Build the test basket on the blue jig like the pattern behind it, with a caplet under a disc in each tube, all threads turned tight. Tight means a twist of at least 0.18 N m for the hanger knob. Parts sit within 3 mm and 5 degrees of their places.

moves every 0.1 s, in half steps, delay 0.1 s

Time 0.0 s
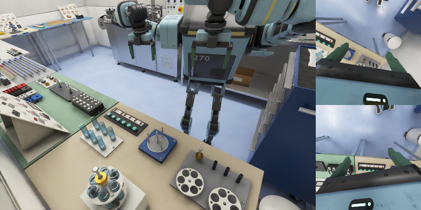C539 R476580452500600501595500468110e440540518 L547568393500600500595500468110e623526387

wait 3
R497502501498502499500
R495502501499504497500
R492504502499506497500e499508509
R492504502498506496500e502508513
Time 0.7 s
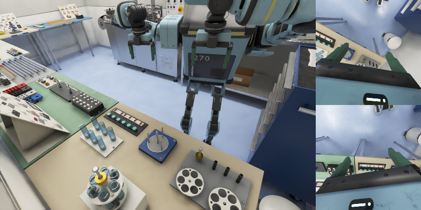C539 R476581452501600500594499467110e439542519 L547568393500600500595500468110e623526387

R493504500498506496500
R493506500499508495500
R491508499497510493500e497526510
R491510499495510492500e497530512
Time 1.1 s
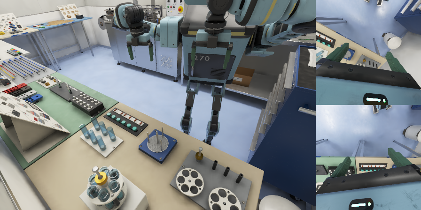C539 R474582453504600499593496462110e439545521 L547568393500600500595500468110e623526387

R491510499497508493500e497528510
R495512497498508492500e494534506
R497514493498508492500e494536499
R498514492496506491500e495538497
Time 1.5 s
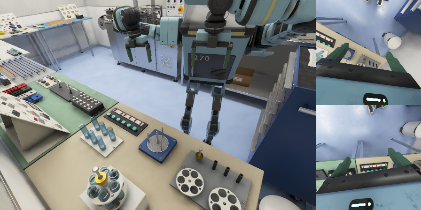C539 R472584452510599496589489456110e438552522 L547568394500600500595500468110e623526387

R500514488497504489500e495536492
R504514486497504489500e494538482
R508516484498504492500e492540479
R510514480498502492500e493534473
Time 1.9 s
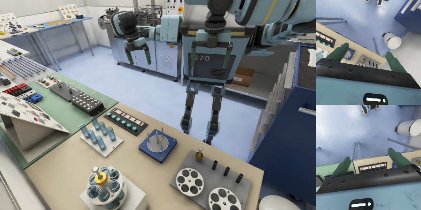C539 R472587450517598494586482453110e437560521 L547568394500600500595500468110e623526387

R514514478500498493500e494530468
R516514474499498495500e495530462
R518508471500496496500e493522461
R521508473502494497500e495520455
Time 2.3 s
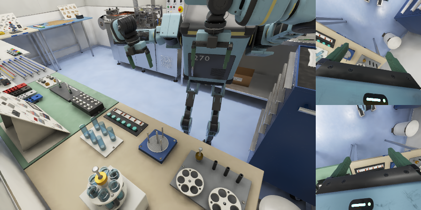C539 R475590445522597492585477453110e436568514 L546568393500600500595500468110e623526387

R522506471500494500500e497514451
R523506470500494500500e498508454
R522502471501494503500e499500452
R523500474501492505500e500494451
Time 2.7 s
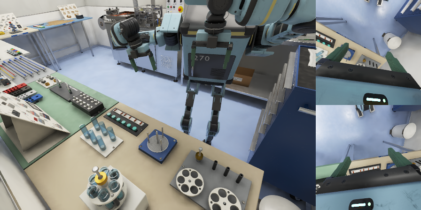C539 R480591439524597494587476457110e435571504 L546568393500600500595500468110e623526387

R523500474502492508500e501490449
R520498475502492508500e502484454
R519496476502494508500e503482457
R515496479501494510500e504482458
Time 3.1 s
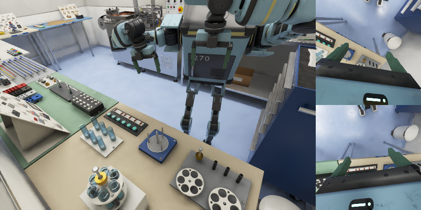C539 R484591433519598497591482462110e435569493 L547568393500600500595500468110e623526387

R514496481501494510500e504482463
R512494484501496510500e505476468
R508494486500496512500e507472474
R507494488500496512500e506476475
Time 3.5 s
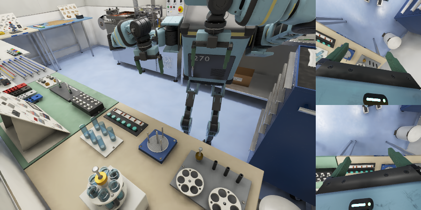C539 R487590429511599499593489465110e436564485 L546568393500600500595500468110e622526387

R506496487501498510500e507476476
R503498490502498508500e505484480
R502494492500498507500e503484488
R502498497501498505500e505486489
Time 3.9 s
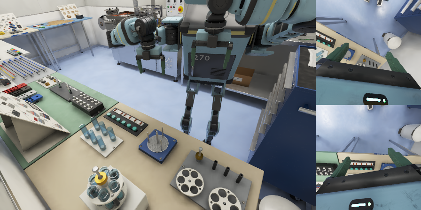C539 R488589426504600500594497467110e437559480 L546567393500600500595500468110e623526387

R502494497500500504500
R501500498
hold
hold
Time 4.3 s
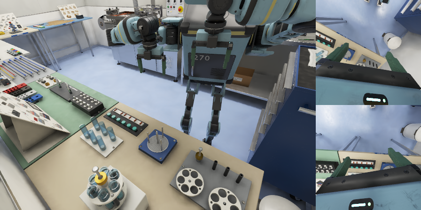C539 R489589426500600500595500468110e438557479 L547568394500600500595500468110e623526387

hold
hold
B505500496
B516501488
B531501477
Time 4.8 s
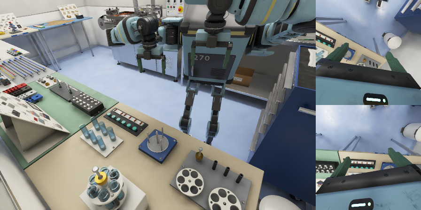C539 R488588426500600500594500467110e437557479 L546567393500600500594500467110e622526387

B544501467
B553501460
B559502456
B562501454
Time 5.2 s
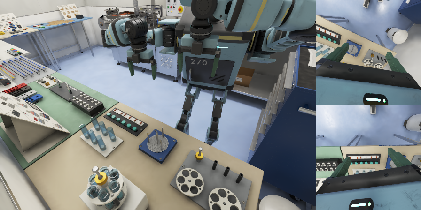C539 R475589417500600500591500457110e431557476 L529568378500600500591500458110e607526368

B562501453
B559501456
B552501461
B541501468
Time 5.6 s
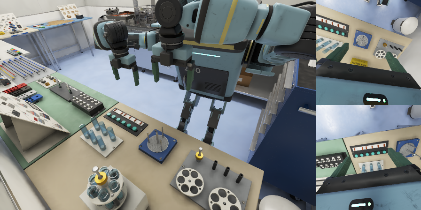C539 R457589407500600500584500446110e422557472 L505568362500600500584500446110e581526340

B528501477
B515501488
hold
hold
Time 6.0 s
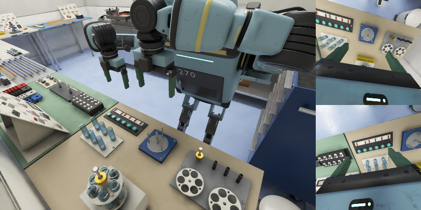C539 R449589404501600500581500441110e416557470 L494568356500600500581500441110e566526328

hold
hold
hold
hold
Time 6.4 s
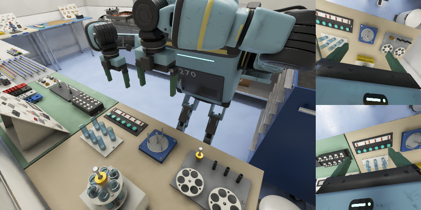C539 R450589405500600500581500441110e417557470 L495568357500600500581500441110e566526328

hold
hold
R507514492 L512510491
R517530484 L527520479
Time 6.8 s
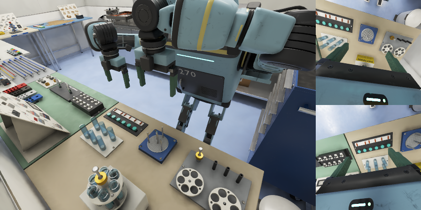C539 R450589404500600500581500441110e416557470 L495568357500600500581500441110e566526328

R527552474 L546534463
R537568466502500501460 L561544453500500500460
R542578462502500501460 L569552448500500500460
R544580459500500500460 L570554447500502500460e576528467
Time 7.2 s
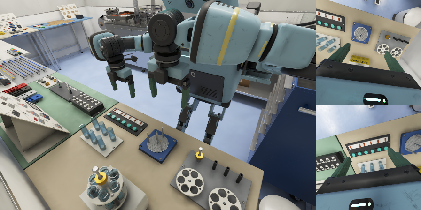C539 R456601398500600501581501441100e416561464 L506576348500600500581500441095e576530321

R544580459500500500460 L571554445501502498460
R543580460500500500460 L571552445501500498471
R540580461500502500460e513534447 L571552445
R539574463500502500465 L571554445
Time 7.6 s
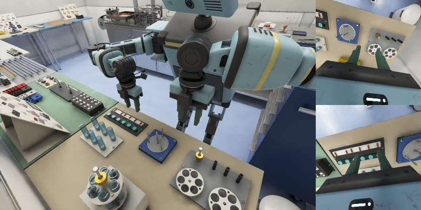C539 R465619390500600501581501441043e418570451 L521587336500600501580500441044e593538315

R528560473 L571554445
R518544483 L571552445
R507528492 L570552447e578530503
R502516497 L565550451498502499500
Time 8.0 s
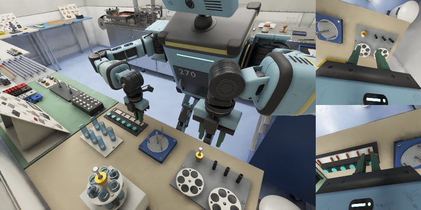C539 R470630385500600502580501440015e421576443 L536599324500600501580500441044e610547312

R500508500 L552540461
L537530473
L522522483
R500500500 L510514492
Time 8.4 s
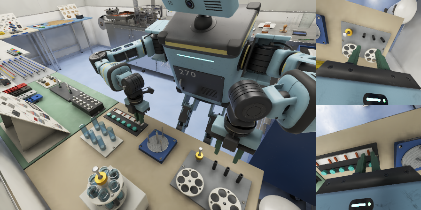C539 R470632384500600501580501440015e421577443 L546607317500600500580500440044e623552313

hold
L500502500
L500500500
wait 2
R502510501
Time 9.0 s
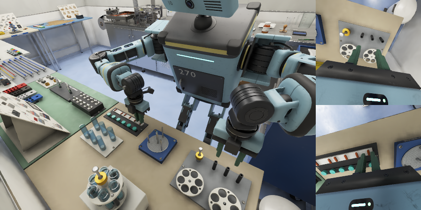C539 R470632384500600501580501440015e421577443 L547608316501600500580500440044e624553314

R503520502
R501522503
R499514502
R500508500
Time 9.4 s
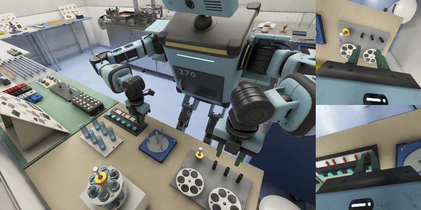C539 R471635385500600501580501440015e421579443 L547608316501600500580500440044e624553314

hold
hold
R500500500500500500492
hold
hold
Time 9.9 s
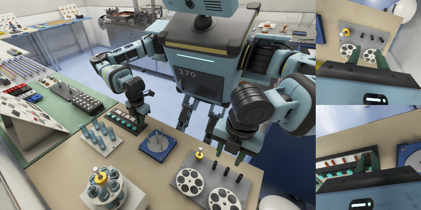C539 R471636385500600501580501440014e421579443 L547608316501600500580500440044e624553314

hold
R501496498
R507484492
R514470481
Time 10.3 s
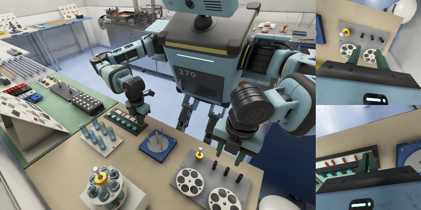C539 R471635385500600501580501440006e421579443 L547608316501600500580500440044e624553314

R529458459
R545448441e527474425
R554444430e534468418
R556444427
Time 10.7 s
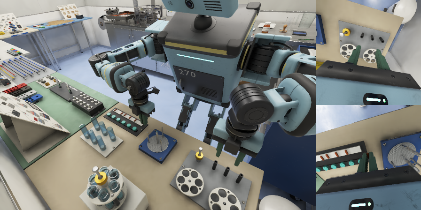C539 R478626375499600501580501440006e425576433 L547608316501600500580500440044e624553314

R556446427
R556448427
R556460427
R555474428
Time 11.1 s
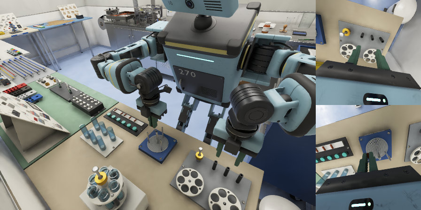C539 R490614359499600502580502440006e435569414 L547608316501600500580500440044e624553314

R543496444498498499500
R525516466
R511534486e512510491
R503542495
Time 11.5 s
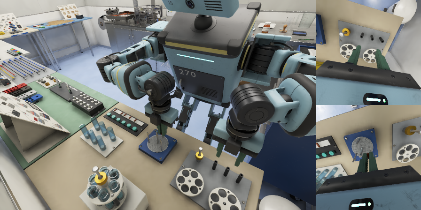C539 R498615348500600501581501441006e445568404 L547608316501600500580500440044e624553314

R500552500
R499558502
R500556500
R498548499
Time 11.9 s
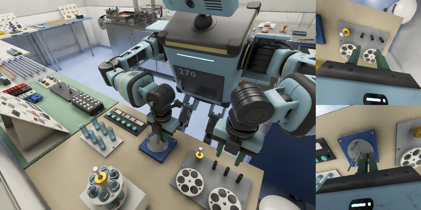C539 R498626348500600501581501441006e446573404 L547608316501600500580500440044e624553314

R500534500
R500520500
hold
R500502500
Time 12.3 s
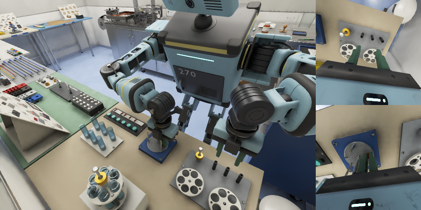C539 R498632348500600501581501441006e446578405 L547608316501600500580500440044e624553314

hold
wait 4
R498504499
R497506498
R498506499
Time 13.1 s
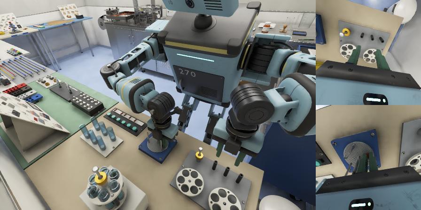C539 R498633348500600501581501441006e446578405 L547608316501600500580500440044e624553314

R500504500
R500504500
hold
hold
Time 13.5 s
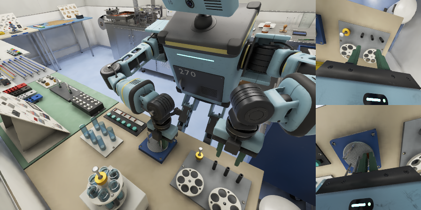C539 R498634348500600501581501441006e446578405 L547608316501600500580500440044e624553314

hold
R500500500501500498507
hold
hold
hold
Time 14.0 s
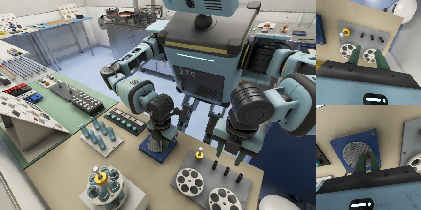C539 R498634348501600501581500441013e446579405 L547608316501600500580500440044e624553314

R500490500
R500472500
R500446500e496466495
R500422500
R499408502
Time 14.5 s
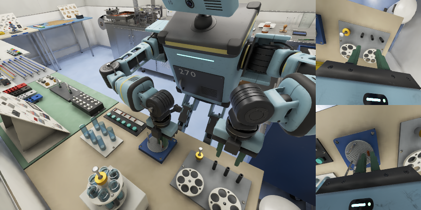C539 R498628348501600501581500441013e446575405 L547608316501600500580500440044e624553314

R496406507
R482428522
R462458543
R448492562e445496556
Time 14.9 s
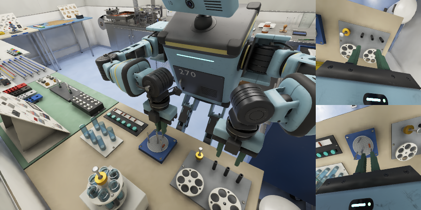C539 R496610350500600501581500441013e444566405 L547608316500600500580500440044e624553314

R439518573e440508569
R437534576
R437542576
R439544573
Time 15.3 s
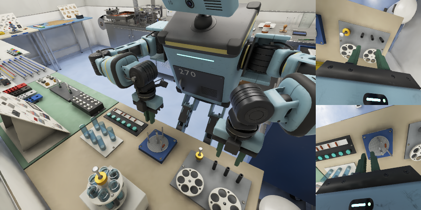C539 R484612365501600501581500441013e431568420 L547608316501600500580500440044e624553314

R440546571
R439546573502502501500
R440546571e467514592
R452544560e476510581
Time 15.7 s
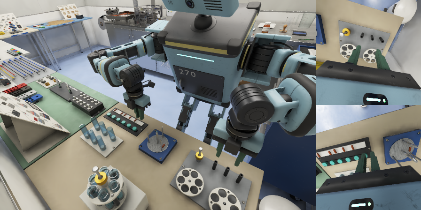C539 R471621381501600501580500441013e422573439 L547608316500600500580500440044e624553314

R465540542
R482530522
R493524508
R498512499
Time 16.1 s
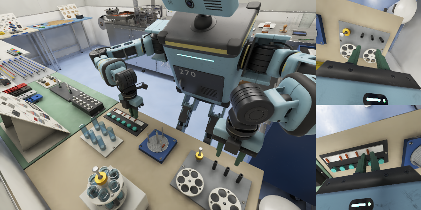C539 R463630390501600502580500440013e418576452 L547608316500600500580500440044e624553314

R500506500
hold
hold
hold
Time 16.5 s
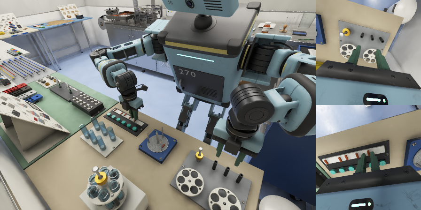C539 R463632391500600502580501440013e419577453 L547608316501600500580500440044e624553314

R500510500
R500522500
R500522500
R500516500
hold
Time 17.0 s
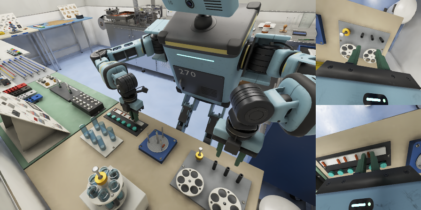C539 R463635391500600502580501440013e419578453 L547608316501600500580500440044e624553314

hold
hold
R500500500500500500494
hold
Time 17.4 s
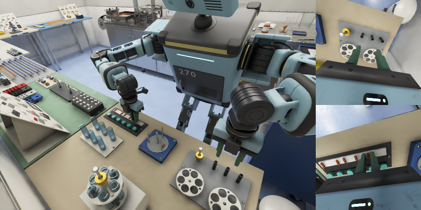C539 R463636391500600502580501440013e419579453 L547608316501600500580500440044e624553314

hold
R500500500500500500497
R502496497500504500500
R504486493500514500500
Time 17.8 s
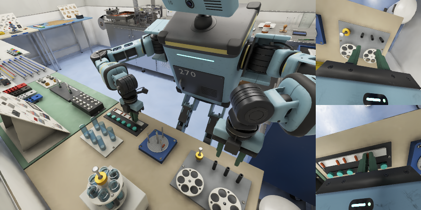C539 R463636391500600502580501440006e419579453 L547608316501600500580500440044e624553314

R511476481500524500508
R520470468500534500500
R528468454500538500500
R533466445500538500500e517486433
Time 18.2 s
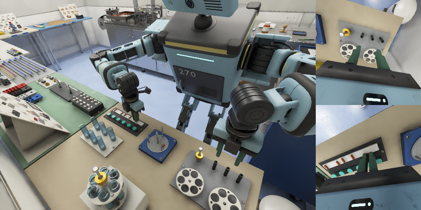C539 R466630385501600502566501425006e420578448 L547608316501600500580500440044e624553314

R538466441500538500500
R538466441500540500500
R538466441499540502500
R537466439499538502500
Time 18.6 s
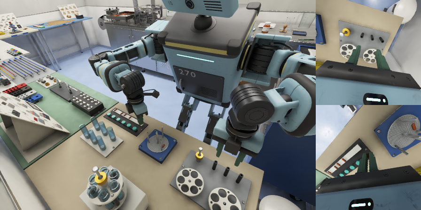C539 R474623373500600502542501409006e424575433 L547608316501600500580500440044e624553314

R536466440500538500500
R539468440498538499500
R537470439498538499500
R538474437500538500500e544478443
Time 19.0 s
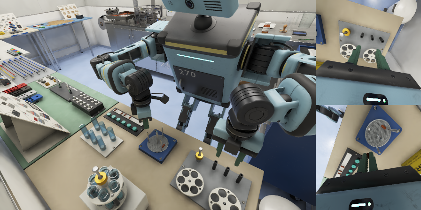C539 R482616360500600501515501401006e432573419 L547608316501600500580500440044e624553314

R539480440500536500500
R535486446499530502500
R525498459499520502500
R515510476
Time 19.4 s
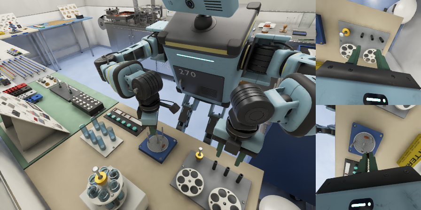C539 R490612347500600502490502400006e442569407 L547608316501600500580500440044e624553314

R507526488
R500538496
R500548500
R500556500
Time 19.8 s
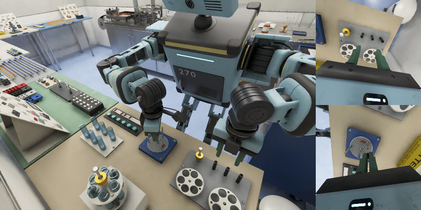C539 R491618345500600501489501401006e444571405 L547608316501600500580500440044e624553314

R500558500
R500552500
R500540500
R500526500e499506502
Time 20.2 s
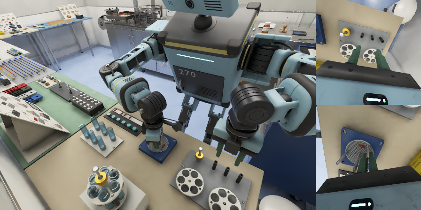C539 R491630345500600501489501401006e445578406 L547608316501600500580500440044e624553314

R502514501
R500504500
hold
hold
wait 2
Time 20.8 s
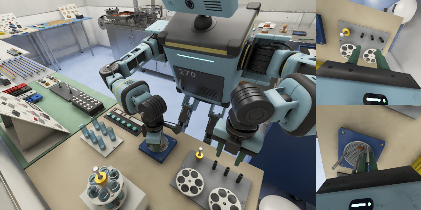C539 R491632345500600501489501401006e445579406 L547608316501600500580500440044e624553314

hold
R500504500
R500508500
R500508500
R500504500
hold
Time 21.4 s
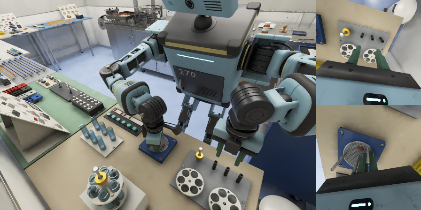C539 R491634345500600501489501401006e445580406 L547608316501600500580500440044e624553314

hold
hold
R500500500500500500510
R500500500500500500507
hold
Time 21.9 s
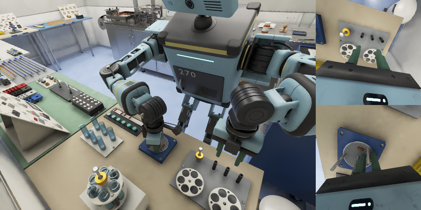C539 R491634345500600501489501401016e445580406 L547608316501600500580500440044e624553314

hold
R500492500
R500480500
R500458500
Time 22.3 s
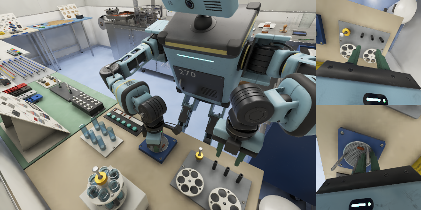C539 R491633345500600501489501401013e445579406 L547608316501600500580500440044e624553314

R502438501
R500422500
R499418502
R493430512500496500500e490460505
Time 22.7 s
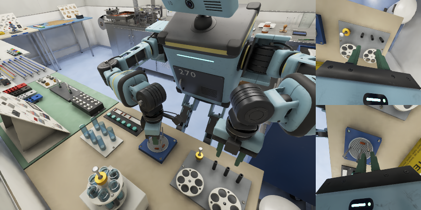C539 R491619345500600501489501401013e444574405 L547608316501600500580500440044e624553314

R482454526500486500500
R468482544501476498500
R456504560501468498500
R448516569500462500500
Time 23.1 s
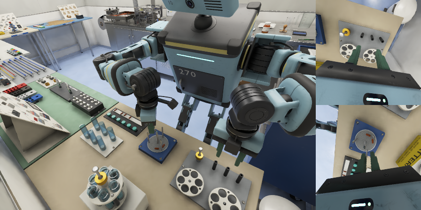C539 R486611352500600501502501400013e440568409 L547608316500600500580500440044e624553314

R449522572500460500500
R450526570500460500500
R450528570500462500500e456510576
R451532569502462501500e459508578
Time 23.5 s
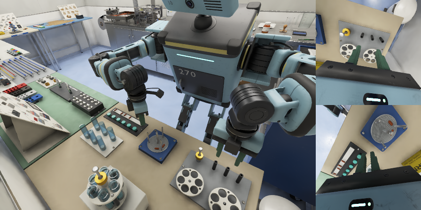C539 R475616367500600500531500405013e429572424 L547608316500600500580500440044e624553314

R451532569502460501500
R450532570501460498500
R450530570501462498500
R452530567500462500500
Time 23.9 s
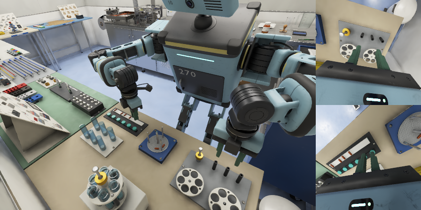C539 R465622382501600501557500418013e421574442 L547608316500600500580500440044e624553314

R457530563500462500500
R465528549502464501500
R476524532502470501500
R487520518500480500500
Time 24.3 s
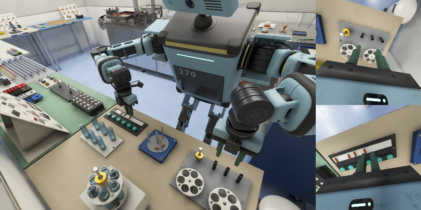C539 R457629395501600501577500436013e418576459 L547608316500600500580500440044e624553314

R494516506
R499510502
hold
hold
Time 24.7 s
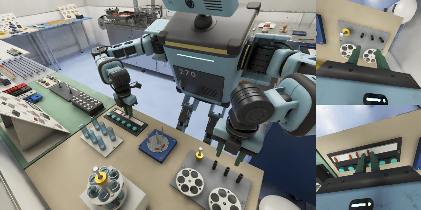C539 R456631396501600501580500441013e417577463 L547608316501600500580500440044e624553314

hold
R500512500
R498522499
R500522500e501502498
R500514500
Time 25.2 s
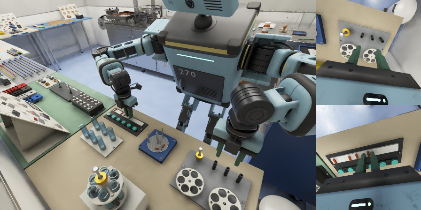C539 R456634396501600501580500440013e418578463 L547608316501600500580500440044e624553314

R501506498
R500504500
hold
hold
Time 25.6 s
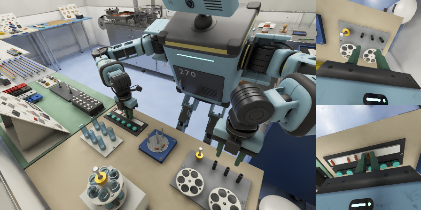C539 R456636396501600501580500440013e418578463 L547608316501600500580500440044e624553314

R500498500500500500494
hold
hold
R500500500500500500497
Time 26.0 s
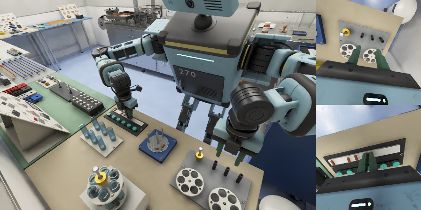C539 R456636396501600501580500440007e418578463 L547608316501600500580500440044e624553314

hold
hold
R500500500500498500508
R505492496500490500500
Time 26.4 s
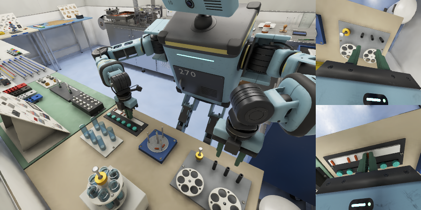C539 R456636396501600501580500441006e418578463 L547608316501600500580500440044e624553314

R512482488500480500500
R527474474500470500500
R542472462500464500500
R550470453500462500500
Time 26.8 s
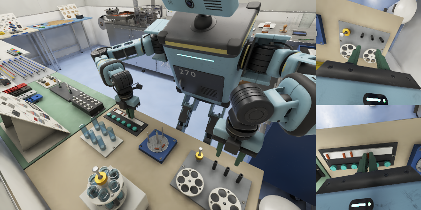C539 R460632392501600501589500455006e418577458 L547608316501600500580500440044e624553314

R556472447500462500500
R558472447500460500500
R558472447500460500500e524482419
R558470447500462500500
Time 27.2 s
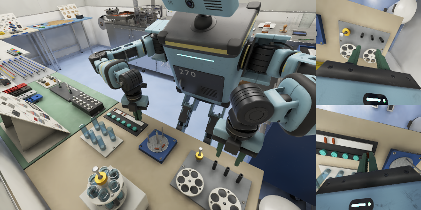C539 R471626381500600502598500483006e421576442 L547608316501600500580500440044e624553314

R558470447498462499500
R558472447498462499500
R558474447500462500500
R557474448500462500500
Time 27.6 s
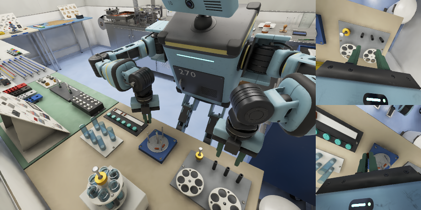C539 R484619370500600501599500511006e428573425 L547608316501600500580500440044e624553314

R557474448500462500500
R553478451498466499500
R545488457498474499500
R529502471
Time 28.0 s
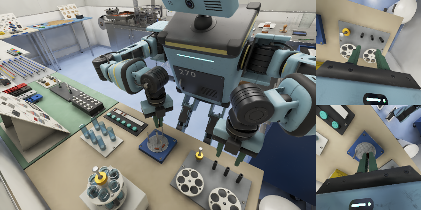C539 R495615359500600501593499537006e438570411 L547608316501600500580500440044e624553314

R518516483500496500500
R507530492
R501540498
R500546500e500518504
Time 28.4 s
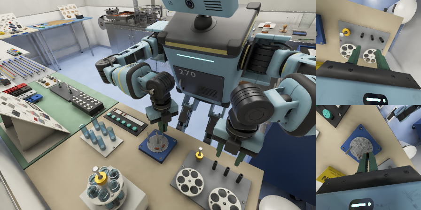C539 R499619355500600502592499540006e442571407 L547608316501600500580500440044e624553314

R500550500
R500550500
R500544500
R500528500
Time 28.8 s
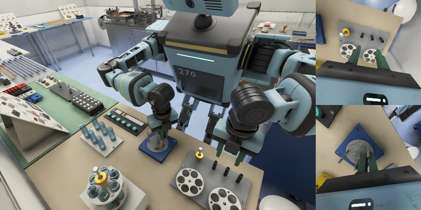C539 R499629355500600502592499540006e443576408 L547608316501600500580500440044e624553314

R500516500
R500508500
hold
hold
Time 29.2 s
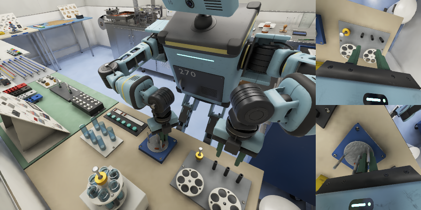C539 R499632355500600501592499540006e443579408 L547608316501600500580500440044e624553314

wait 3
R500504500
R500508500
R500508500
R500504500
hold
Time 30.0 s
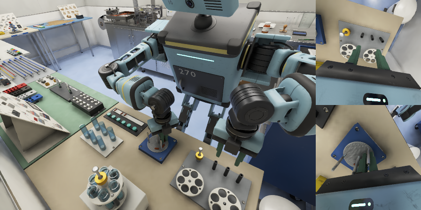C539 R499634355500600501592499540006e443579408 L547608316501600500580500440044e624553314

hold
hold
R500500500500500500510
R500500500500500500507
hold
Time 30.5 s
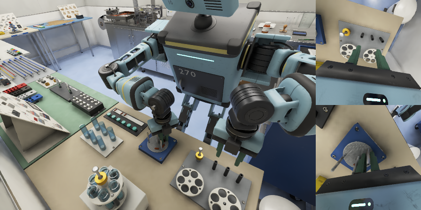C539 R499634355500600501592499540016e443579408 L547608316501600500580500440044e624553314

hold
R500492500
R500478500
R500454500
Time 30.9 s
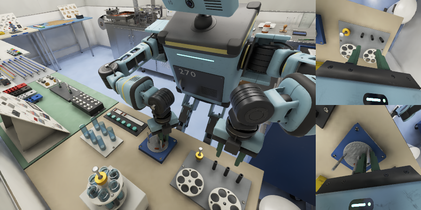C539 R499633355500600501592499540013e443579408 L547608316501600500580500440044e624553314

R500432500
R499420502
R498420503e495452497
R486434512500506500500
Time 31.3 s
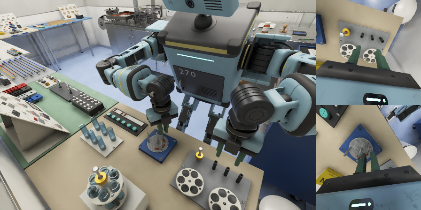C539 R499618355500600501592499540013e442573407 L547608316501600500580500440044e624553314

R469462528500514500500
R452492544500526500500
R439514554500534500500
R433524560502538501500
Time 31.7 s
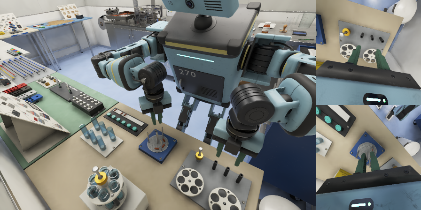C539 R491612362500600501596500527013e437568412 L547608316500600500580500440044e624553314

R430526561502540501500
R432526562500540500500e452510583
R432526562500540500500e456508588
R432526562500540500500e461508591
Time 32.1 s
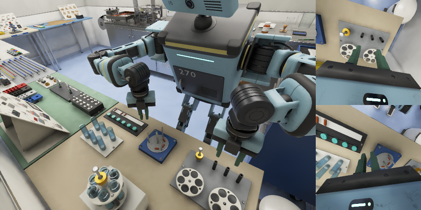C539 R476617376500600501600500498013e426571429 L547608316500600500580500440044e624553314

R432528562502540501500
R432528562502540501500
R433526560500538500500
R433526560500540500500
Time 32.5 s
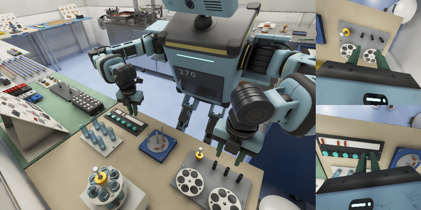C539 R462623389500600501595500468013e419573449 L547608316500600500580500440044e624553314

R435526557500540500500
R449524546500536500500
R464522532502530501500
R481518516502520501500
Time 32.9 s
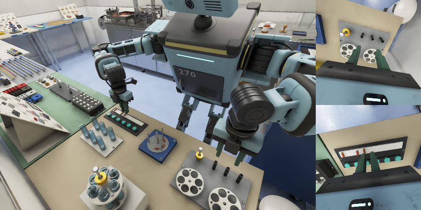C539 R450628400500600501582500443013e417575468 L547608316500600500580500440044e624553314

R491516506
R497512501
hold
hold
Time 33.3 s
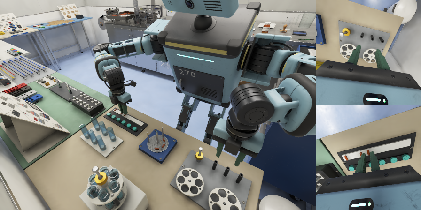C539 R448631401500600501579501438013e417575471 L547608316501600500580500440044e624553314

hold
R502510501
R502522501
R502524501
R500516500e500498500
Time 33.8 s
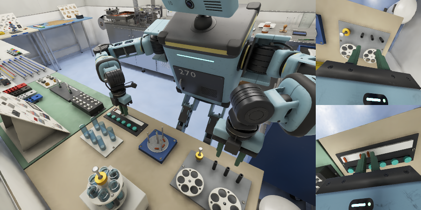C539 R449634402500600501579501438013e417577471 L547608316501600500580500440044e624553314

hold
hold
hold
R500500500498500499494
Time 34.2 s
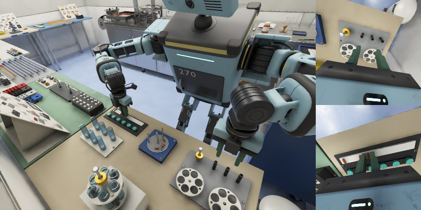C539 R449636402500600501579501438013e417576471 L547608316501600500580500440044e624553314

hold
R500500500500500500500
R500500500500500500497
hold
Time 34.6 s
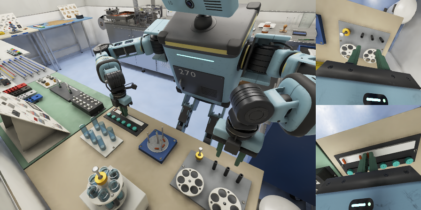C539 R449636402500600501579500438006e417576472 L547608316501600500580500440044e624553314

hold
R501494498502494501508
R502482497502486501500
R512472484500474500500
R526470465500466500500
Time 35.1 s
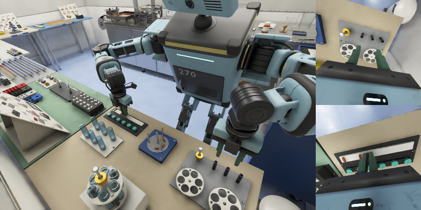C539 R449634401500600501582501442006e417576471 L547608316501600500580500440044e624553314

R538470446500462500500
R547470435500460500500
R550472430500460500500
R552472431500460500500e517488407
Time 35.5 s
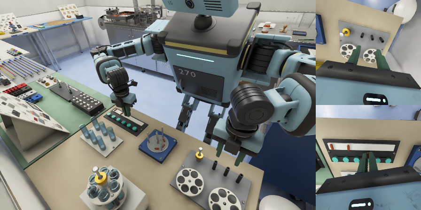C539 R456628391500600501594500467006e418575457 L547608316501600500580500440044e624553314

R552472431498460499500
R550472430498460499500
R550472430500460500500
R550474430500462500500
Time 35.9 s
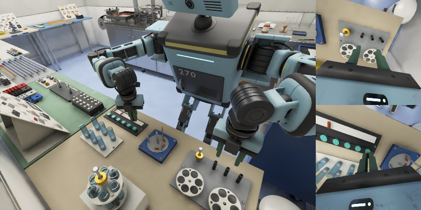C539 R467622376500600501600500496006e422573438 L547608316501600500580500440044e624553314

R552474431500462500500
R551474432500460500500
R548474433497464501500
R543478437497470501500e545478441
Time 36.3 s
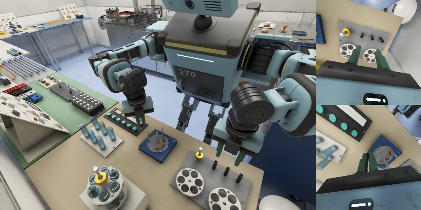C539 R476617363500600502598500521006e431570420 L547608316501600500580500440044e624553314

R535488451500480500500
R523502470
R511524486498498499500
R504536493
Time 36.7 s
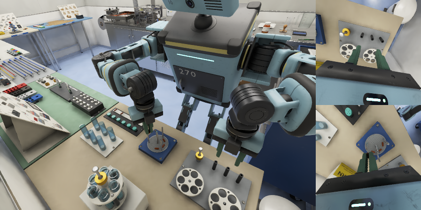C539 R485613350500600502592500540006e439568410 L547608316501600500580500440044e624553314

R501548498500500500500
R500556500
R500558500
R498552499
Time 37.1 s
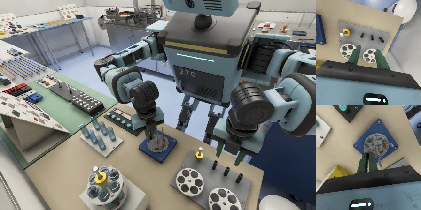C539 R485623349500600501592500540006e439573410 L547608316501600500580500440044e624553314

R498540499
R499526502
R502512501
hold
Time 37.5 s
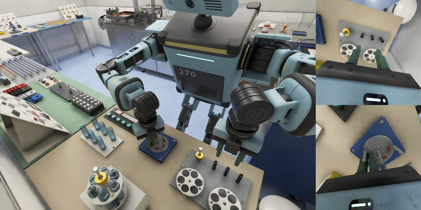C539 R485632349500600501592500540006e440578411 L547608316501600500580500440044e624553314

hold
R500500500
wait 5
R498504499
R498508499
R500508500
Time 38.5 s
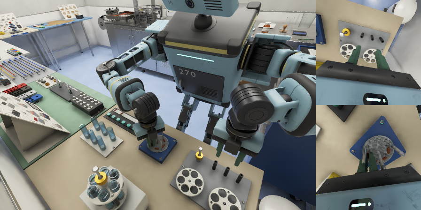C539 R485633349500600501592500540006e440578411 L547608316501600500580500440044e624553314

hold
hold
R500500500
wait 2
R500500500500500500510
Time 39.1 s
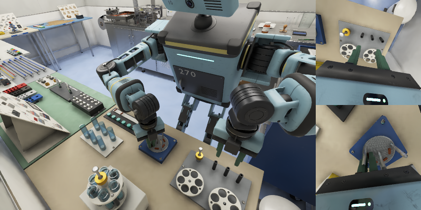C539 R485634349500600501592500540006e440579411 L547608316501600500580500440044e624553314

R500500500500500500507
hold
hold
R500492500
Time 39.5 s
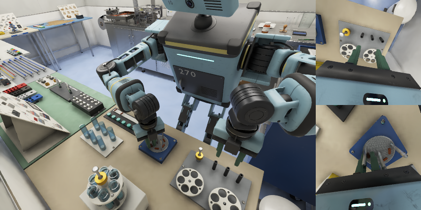C539 R485634349500600501592500540013e440579411 L547608316501600500580500440044e624553314

R500478500e497482498
R500454500
R500432500
R500418500
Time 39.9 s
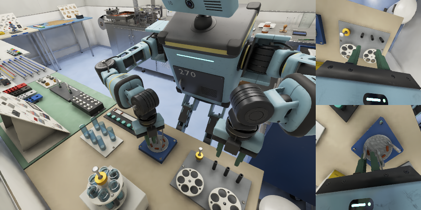C539 R485627349500600501592500540013e439576411 L547608316501600500580500440044e624553314

R498420503
R488440516500508500500
R472468534500520500500
R458494554500530500500e457496551
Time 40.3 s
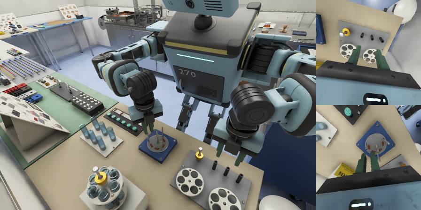C539 R484612352500600501593500536013e438568411 L547608316500600500580500440044e624553314

R449512565500536500500e451504566
R445522572501540498500e450512575
R443528575501540498500
R444526573502540501500
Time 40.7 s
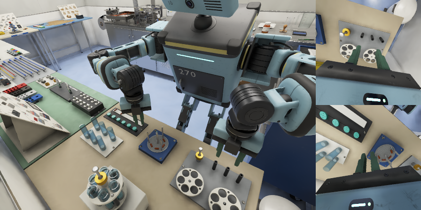C539 R474614364500600501599500513013e428569425 L547608316500600500580500440044e624553314

R445524572502540501500
R445526572500538500500
R442526572500538500500
R441526574500540500500e478502597
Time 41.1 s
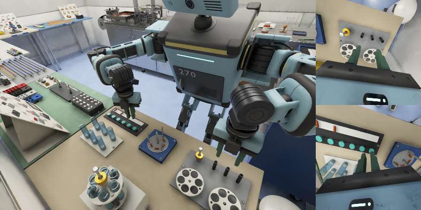C539 R461621382500600501598500481013e420573443 L547608316500600500580500440044e624553314

R444526573500540500500e486498597
R445524572502540501500
R447524568503540499500
R457524556500538500500
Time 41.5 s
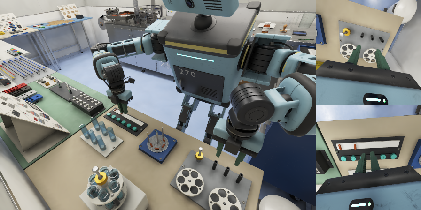C539 R449626397500600501588501452013e417573464 L547608316500600500580500440044e624553314

R469524540500534500500
R485520521500524500500
R493516508
R497510501500502500500
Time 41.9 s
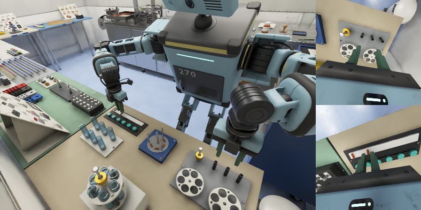C539 R443630405500600501576500435013e417574477 L547608316501600500580500440044e624553314

hold
hold
hold
R502512501
R502522501
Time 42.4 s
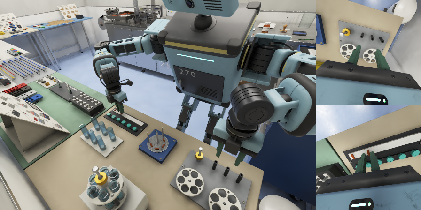C539 R443632405500600501575500434013e417574477 L547608316501600500580500440044e624553314

R500522500
R498514499
R500508500
hold
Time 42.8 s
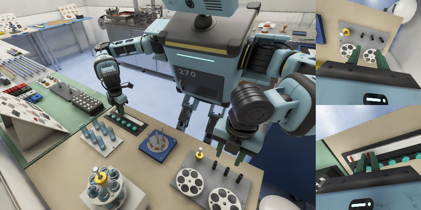C539 R443636405500600501576500434013e418575477 L547608316501600500580500440044e624553314

hold
R500500500500500500494
hold
hold
R500500500500500500497
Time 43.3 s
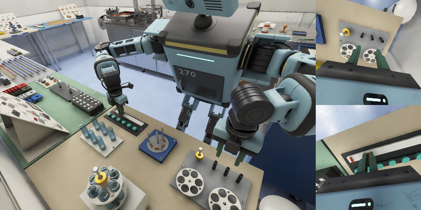C539 R443636405500600501576500434007e418576477 L547608316501600500580500440044e624553314

hold
hold
R501498498500502500508
R510488492500512500500
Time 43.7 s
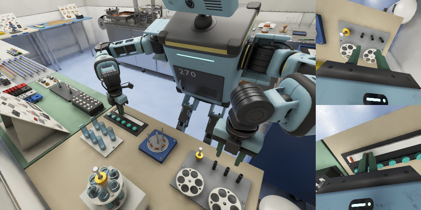C539 R443636405500600501575500434006e418576477 L547608316501600500580500440044e624553314

R520478482500524500500
R541472464500534500500e497494444
R557470448500538500500e498498422
R569470437500540500500
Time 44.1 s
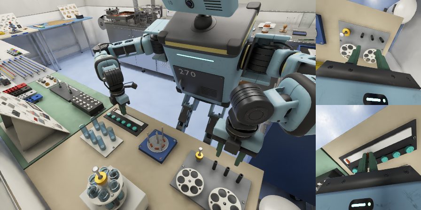C539 R449631399500600501561501421006e417575471 L547608316501600500580500440044e624553314

R573470434500540500500
R575470435500540500500
R575470435498540499500
R575472435498540499500e530492401
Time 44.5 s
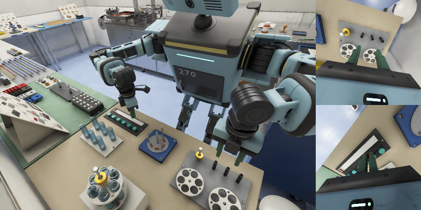C539 R465625385500600501536501407006e419576450 L547608316501600500580500440044e624553314

R573472434500540500500
R573470434500540500500
R575470435500540500500
R570474439500536500500
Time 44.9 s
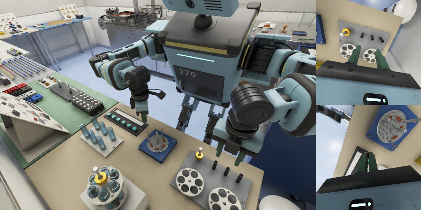C539 R480618371500600501507501400006e427575428 L547608316501600500580500440044e624553314

R564478445498530499500
R547494458498518499500
R528510473
R512528488e508504491
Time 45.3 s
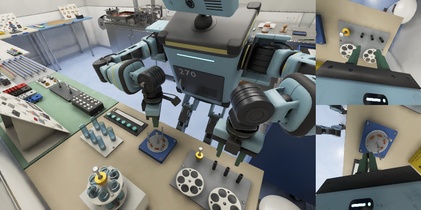C539 R492615360500600501489501401006e437573413 L547608316501600500580500440044e624553314

R504538498e502512501
R497546501
R497550501
R500552500
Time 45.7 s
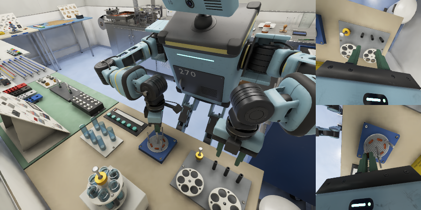C539 R493624360500600501489501401006e438576413 L547608316501600500580500440044e624553314

R500544500
R500530500
R500516500
R500506500
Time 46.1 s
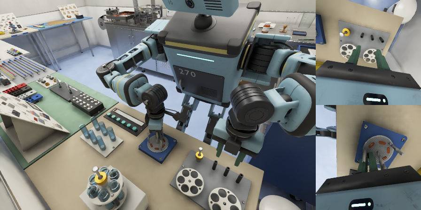C539 R493632360500600501489501401006e438581414 L547608316501600500580500440044e624553314

hold
hold
R500500500
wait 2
R500504500
R500508500
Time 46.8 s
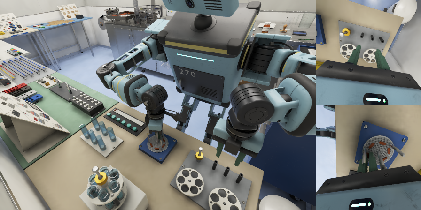C539 R493633360500600501489501401006e438582414 L547608316501600500580500440044e624553314

R502508501
hold
R500502500
hold
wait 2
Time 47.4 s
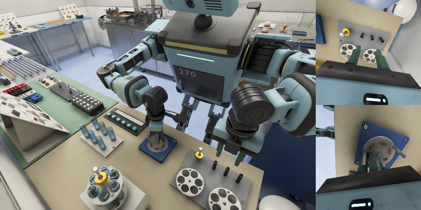C539 R493634360500600501489501401006e438583414 L547608316501600500580500440044e624553314

hold
R502498501
hold
R500500500
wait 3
R500500500500500500510
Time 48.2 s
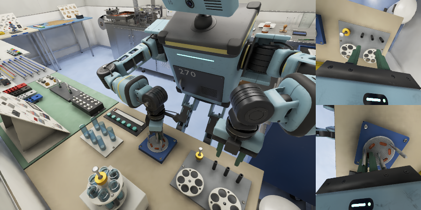C539 R493634360500600501489501401006e438583414 L547608316501600500580500440044e624553314

R500500500500500500507
hold
hold
R500490500
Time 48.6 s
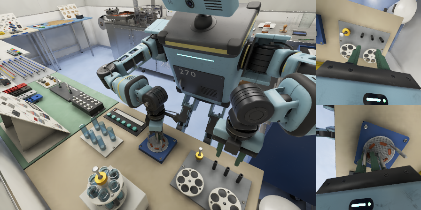C539 R493634360500600501489501401013e438583414 L547608316501600500580500440044e624553314

R500472500
R500446500
R500420500e497454489
R499410502e496446491
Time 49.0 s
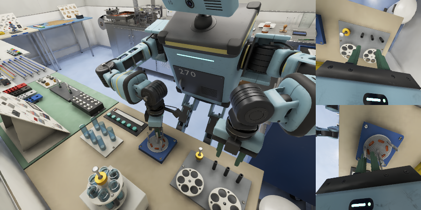C539 R493626360500600501489501401013e438580413 L547608316501600500580500440044e624553314

R497410505e496444495
R481434519500494500500e482442515
R457468537502486501500e463460541
R437498553502476501500e449490565
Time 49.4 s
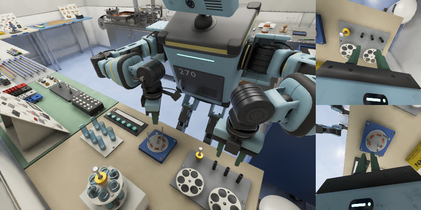C539 R490609362500600500492500400013e436568413 L547608316500600500580500440044e624553314

R427516563500468500500e446510582
R422526567500462500500e446516593
R422526567500460500500
R423528568503462499500
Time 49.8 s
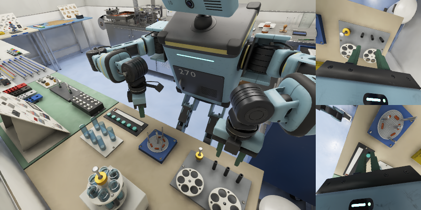C539 R474613376500600500517500401013e425568430 L547608316500600500580500440044e624553314

R422526567500462500500
R422528567500460500500
R421526569500460500500
R422526567502462501500e488498608
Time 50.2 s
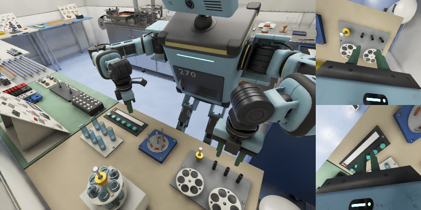C539 R458619391500600500544500410013e418571453 L547608316500600500580500440044e624553314

R422526567502460501500e496492603
R424526566502460501500
R424528566500460500500
R435528557500464500500
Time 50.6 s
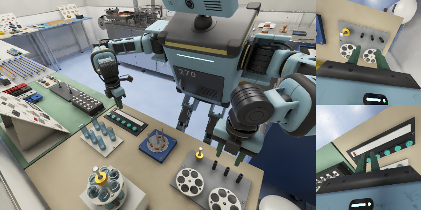C539 R442624405501600501568500427013e417570475 L547608316500600500580500440044e624553314

R454530540502470501500
R475528522502480501500
R489520507
R497512501
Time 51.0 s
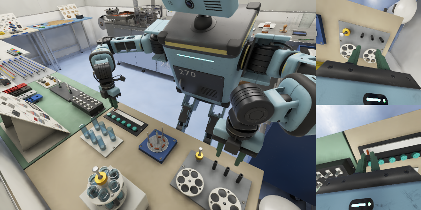C539 R433630413501600501580500440013e419571488 L547608316500600500580500440044e624553314

hold
hold
R500500500
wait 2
R500512500
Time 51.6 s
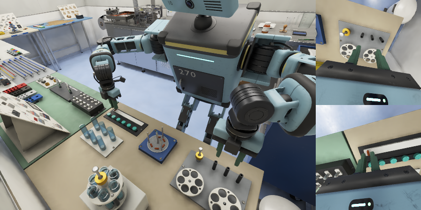C539 R433631413500600501580501440013e419571488 L547608316501600500580500440044e624553314

R500522500
R500522500
R498516499
R500508500
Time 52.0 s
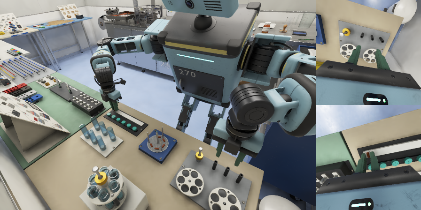C539 R433635413500600501580501440013e419572488 L547608316501600500580500440044e624553314

hold
R500500500500498500494
hold
hold
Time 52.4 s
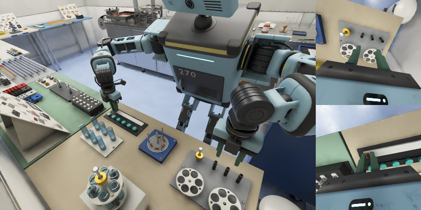C539 R433636413500600501581501441007e419572488 L547608316501600500580500440044e624553314

R500500500500502500497
hold
hold
R501498498500500500508
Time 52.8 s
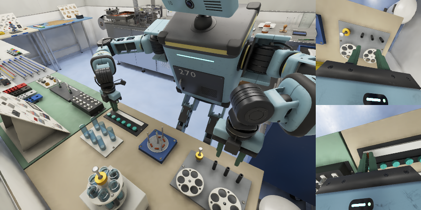C539 R433636413500600501580501440006e419572487 L547608316501600500580500440044e624553314

R511486490
R523474477
R545470453e488500446
R565468432e488500413
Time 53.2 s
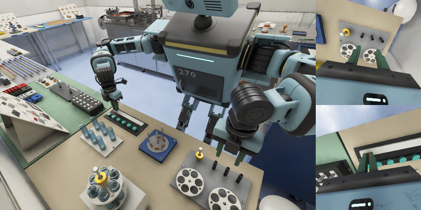C539 R436632409500600501580500440006e418572485 L547608316501600500580500440044e624553314

R574468421
R576470422
R577470423498500499500
R577468420
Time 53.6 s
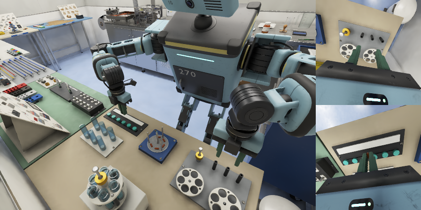C539 R452626393500600502580501440006e417573464 L547608316501600500580500440044e624553314

R577468420e522488387
R577468420
R576468422
R576470422
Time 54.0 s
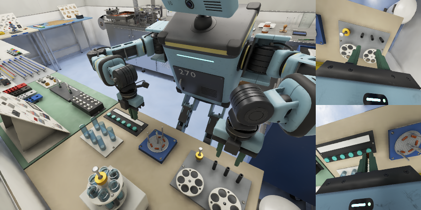C539 R466620378500600501580501440006e421571439 L547608316501600500580500440044e624553314

R575472424
R570474428 L498502499
R552490445 L483510497
R532510466 L464522494502498501500
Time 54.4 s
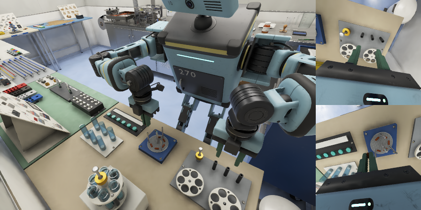C539 R483613360500600501580501440006e432569419 L546608316501600500580500440044e624553314

R514530485e513508487 L439538489
R503542495 L421550484500496500540
R498552499 L410558483498496499540
R499558502 L413558485500496500540
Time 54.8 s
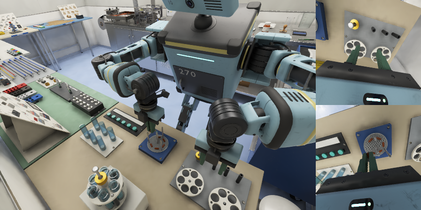C539 R486620357500600501580501440006e436571414 L532617313501600501581500442055e612555311

R500554500 L430550488500498500540
R500548500 L450542490500498500527
R500534500 L474530493499498502500
R500520500 L492518498
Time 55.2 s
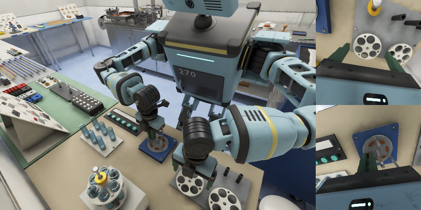C539 R486631357500600501580501441006e436577415 L519627311501600501582500443104e596561310

L500508500
hold
hold
hold
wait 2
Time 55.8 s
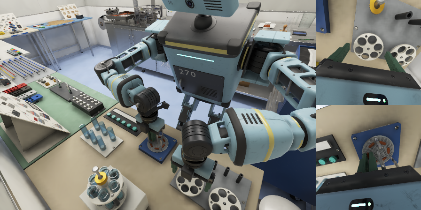C539 R486632357500600501580500440006e436579415 L519629311500600501583500444104e595562310

hold
R500504500
R500508500
R500508500
R500504500
hold
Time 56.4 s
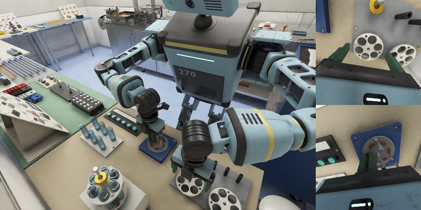C539 R486633357500600501580500440006e436579415 L519629311500600501583500444104e595562310

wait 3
R499498502
hold
R498500499
hold
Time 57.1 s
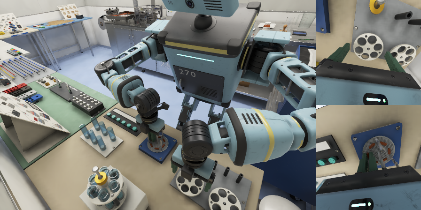C539 R486634357500600501580500440006e436579415 L519629311500600501583500444104e595562310

R500502500
hold
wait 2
R500500500500500500510
R500500500500500500507
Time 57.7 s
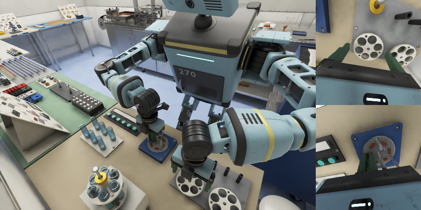C539 R486634357500600501580500440006e436579415 L519629311500600501583500444104e595562310

hold
hold
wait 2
R500478500 L500510500e500498500
R500452500 L499520497e496502500
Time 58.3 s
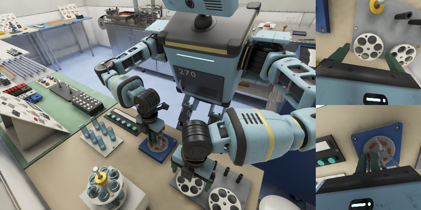C539 R486634357500600501580500440013e436579415 L519629311500600501583500444104e595562310

R500422500e497454493 L501520498
R499402502e497442493 L500514500
R495396504 L500506500
R486412515 L500506500500500500460
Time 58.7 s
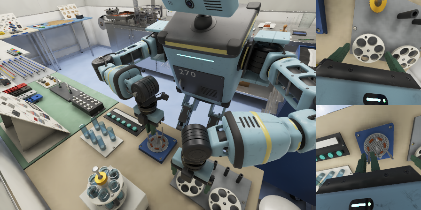C539 R486618357500600500580500440013e435571414 L518632311500600501583500444104e594562310

R459440533 L500500500500500500460
R431472556 L500500500500500500460
R415496570 L500500500500500500460
R410504574502500501531e448500597 L500496500500502500490
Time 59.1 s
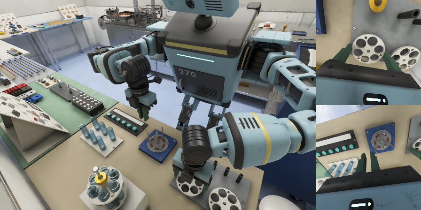C539 R478605364500600501580500440013e430565422 L519633311500600501583500444090e594563310

R411504572 L498480503500506500490
R411502572 L494462510500510500490
R412506575 L477452533500516500500
R413506574 L461444556500522500500
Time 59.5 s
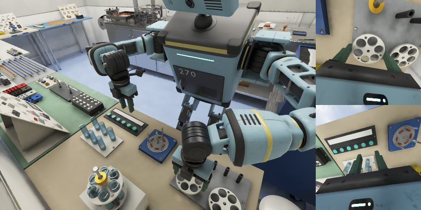C539 R459606379500600501580501441044e420566444 L518629311500600501580500440090e594561310

R428506561 L451442573498522499500
R445506544 L447444580500522500500
R466508526 L444456585500522500500
R483508513 L442466587500522500500
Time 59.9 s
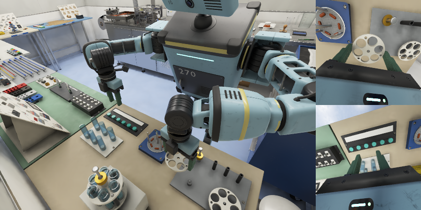C539 R444607393500600501580501441044e416567463 L509617326500600500570500428090e584555312

R494504506 L440472590502522501500e426482525
Re500494504 L441478586502522501500e427482528
L452488571500520500500
L465496554500514500500
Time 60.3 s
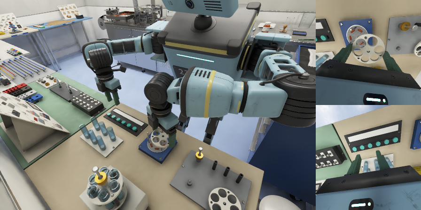C539 R441608395500600501580501441044e416567466 L496611345501600501557500418090e569552318

L482508529500508500500
L492512509
L499510502
hold
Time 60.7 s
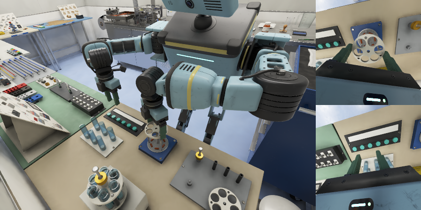C539 R441608395500600501580501440044e416566466 L492612352501600500551500414090e562552321

hold
hold
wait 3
L500506500
L500512500
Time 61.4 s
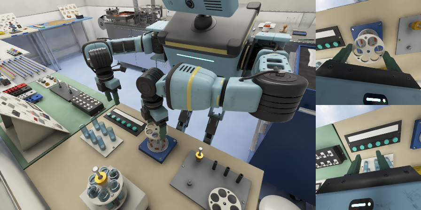C539 R441608395500600501580501440044e416566466 L492612352501600500551500414090e562552321

L500516500
L500516500
L502516501
L500514500
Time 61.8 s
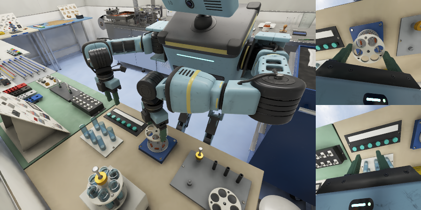C539 R441608395500600501580501440044e416566466 L492615352501600500551500414090e562554321

L500512500
L500508500
L500504500
hold
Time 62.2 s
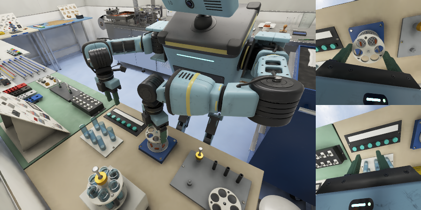C539 R441608395500600501580501440044e416566466 L492618353501600500551500414090e562555321

hold
L500504500
L500510500
L502522501
L500530500
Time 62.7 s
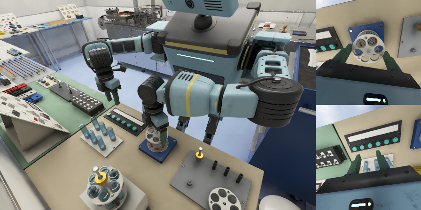C539 R441608395500600501580501440044e416566466 L492619352501600500551500414090e562556321

L500536500
L500538500
L500538500
L500536500
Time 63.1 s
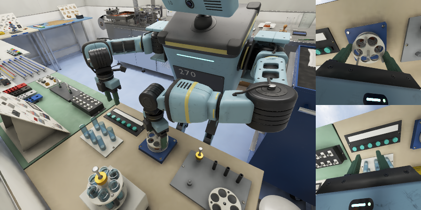C539 R441608395500600501580501440044e416566466 L492626353501600500551500414090e561560321

L499528502
L499520502
L500512500
L500508500
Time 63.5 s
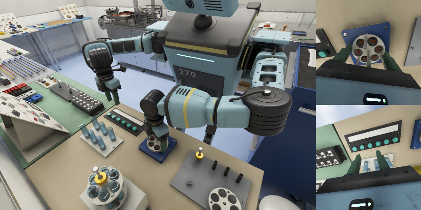C539 R441608395500600501580501440044e416566466 L492633353501600500551500414090e561564321

hold
hold
hold
L500500500500500500510
hold
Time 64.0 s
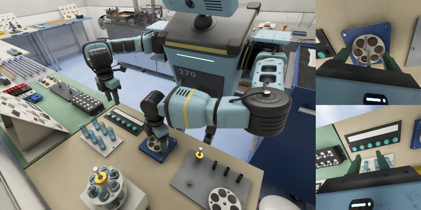C539 R441608395500600501580501440044e416566466 L492633353500600500551500414090e561564321

hold
hold
L500490500
L500472500
L500444500
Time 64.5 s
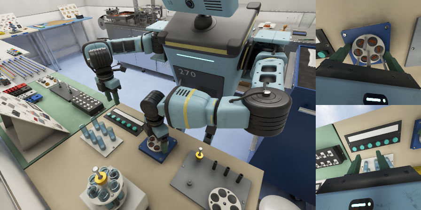C539 R441608395500600501580501440044e416566466 L492633353500600500551500414100e561564321

L500414500e504448500
L504402498e509440501
L508404495
L527426486500496500500
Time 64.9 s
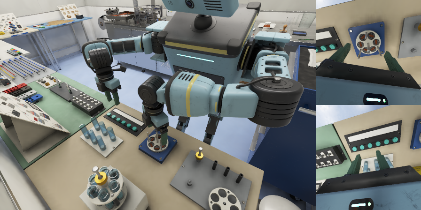C539 R441608395500600501580501440044e416566466 L492616353500600500551500414100e562554321

L556460469501490498500
L582484454501484498500
L592500448500480500500
L595506448500476500460e604502472
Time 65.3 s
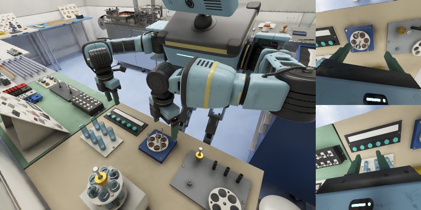C539 R441608395500600501580501440044e416566466 L503606346501600500556500417100e574549316

L595508448501474498460e607504478
L595506448501474498460e606502487
L596506446500476500460
L595512448500478500462
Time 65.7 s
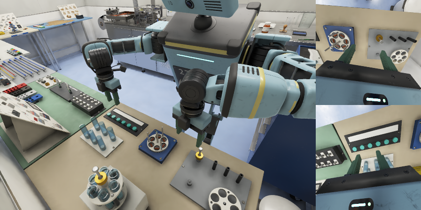C539 R441608395500600501580501440044e416566466 L523607335500600501571500429066e597550311

L590518449500482500500
L571528461501488498500
L542544477499494497500
L515548490
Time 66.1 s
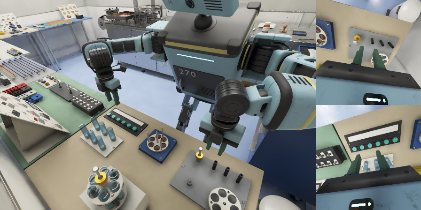C539 R442608395500600501580501440044e416566466 L541611324500600501580501439028e618554312

L504544498e505512499
L500534500500500500500
L500524500
L500512500
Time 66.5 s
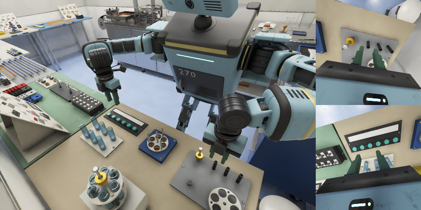C539 R441608395500600501580501440044e416566466 L543620323500600501580500440028e619557312

L500506500
hold
hold
hold
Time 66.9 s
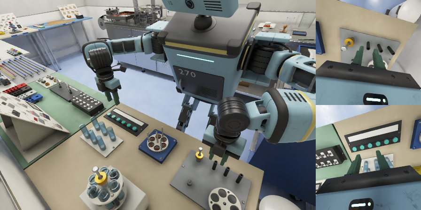C539 R441608395500600501580501440044e416566466 L543622323500600501580500440028e619558312

L500518500
L500532500
L500534500
L500522500
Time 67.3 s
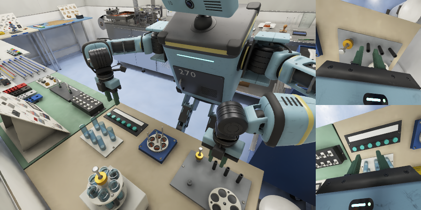C539 R441608395500600501580501440044e416566466 L543626323501600501580500440028e619560312

L500512500
hold
L500500500
L500500500500500500472
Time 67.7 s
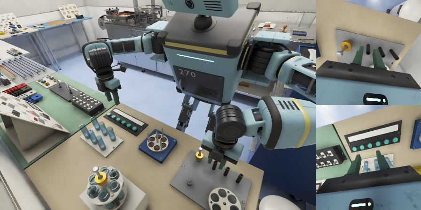C539 R441608395500600501580501440044e416566466 L543629323500600501580500440028e619561312

hold
hold
hold
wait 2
L500478500
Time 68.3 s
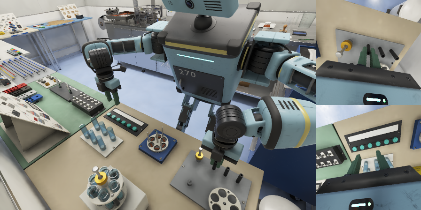C539 R441608395500600501580501440044e416566466 L543629323500600501580500440011e619561312

L497452501
L487424506e490460501
L473408514
L449408525
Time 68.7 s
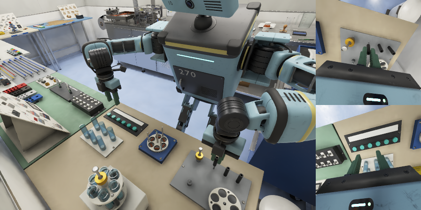C539 R441608395500600501580501440044e416566466 L542620324500600501580500440011e619557312

L430426535
L411454542
L399478546e390474503
L397492550
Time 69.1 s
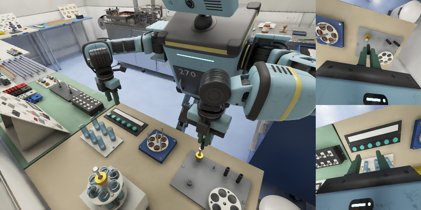C539 R441608395500600501580501440044e416566466 L528604330501600501580500440011e603549311

L397494550
L395494549
L394494550
L396498551
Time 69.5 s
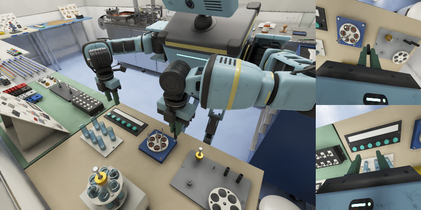C539 R441608395500600501580501440044e416566466 L506602341501600501580499440011e579546315

L400502549e401496547
L419512537497500501500
L442520526
L471526513
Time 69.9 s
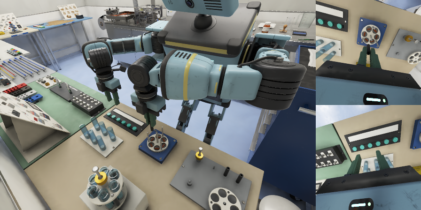C539 R441608395500600501580501440044e416566466 L486602352501600500580499440011e558546325

L491518504
L500510500
hold
hold
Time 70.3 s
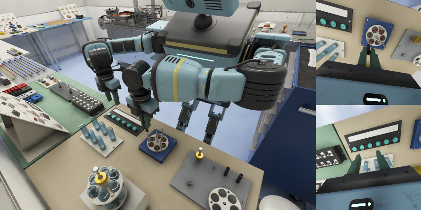C539 R441608395500600501580501441044e416566466 L482606354501600500580499440011e554548327

L500508500
L500514500
L500516500
L500514500
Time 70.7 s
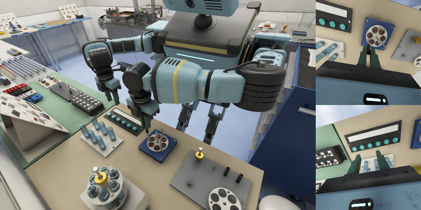C539 R441608395500600501580501440044e416566466 L482608354501600500580499440011e554549327

hold
hold
L500500500
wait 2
L500522500
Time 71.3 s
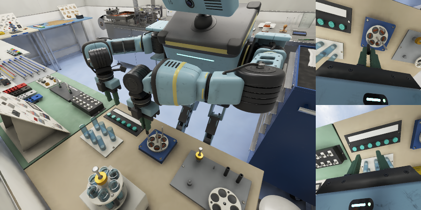C539 R441608395500600501580501440044e416566466 L482610354501600500580499440011e554550326

L500544500
L500556500
L500554500
L502544501
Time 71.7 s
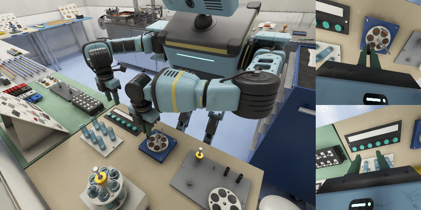C539 R441608395500600501580501440044e416566466 L482619354501600500580499440011e553554326

L500526500
L500510500
L500502500
hold
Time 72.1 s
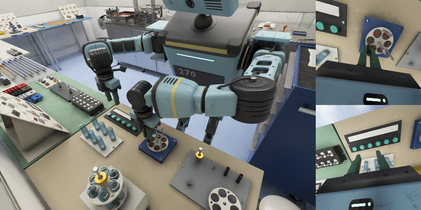C539 R441608395500600501580501440044e416566466 L482624354501600500580499440011e553558326

hold
L500500500500500500511
hold
hold
hold
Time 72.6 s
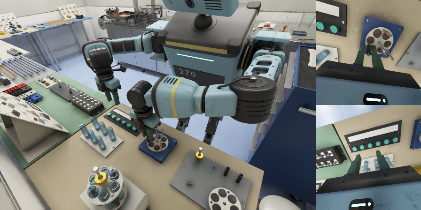C539 R441608395500600501580501440044e416566466 L482624354501600500580499440022e553558326

L500490500
L500472500
L501446498
L504422498
L517424492
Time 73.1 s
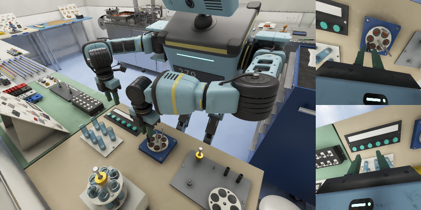C539 R441608395500600501580501440044e416566466 L482618354501600500580499440022e554555326

L542450481e540466480
L567478466e566480465
L586492454e587490457
L596500451503500499506
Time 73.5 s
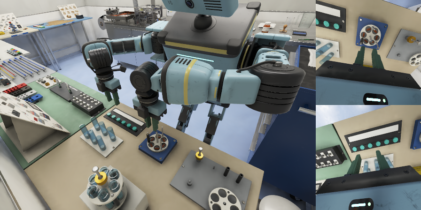C539 R441608395500600501580501440044e416566466 L490606350501600499580499440022e562548322

L596504451
L597506449
L597506449
L597506452e605506485
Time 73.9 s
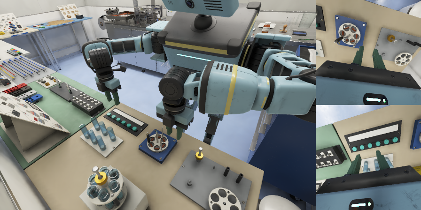C539 R441608395500600501580501440044e416566466 L511607338500600500580500440028e584549313

L597506452500500500500e607504493
L596506451e608506500
L596510451
L592526453
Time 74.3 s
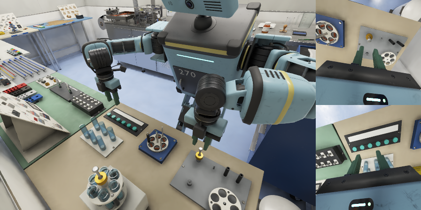C539 R441608395500600501580501440044e416566466 L531608328500600500580500440028e607550311

L585540456
L568548464
L544550478
L521542489
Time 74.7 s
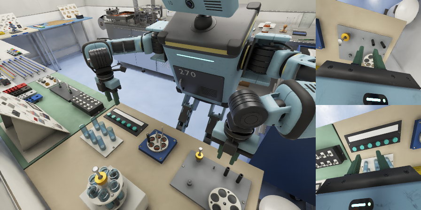C539 R441608395500600501580501440044e416566466 L549615318500600501580501440028e626556314

L507528497
L500514500
hold
hold
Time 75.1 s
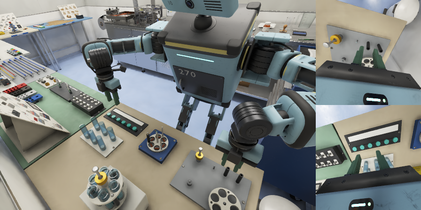C539 R441608395500600501580501440044e416566466 L552622317500600501580500440028e629559315

L500500500
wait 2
L500516500
L500532500e494506499
L500534500
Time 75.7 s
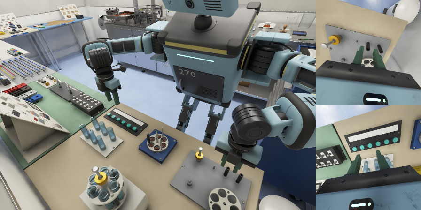C539 R441608395500600501580501440044e416566466 L552624317500600501580500440028e629560314

L500522500
L500512500
L500504500
hold
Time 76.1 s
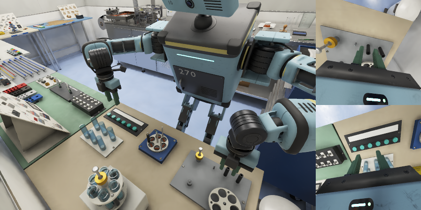C539 R441608395500600501580501440044e416566466 L552628317500600501580500440028e628561314

L500500500500500500472
hold
hold
hold
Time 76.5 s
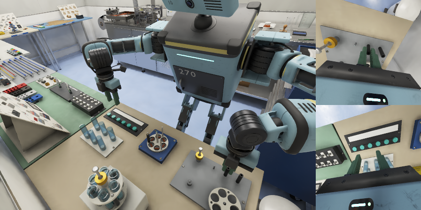C539 R441608395500600501580501440044e416566466 L552629317500600501580500440011e628561314

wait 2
L500482500
L497462501
L484444507
L467436515
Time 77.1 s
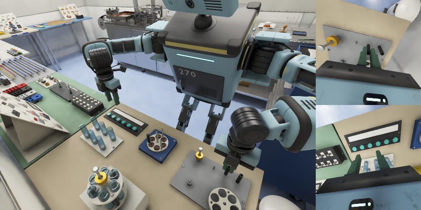C539 R441608395500600501580501440044e416566466 L552625317500600501580500440011e628560314

L445436525e445464487
L428440533
L419448537
L412458540
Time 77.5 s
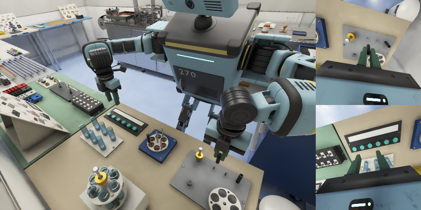C539 R441608395500600501580501440044e416567465 L541611322501600500580500440011e618553312

L407474542
L406486543e395482504
L403494544e398482510
L406494543
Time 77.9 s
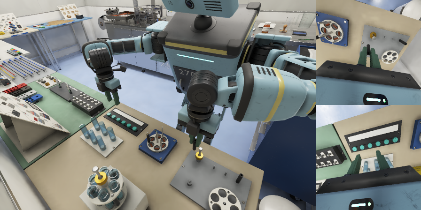C539 R441608395500600501580501440044e416566465 L522605331501600501580499440011e596549311

L408496543
L412498540
L428502533
L450506524
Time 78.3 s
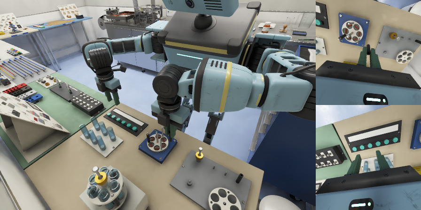C539 R441608395500600501580501440044e416566466 L502604340501600501580500440011e575547316

L475510510
L492512502
L501510498
hold
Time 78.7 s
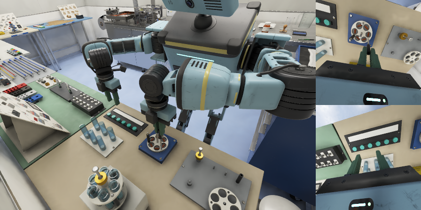C539 R441608395500600501580501441044e416566466 L495606344501600500580500440011e568548318

L500500500
hold
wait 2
L500506500
L499514502
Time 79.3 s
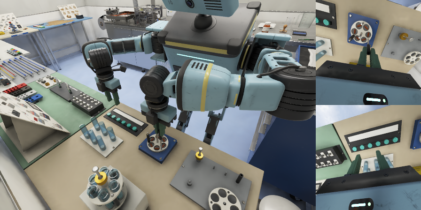C539 R441608395500600501580501440044e416566466 L495606343500600500580500440011e569549318

L501518503
L502514501
L501508498
hold
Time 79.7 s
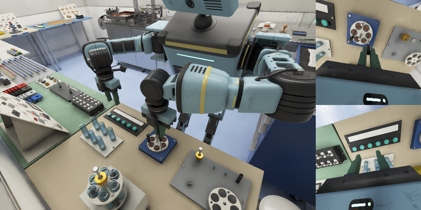C539 R441608395500600501580501440044e416566466 L496609344500600500580500440011e568550318

hold
hold
L500522500
L500544500e496514500
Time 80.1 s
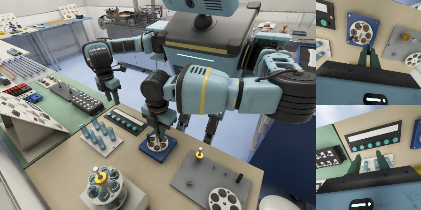C539 R441608395500600501580501440044e416566466 L496610344500600501580500440011e568551318

L500556500
L500554500
L500544500
L500526500
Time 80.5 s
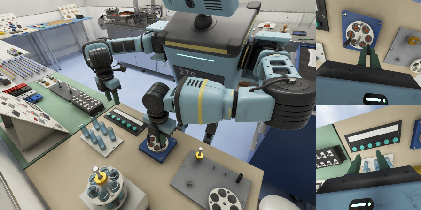C539 R441608395500600501580501440044e416566466 L496622344501600501580500440011e568555318

L500510500
hold
hold
L500500500500500500511
hold
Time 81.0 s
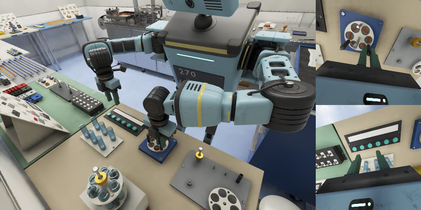C539 R441608395500600501580501440044e416566466 L496624344500600500580500440011e568557318

hold
hold
L500490500
L500472500
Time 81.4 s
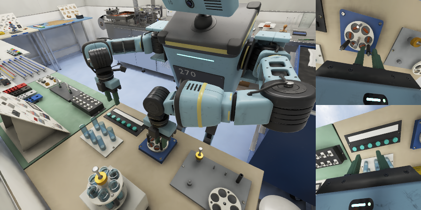C539 R441608395500600501580501440044e416566466 L496624344500600500580500440022e568557318

L503446499
L505424499
L523428488
L552454473
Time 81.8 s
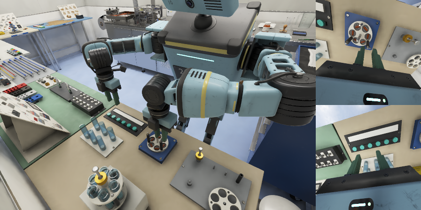C539 R441608395500600501580501440044e416566466 L497611343500600500580500440022e569552318

L578482461
L595498452e597498475
L600508451501500498506e604502479
L599510453e604506486
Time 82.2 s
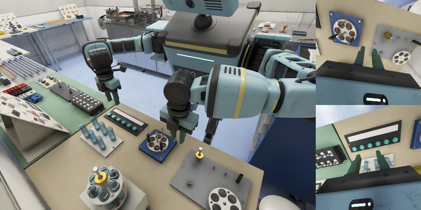C539 R441608395500600501580501440044e416566466 L514608334500600500580500440022e585549313

L597508452e607510493
R498498499 L598508450e605510501
L600518451e604518507
L597520452e607520513
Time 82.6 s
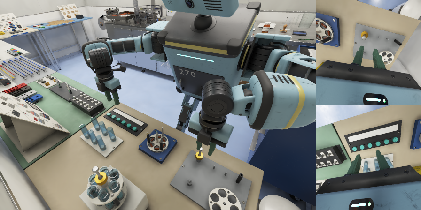C539 R441608395500600501580501440044e416566466 L534610324500600501580500440028e608551311

L594524454e598520520
L593532456e590524525
L578534461e574522524
L557538472e550522519
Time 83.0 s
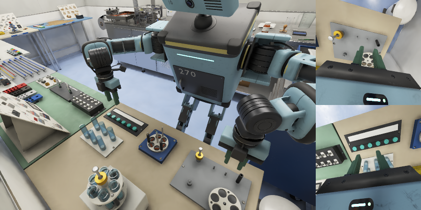C539 R441608395500600501580501440044e416566466 L554616314500600501580500440028e629556315

L534530483e532512513
L513522494
L501514498
L498508499
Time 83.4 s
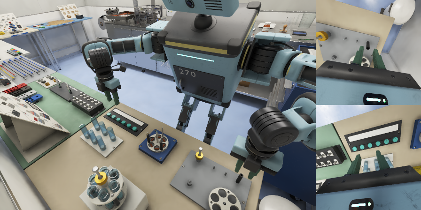C539 R441608395500600501580501440044e416566466 L560621311500600501580500440028e637559318

hold
hold
hold
L500516500
L500532500
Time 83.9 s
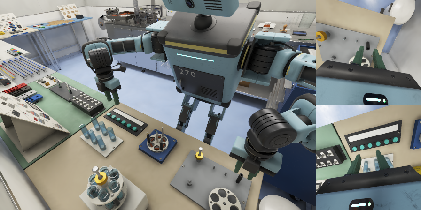C539 R441608395500600501580501440044e416566466 L560622310500600501580500440028e637559318

L500534500
L500522500
L499510502
L499504502
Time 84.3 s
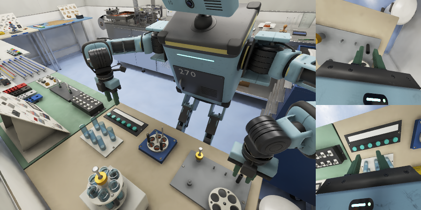C539 R441608395500600501580501440044e416566466 L560628310501600501580500440028e636561317

hold
hold
L500500500500500500472
hold
hold
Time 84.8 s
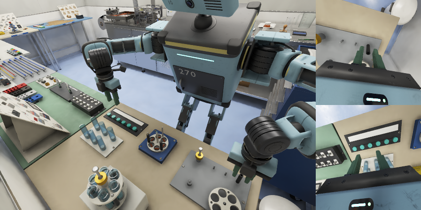C539 R441608395500600501580501440044e416566466 L560629311501600501580500440020e636561317

hold
hold
hold
L500480500
L499458502
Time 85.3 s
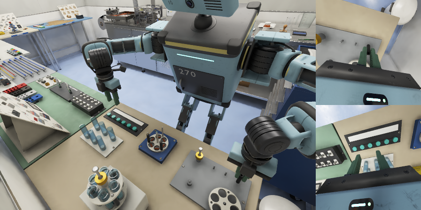C539 R441608395500600501580501440044e416566466 L560628311501600501580500440011e636561317

L484438511
L466430526
L443434543500500500500e448464482
L427446554
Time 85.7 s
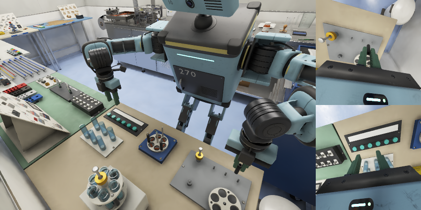C539 R441608395500600501580501440044e416566466 L555615314500600500580500440011e634558316

L420454562
L419460563
L416470566e402470487
L413480566e399470492
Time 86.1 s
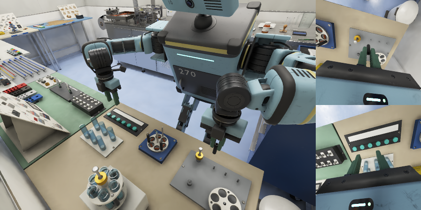C539 R441608395500600501580501440044e416566466 L539605328501600500580499440011e617551312

L413488566
L412496568
L412500568
L413500566e393486522
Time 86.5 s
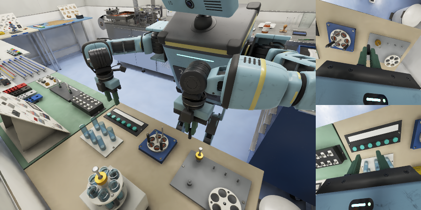C539 R441608395500600501580501440044e416566466 L520603342501600500580499440011e594546312

L413500566
L417500564
L433506553
L452508536
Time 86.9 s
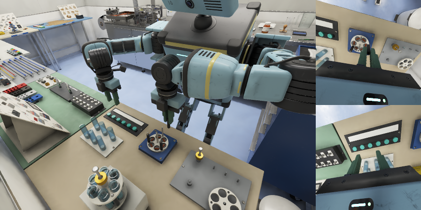C539 R441608395500600501580501440044e416566466 L502604357501600501580499440011e572544318

L476512520
L491514506
L500510500
hold
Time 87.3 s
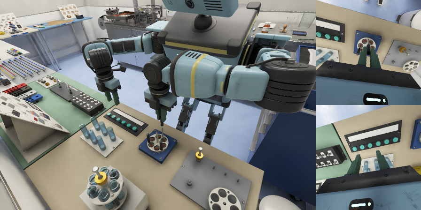C539 R441608395500600501580501441044e416566466 L498606360501600501580500440011e564546321

hold
hold
L500506500
L501512498
L500516500
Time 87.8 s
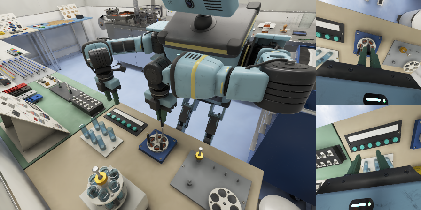C539 R441608395500600501580501440044e416566466 L498607360501600501580500440011e564546321

L500516500
hold
hold
hold
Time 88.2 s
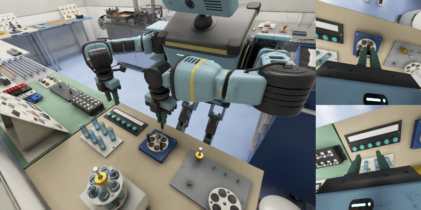C539 R441608395500600501580501440044e416566466 L498610360501600501580500440011e564548321

L500522500
L500544500
L500556500e494524499
L500554500
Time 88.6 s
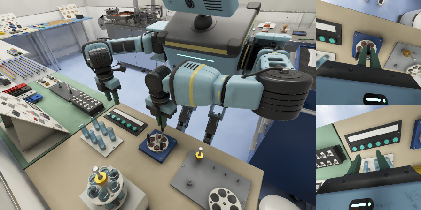C539 R441608395500600501580501440044e416566466 L498616360501600501580500440011e563551320

L500542500
L500526500
L500512500
hold
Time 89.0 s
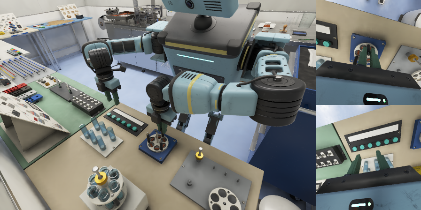C539 R441608395500600501580501440044e416566466 L498624360501600501580500440011e563555320

hold
L500500500500500500511
hold
hold
hold
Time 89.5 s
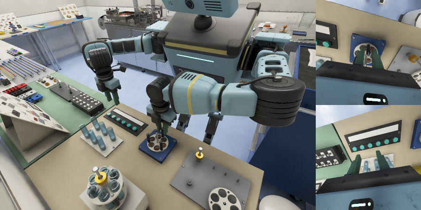C539 R441608395500600501580501440044e416566466 L498624360501600501580500440022e563555320

L500496500
L500482500
L501462498
L503438495
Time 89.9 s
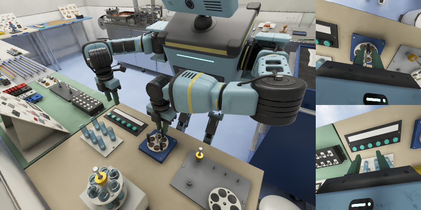C539 R441608395500600501580501440044e416566466 L498621360501600501580500440022e563554320

L510426487
L526440465
L543464437500502500500e563480477
L554488418500504500500e578494472
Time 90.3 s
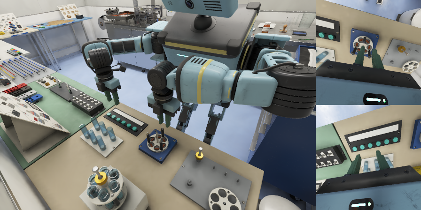C539 R441608395500600501580501440044e416566466 L501608355500600501580500440022e568548319

L558502413501506498540e579508473
L560516413501506498540e580518476
L558522413498504499540e577518481
L558526413498504499540e577518486
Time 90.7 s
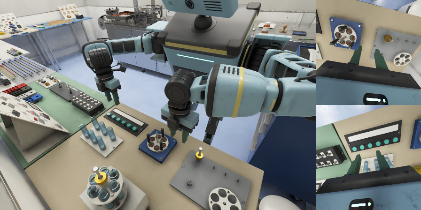C539 R441608395500600501580501440044e416567466 L514609336501600501577500437045e585549313

L556526415500504500540e573516491
L558526413500504500538
L559530414500504500500
L558528416498506499500
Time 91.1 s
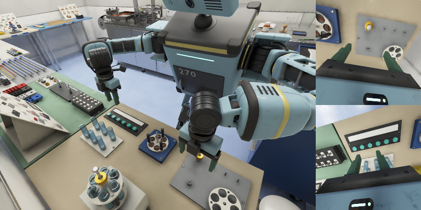C539 R441608395500600501580501440044e416566466 L526615318500600501575500434102e600553311

L558526416498506499500
L557528418500504500500
L552532422500504500500
L539536444
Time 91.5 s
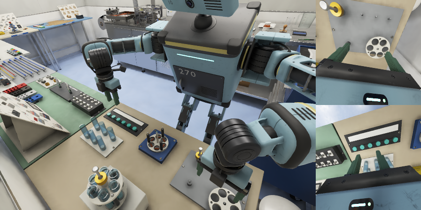C539 R441608395500600501580501440044e416566466 L538621299500600501573500432104e613557311

L523534467498504499500
L509528485
L501518494e500500500
L500510500
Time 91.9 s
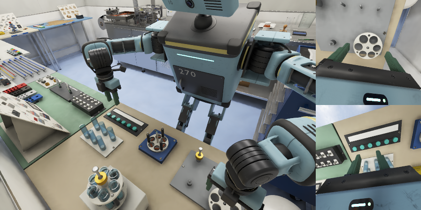C539 R441608395500600501580501440044e416566466 L542628293501600500571500430104e616561311

L499502502
hold
hold
L499512502
L497522501
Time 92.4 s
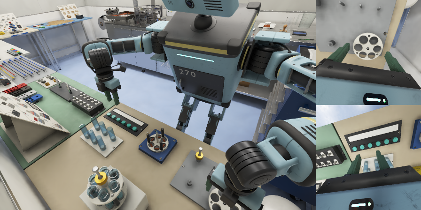C539 R441608395500600501580501440044e416566466 L542628293501600500571500430104e616560311

L498524499
L500516500
hold
L500502500
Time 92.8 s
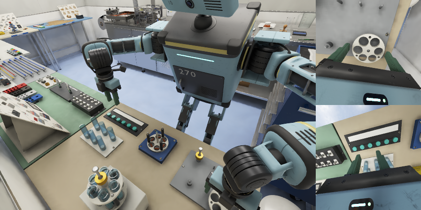C539 R441608395500600501580501440044e416566466 L542633293501600500571500430104e615562311

L500500500500500500460
L500500500500500500460
L500500500500500500460
L500500500500500500490
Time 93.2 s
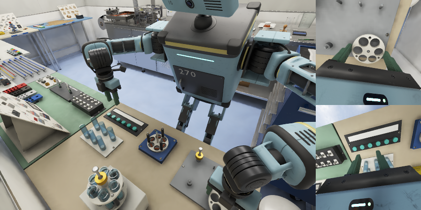C539 R441608395500600501580501440044e416566466 L542633293501600500571500430091e615562311

L500496500500500500490
L498482503500500500490
L491466511
L470462533
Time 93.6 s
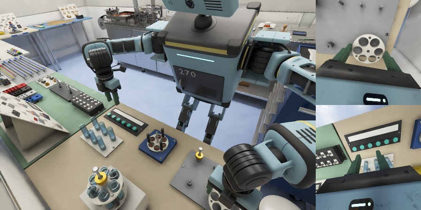C539 R441608395500600501580501440044e416566466 L541630293501600500571500430090e615562311

L449466558
L434470574500500500500e449482495
L427472582e437478496
L426474586e433482499
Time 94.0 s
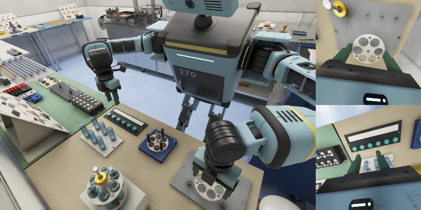C539 R441608395500600501580501440044e416566466 L530623306501600500571499430090e608559310

R500500496500498500500 L426472586e426486502
R500504481500488500500 L427474585502500501500e426482506
R501506461500476500500 L426474584
R500510430500466500500 L425472585
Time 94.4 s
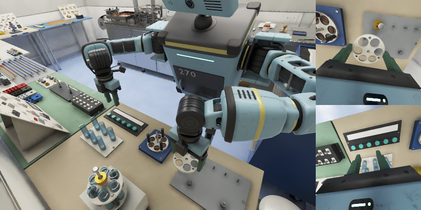C539 R441608392500600501584501445044e416566464 L515617325501600500571500430090e593555311

R500516408500462500496 L427474585
R500514397500460500500 L427474582
R501514398498460499500 L429476581
R502516417498464499500 L441484570e429486532
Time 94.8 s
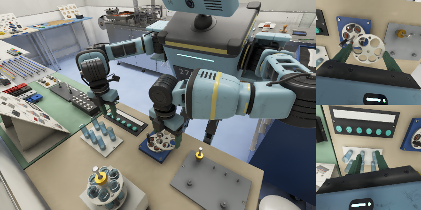C539 R441611372500600502596500471040e419568447 L499612343501600500571500430090e574552316

R500518442499470502500 L454492552
R499518467499482502500 L475504529
R500514488 L492512509
R499508497 L499510502
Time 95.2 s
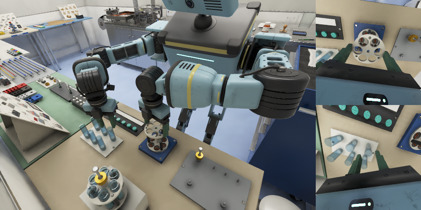C539 R441614362500600502599500488040e423569435 L492611352501600500571500430090e562550321

hold
hold
hold
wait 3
L503506499
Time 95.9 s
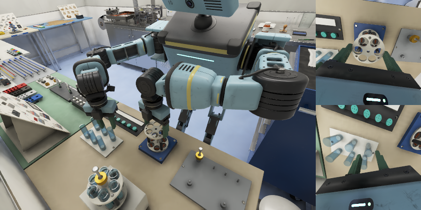C539 R441616362500600501599500488040e423570435 L491612353501600501571500430090e562551321

R499502502 L504512498
R499516502 L504518498
R502528501 L501520498
R502530501e499504502 L500524500
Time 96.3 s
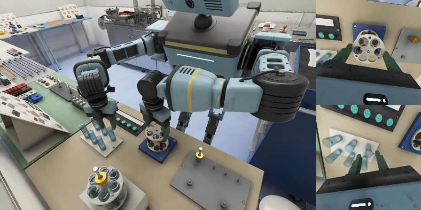C539 R441618362500600501599500488040e423571436 L492615352501600501571500430090e562552321

R500520500e498502503 L500524500
R498510499 L499518502
R500504500 L500512500
hold
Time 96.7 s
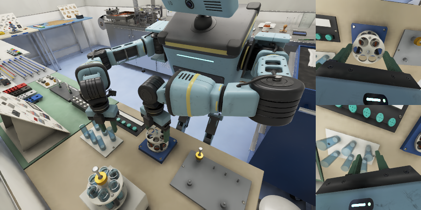C539 R441621362500600501599500488040e423572436 L492619353501600501571500430090e562555321

L500502500
R500500500500500500480
hold
hold
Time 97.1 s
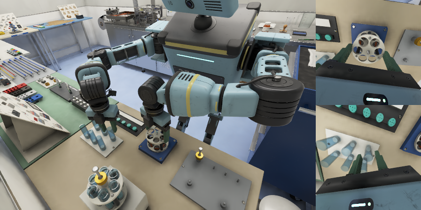C539 R441621362500600501599500488038e423572436 L492619353501600501571500430090e562555321

hold
hold
R500500500500500500495
hold
hold
L500502500500500500510
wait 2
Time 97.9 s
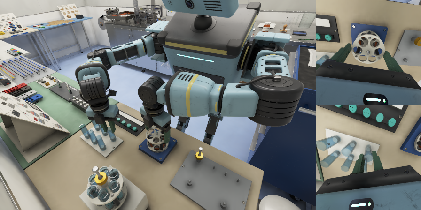C539 R441621362500600501599500488024e423572436 L492620353501600500571500430100e562555321

hold
R500488500 L500488500
R500470500 L503470499499498502500
R513454498500496500500 L520460486499496502500
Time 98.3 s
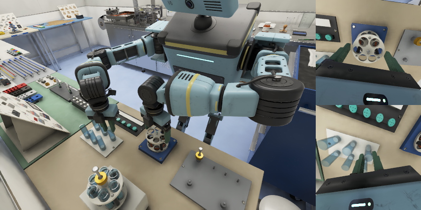C539 R441620362500600501599500488024e423572436 L492618353501600500572500430100e562555321

R538450495500490500500 L548462468500494500500
R566452491500482500500 L574470451501494498460e579476471
R591456490500476500500 L589482442500496500460
R603458488500474500500 L593488440500496500460
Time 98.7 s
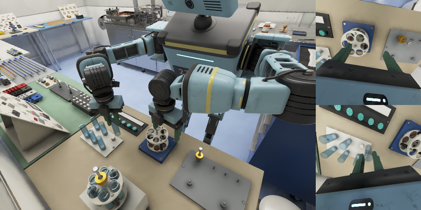C539 R451609361500600501600500498024e424568433 L503611345500600500574500433085e572550317

R608462488501474498500e531474446 L596492439501494498466
R606462487501472498500e532456447 L597490437501494498500
R605462489500472500500e538454446 L596492439500494500500
R607470490500474500500e544470443 L595492441500494500500
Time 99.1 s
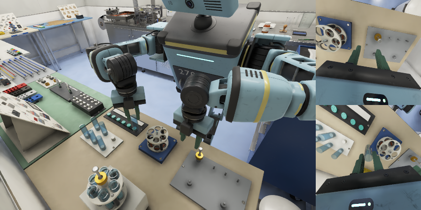C539 R473601358500600501598500518024e430561422 L524609331500600501577500436044e595550311

R608474488500474500500e549480443 L593488440498494499500
R595490490501476498500e548490447 L583494445499494497500
R573502491501480498500 L565496455
R544512494499486497500 L544500470500498500500
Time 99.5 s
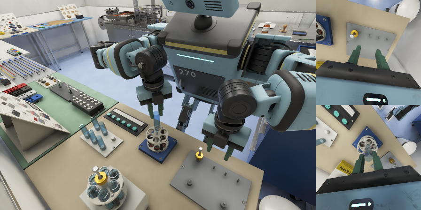C539 R495597356499600501593500536024e440556409 L542607319500600500579500439044e617551312

R518516497498494499500 L524504484
R504514500 L511504493
hold
hold
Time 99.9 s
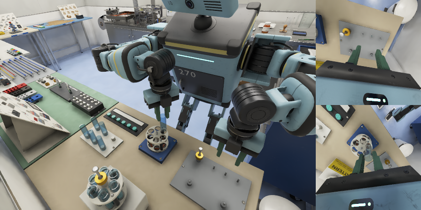C539 R499600355500600501592500540024e443558406 L547608316500600500580500440044e625553314

hold
R500508500
R499514502
R497518501
R498516499
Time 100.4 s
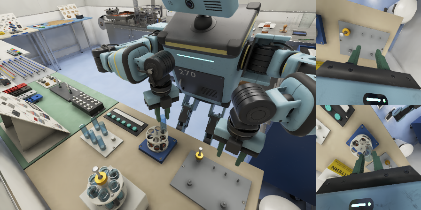C539 R499601355500600501592500540024e443559406 L547608316500600500580500440044e625553314

R500512500
hold
hold
hold
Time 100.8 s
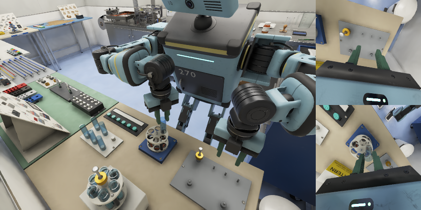C539 R498604355500600501592500540024e442560407 L547608316500600500580500440044e625553314

R500520500
R500542500
R500554500
R500552500
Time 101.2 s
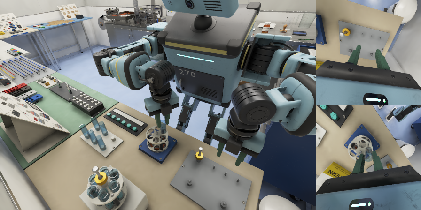C539 R498610355500600501592500540024e442563407 L547608316500600500580500440044e625553314

R500540500
R501524498
R500516500
R500512500
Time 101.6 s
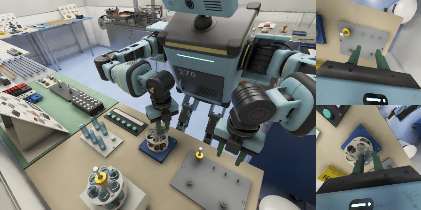C539 R499617355500600501592500540024e442568407 L547608316500600500580500440044e625553314

hold
hold
hold
R500500500500500500510
R500500500500500500503
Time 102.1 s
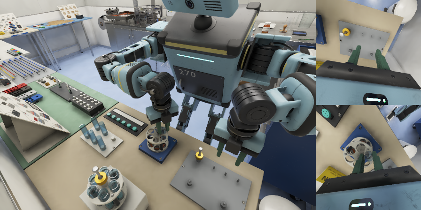C539 R499618355500600501592500540024e442568407 L547608316500600500580500440044e625553314

R500492500
R498476499
R484468500e494476506
R460474497
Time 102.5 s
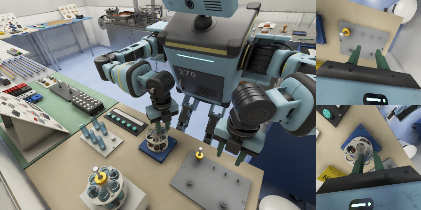C539 R498616355500600501592500540027e442567407 L547608316500600500580500440044e625553314

R431484493500500500513
R411496493
R399498492
R397502491
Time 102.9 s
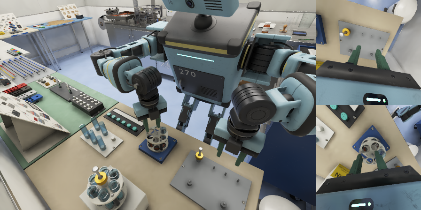C539 R485612354500600501592500540040e436565413 L547608316500600500580500440044e625552314

R397502491
R397502491e475494534
R395500492
R396500493
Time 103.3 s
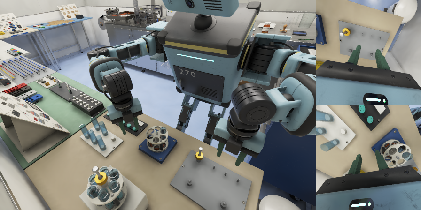C539 R463612352500600501592499540040e430565421 L547608316500600500580500440044e625553314

R399500492
R402502492
R414504492
R436508494
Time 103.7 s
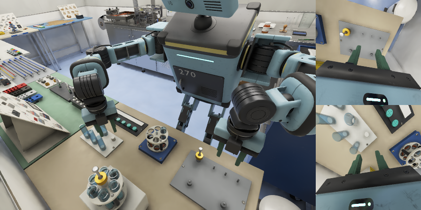C539 R444613351501600501592499540040e427565426 L547607316500600500580500440044e625553314

R463514496
R485514498
R497512501
hold
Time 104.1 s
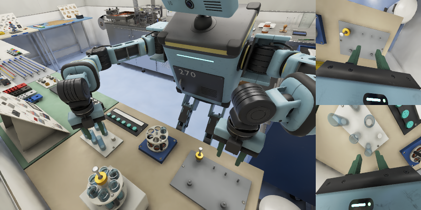C539 R432615350501600501592499540040e427566426 L547608316500600500580500440044e625553314

hold
hold
R501514498
R501528498e501506498
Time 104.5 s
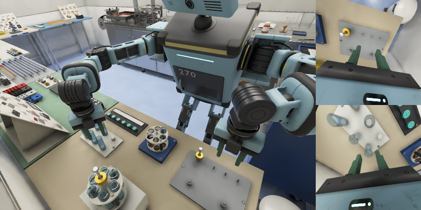C539 R432616350500600501592500540040e427566427 L547608316500600500580500440044e625553314

R500530500
R500518500
R500512500
hold
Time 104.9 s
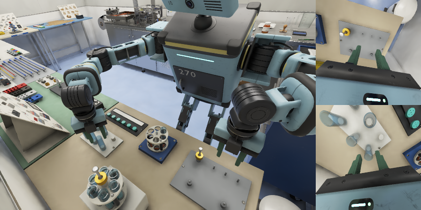C539 R432621350500600501592499540040e427568427 L547608316500600500580500440044e625553314

hold
R500500500500500500480
hold
hold
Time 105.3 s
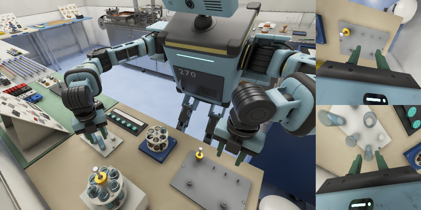C539 R432621350500600501592500540032e427568427 L547608316500600500580500440044e625553314

hold
hold
R500500500500500500495
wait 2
R500482500
R504462500
R521450501
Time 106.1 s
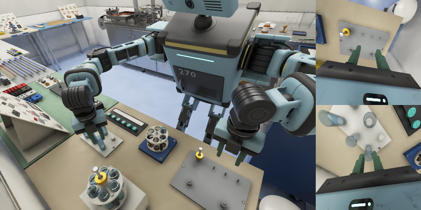C539 R432620350500600501592500540024e427568427 L547608316500600500580500440044e625553314

R542450500
R569456498
R590462499e512478480
R602466499
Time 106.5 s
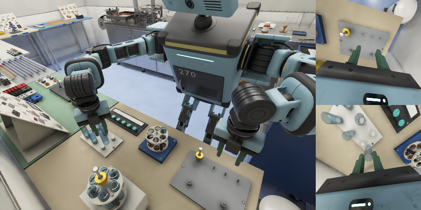C539 R441610350500600501592500540024e428563425 L547608316500600500580500440044e625553314

R602468499
R602470499
R600468498
R600470498
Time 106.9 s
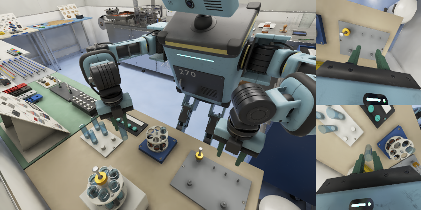C539 R462603349500600501592500540024e432560419 L547608316500600500580500440044e625553314

R594474499500500500500e536478461
R575486499
R552500499
R525512501
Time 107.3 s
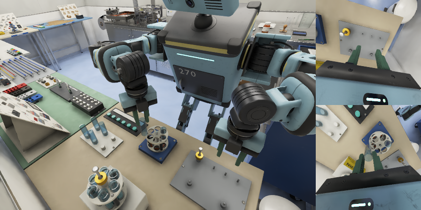C539 R482598349499600500592501540024e439556411 L547607316500600500580500440044e625552314

R507512500
R500508500
R500504500
hold
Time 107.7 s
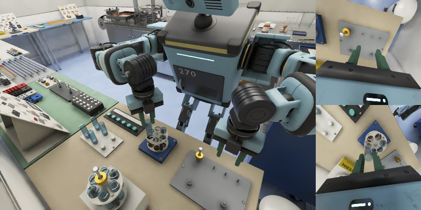C539 R485600349500600501592500540024e440557409 L547608316500600500580500440044e624552314

hold
R500508500
R500514500
R500518500
R500516500
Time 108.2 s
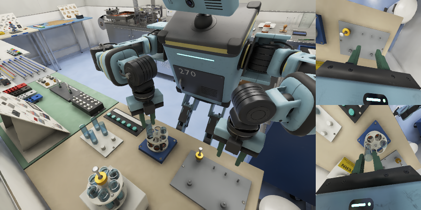C539 R485602349500600501592500540024e440558410 L547608316500600500580500440044e625552314

R499512502
hold
R500500500
hold
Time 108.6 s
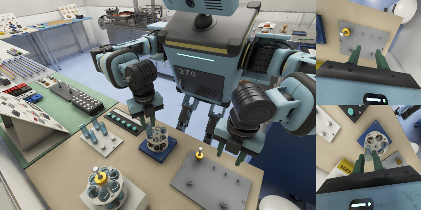C539 R485604349500600501592500540024e439560410 L547608316500600500580500440044e625552314

hold
R500520500
R500542500
R500554500
R500552500
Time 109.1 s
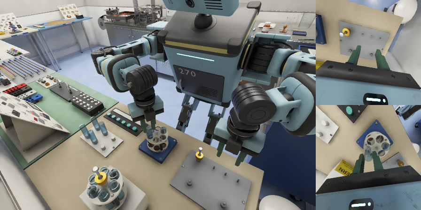C539 R485610349500600501592500540024e439562410 L547608316500600500580500440044e625552314

R500540500
R500526500
R498516499e497500501
R500512500
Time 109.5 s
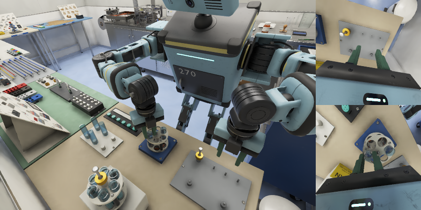C539 R485617349500600501592500540024e439567410 L547608316500600500580500440044e625552314

hold
hold
hold
R500500500500500500510
R500500500500500500503
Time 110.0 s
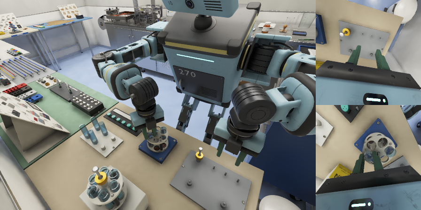C539 R485618349500600501592500540024e439567410 L547608316500600500580500440044e625553314

R500498500
R500482500500504500500
R495466501500512500500
R472468511500518500500
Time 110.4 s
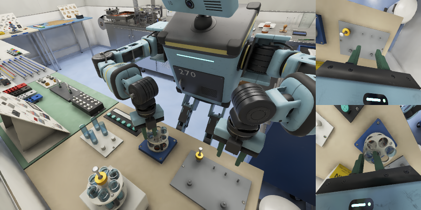C539 R485617349499600501592500539027e439566410 L547608316500600500580500440044e625553314

R443480521500520500513
R419492530500522500500
R404498535500522500500
R397502538500522500500e454498568
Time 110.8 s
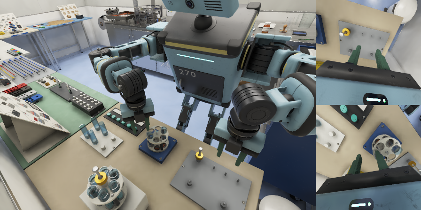C539 R474612353499600501597500525040e433564417 L547608316500600500580500440044e625553314

R397502538500522500500e458496573
R399500539500524500500e464498571
R397500538500524500500e469500566
R400504537502522501500e474502562
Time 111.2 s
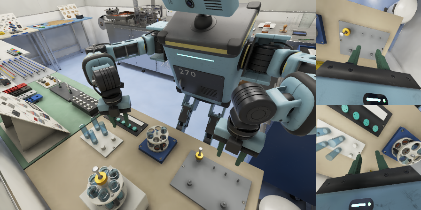C539 R453612361500600500600500508040e424564432 L547607316500600500580500440044e625552314

R404502535500522500500e479500557
R421506529500518500500
R444512522500514500500
R472514511502508501500
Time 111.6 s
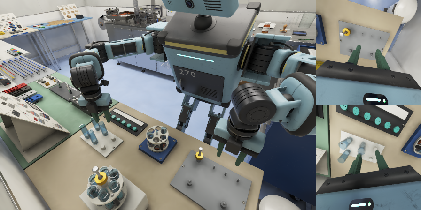C539 R433613369500600500600500492040e419565444 L547608316500600500580500440044e625553314

R489514503
hold
hold
hold
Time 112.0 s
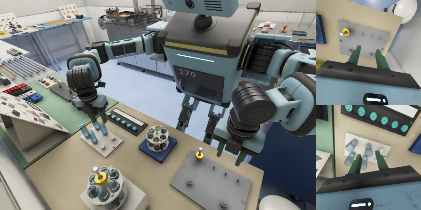C539 R429616370500600501599500489040e419566446 L547608316500600500580500440044e625553314

hold
hold
R502516501
R502530501
R500530500
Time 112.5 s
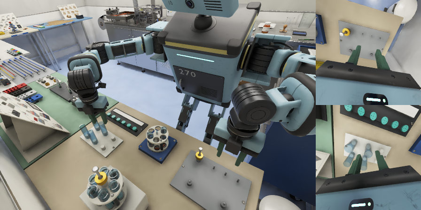C539 R430618371500600501599500489040e419566446 L547608316500600500580500440044e625553314

R498520499
R500510500
R500504500
hold
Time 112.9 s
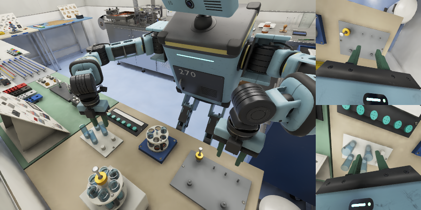C539 R429621370500600501599500489040e419568446 L547608316500600500580500440044e625553314

R500500500500500500480
hold
hold
hold
hold
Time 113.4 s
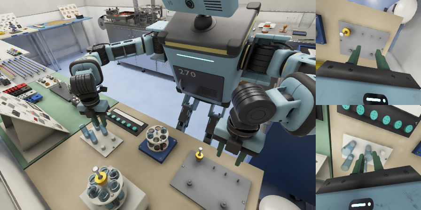C539 R429621370500600501599500489024e419568446 L547608316500600500580500440044e625553314

R500500500500500500495
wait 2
R500482500
R503462499
R520450494498506499500
R543452487500510500500
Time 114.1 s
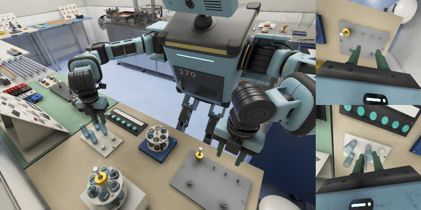C539 R430616370500600501599500488024e419567446 L547608316500600500580500440044e625553314

R567458478500514500500e511476462
R585464472500518500500e515476456
R596466469500520500500
R599468469500520500500
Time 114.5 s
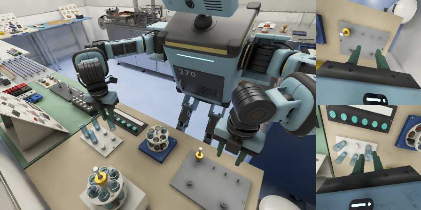C539 R445607365500600501597500477024e421562439 L547607316500600500580500440044e625553314

R596468469501518498500
R596468469501520498500
R597468468498520499500e538478437
R599470469498520499500e542474439
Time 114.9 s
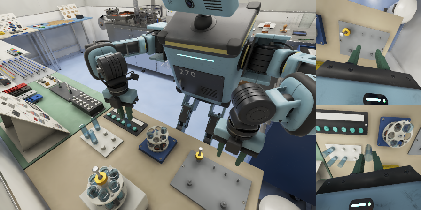C539 R466601358500600501593501463024e427559426 L547608316500600500580500440044e624552314

R596474469500520500500e550474437
R599482469501518498500
R593492470500518500500
R585502472500518500500
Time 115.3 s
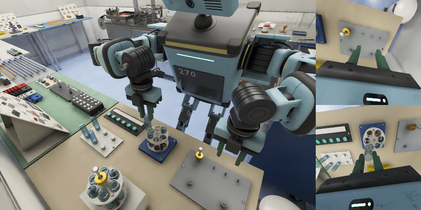C539 R487596351500600501587501450024e438554412 L547607316500600500580500440044e625552314

R559510480498516499500
R532518489498514499500
R512520496
R503516499
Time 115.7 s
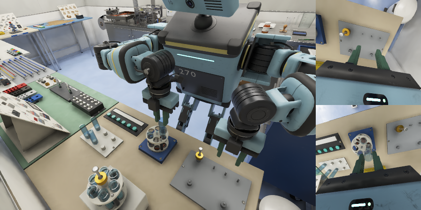C539 R498598348500600500580501441024e446555404 L547608316500600500580500440044e624552314

hold
R500502500
hold
hold
R499508502
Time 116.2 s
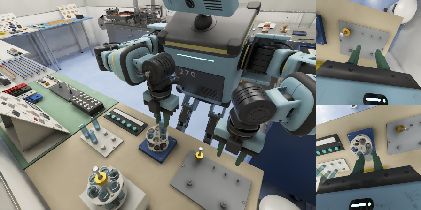C539 R498600348500600500580500441024e446556404 L547608316500600500580500440044e625552314

R499516502
R500518500
R500516500
R500512500
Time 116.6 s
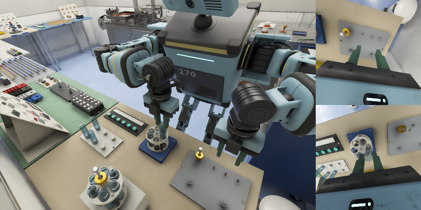C539 R498603348500600500580500441024e446557404 L547608316500600500580500440044e625552314

hold
hold
hold
R500520500
R500542500e497516501
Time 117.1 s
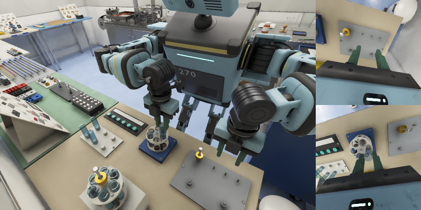C539 R498604348500600500581500441024e446558404 L547608316500600500580500440044e625552314

R500554500
R500552500
R500540500
R500526500
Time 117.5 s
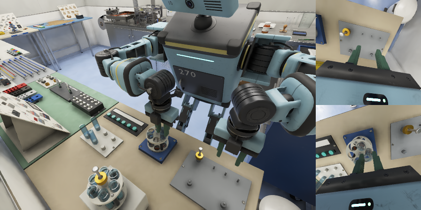C539 R498614348500600501581500441024e445563404 L547608316500600500580500440044e625553314

R500514500
R500510500
hold
hold
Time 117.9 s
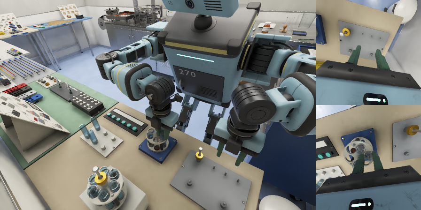C539 R498618348500600500581500441024e445565404 L547608316500600500580500440044e625553314

hold
R500500500500500500510
R500500500500500500503
R498490499
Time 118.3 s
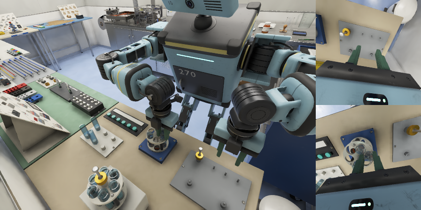C539 R498618348500600500581500441032e445565404 L547608316500600500580500440044e625553314

R497472501
R479464504
R445472509
R416486512500500500513e455490543
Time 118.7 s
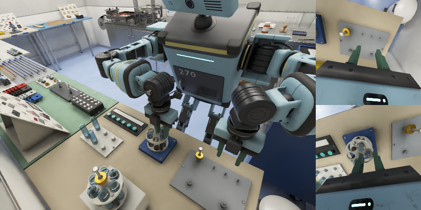C539 R496613348500600500581500441027e444563405 L547608316500600500580500440044e625553314

R396494514e449492553
R386500515e450498559
R386502515e456502557
R386502515e461502553
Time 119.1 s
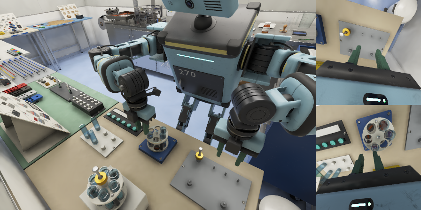C539 R475612351500600500581500441027e434562416 L547607316500600500580500440044e625552314

R386504515e465502554
R386500515
R386500515
R387506516 L500504500501500498500
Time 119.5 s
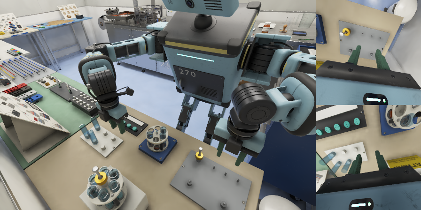C539 R451612354500600500581500441040e426562427 L547607316500600500580500440044e625552314

R387502516 L500500500
R400504514
R420510512
R449512507e496498507
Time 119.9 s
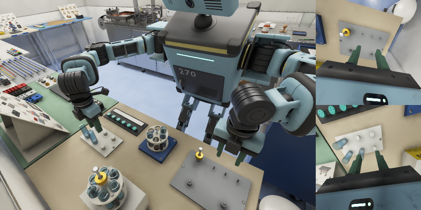C539 R428613358501600500581500441040e423563435 L547608316501600500580500440044e624552314

R475514503
R493512500
hold
hold
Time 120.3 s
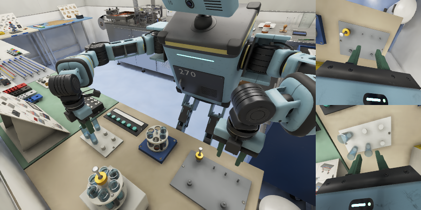C539 R421615359500600500581500441040e422564436 L547608316500600500580500440044e624552314

hold
R501514498
R501528498
R500530500
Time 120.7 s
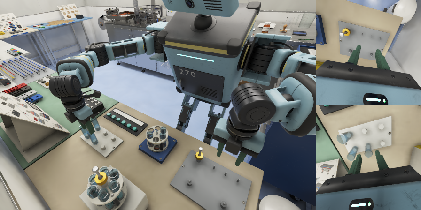C539 R421617359500600500581500441040e422564436 L547607316500600500580500440044e624552314

R500520500
R502510501
hold
R500500500
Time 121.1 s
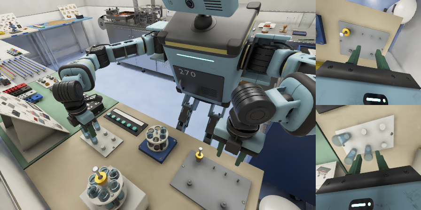C539 R421621359500600500581500441040e422567436 L547608316500600500580500440044e624552314

R500500500500500500480
hold
R500500500
hold
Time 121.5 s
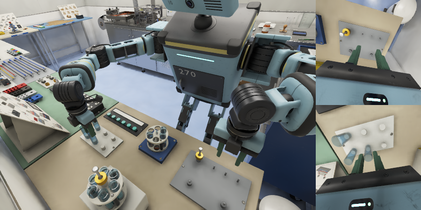C539 R421621359500600500581500441025e422567436 L547608316500600500580500440044e624552314

hold
R500500500500500500495
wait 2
R500482500
R503462499
R521450501
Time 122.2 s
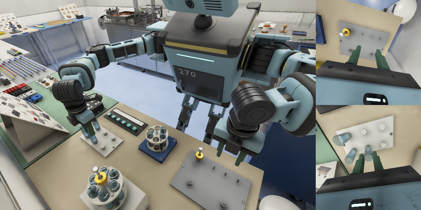C539 R421619359500600500581500441024e422566436 L547608316501600500580500440044e624552314

R545452499
R571458499e503476490
R591466497
R603472497
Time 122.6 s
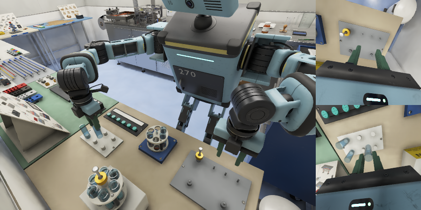C539 R432609359500600500581500441024e423562435 L547608316501600500580500440044e624553314

R605474496
R604476498
R603474497e519484465
R603474497e523480462
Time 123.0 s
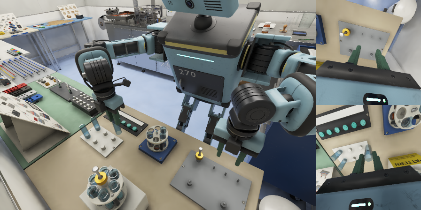C539 R454604358500600500580500441024e425559430 L547608316501600500580500440044e624553314

R603476497e527480460
R603474497499500497500
R597482498
R578492498
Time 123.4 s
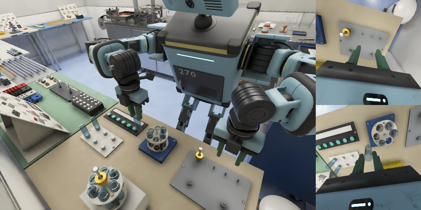C539 R476598357500600500580500441024e431555420 L547608316501600500580500440044e624552314

R554502500
R528510501
R507512500
R501510498
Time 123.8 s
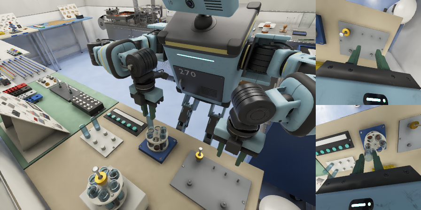C539 R486599357501600500580500441024e436555415 L547608316500600500580500440044e624552314

hold
R500500500
hold
hold
R497508501
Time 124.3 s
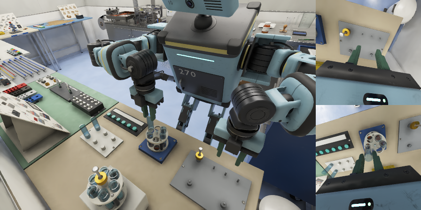C539 R486600357501600500580499441024e436555414 L547608316500600500580500440044e624552314

R497516501
R500518500
R500516500
R500510500
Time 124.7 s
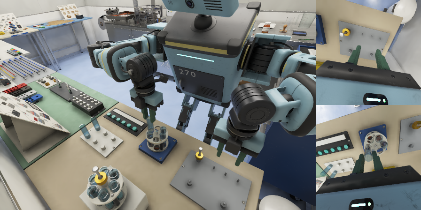C539 R486603357501600500580500441024e435557415 L547608316500600500580500440044e624552314

R500504500
hold
hold
R500522500
R500542500
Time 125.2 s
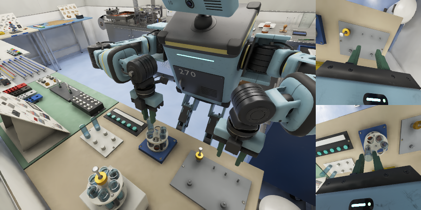C539 R486604357501600500580499441024e435558415 L547608316500600500580500440044e624552314

R500554500
R500552500e496520502
R500540500
R498524499
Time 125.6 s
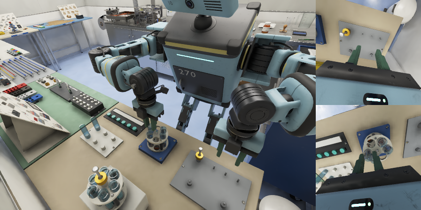C539 R486615357501600500580500441024e435563415 L547608316501600500580500440044e624553314

R498514499
R500512500
hold
hold
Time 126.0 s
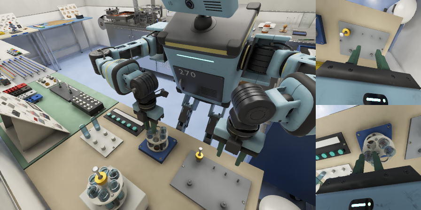C539 R486618357501600500580499441024e435565415 L547608316500600500580500440044e624553314

hold
R500500500500500500510
R500500500500500500503
R500490500500504500500
R500474500500508500500
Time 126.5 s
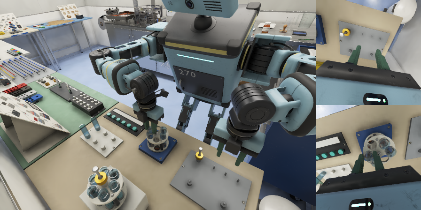C539 R486618357501600500580500440027e435565415 L547608316500600500580500440044e624553314

R482468506500512500500
R454476514500516500500
R427488524500520500513
R407496530500520500500
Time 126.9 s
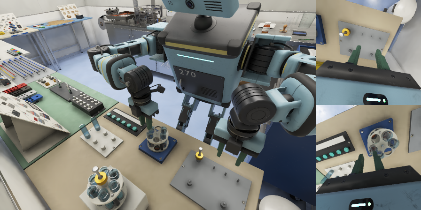C539 R480613359501600500574500433027e432562418 L547608316500600500580500440044e624553314

R399500532500520500500e458496573
R396500533500518500500
R398500534502518501500
R395502534502520501500
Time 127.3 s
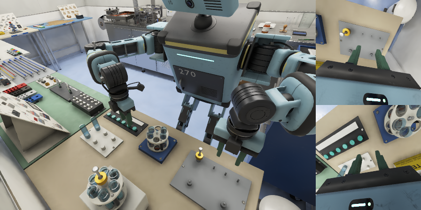C539 R458612366501600500564499423040e424562433 L547607316500600500580500440044e624552314

R396500533502520501500
R396500533500520500500e481498561
R399502532500520500500e486496554
R399502532501520503500e489498549
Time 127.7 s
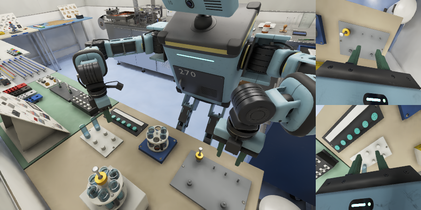C539 R436612373501600500551500414040e419563446 L547608316500600500580500440044e624552314

R411504528501516503500e492500540
R430508523500514500500
R457510513500510500500
R482514506
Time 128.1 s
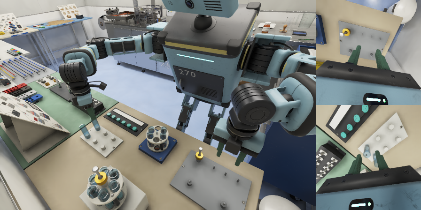C539 R419614379501600500541500409040e417563455 L547608316500600500580500440044e624553314

R497512501
hold
hold
hold
R500516500
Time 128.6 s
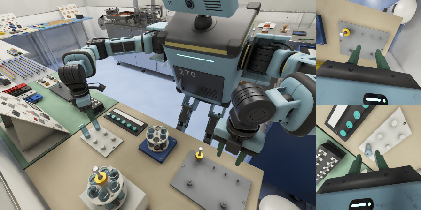C539 R418616379500600501540500408040e417564456 L547608316500600500580500440044e624553314

R501530498
R500530500
R500518500
R500510500
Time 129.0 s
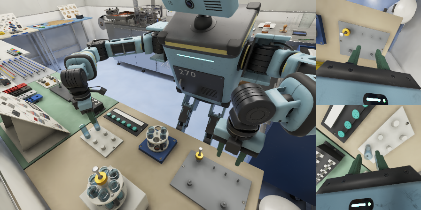C539 R418620379500600501540500408040e417566456 L547608316500600500580500440044e624553314

hold
hold
R500500500500500500480
hold
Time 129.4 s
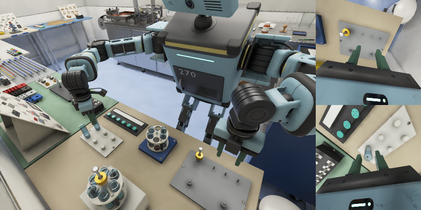C539 R418621379500600501540500408040e417566456 L547608316500600500580500440044e624553314

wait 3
R500500500500500500495
hold
hold
R500480500
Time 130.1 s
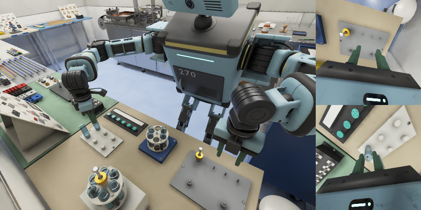C539 R418621379500600501540500408024e417566456 L547608316500600500580500440044e624553314

R504458498
R522446490500506500500
R547450480500510500500
R574458468500514500500e508476460
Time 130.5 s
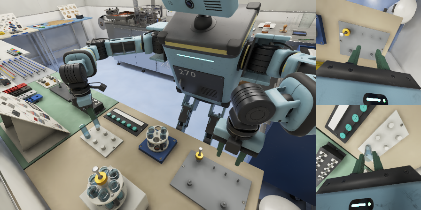C539 R421613378500600500537500407024e417564455 L547608316501600500580500440044e624553314

R590468459500518500500e513480445
R598470454500520500500e517482438
R598472454500520500500e521484435
R598472454498518499500e525482431
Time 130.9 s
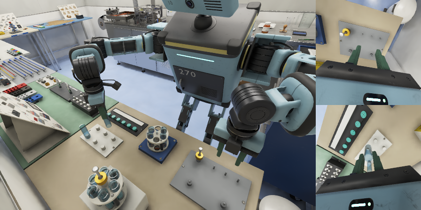C539 R440606369500600500525501403024e419559444 L547607316501600500580500440044e624552314

R600474455498518499500e530480432
R598472454498520499500
R597472456500520500500
R599476457501520498500
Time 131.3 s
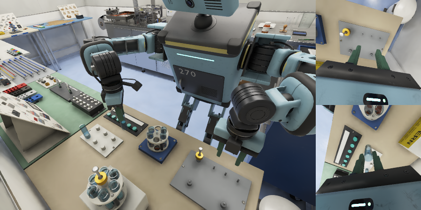C539 R461600359499600500511500401024e426555429 L547607316501600500580500440044e624552314

R600476455498518499500
R598482454498518499500
R594492457500518500500e561482434
R575508466500516500500
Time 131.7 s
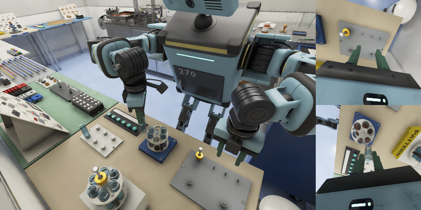C539 R482595349500600500497500400024e437552413 L547608316501600500580500440044e624552314

R551520477498512499500
R522524490498508499500
R507520497
R500510500
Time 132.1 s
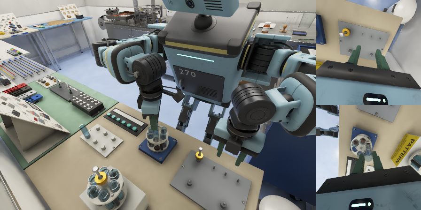C539 R491599345499600500489500401024e444552406 L547608316500600500580500440044e624552314

hold
hold
hold
R498508499
R498516499
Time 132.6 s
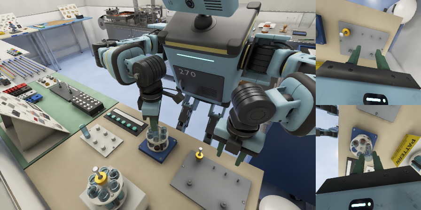C539 R491600345499600499489499401024e444553406 L547608316500600500580500440044e624552314

R499518502
R499516502
R500510500
hold
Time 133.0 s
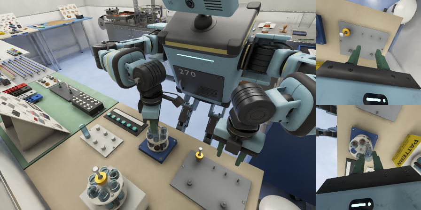C539 R491604345499600500489499401024e444555406 L547608316500600500580500440044e624552314

hold
hold
R500522500
R500544500
R500554500
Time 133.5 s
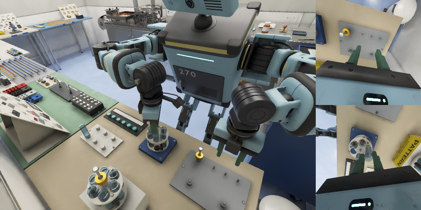C539 R491605345499600499489499401024e444556406 L547607316500600500580500440044e624552314

R498550499
R498540499
R500526500
R500514500e500500500
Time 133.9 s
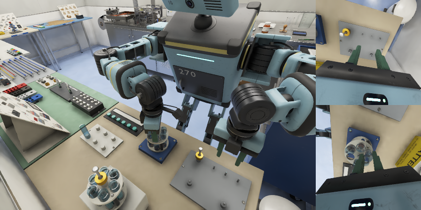C539 R491616345500600500489500401024e443562406 L547608316500600500580500440044e624552314

R500510500
hold
hold
hold
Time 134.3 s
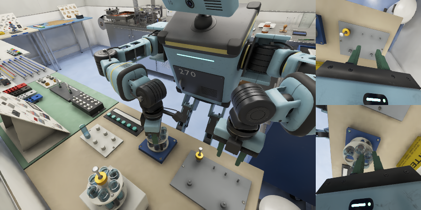C539 R491618345499600499489499401024e443562406 L547608316500600500580500440044e624552314

R500500500500500500510
R500500500500500500503
R500492500
R499474502
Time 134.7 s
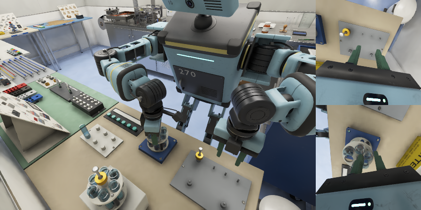C539 R491618345500600499489499401027e443562406 L547608316500600500580500440044e624552314

R482466506
R452474513
R425488520500500500513
R406496524
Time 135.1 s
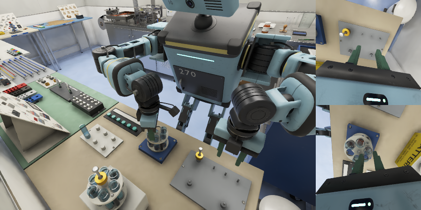C539 R486613346499600499489499401027e441560408 L547608316500600500580500440044e624552314

R396500528e449500560
R393500529e455498559
R393500529e460500558
R393500529502500501500e466500556
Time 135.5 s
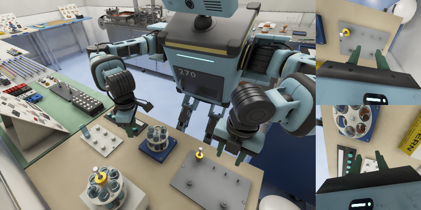C539 R465612352500600499489499401040e430560421 L547608316500600501580500440044e624553314

R393502529e470500557
R392500528e474500554
R392500528e478500548
R393502529e482502541
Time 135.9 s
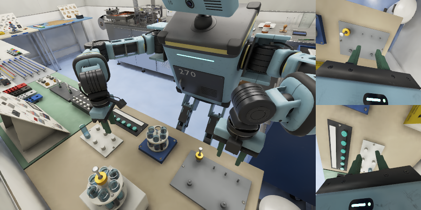C539 R442612358500600500489500401040e424560433 L547607316500600500580500440044e624552314

R393500529e485502536
R396500528500500500500e488502535
R407506525e492502525
R429508517
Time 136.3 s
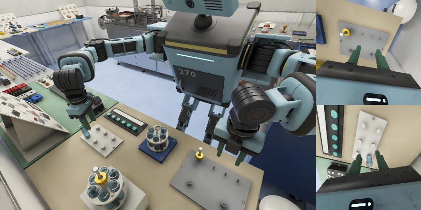C539 R420613365500600500489500401040e420561442 L547608316500600500580500440044e624552314

R456510511
R481514505
R495512501
hold
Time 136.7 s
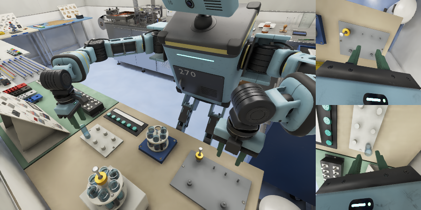C539 R409615368500600500489500401040e420562444 L547608316500600500580500440044e624552314

hold
hold
R501516498
R501530498
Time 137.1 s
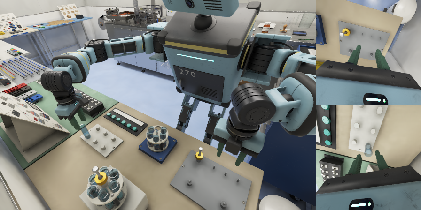C539 R409616368500600500489500401040e420562444 L547608316500600500580500440044e624552314

R502530501
R500520500
R500510500
hold
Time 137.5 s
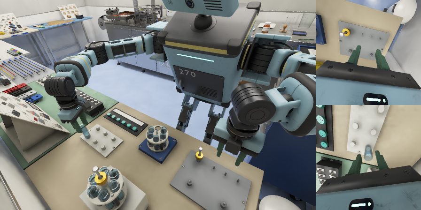C539 R409621368500600500489500401040e420564444 L547608316500600500580500440044e624552314

R500500500
R500500500500500500480
hold
hold
hold
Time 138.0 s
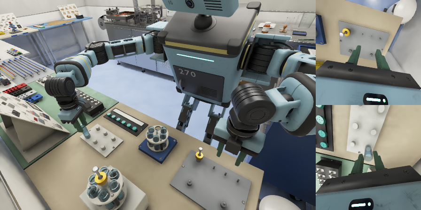C539 R409621368500600500489500401025e420565444 L547608316500600500580500440044e624552314

hold
R500500500500500500495
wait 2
R500480500
R504458500
R527448498
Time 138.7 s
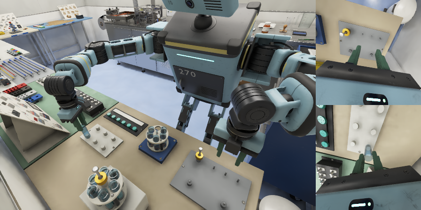C539 R409619367500600500489500401024e420564444 L547608316501600500580500440044e624552314

R554452496
R584460493e502476492
R604468491
R611472490
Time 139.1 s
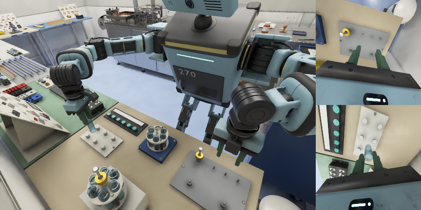C539 R423609366499600500489500401024e420560443 L547608316501600500580500440044e624553314

R609472489
R609474489
R611474490e518482459
R613474491e522476457
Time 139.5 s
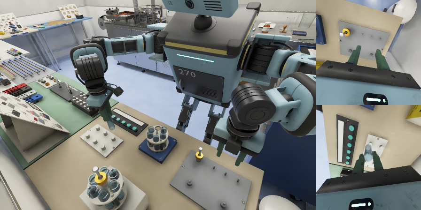C539 R446603364499600500489500401024e422557438 L547608316501600500580500440044e624553314

R611474490
R611474490
R611478490
R609480489
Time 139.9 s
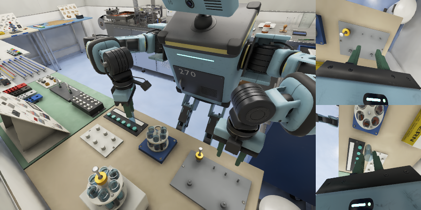C539 R470598362499600500489500401024e427553427 L547608316501600500580500440044e624552314

R607486490e544480443
R587504492
R559518496
R530522497
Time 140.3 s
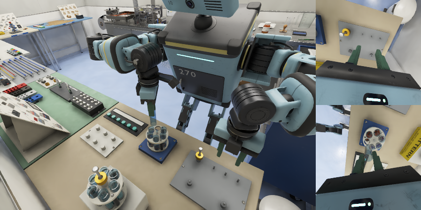C539 R490597360499600501489500401024e436549415 L547608316500600500580500440044e624553314

R508518498
R500512500
hold
hold
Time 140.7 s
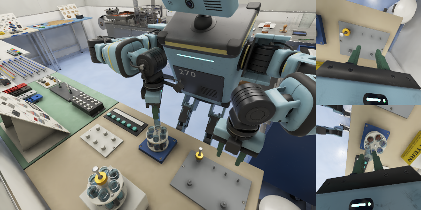C539 R493600360499600500489500401024e438551413 L547608316500600500580500440044e624553314

hold
R500506500
R499514502
R499518502
R498516499
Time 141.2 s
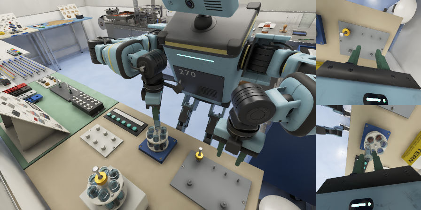C539 R493602360499600500489500401024e437552413 L547608316500600500580500440044e624553314

R498510499
R500504500
hold
hold
R500522500
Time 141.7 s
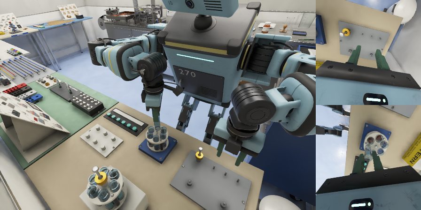C539 R493604360499600500489500401024e437553413 L547608316500600500580500440044e624553314

R500544500
R500554500
R500552500
R500540500
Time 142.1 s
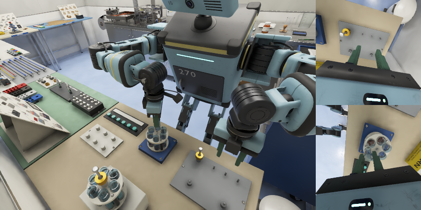C539 R493613360499600501489500401024e437558412 L547608316500600500580500440044e624553314

R500524500e500506500
R500514500
R500510500
hold
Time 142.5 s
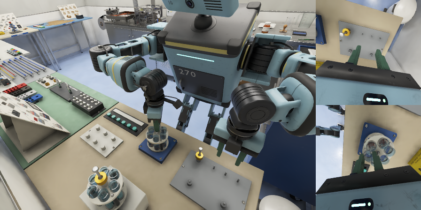C539 R493618360499600500489500401024e437560412 L547607316500600500580500440044e624552314

hold
R500500500
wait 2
R500500500500502500510
R500500500500502500503
R500490500500496500500
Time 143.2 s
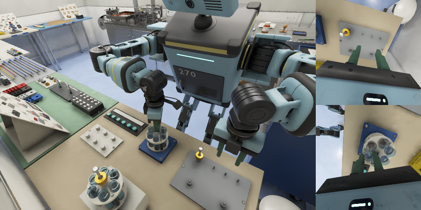C539 R493618360499600500488500401030e437561412 L547608316500600500580500440044e624552314

R498472499500486500500
R483464508500478500500
R455470524500472500500
R429494539500468500504
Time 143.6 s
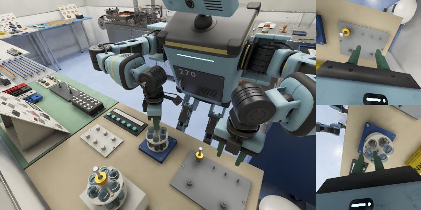C539 R491613360499600500497500400027e436558414 L547608316500600500580500440044e624552314

R414520546500466500500
R414548546500466500500e453524577
R421564541500468500500e460528574
R437566534502470501500
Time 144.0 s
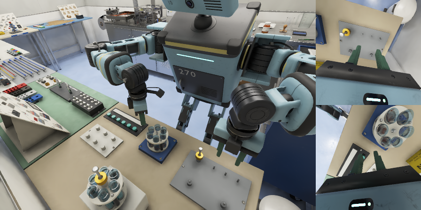C539 R475617369500600500521500402031e426561429 L547608316500600500580500440044e624552314

R454556526502474501500
R470540515500482500500
R487528506
R496516502
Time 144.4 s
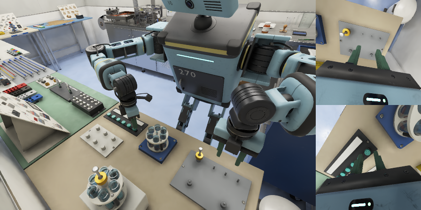C539 R464629375500600500539500408031e421567439 L547607316500600500580500440044e624553314

hold
hold
hold
R501510498
R501520498
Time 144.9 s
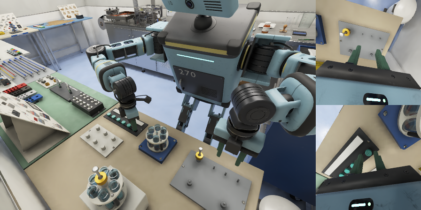C539 R464631376500600500540500408031e421568439 L547608316500600500580500440044e624553314

R500522500
R500514500
R500506500
R500502500
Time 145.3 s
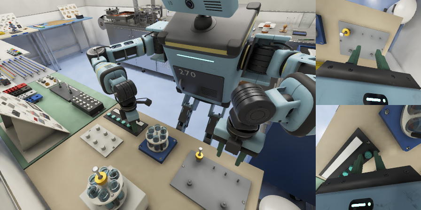C539 R464635375500600500540500408031e421570439 L547608316501600500580500440044e624553314

R500500500500500500486
hold
R500500500
hold
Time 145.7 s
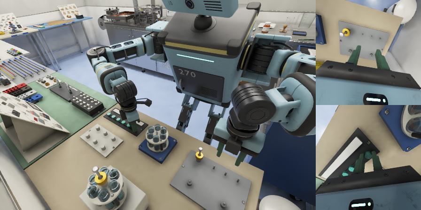C539 R464635375500600500540500408020e421570439 L547608316500600500580500440044e624553314

R500498500
R505482496500494500497
R512464491500486500500
R531444477500478500500e514468466
R548432464500474500500e523460446
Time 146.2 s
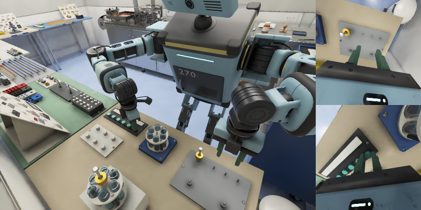C539 R465631374500600500544500410020e422568438 L547608316501600500580500440044e624553314

R556424454502474501500
R560428452502474501500
R564442448500474500500
R571460445500472500500
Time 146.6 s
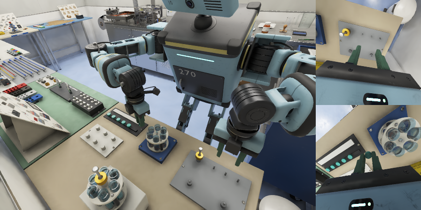C539 R476616365499600501560501420020e428560425 L547608316501600500580500440044e624553314

R577476439500472500500
R577486439500474500500e564488429
R563498450498478499500e555492444
R543504463498484499500
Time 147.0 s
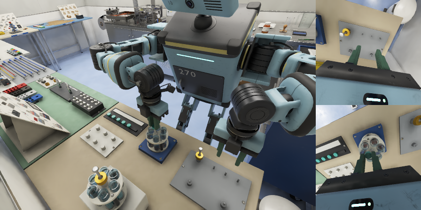C539 R492610353499600501575501434020e440557409 L547608316501600500580500440044e624553314

R521510480498492499500
R507512492
R500510500500498500500
hold
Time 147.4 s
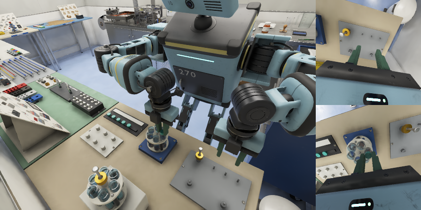C539 R498611347500600500580500440020e446558404 L547608316500600500580500440044e624553314

R500500500500500500500
hold
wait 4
R499504502
R499510502
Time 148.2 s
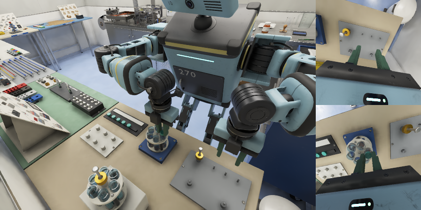C539 R498612347500600501580501440020e446558404 L547608316500600500580500440044e624553314

R500512500
R500510500
R500506500
hold
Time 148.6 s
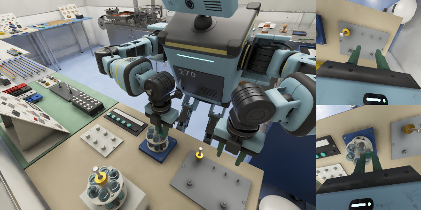C539 R498614348500600501580501440020e445559404 L547608316500600500580500440044e624553314

hold
R500500500500500500507
hold
hold
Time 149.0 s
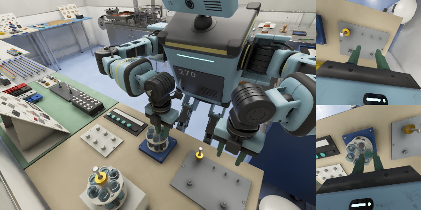C539 R498614348500600501580501440027e445559404 L547608316500600500580500440044e624553314

hold
R497498501500502500500
R487492511500508500500
R472486523500514500500
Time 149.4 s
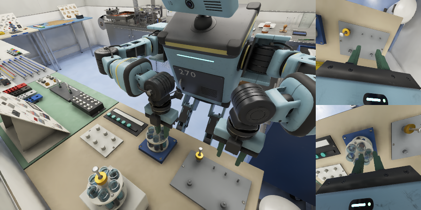C539 R497614348500600501580501439027e445559404 L547608316500600500580500440044e624553314

R446490542500520500500
R424496559500524500504e438492568
R414506567500526500500
R413514569500528500500
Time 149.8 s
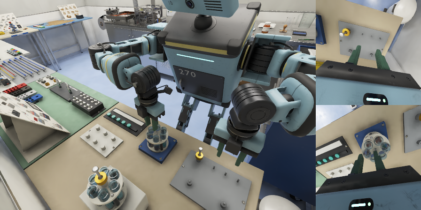C539 R485612358500600500569500428031e436558413 L547607316500600500580500440044e624553314

R417532567501528498500
R420544562500526500500
R424552559502526501500
R428554557502526501500e468520579
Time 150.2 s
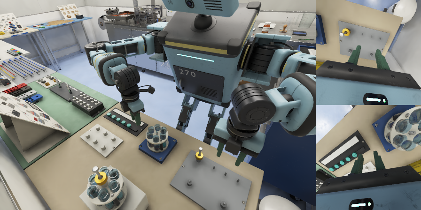C539 R467620372500600500554500416031e424562433 L547608316500600500580500440044e624552314

R444548546500522500500
R460540532500518500500
R478528517
R491520506
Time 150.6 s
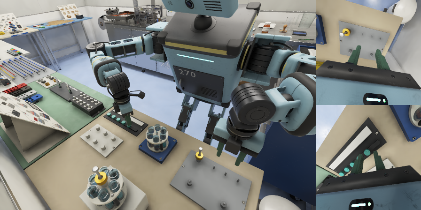C539 R457629381500600500540500408031e419566447 L547607316500600500580500440044e624553314

hold
R501502498
hold
hold
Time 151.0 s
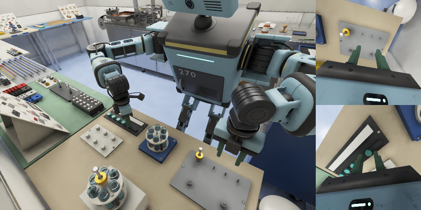C539 R456631381500600500540500408031e418568448 L547608316500600500580500440044e624553314

hold
R500510500
R500520500
R500520500
R500514500
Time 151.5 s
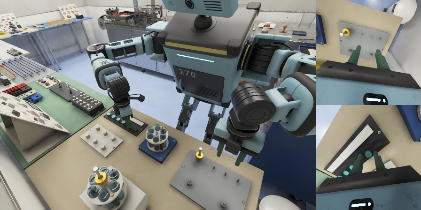C539 R456633381500600500540500408031e419569448 L547608316500600500580500440044e624553314

R500508500
hold
hold
R500500500500500500487
hold
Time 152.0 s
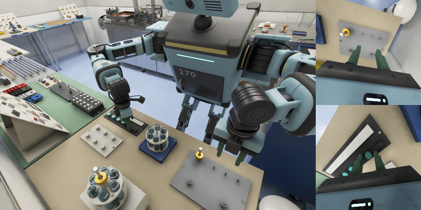C539 R456635381500600500540500408031e419570448 L547608316500600500580500440044e624553314

hold
hold
R501496498500502500500
R506482494500508500497
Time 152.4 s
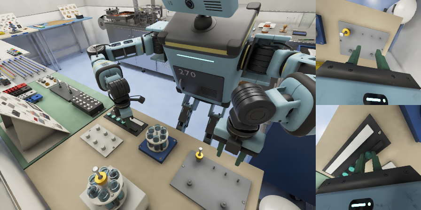C539 R456635381500600501540500408020e419570448 L547608316500600500580500440044e624553314

R514466485500514500500
R535452465500520500500e514476454
R555446444500524500500e523470427
R564442434500526500500
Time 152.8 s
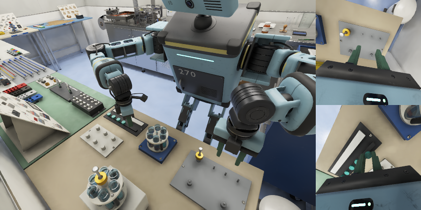C539 R461627376500600500529500404020e420567443 L547607316500600500580500440044e624552314

R567444433500528500500
R568442431500528500500
R569450429500526500500
R573460427500526500500e563472416
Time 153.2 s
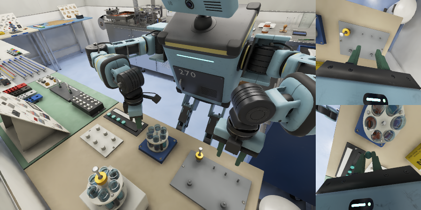C539 R475615361500600501509501400020e428561425 L547607316501600500580500440044e624553314

R571470426500526500500
R560486440500522500500
R543500456498516499500
R523508474498510499500
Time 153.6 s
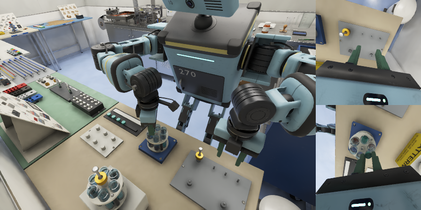C539 R489610347499600501491501400020e441557408 L547608316501600500580500440044e624552314

R508512491
R501510498
hold
hold
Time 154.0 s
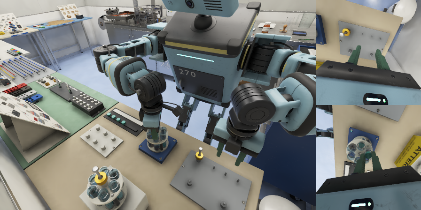C539 R491612344500600501488501401020e444558405 L547608316501600500580500440044e624552314

R499500502
hold
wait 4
R500506500
R500510500
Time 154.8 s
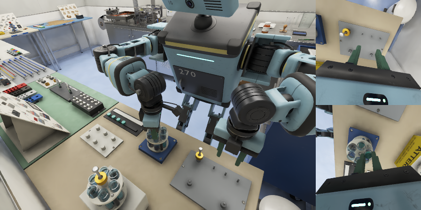C539 R491612345500600501488501401020e444558405 L547608316500600500580500440044e624552314

R500512500
R500510500
R500508500
hold
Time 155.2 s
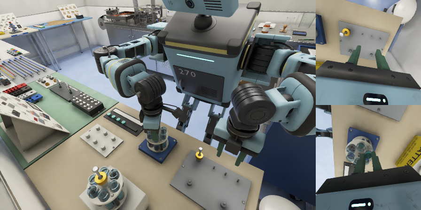C539 R491614345500600501488501401020e444560405 L547608316500600500580500440044e624552314

R498500499
hold
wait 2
R500500500500500500507
hold
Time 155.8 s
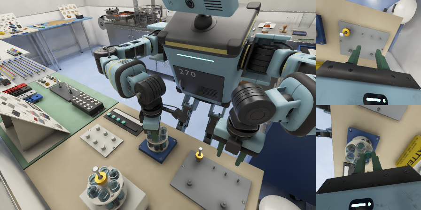C539 R491614345500600501488501401020e444560405 L547608316500600500580500440044e624552314

hold
hold
R497496505500494500500
R488490512500486500500
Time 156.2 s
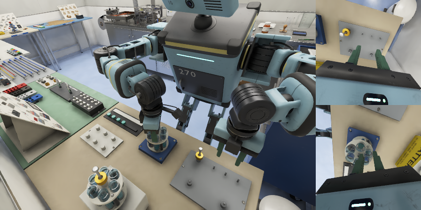C539 R491614345500600501488501401027e444560405 L547608316500600500580500440044e624552314

R473488526500476500500
R455492543500466500500e457492544
R442500556500462500504e449494558
R439508561500462500500
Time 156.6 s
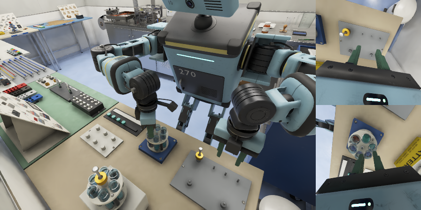C539 R485612350500600501505501400027e438559411 L547608316500600500580500440044e624553314

R438516563500462500500
R436526562500460500500
R438528560500460500500
R438532560502462501500
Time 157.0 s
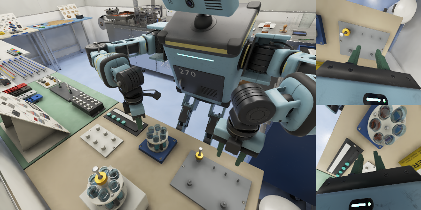C539 R472615363500600500534500406031e427561426 L547608316500600500580500440044e624552314

R439532559502462501500
R439534561502460501500e470510580
R441532558502460501500e475506576
R444530553500462500500
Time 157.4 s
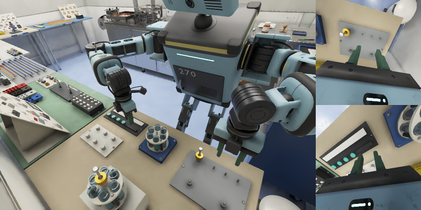C539 R459623377500600501560500420031e420564443 L547608316500600500580500440044e624552314

R455528543500466500500
R471524529500470500500
R485522517502480501500
R494516506
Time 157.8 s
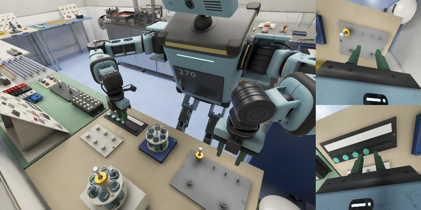C539 R450628386500600500578500437031e417567455 L547607316500600500580500440044e624553314

R497510501500498500500
hold
hold
hold
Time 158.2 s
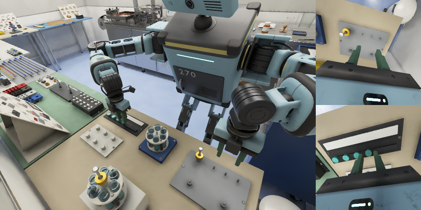C539 R449631387500600501581500441031e417568456 L547608316500600500580500440044e624553314

R501510498
R500520500
R500520500
R500514500
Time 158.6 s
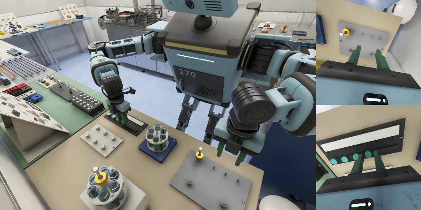C539 R449634387500600501581500441031e417569456 L547608316500600500580500440044e624553314

R500506500
hold
R500500500500500500487
R500500500
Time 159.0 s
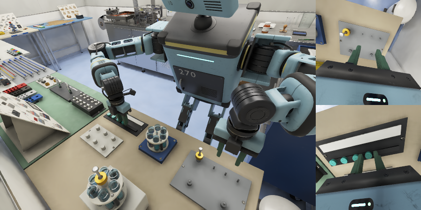C539 R449635387500600501580500441030e417570456 L547608316500600500580500440044e624553314

hold
hold
R500498500
R504486498500490500497
R512474491500480500500
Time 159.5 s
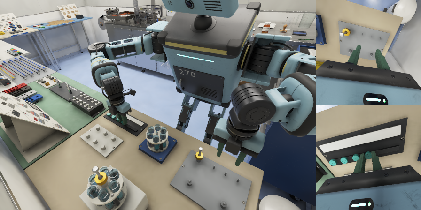C539 R449634387500600501581500441020e417570456 L547608316500600500580500440044e624553314

R534466479500470500500
R555462468500464500500e511478443
R567460459500462500500
R572460455500462500500
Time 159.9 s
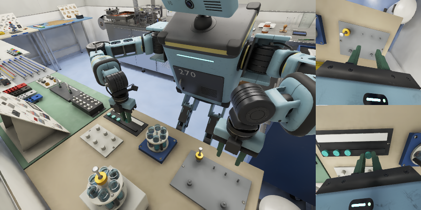C539 R457627382500600501592500461019e418567450 L547608316501600500580500440044e624553314

R575462454500460500500
R575462454500460500500
R573464453500462500500e537478424
R576462452500462500500e541476424
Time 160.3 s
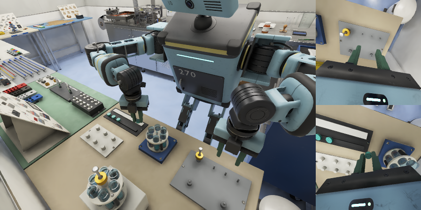C539 R473619372500600501599500490019e423563433 L547608316501600500580500440044e624553314

R576464452500462500500e544480428
R575470454500460500500e550482430
R572472455498460499500
R567482459500462500500
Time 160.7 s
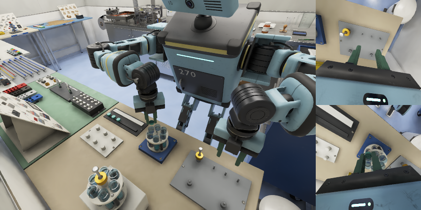C539 R489611361499600501598500519019e433558417 L547607316500600500580500440044e624553314

R553494467500468500500
R535502477498476499500
R516510489498486499500
R504512498
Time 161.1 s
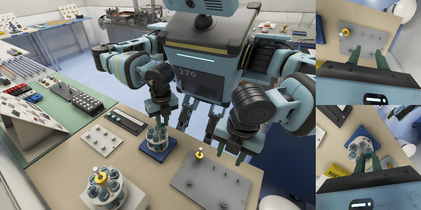C539 R498610355500600501593500538019e442558407 L547608316501600500580500440044e624552314

hold
hold
R500500500
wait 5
R500506500
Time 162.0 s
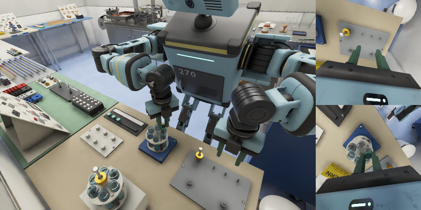C539 R499612355500600500592500540019e442559407 L547608316500600500580500440044e624552314

R500510500
R500512500
R500512500
hold
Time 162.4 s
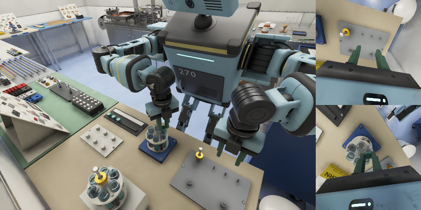C539 R499614355500600500592500540019e442560407 L547608316500600500580500440044e624552314

hold
hold
R500500500500500500507
hold
hold
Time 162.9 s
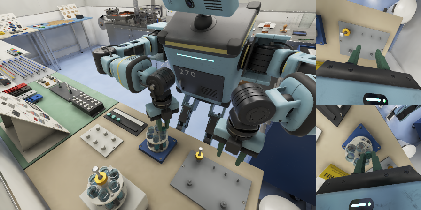C539 R499614355500600500592500540019e442560407 L547608316500600500580500440044e624552314

hold
R492496505
R477488514
R455490529
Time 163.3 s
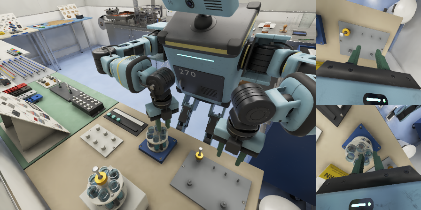C539 R498614355500600500592500540026e442560407 L547608316500600500580500440044e624552314

R430500546e446496561
R412512556500500500504e439502577
R406520558e441510586
R406528558e445516591
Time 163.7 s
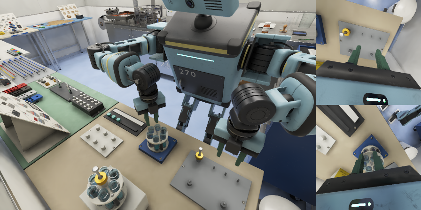C539 R485614364500600500592500540029e431560420 L547608316500600500580500440044e624552314

R408530559e453516593
R410530560e461516595
R408528559e468514595
R408532559e473514598
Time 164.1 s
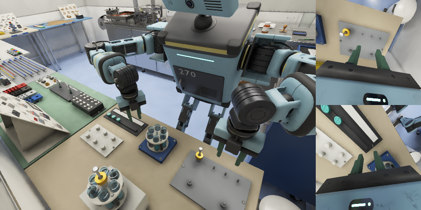C539 R465620377500600500592500540030e421563440 L547607316500600500580500440044e624552314

R409532557e482514592
R418528551e489508580
R438528540
R461524525
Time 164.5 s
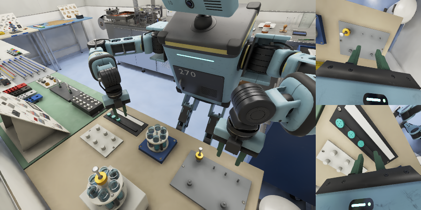C539 R446626389501600500592499540030e416566460 L547608316500600500580500440044e624553314

R482520510
R495514501
hold
hold
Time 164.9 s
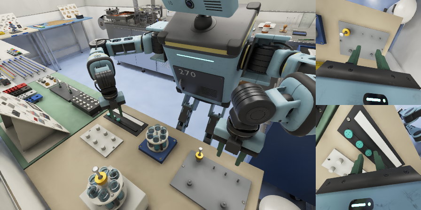C539 R441631393500600500592499540030e416567465 L547608316500600500580500440044e624553314

hold
R502510501
R502520501
R500520500
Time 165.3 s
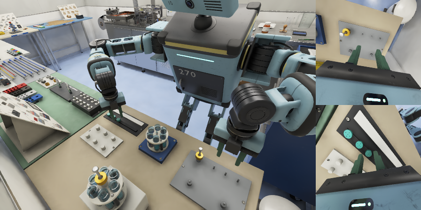C539 R441632393500600500592500540030e416568465 L547608316500600500580500440044e624553314

R499514497
hold
hold
hold
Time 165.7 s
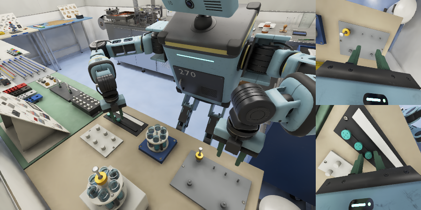C539 R441635392500600500592500540030e416569465 L547608316500600500580500440044e624553314

R500500500500500500487
hold
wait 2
R505494496
R514480488500500500497
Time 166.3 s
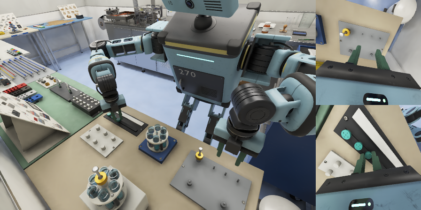C539 R441635392500600500592500540020e416569465 L547608316500600500580500440044e624553314

R531468472
R551462451
R565462436e513482414
R570462430
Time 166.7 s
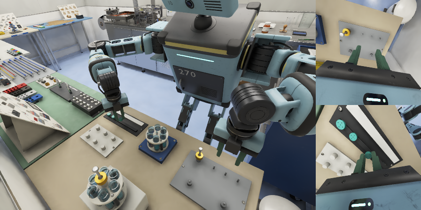C539 R448629387500600500592500540020e417568457 L547607316501600500580500440044e624553314

R573462430
R573462430
R572460432
R572460432e544476412
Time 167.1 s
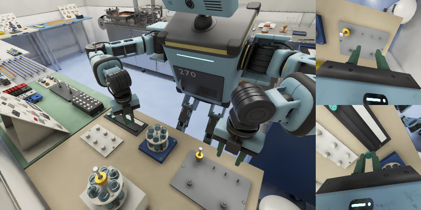C539 R463621371500600501592500540020e422564436 L547608316501600500580500440044e624553314

R575462431e550474414
R572462432e553478420
R562472440e554482430
R548482452
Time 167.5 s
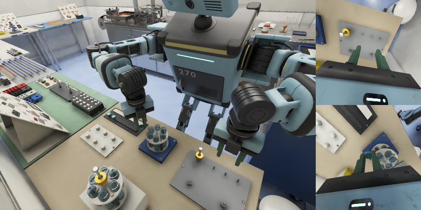C539 R478613356500600501592500540020e432559418 L547608316501600500580500440044e624553314

R531496472
R513510489
R502510497
hold
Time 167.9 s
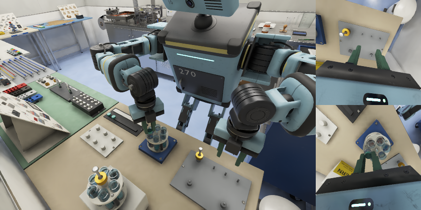C539 R485611349500600501592500540020e439558410 L547608316501600500580500440044e624552314

hold
hold
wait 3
R500506500
R500510500
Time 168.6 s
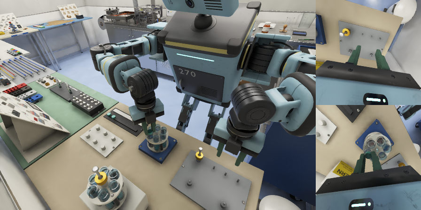C539 R485612349500600500592500540020e439559410 L547608316500600500580500440044e624552314

R499512502
R499510502
R500508500
hold
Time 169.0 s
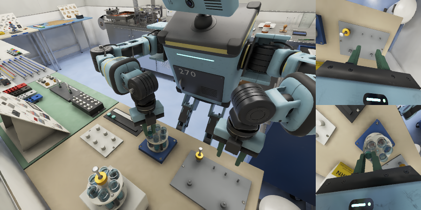C539 R485614349500600500592500540020e439560411 L547608316500600500580500440044e624552314

hold
hold
R500498500500502500507
hold
R500500500
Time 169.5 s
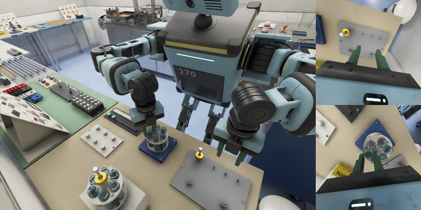C539 R485614349500600500592500539027e439560410 L547608316500600500580500440044e624552314

hold
R494498506500504500500
R484490514500514500500
R467490531500524500500
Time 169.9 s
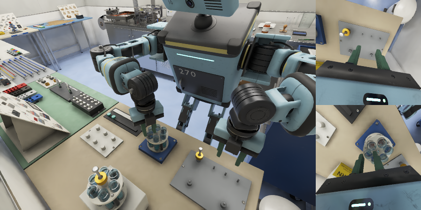C539 R484614350500600500593500537027e438560411 L547608316500600500580500440044e624552314

R447500549500532500500
R431512563501538498504
R426518567501540498500e447506580
R425522569502540501500e452504583
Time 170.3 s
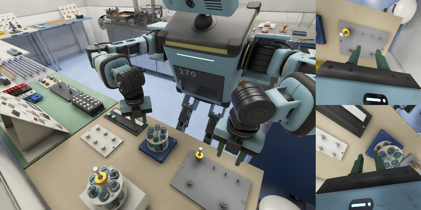C539 R473614361500600500599500513031e430561422 L547608316500600500580500440044e624552314

R428524568502538501500e458508584
R427524566500538500500e465510589
R426526567500538500500e470512592
R426524567500538500500e476510593
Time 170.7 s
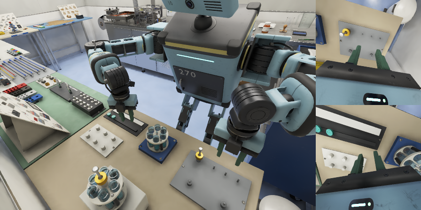C539 R457619376500600500599500484031e420562441 L547607316500600500580500440044e624553314

R428528568503538499500e481512589
R426526567502540501500e487510586
R430524565500538500500e493510589
R441522555500534500500e498508572
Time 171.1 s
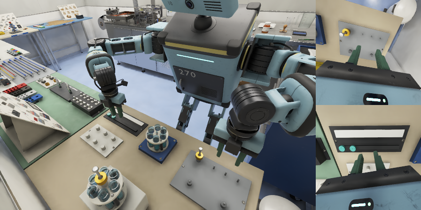C539 R442625391500600501590500456031e416565460 L547608316500600500580500440044e624553314

R457524540500530500500e501510548
R475522522500520500500e501506529
R489516510
R497510501
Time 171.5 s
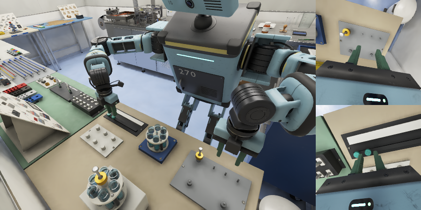C539 R434630398501600501580500441031e416566472 L547608316500600500580500440044e624552314

R500506500502500501500
hold
hold
hold
R500510500
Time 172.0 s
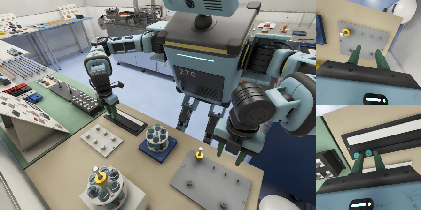C539 R434631398500600501580500441031e416567472 L547608316500600500580500440044e624552314

R500520500
R500520500
R501514498
hold
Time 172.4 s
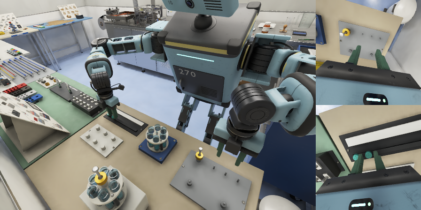C539 R434634398500600501580500441031e416568472 L547608316500600500580500440044e624552314

R500502500
hold
R500500500500500500487
hold
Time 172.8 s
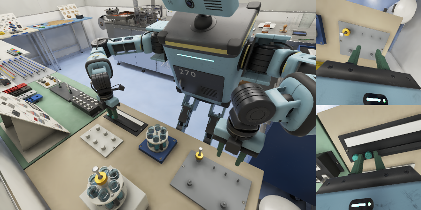C539 R434635398500600501580500441030e416568472 L547608316500600500580500440044e624552314

hold
hold
R504492498500506500500
R509478494500514500497
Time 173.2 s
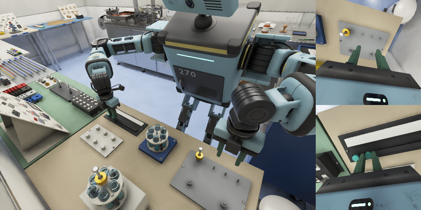C539 R434635398500600501580500440020e416568472 L547608316500600500580500440044e624552314

R528468482500524500500
R554466465500534500500
R574466451500538500500e502488428
R583466445500538500500e505486419
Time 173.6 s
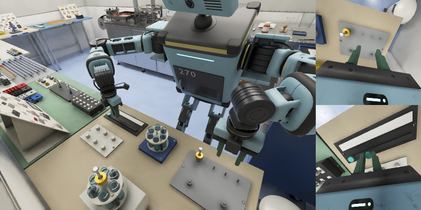C539 R442628393500600501566501425019e416567467 L547608316501600500580500440044e624552314

R584468446500538500500e511488413
R585468444500540500500e516488412
R584470446500540500500e522486410
R584468446498540499500e528484412
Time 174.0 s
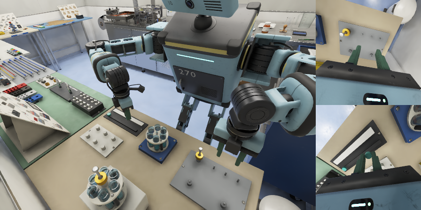C539 R460621381500600501543501409019e418564448 L547607316501600500580500440044e624553314

R586470447500540500500e535486411
R584466446500538500500e541482413
R584468446500538500500e547480416
R582472447500540500500e551482421
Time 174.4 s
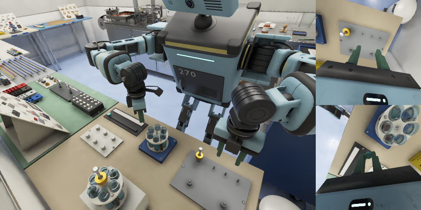C539 R478614369500600502515502401019e426561428 L547608316501600500580500440044e624552314

R573474453498536499500
R556488466498530499500
R534500479500520500500
R513508489
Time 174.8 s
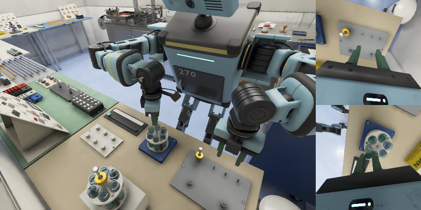C539 R492610360499600501490501400019e436558414 L547608316501600500580500440044e624552314

R502510497
R500506500498500499500
hold
hold
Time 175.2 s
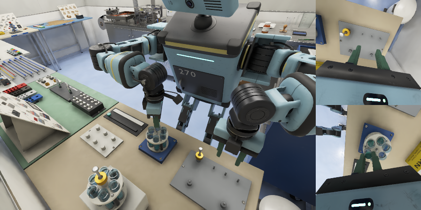C539 R493612359500600501488501401019e437558412 L547608316501600500580500440044e624552314

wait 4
R500506500
R500510500
R500512500
R500510500
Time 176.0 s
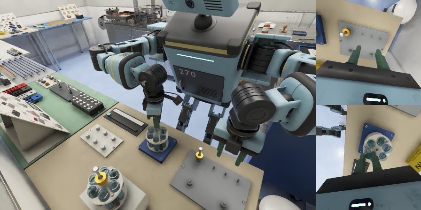C539 R493613359500600501488501401019e437559412 L547608316500600500580500440044e624552314

hold
R500502500
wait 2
R500500500500500500507
hold
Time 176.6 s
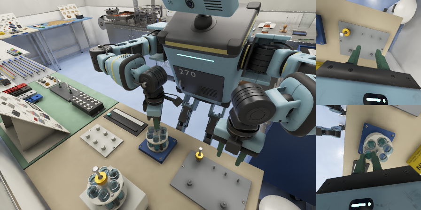C539 R493614359500600501488501401019e437560412 L547608316500600500580500440044e624552314

hold
hold
R492496505500498500500
R478490513500492500500
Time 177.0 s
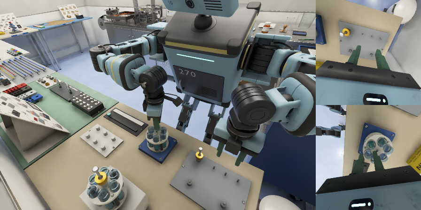C539 R493614359500600501488501401026e437560412 L547608316500600500580500440044e624552314

R456492527500488500500
R431502544500484500500e452498564
R414514557500482500504
R409518561500480500500
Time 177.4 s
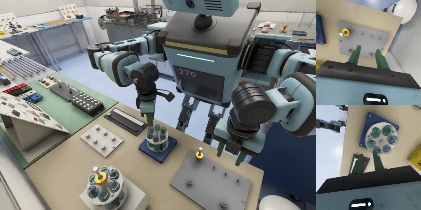C539 R484613365500600501497501400026e431559420 L547608316500600500580500440044e624553314

R410522560500480500500
R408524559500480500500
R407524560502480501500e467508600
R407524560502480501500e476504598
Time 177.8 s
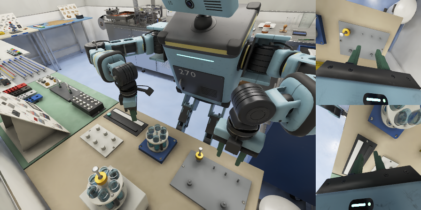C539 R464618378500600500511500401030e420563441 L547608316500600500580500440044e624553314

R410524560500480500500e482506599
R410524560500482500500
R407524560502482501500
R410524560502480501500
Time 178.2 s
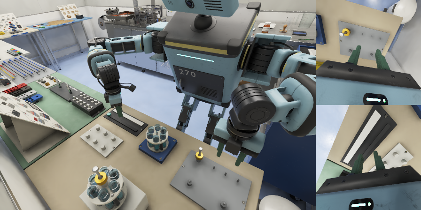C539 R445623391501600500526500403030e416564463 L547608316500600500580500440044e624553314

R421524553500482500500
R438522540500486500500
R462520524500490500500
R485518510
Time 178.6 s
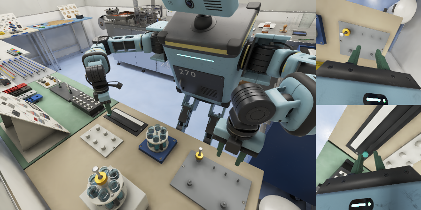C539 R428628402501600500538500407030e417566478 L547607316500600500580500440044e624552314

R496514502
hold
hold
hold
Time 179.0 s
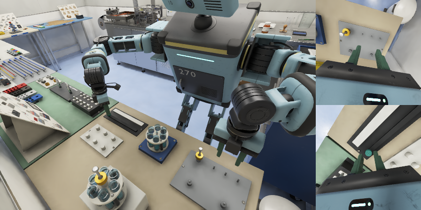C539 R426631404501600501540500408030e417567480 L547608316500600500580500440044e624552314

R501510498
R501520498
R500520500
R498514499
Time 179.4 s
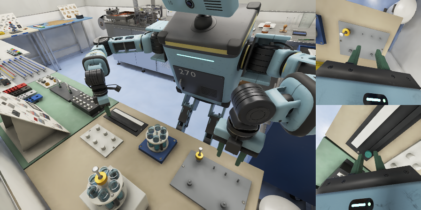C539 R426633404501600501540500408030e417568479 L547608316500600500580500440044e624552314

hold
R500502500
R500500500500500500487
hold
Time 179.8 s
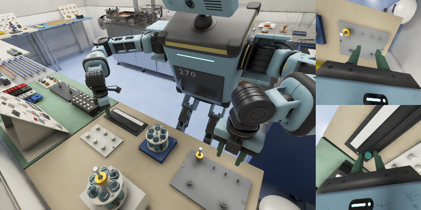C539 R426635404501600501540500408030e417569479 L547608316500600500580500440044e624552314

hold
hold
R503498499500498500500
R511486493500494500497e498486492
R523474481500490500500e496486479 L500500500500498500500
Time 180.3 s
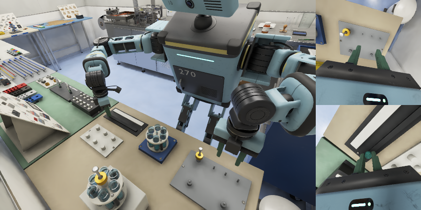C539 R427634403501600501540500409020e417569479 L547608316500600500580500440044e624552314

R546468463500486500500e495490457 L495502504500488500500
R570468447500482500500 L490502508500476500500
R582466438500480500500 L483504516500466500500
R583468436500480500500 L479508523500462500500
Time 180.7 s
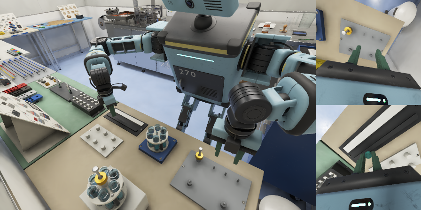C539 R438628395501600501551500414020e416566470 L546608317501600500587500450044e623552313

R584468434500480500500 L471508529500460500500e466492494
R584468434500482500500 L465510535500460500500e462488493
R583468436500482500500 L463510538500462500500
R583468436500480500500e528480404 L463510538499460502500
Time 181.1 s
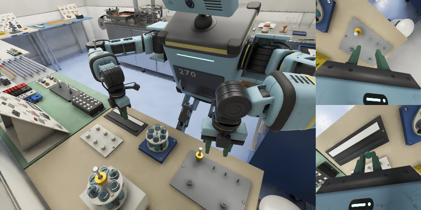C539 R456621380500600501562501422020e418564450 L539610324501600501597499477044e616551312

R583468436500480500500e534478406 L466510533499460502500
R583468436500480500500e543478407 L473512528500460500500
R582468438500480500500 L479512523500460500500
R580468438498482499500 L483512516500460500500
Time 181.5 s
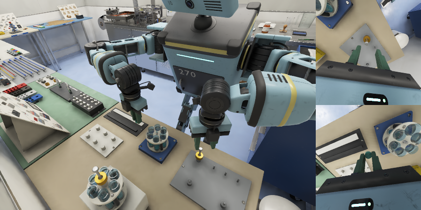C539 R473614367500600501573501432020e425560430 L533612331501600500600499507044e608550311

R565480451498484499500 L492512509502466501500
R548492464500488500500 L498510503502472501500
R526504481500494500500 L500508500500482500500
R510510492 L500506500
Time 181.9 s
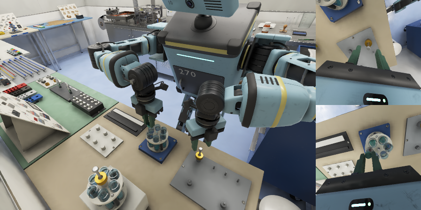C539 R486610357499600501580501440020e435558415 L531615332501600501595499530044e605551311

R500510500
hold
R500500500
hold
hold
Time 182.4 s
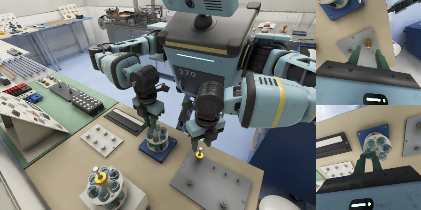C539 R486612356500600501580501440020e436559414 L531615332501600501595499531044e605552311

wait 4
R498506499
R498510499
R500512500
R500510500
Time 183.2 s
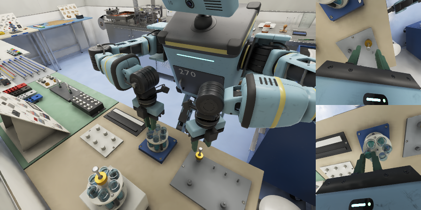C539 R486613356500600501580501440020e436560414 L531615332501600501595499531044e605552311

R500508500
hold
hold
hold
R500500500500500500507
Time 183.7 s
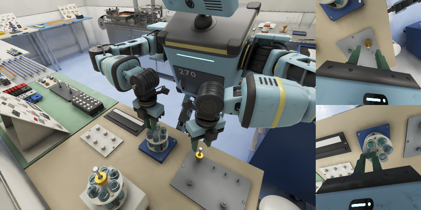C539 R486614356500600501580501440020e436561414 L531615332501600501595499531044e605552311

hold
hold
hold
hold
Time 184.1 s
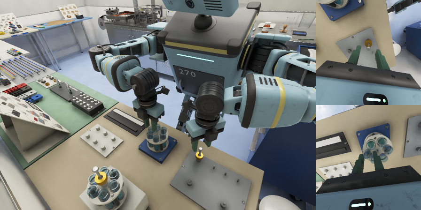C539 R486614356500600501580501440027e436561414 L531615332501600501595499531044e605552311

hold
R487490511 L500526500
R471482525 L500552500e495520497
R447482545e460486555 L501564503e492524498
R428486561500498500517e447490580 L499558502
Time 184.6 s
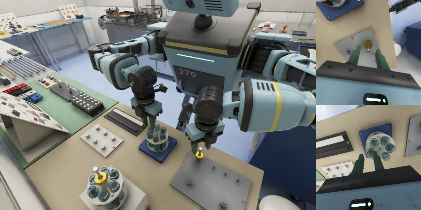C539 R483612359500600501580501440027e433560417 L531621332501600501595499531044e604554310

R416488568e444496595 L499544502
R414492572e452500597 L500530500
R414488572e459496602 L500514500
R416490573e467502600 L500506500500500500474
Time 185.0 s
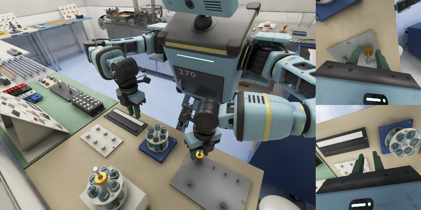C539 R467610373500600501581500441027e423558436 L531630333501600501595499531044e603558310

R414492572e473500605
R419492568
R433494555
R451498543 L503498499
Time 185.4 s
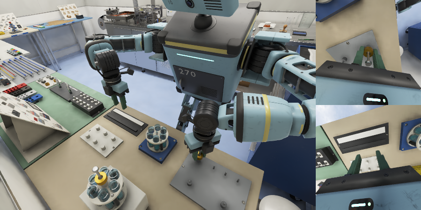C539 R449608388500600500581500441044e417558458 L531631333500600501595499531026e603558310

R468500525 L501486498
R483504513 L498472499500498500500
R494504506 L493460503500488500500
L485452510499476502500
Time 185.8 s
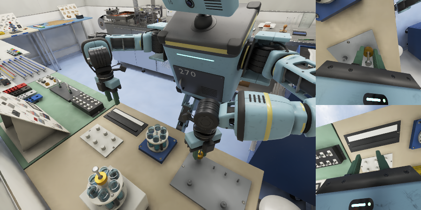C539 R441608394500600501581500441044e416559467 L531628332501600501595499532026e603557310

R500502500 L466450517499468502500
L447452526500462500500
L435456530501460498500
L431458533500460500500
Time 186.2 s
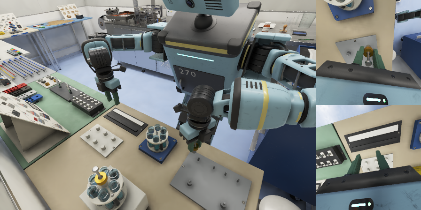C539 R441608395500600501581501441044e416560467 L525618336500600501586500552026e597552311

L433458534500462500500e427472516
L433460534500462500500e429470520
L430464535499460502500e426472525
L427470535499460502500
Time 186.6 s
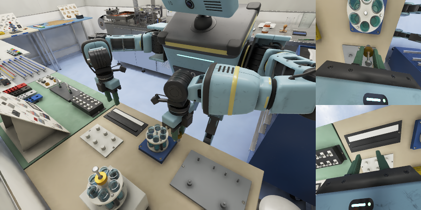C539 R441608395500600501581501441044e416560467 L510609343501600501567499574026e581547314

L433480534500460500500
L440488529500460500500
L456498522499464502500
L473506514499472502500
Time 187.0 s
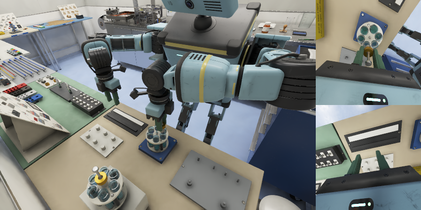C539 R441608395500600501581501441044e416560467 L496605350501600500542499591026e567543320

L488510504500484500500
L496510500
L500506500
hold
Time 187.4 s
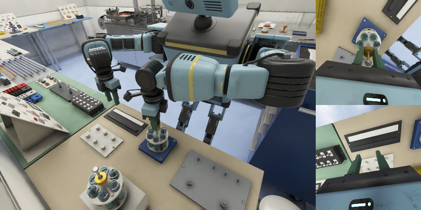C539 R441608395500600501581501441044e416560467 L492606352501600500529499596026e563544322

hold
hold
L500500500
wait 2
L499506502
L497512501
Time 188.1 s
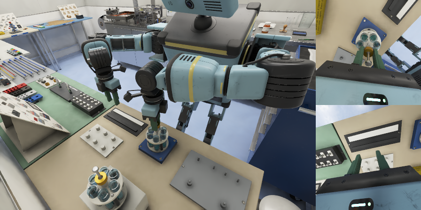C539 R441608395500600501581501441044e416560467 L492607352501600500529499596026e563544322

L497516501
L500514500
L500514500
L500512500
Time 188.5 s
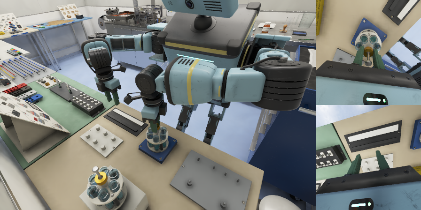C539 R441608395500600501581501441044e416560467 L492610353501600500529499596026e562546322

L500508500
hold
hold
hold
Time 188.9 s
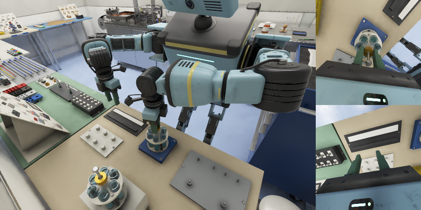C539 R441608395500600501581501441044e416560467 L492611353500600501529499596026e562547322

L500502500500546500500
L500502500500592500500e498508499
L500502500500612500500
L500502500500614500500
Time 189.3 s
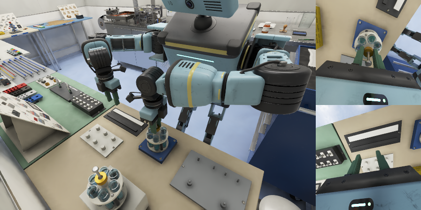C539 R441608395500600501581501441044e416560467 L492611353501600500558499581026e562547322

L498502499500612500500
L498502499500614500500e498510499
L498502499500614500500
L498504499500614500500
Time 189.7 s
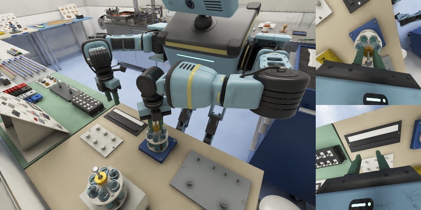C539 R441608395500600501581501441044e416560467 L492611353500600500599500511026e562550321

L498504499500614500500
L498504499500612500500
L498504499501612498500e501510498
L498504499501614498500
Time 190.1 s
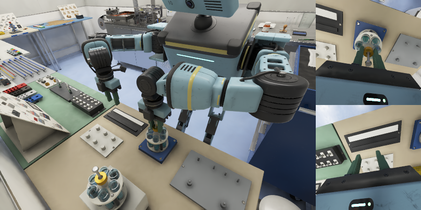C539 R441608395500600501581501441044e416560467 L492611353500600500575500434026e562553321

L498504499500614500500
L498504499500606500510
L498504499500566500508
L499502502501526498500
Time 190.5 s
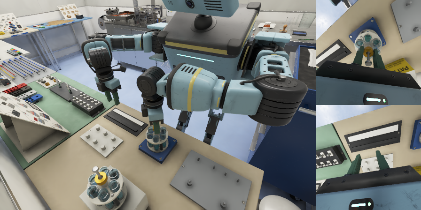C539 R441608395500600501581501441044e416560467 L492611352500600500503500400033e562555320

hold
L500500500
hold
hold
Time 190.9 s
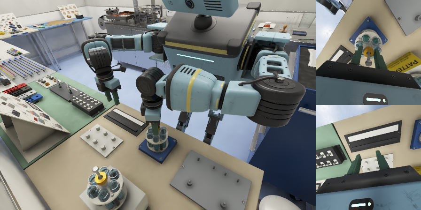C539 R441608395500600501581501441044e416560467 L492612352501600500492500400034e562556321

hold
L500500500500452500500e499490502
L500500500499406502500
L500498500499388502500
L500500500500388500500
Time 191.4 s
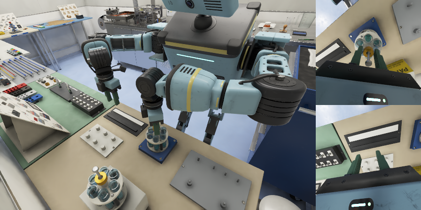C539 R441608395500600501581500441044e416560467 L492612353500600500525500403034e562554321

L500500500500386500500e498484503
L500500500500386500500
L500500500500386500500
L500500500500386500500
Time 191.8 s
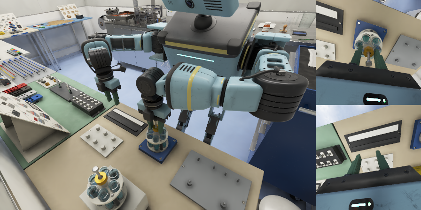C539 R441608395500600501581500441044e416560467 L492612353500600500588500453034e562552321

L500500500500388500500
L500500500500388500500e498486503
L500500500500386500500
L500498500498386499500
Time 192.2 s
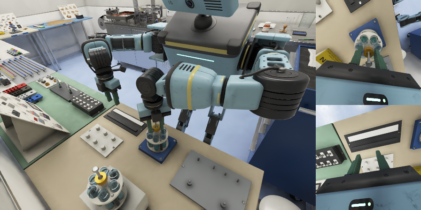C539 R441608395500600501581501441044e416560467 L492612352501600501594499534034e562550321

L500500500500386500500
L500500500499386502500e500480504
L502500501500386500500
L499498502500388500500
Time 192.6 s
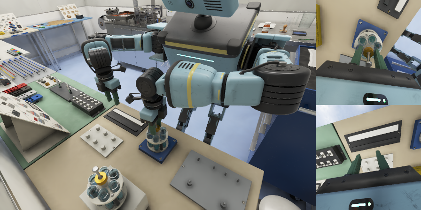C539 R441608395500600501581501441044e416560467 L492612352500600500537499593034e562547322

L500500500500388500500
L500500500498386499500
L500500500498386499500e498480508
L500500500500386500500
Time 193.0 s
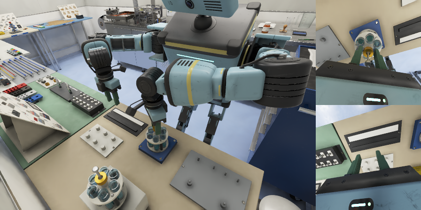C539 R441608395500600501581501441044e416560467 L492612353501600500457500590034e562544323

L500500500499386502500
L500502500500394500500
L499498502500432500500e498482508
L500500500
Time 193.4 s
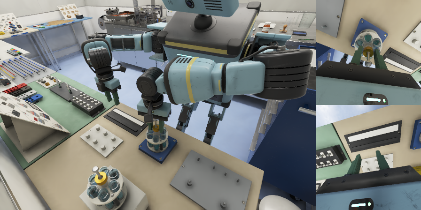C539 R441608395500600501581501441044e416560467 L492612353500600500405500530034e562540324

hold
hold
L500500500500546500484
L500500500500592500500
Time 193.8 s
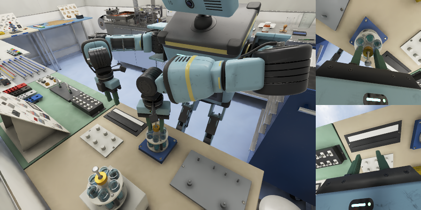C539 R441608395500600501581501441044e416560467 L492612353501600500402500519034e561539325

L500500500500612500500
L498500499500612500500
L498500499500614500500
L498500499500614500500e500516496
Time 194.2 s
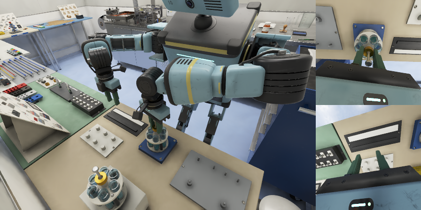C539 R441608395500600501581501441044e416560467 L492612353501600500441500581027e562543323

L500500500500614500500
L500500500500612500500
L500500500500614500500
L498500499500616500500e498508499
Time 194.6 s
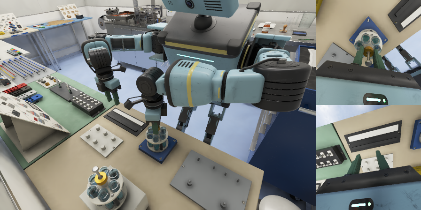C539 R441608395500600501581501441044e416560467 L492612353501600500520500598027e562547322

L500500500500612500500
L500500500500612500500
L500502500500612500500
L499502502501612498500
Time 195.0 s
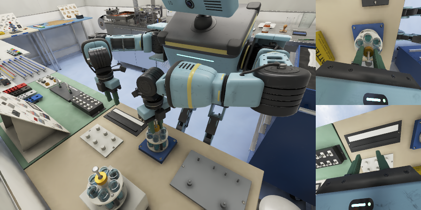C539 R441608395500600501581501441044e416560467 L492612352500600500586500550027e562549321

L499500502501614498500
L499500502501614498500e497506501
L500502500501614498500
L500502500500614500500
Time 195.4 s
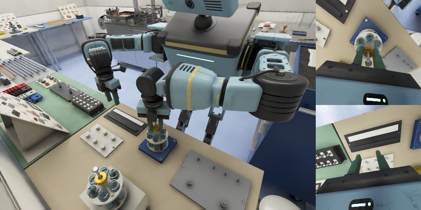C539 R441608395500600501581501441044e416560467 L492612352500600500596500471027e562552321

L500502500500614500500
L500500500501614498500
L502500501501614498500
L500500500500606500510e500502500
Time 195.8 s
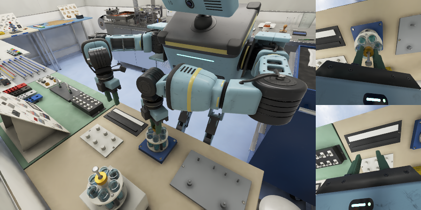C539 R441608395500600501581500441044e416560467 L492612353500600500541500409027e562554321

L500500500500568500507
hold
hold
hold
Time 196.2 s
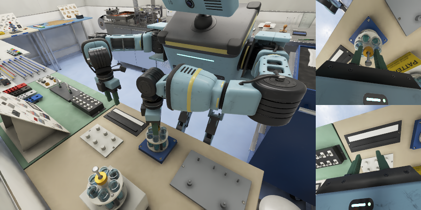C539 R441608395500600501581501441044e416560467 L492612353500600500492500400034e562555321

hold
L500500500500454500500
L500500500500408500500
L500500500500390500500
L500500500500388500500e499488502
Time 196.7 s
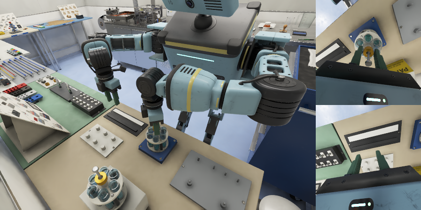C539 R441608395500600501581501441044e416560467 L492612353500600500515500401034e562555321

L500500500500386500500
L500500500500386500500
L500500500500386500500
L500500500500388500500
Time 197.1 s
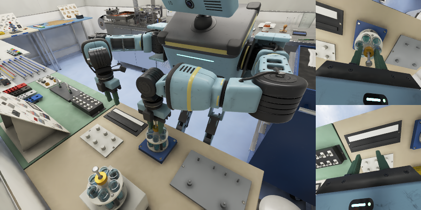C539 R441608395500600501581501441044e416560467 L492612353501600501588500453034e562553321

L500500500498388499500e501484503
L500500500498386499500
L500500500499386502500
L500500500499386502500
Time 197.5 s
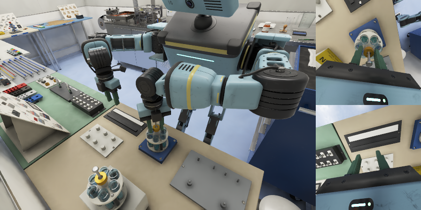C539 R441608395500600501581500441044e416560467 L492612353501600500594499534034e562550321

L500500500500386500500e503482502
L500500500500386500500
L500500500500388500500
L500498500500386500500
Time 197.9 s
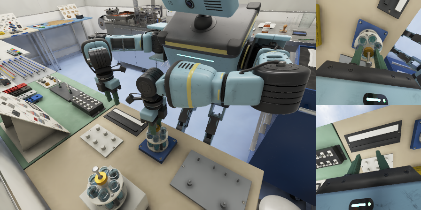C539 R441608395500600501581501441044e416560467 L492612352501600500538500593034e562547322

L500500500500388500500e500482504
L500500500500388500500
L499500502500386500500
L500500500498386499500
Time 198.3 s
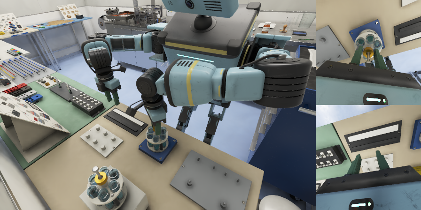C539 R441608395500600501581501441044e416560467 L492612352500600501456499590034e562544323

L500500500498386499500e497476510
L500500500500394500500
L500498500500434500500
hold
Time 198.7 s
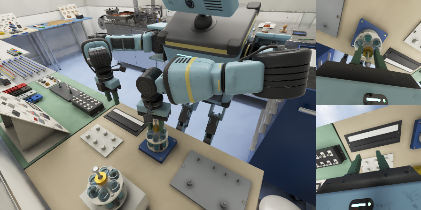C539 R441608395500600501581500441044e416560467 L492612353500600500405500530034e561540324

L500500500500496500500
hold
hold
L500500500500548500484
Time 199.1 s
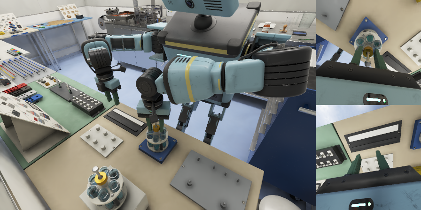C539 R441608395500600501581501441044e416560467 L492612353501600501402501519034e561539325

L500500500500594500500
L501502498500612500500
L500502500500612500500
L498500499500614500500
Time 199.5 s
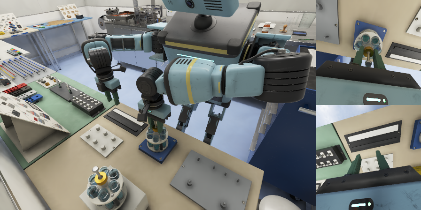C539 R441608395500600501581501441044e416560467 L492612353501600500426500567027e562542323

L498502499500616500500e499512497
L498502499500614500500
L500502500500612500500
L500502500500612500500
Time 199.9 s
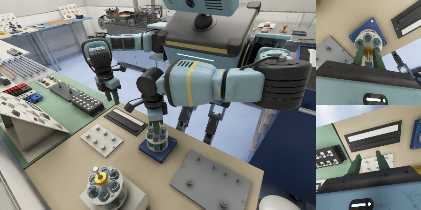C539 R441608395500600501581500441044e416559467 L492612353500600500500500600027e562546322

L498502499501614498500
L498502499501614498500
L500502500500612500500
L500502500500612500500e498508499
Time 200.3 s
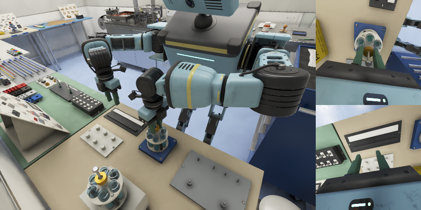C539 R441608395500600501581501441044e416559467 L492612353501600500574499567027e562549322

L500502500501614498500
L500502500501614498500
L500502500501612498500
L500502500501612498500
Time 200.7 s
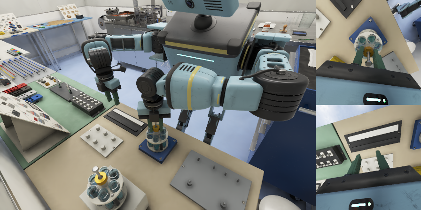C539 R441608395500600501581501441044e416560467 L492612353500600500600500490027e562552321

L500502500501614498500e497504501
L500502500500614500500
L500502500500614500500
L500502500500614500500
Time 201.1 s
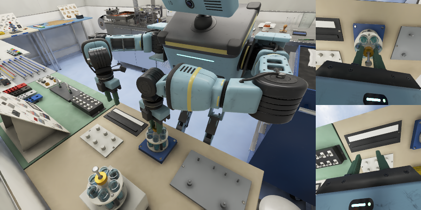C539 R441608395500600501581501441044e416560467 L492612353500600500560500420027e562553321

L500502500500606500510
L500502500500566500507
hold
L500500500500504500500
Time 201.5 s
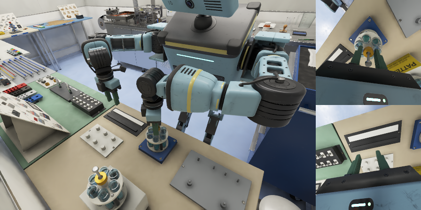C539 R441608395500600501581501441044e416560467 L492612353500600500494500400034e562556320

hold
hold
L500500500500452500500
L500500500500406500500e499488502
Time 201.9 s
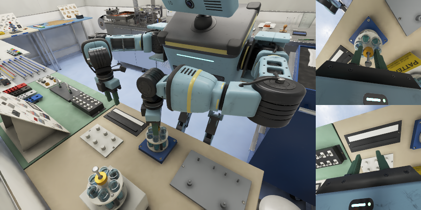C539 R441608395500600501581501441044e416560467 L492612353500600500492500400034e562556320

L500500500500388500500
L500498500500388500500
L500500500500386500500
L500500500500386500500e502488501
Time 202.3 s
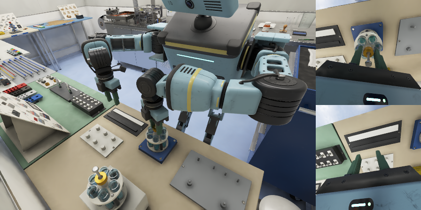C539 R441608395500600501581501441044e416560467 L492612353500600500562500421034e562554321

L500500500500386500500
L500498500500386500500
L500500500500386500500
L500500500500388500500e498486503
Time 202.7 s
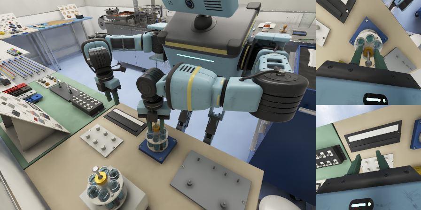C539 R441608395500600501581501441044e416560467 L492612353500600501600500493034e562552321

L500500500498388499500
L500500500498386499500
L500500500500386500500
L500500500499386502500e501486503
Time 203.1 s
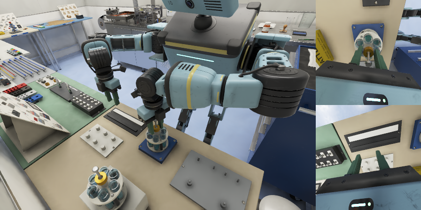C539 R441608395500600501581501441044e416560467 L492612353501600500572499569034e562549322

L500500500499388502500
L500500500500388500500e500480504
L500500500500386500500
L500500500500386500500
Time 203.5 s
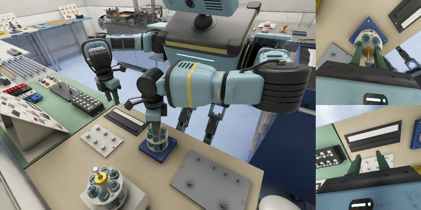C539 R441608395500600501581501441044e416560467 L492612353500600501497499600034e562546322

R500496500 L499498502500388500500
L500500500500386500500
L500500500498386499500e499474509
L500500500500394500500
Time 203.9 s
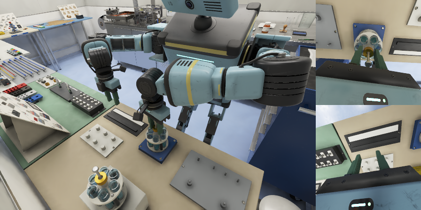C539 R441608395500600501581501441044e416560467 L492612353500600501424500565034e562543323

L500500500500434500500
L500500500500476500500
hold
L500500500500500500500
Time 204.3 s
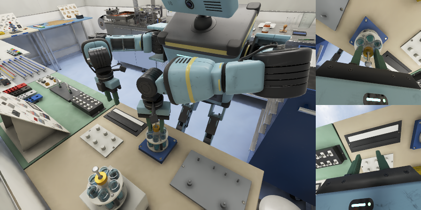C539 R441608395500600501581501441044e416560467 L492612353500600501402500519034e562540324

hold
hold
L501500498500546500484
L500500500500592500500
L500500500500612500500
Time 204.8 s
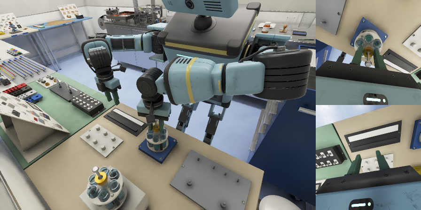C539 R441608395500600501581501441044e416560467 L492612353500600500409500541028e562540324

L500502500500614500500
L500502500500614500500
L500502500500614500500e499512497
L500502500500614500500
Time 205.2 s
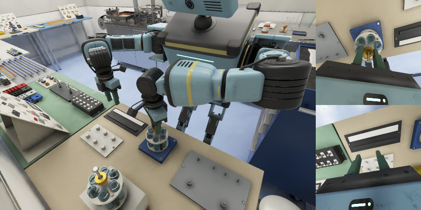C539 R441608395500600501581501441044e416560467 L492612353500600500469500595027e562545322

L500502500500614500500
L500502500501612498500
L500502500501612498500
L500502500500614500500
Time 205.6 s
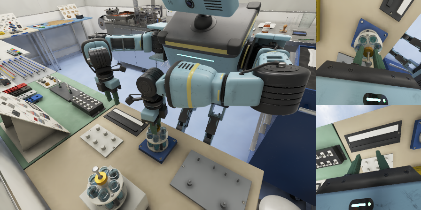C539 R441608395500600501581500441044e416560467 L492612353501600500549500587027e562548322

L500502500500614500500e502512497
L500502500501614498500
L498502499501614498500
L499502497501614498500e501508498
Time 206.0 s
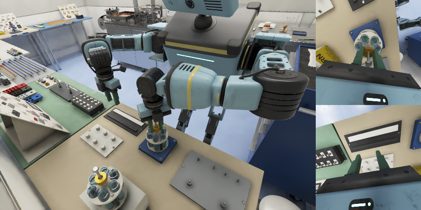C539 R441608395500600501581501441044e416560467 L492612353500600500598500521027e562551321

L501502498501612498500
L500502500500614500500
L500502500500614500500
L498502499501614498500
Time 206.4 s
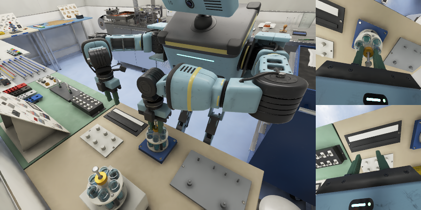C539 R441608395500600501581501441044e416560467 L492612353500600500581500442027e562553321

L498502499501612498500
L498502499501614498500e497506501
L500502500500606500510
L500502500500566500507
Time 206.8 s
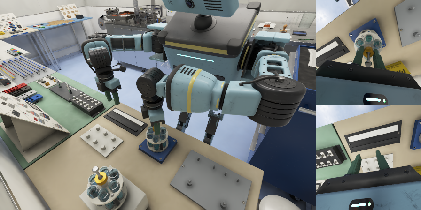C539 R441608395500600501581501441044e416560467 L492612353500600501512500401027e562555320

L500502500500526500500
hold
hold
hold
L500500500500452500500
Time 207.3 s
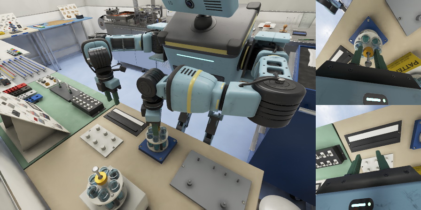C539 R441608395500600501581501441044e416560467 L492613353500600500492500400034e562556320

L500500500500406500500e499488502
L500500500500388500500
L500498500500388500500
L500500500500386500500
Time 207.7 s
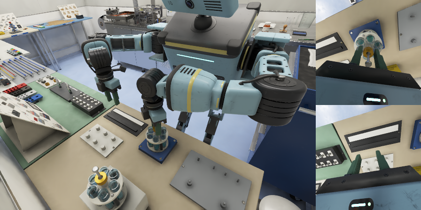C539 R441608395500600501581501441044e416560467 L492613353500600500544500410034e562554321

L498500499500388500500
L500500500500386500500e498486503
L500500500500386500500
L500500500500388500500
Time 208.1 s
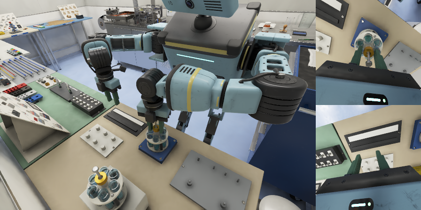C539 R441608395500600501581501441044e416560467 L492613352500600500596500473034e562553321

L500502500500388500500
L500498500498386499500e498486503
L500498500498386499500
L500500500500386500500
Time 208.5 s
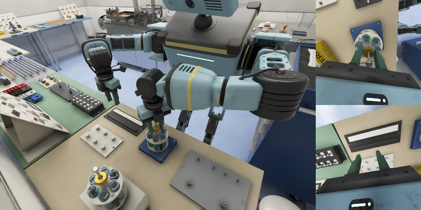C539 R441608395500600501581501441044e416560467 L492613353501600500585499553034e562550321

L500500500499388502500e501484503
L500500500499388502500
L500500500500388500500
L500500500500386500500
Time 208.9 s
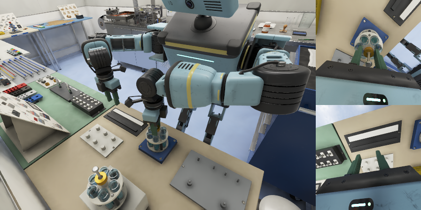C539 R441608395500600501581501441044e416560467 L492613352500600500518500598034e562547322

L500500500500386500500e499478506
L500500500500386500500
L500498500500388500500
L500500500500388500500
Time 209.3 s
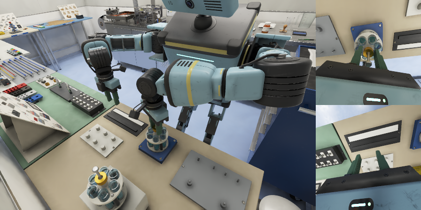C539 R441608395500600501581500441044e416560467 L492612352500600500438500579034e562543323

L499500502498394499500
L500502500498432499500
L500500500500476500500
hold
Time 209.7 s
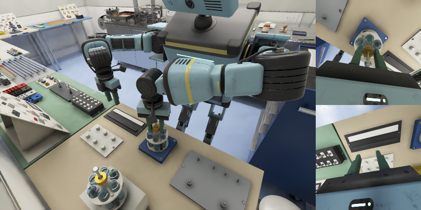C539 R441608395500600501581501441044e416560467 L492613353501600500402501521034e561541324

hold
hold
L500500500500546500484
L500500500500592500500
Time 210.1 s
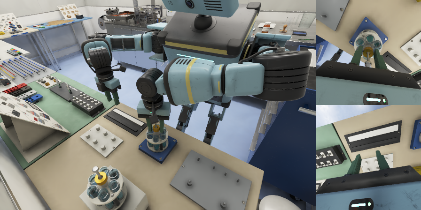C539 R441608395500600501581501441044e416560467 L492613353501600500402501519034e561541324

L500500500500612500500e500514496
L500500500500614500500
L500500500500614500500
L500500500500614500500
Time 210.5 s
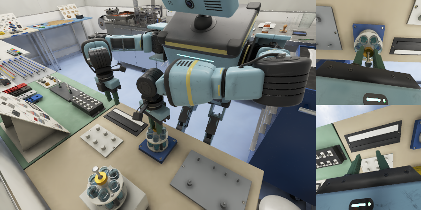C539 R441608395500600501581501441044e416560467 L492613353500600500441500581026e562544323

L500500500501614498500
L500500500501614498500e498508499
L500502500500612500500
L500502500500614500500
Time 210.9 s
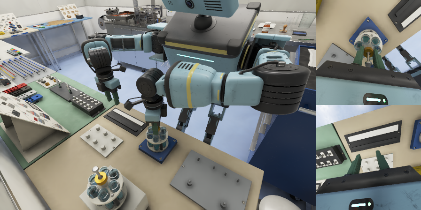C539 R441608395500600501581501441044e416560467 L492613353500600500520500598026e562548322

L500500500501614498500
L500502500501612498500
L500502500501612498500
L500502500500614500500
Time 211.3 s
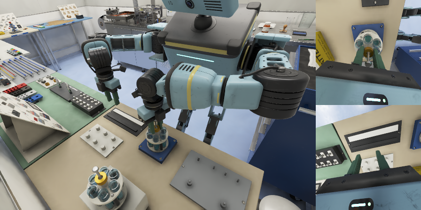C539 R441608395500600501581501441044e416560467 L492613353500600500586500551026e562551321

L501502498501614498500e501508498
L498502499501614498500
L498502499501612498500
L500502500500612500500
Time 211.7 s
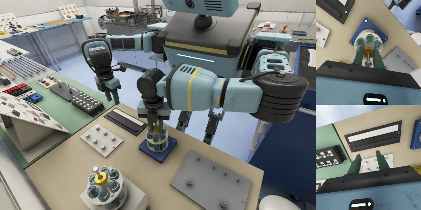C539 R441608395500600501581501441044e416560467 L492613353500600501595500470026e562553321

L500502500500614500500
L498502499500614500500e500502500
L498502499500614500500
L498502499498606499510
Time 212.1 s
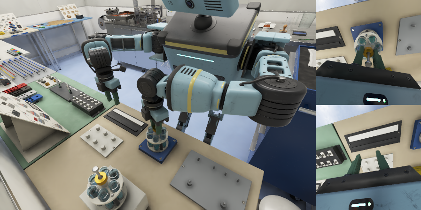C539 R441608395500600501581501441044e416560467 L492613353500600501542501409026e562555320

L498502499498568499508
L499500502500526500500
hold
hold
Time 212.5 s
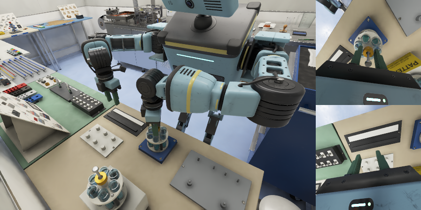C539 R441608395500600501581500441044e416560467 L491613353500600500492500400034e562556320

hold
hold
L500500500500454500500
L500500500500408500500
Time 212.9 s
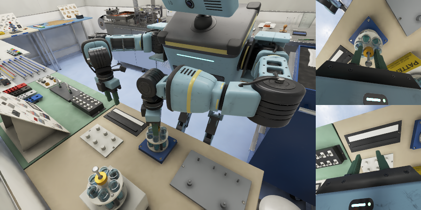C539 R441608395500600501581501441044e416560467 L492613353500600500495500400034e562556320

L500500500500388500500e499490502
L500500500500388500500
L500500500500386500500
L500500500500386500500
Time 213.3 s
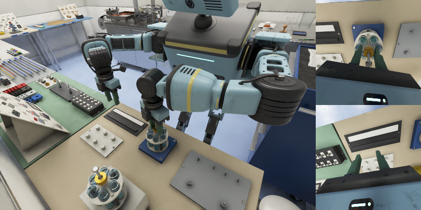C539 R441608395500600501581501441044e416560467 L492613353500600500569500428034e562554321

L500500500500386500500e502486501
L500500500500386500500
L500500500500388500500
L498500499500386500500
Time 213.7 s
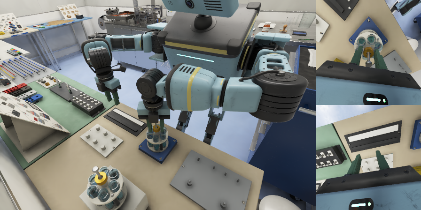C539 R441608395500600501581501441044e416560467 L492613353501600501600499504034e562552321

L500500500498386499500
L500500500498388499500e501484503
L500500500500388500500
L500500500499388502500
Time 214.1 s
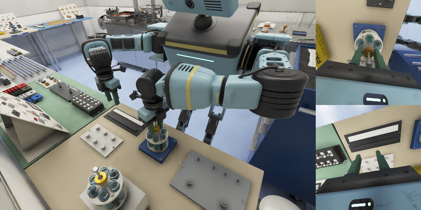C539 R441608395500600501581501441044e416560467 L492613353501600500564499576034e562550321

L500500500499386502500e501486503
L500500500500386500500
L500500500500386500500
L500500500500386500500e497484505
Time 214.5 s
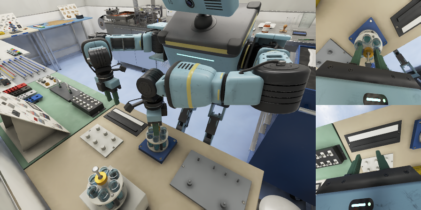C539 R441608395500600501581500441044e416559467 L492613353500600500486500599034e562547322

L500498500500386500500
L500500500500386500500
L500500500500388500500e496480507
L500500500500396500500
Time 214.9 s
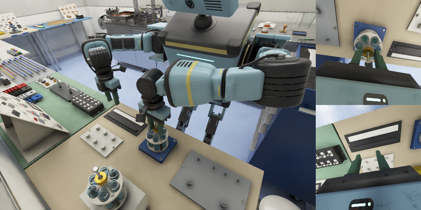C539 R441608395500600501581501441044e416560467 L492613352500600501417500556034e562544323

L500498500500434500500
L502502501500474500500
L500500500
hold
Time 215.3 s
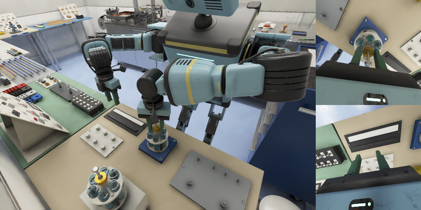C539 R441608395500600501581500441044e416559467 L492613353500600501402500519034e562541324

hold
hold
L500500500500548500484
L500500500500594500500
L500502500500612500500
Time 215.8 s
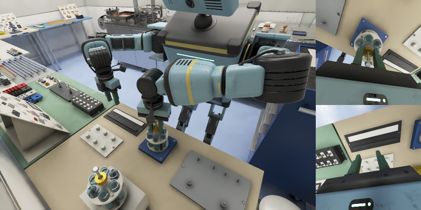C539 R441608395500600501581501441044e416559467 L492613353500600500409500541027e562542323

L500502500500612500500
L500502500500614500500e499512497
L500502500500614500500
L500502500500614500500
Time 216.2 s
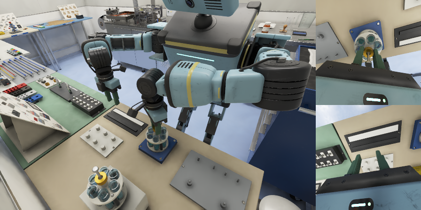C539 R441608395500600501581500441044e416559467 L492613353500600500469500595027e562546322

L500502500500614500500
L500502500500612500500
L500502500500612500500
L501502498500612500500
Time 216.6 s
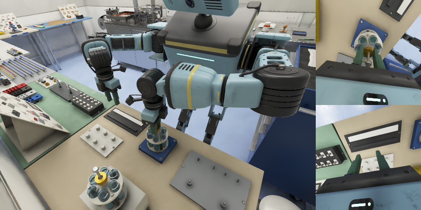C539 R441608395500600501581501441044e416559467 L492613353500600500549500587027e562549322

L501502498500614500500e498506499
L501502498501614498500
L498502499500614500500
L498502499500614500500
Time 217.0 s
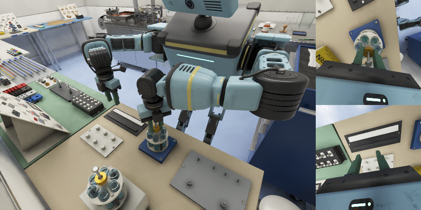C539 R441608395500600501581501441044e416560467 L492613353500600500598500521027e562551321

L498502499500612500500
L499502497500612500500
L498502499500614500500e500504500
L498502499500614500500
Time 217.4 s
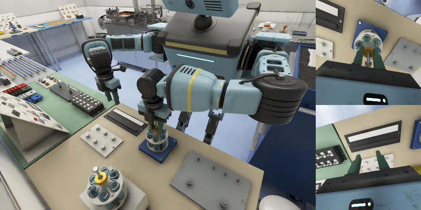C539 R441608395500600501581501441044e416560467 L492613353500600500581500442027e562554321

L498502499500614500500
L498502499500612500500
L498502499501606498510
L498502499501568498507
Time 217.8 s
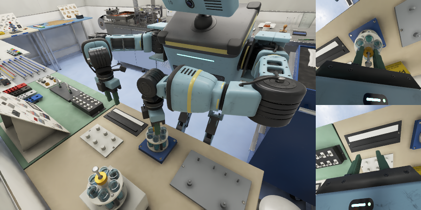C539 R441608395500600501581501441044e416560467 L492613353500600500512500401027e562555320

L500502500500526500500
hold
hold
hold
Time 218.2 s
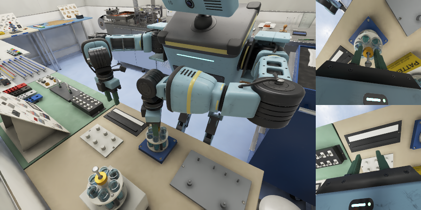C539 R441608395500600501581501441044e416560467 L492613353500600500492500400034e562556320

hold
L500500500500452500500
L500500500500406500500e499488502
L500500500500388500500
L499498502500388500500
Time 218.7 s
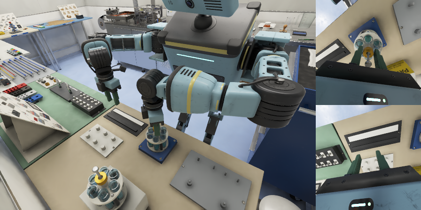C539 R441608395500600501581501441044e416560467 L492613352500600500525500403034e562555320

L500500500500388500500
L500500500500388500500
L500500500500386500500e499488502
L500500500498386499500
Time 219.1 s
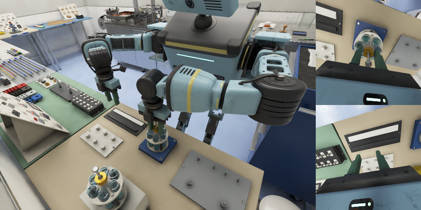C539 R441608395500600501581501441044e416560467 L492613353500600501588500453034e562554321

L500500500498386499500
L500498500499388502500
L500500500499386502500e504486500
L500500500500386500500
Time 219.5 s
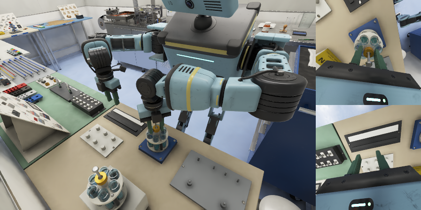C539 R441608395500600501581501441044e416560467 L492613353501600500594499534034e562552321

L500500500500386500500
L500500500500388500500
L500500500500388500500e497482505
L500500500500386500500
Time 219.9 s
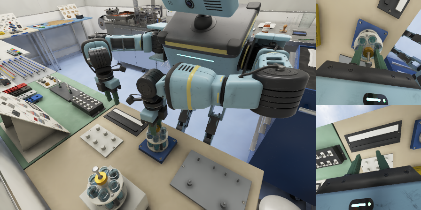C539 R441608395500600501581500441044e416560467 L492613353501600500538499593034e562549321

L500500500500386500500
L500500500498386499500
L500500500498386499500
L499500502499386502500e499478506
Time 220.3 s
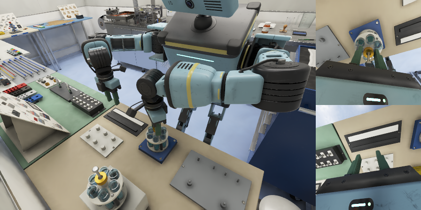C539 R441608395500600501581501441044e416560467 L492613352501600500456500590034e562546322

L500500500499386502500
L500500500500394500500
L500500500500434500500
L500500500500474500500
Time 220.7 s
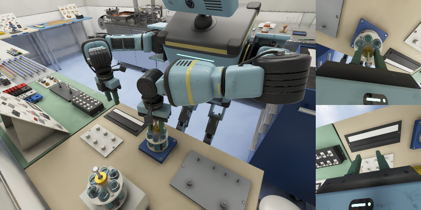C539 R441608395500600501581500441044e416560467 L492613353500600500405500530034e562542323

L500500500
hold
hold
L500500500500544500484
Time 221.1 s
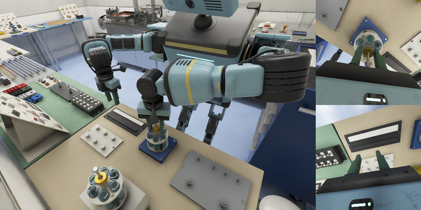C539 R441608395500600501581501441044e416560467 L492613353500600500402500519034e562542324

L500500500500586500500
L500500500500602500500
L500500500500602500500
L500500500501602498500
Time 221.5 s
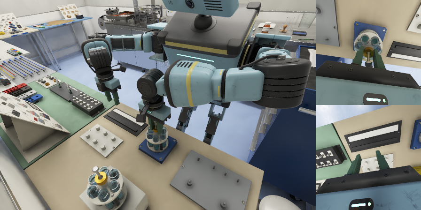C539 R441608395500600501581501441044e416560467 L492613353500600500429500570027e562544323

L500500500501604498500e498508499
L500500500500604500500
L500500500500604500500
L500500500500604500500
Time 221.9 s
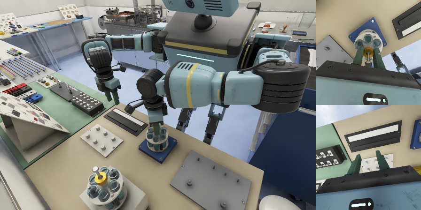C539 R441608395500600501581501441044e416560467 L492613353500600500497500600027e562547322

L498500499500604500500
L498500499500604500500
L501500498500606500500
L501500498500604500500e501506498
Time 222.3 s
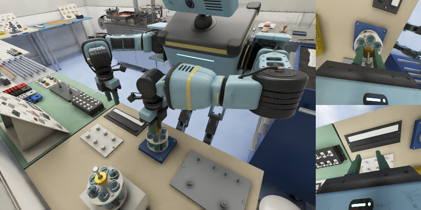C539 R441608395500600501581500441044e416560467 L492613353500600500567500574026e562550321

L501500498501604498500
L499500497501606498500
L498500499500608500500
L500500500500608500500
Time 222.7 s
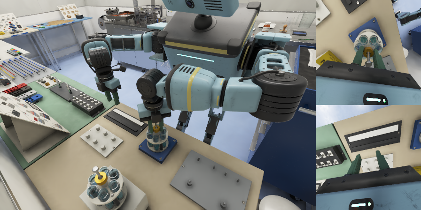C539 R441608395500600501581501441044e416560467 L492613352501600500600499508028e562552321

L500500500500598500500
L499500502501562498500
L499500502501526498500
hold
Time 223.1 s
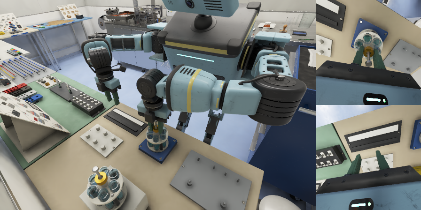C539 R441608395500600501581501441044e416560467 L492613352501600500589499454028e562554321

hold
L500500500500536500500e500496500
L500500500500564500500
L500500500500550500500
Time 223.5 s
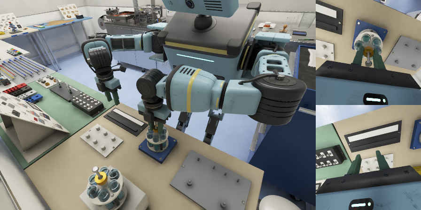C539 R441608395500600501581501441044e416560467 L492613352501600500580500440028e562554321

L500500500500520500500
hold
hold
L500500500500520500500
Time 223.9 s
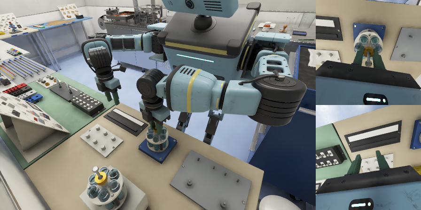C539 R441608395500600501581501441044e416560467 L492613352500600500570500428026e562554321

L500500500500540500500
L500500500500532500500
hold
L500500500500506500500
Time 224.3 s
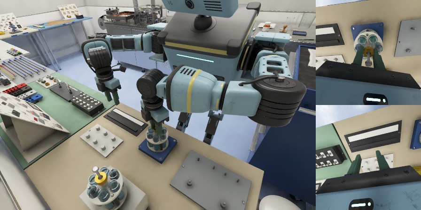C539 R441608395500600501581501441044e416560467 L492613352500600500556500417027e562555320

hold
hold
L500500500500536500500
L500500500500566500500
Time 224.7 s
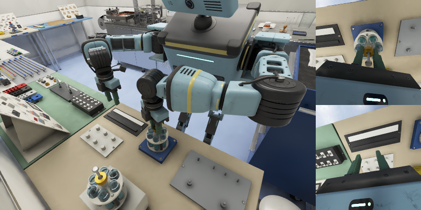C539 R441608395500600501581501441044e416560467 L492613352500600500553500415027e562555320

L500500500500552500500
hold
hold
hold
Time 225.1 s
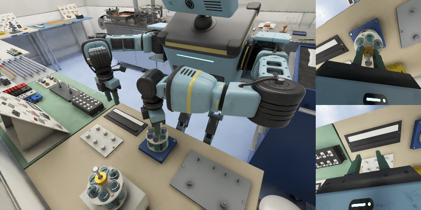C539 R441608395500600501581501441044e416560467 L492613353500600500527500404027e562556320

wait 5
L502500501500502500513
hold
L500500500
hold
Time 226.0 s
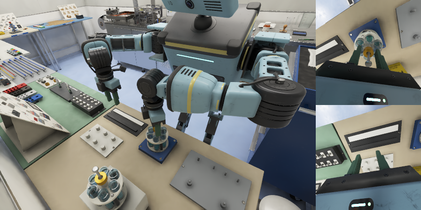C539 R441608395500600501581501441044e416560467 L492613353500600500526500403040e562556320

L500490500
L500472500
L500446500
L500420500e499448509
L510412495e511446505
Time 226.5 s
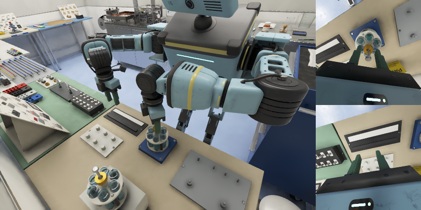C539 R441608395500600501581501441044e416560467 L492607352500600500526500403040e562553321

L527422486
L553448471501498498500
L577474458
L591490450500500500504
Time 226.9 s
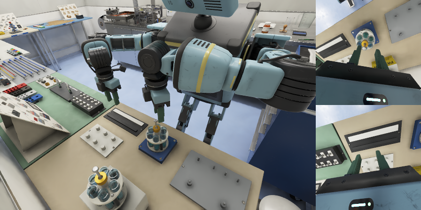C539 R441608395500600501581500441044e416560467 L497591349500600500526500403040e569544319

L594496450
L581498456
L563500466e568502488
L542502477
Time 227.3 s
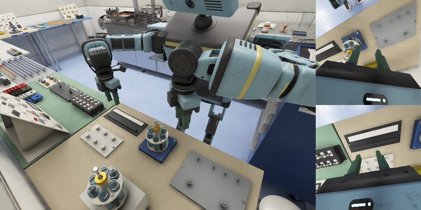C539 R441608395500600501581500441044e416560467 L516590339500600500526500403044e588546313

L524504487
L510504495
hold
L500502500
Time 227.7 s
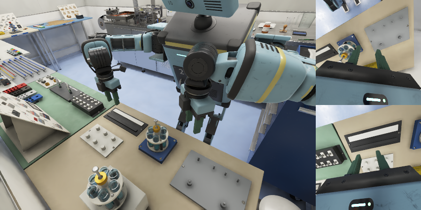C539 R441608395500600501581500441044e416560467 L522590336500600500526500403044e595546312

hold
L500500500
hold
hold
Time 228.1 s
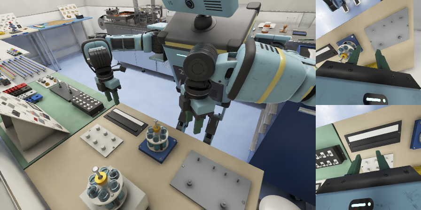C539 R441608395500600501581501441044e416560467 L522591335500600500526500403044e595547312

hold
hold
hold
hold
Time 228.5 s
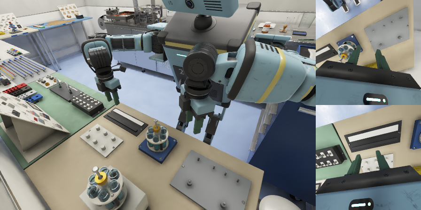C539 R441608395500600501581501441044e416560467 L522590335500600500526500403044e595546312

hold
hold
hold
hold
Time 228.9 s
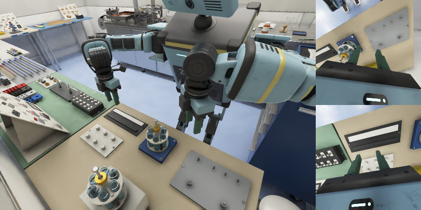C539 R441608395500600501581501441044e416560467 L522590335500600500526500403044e595546312

done
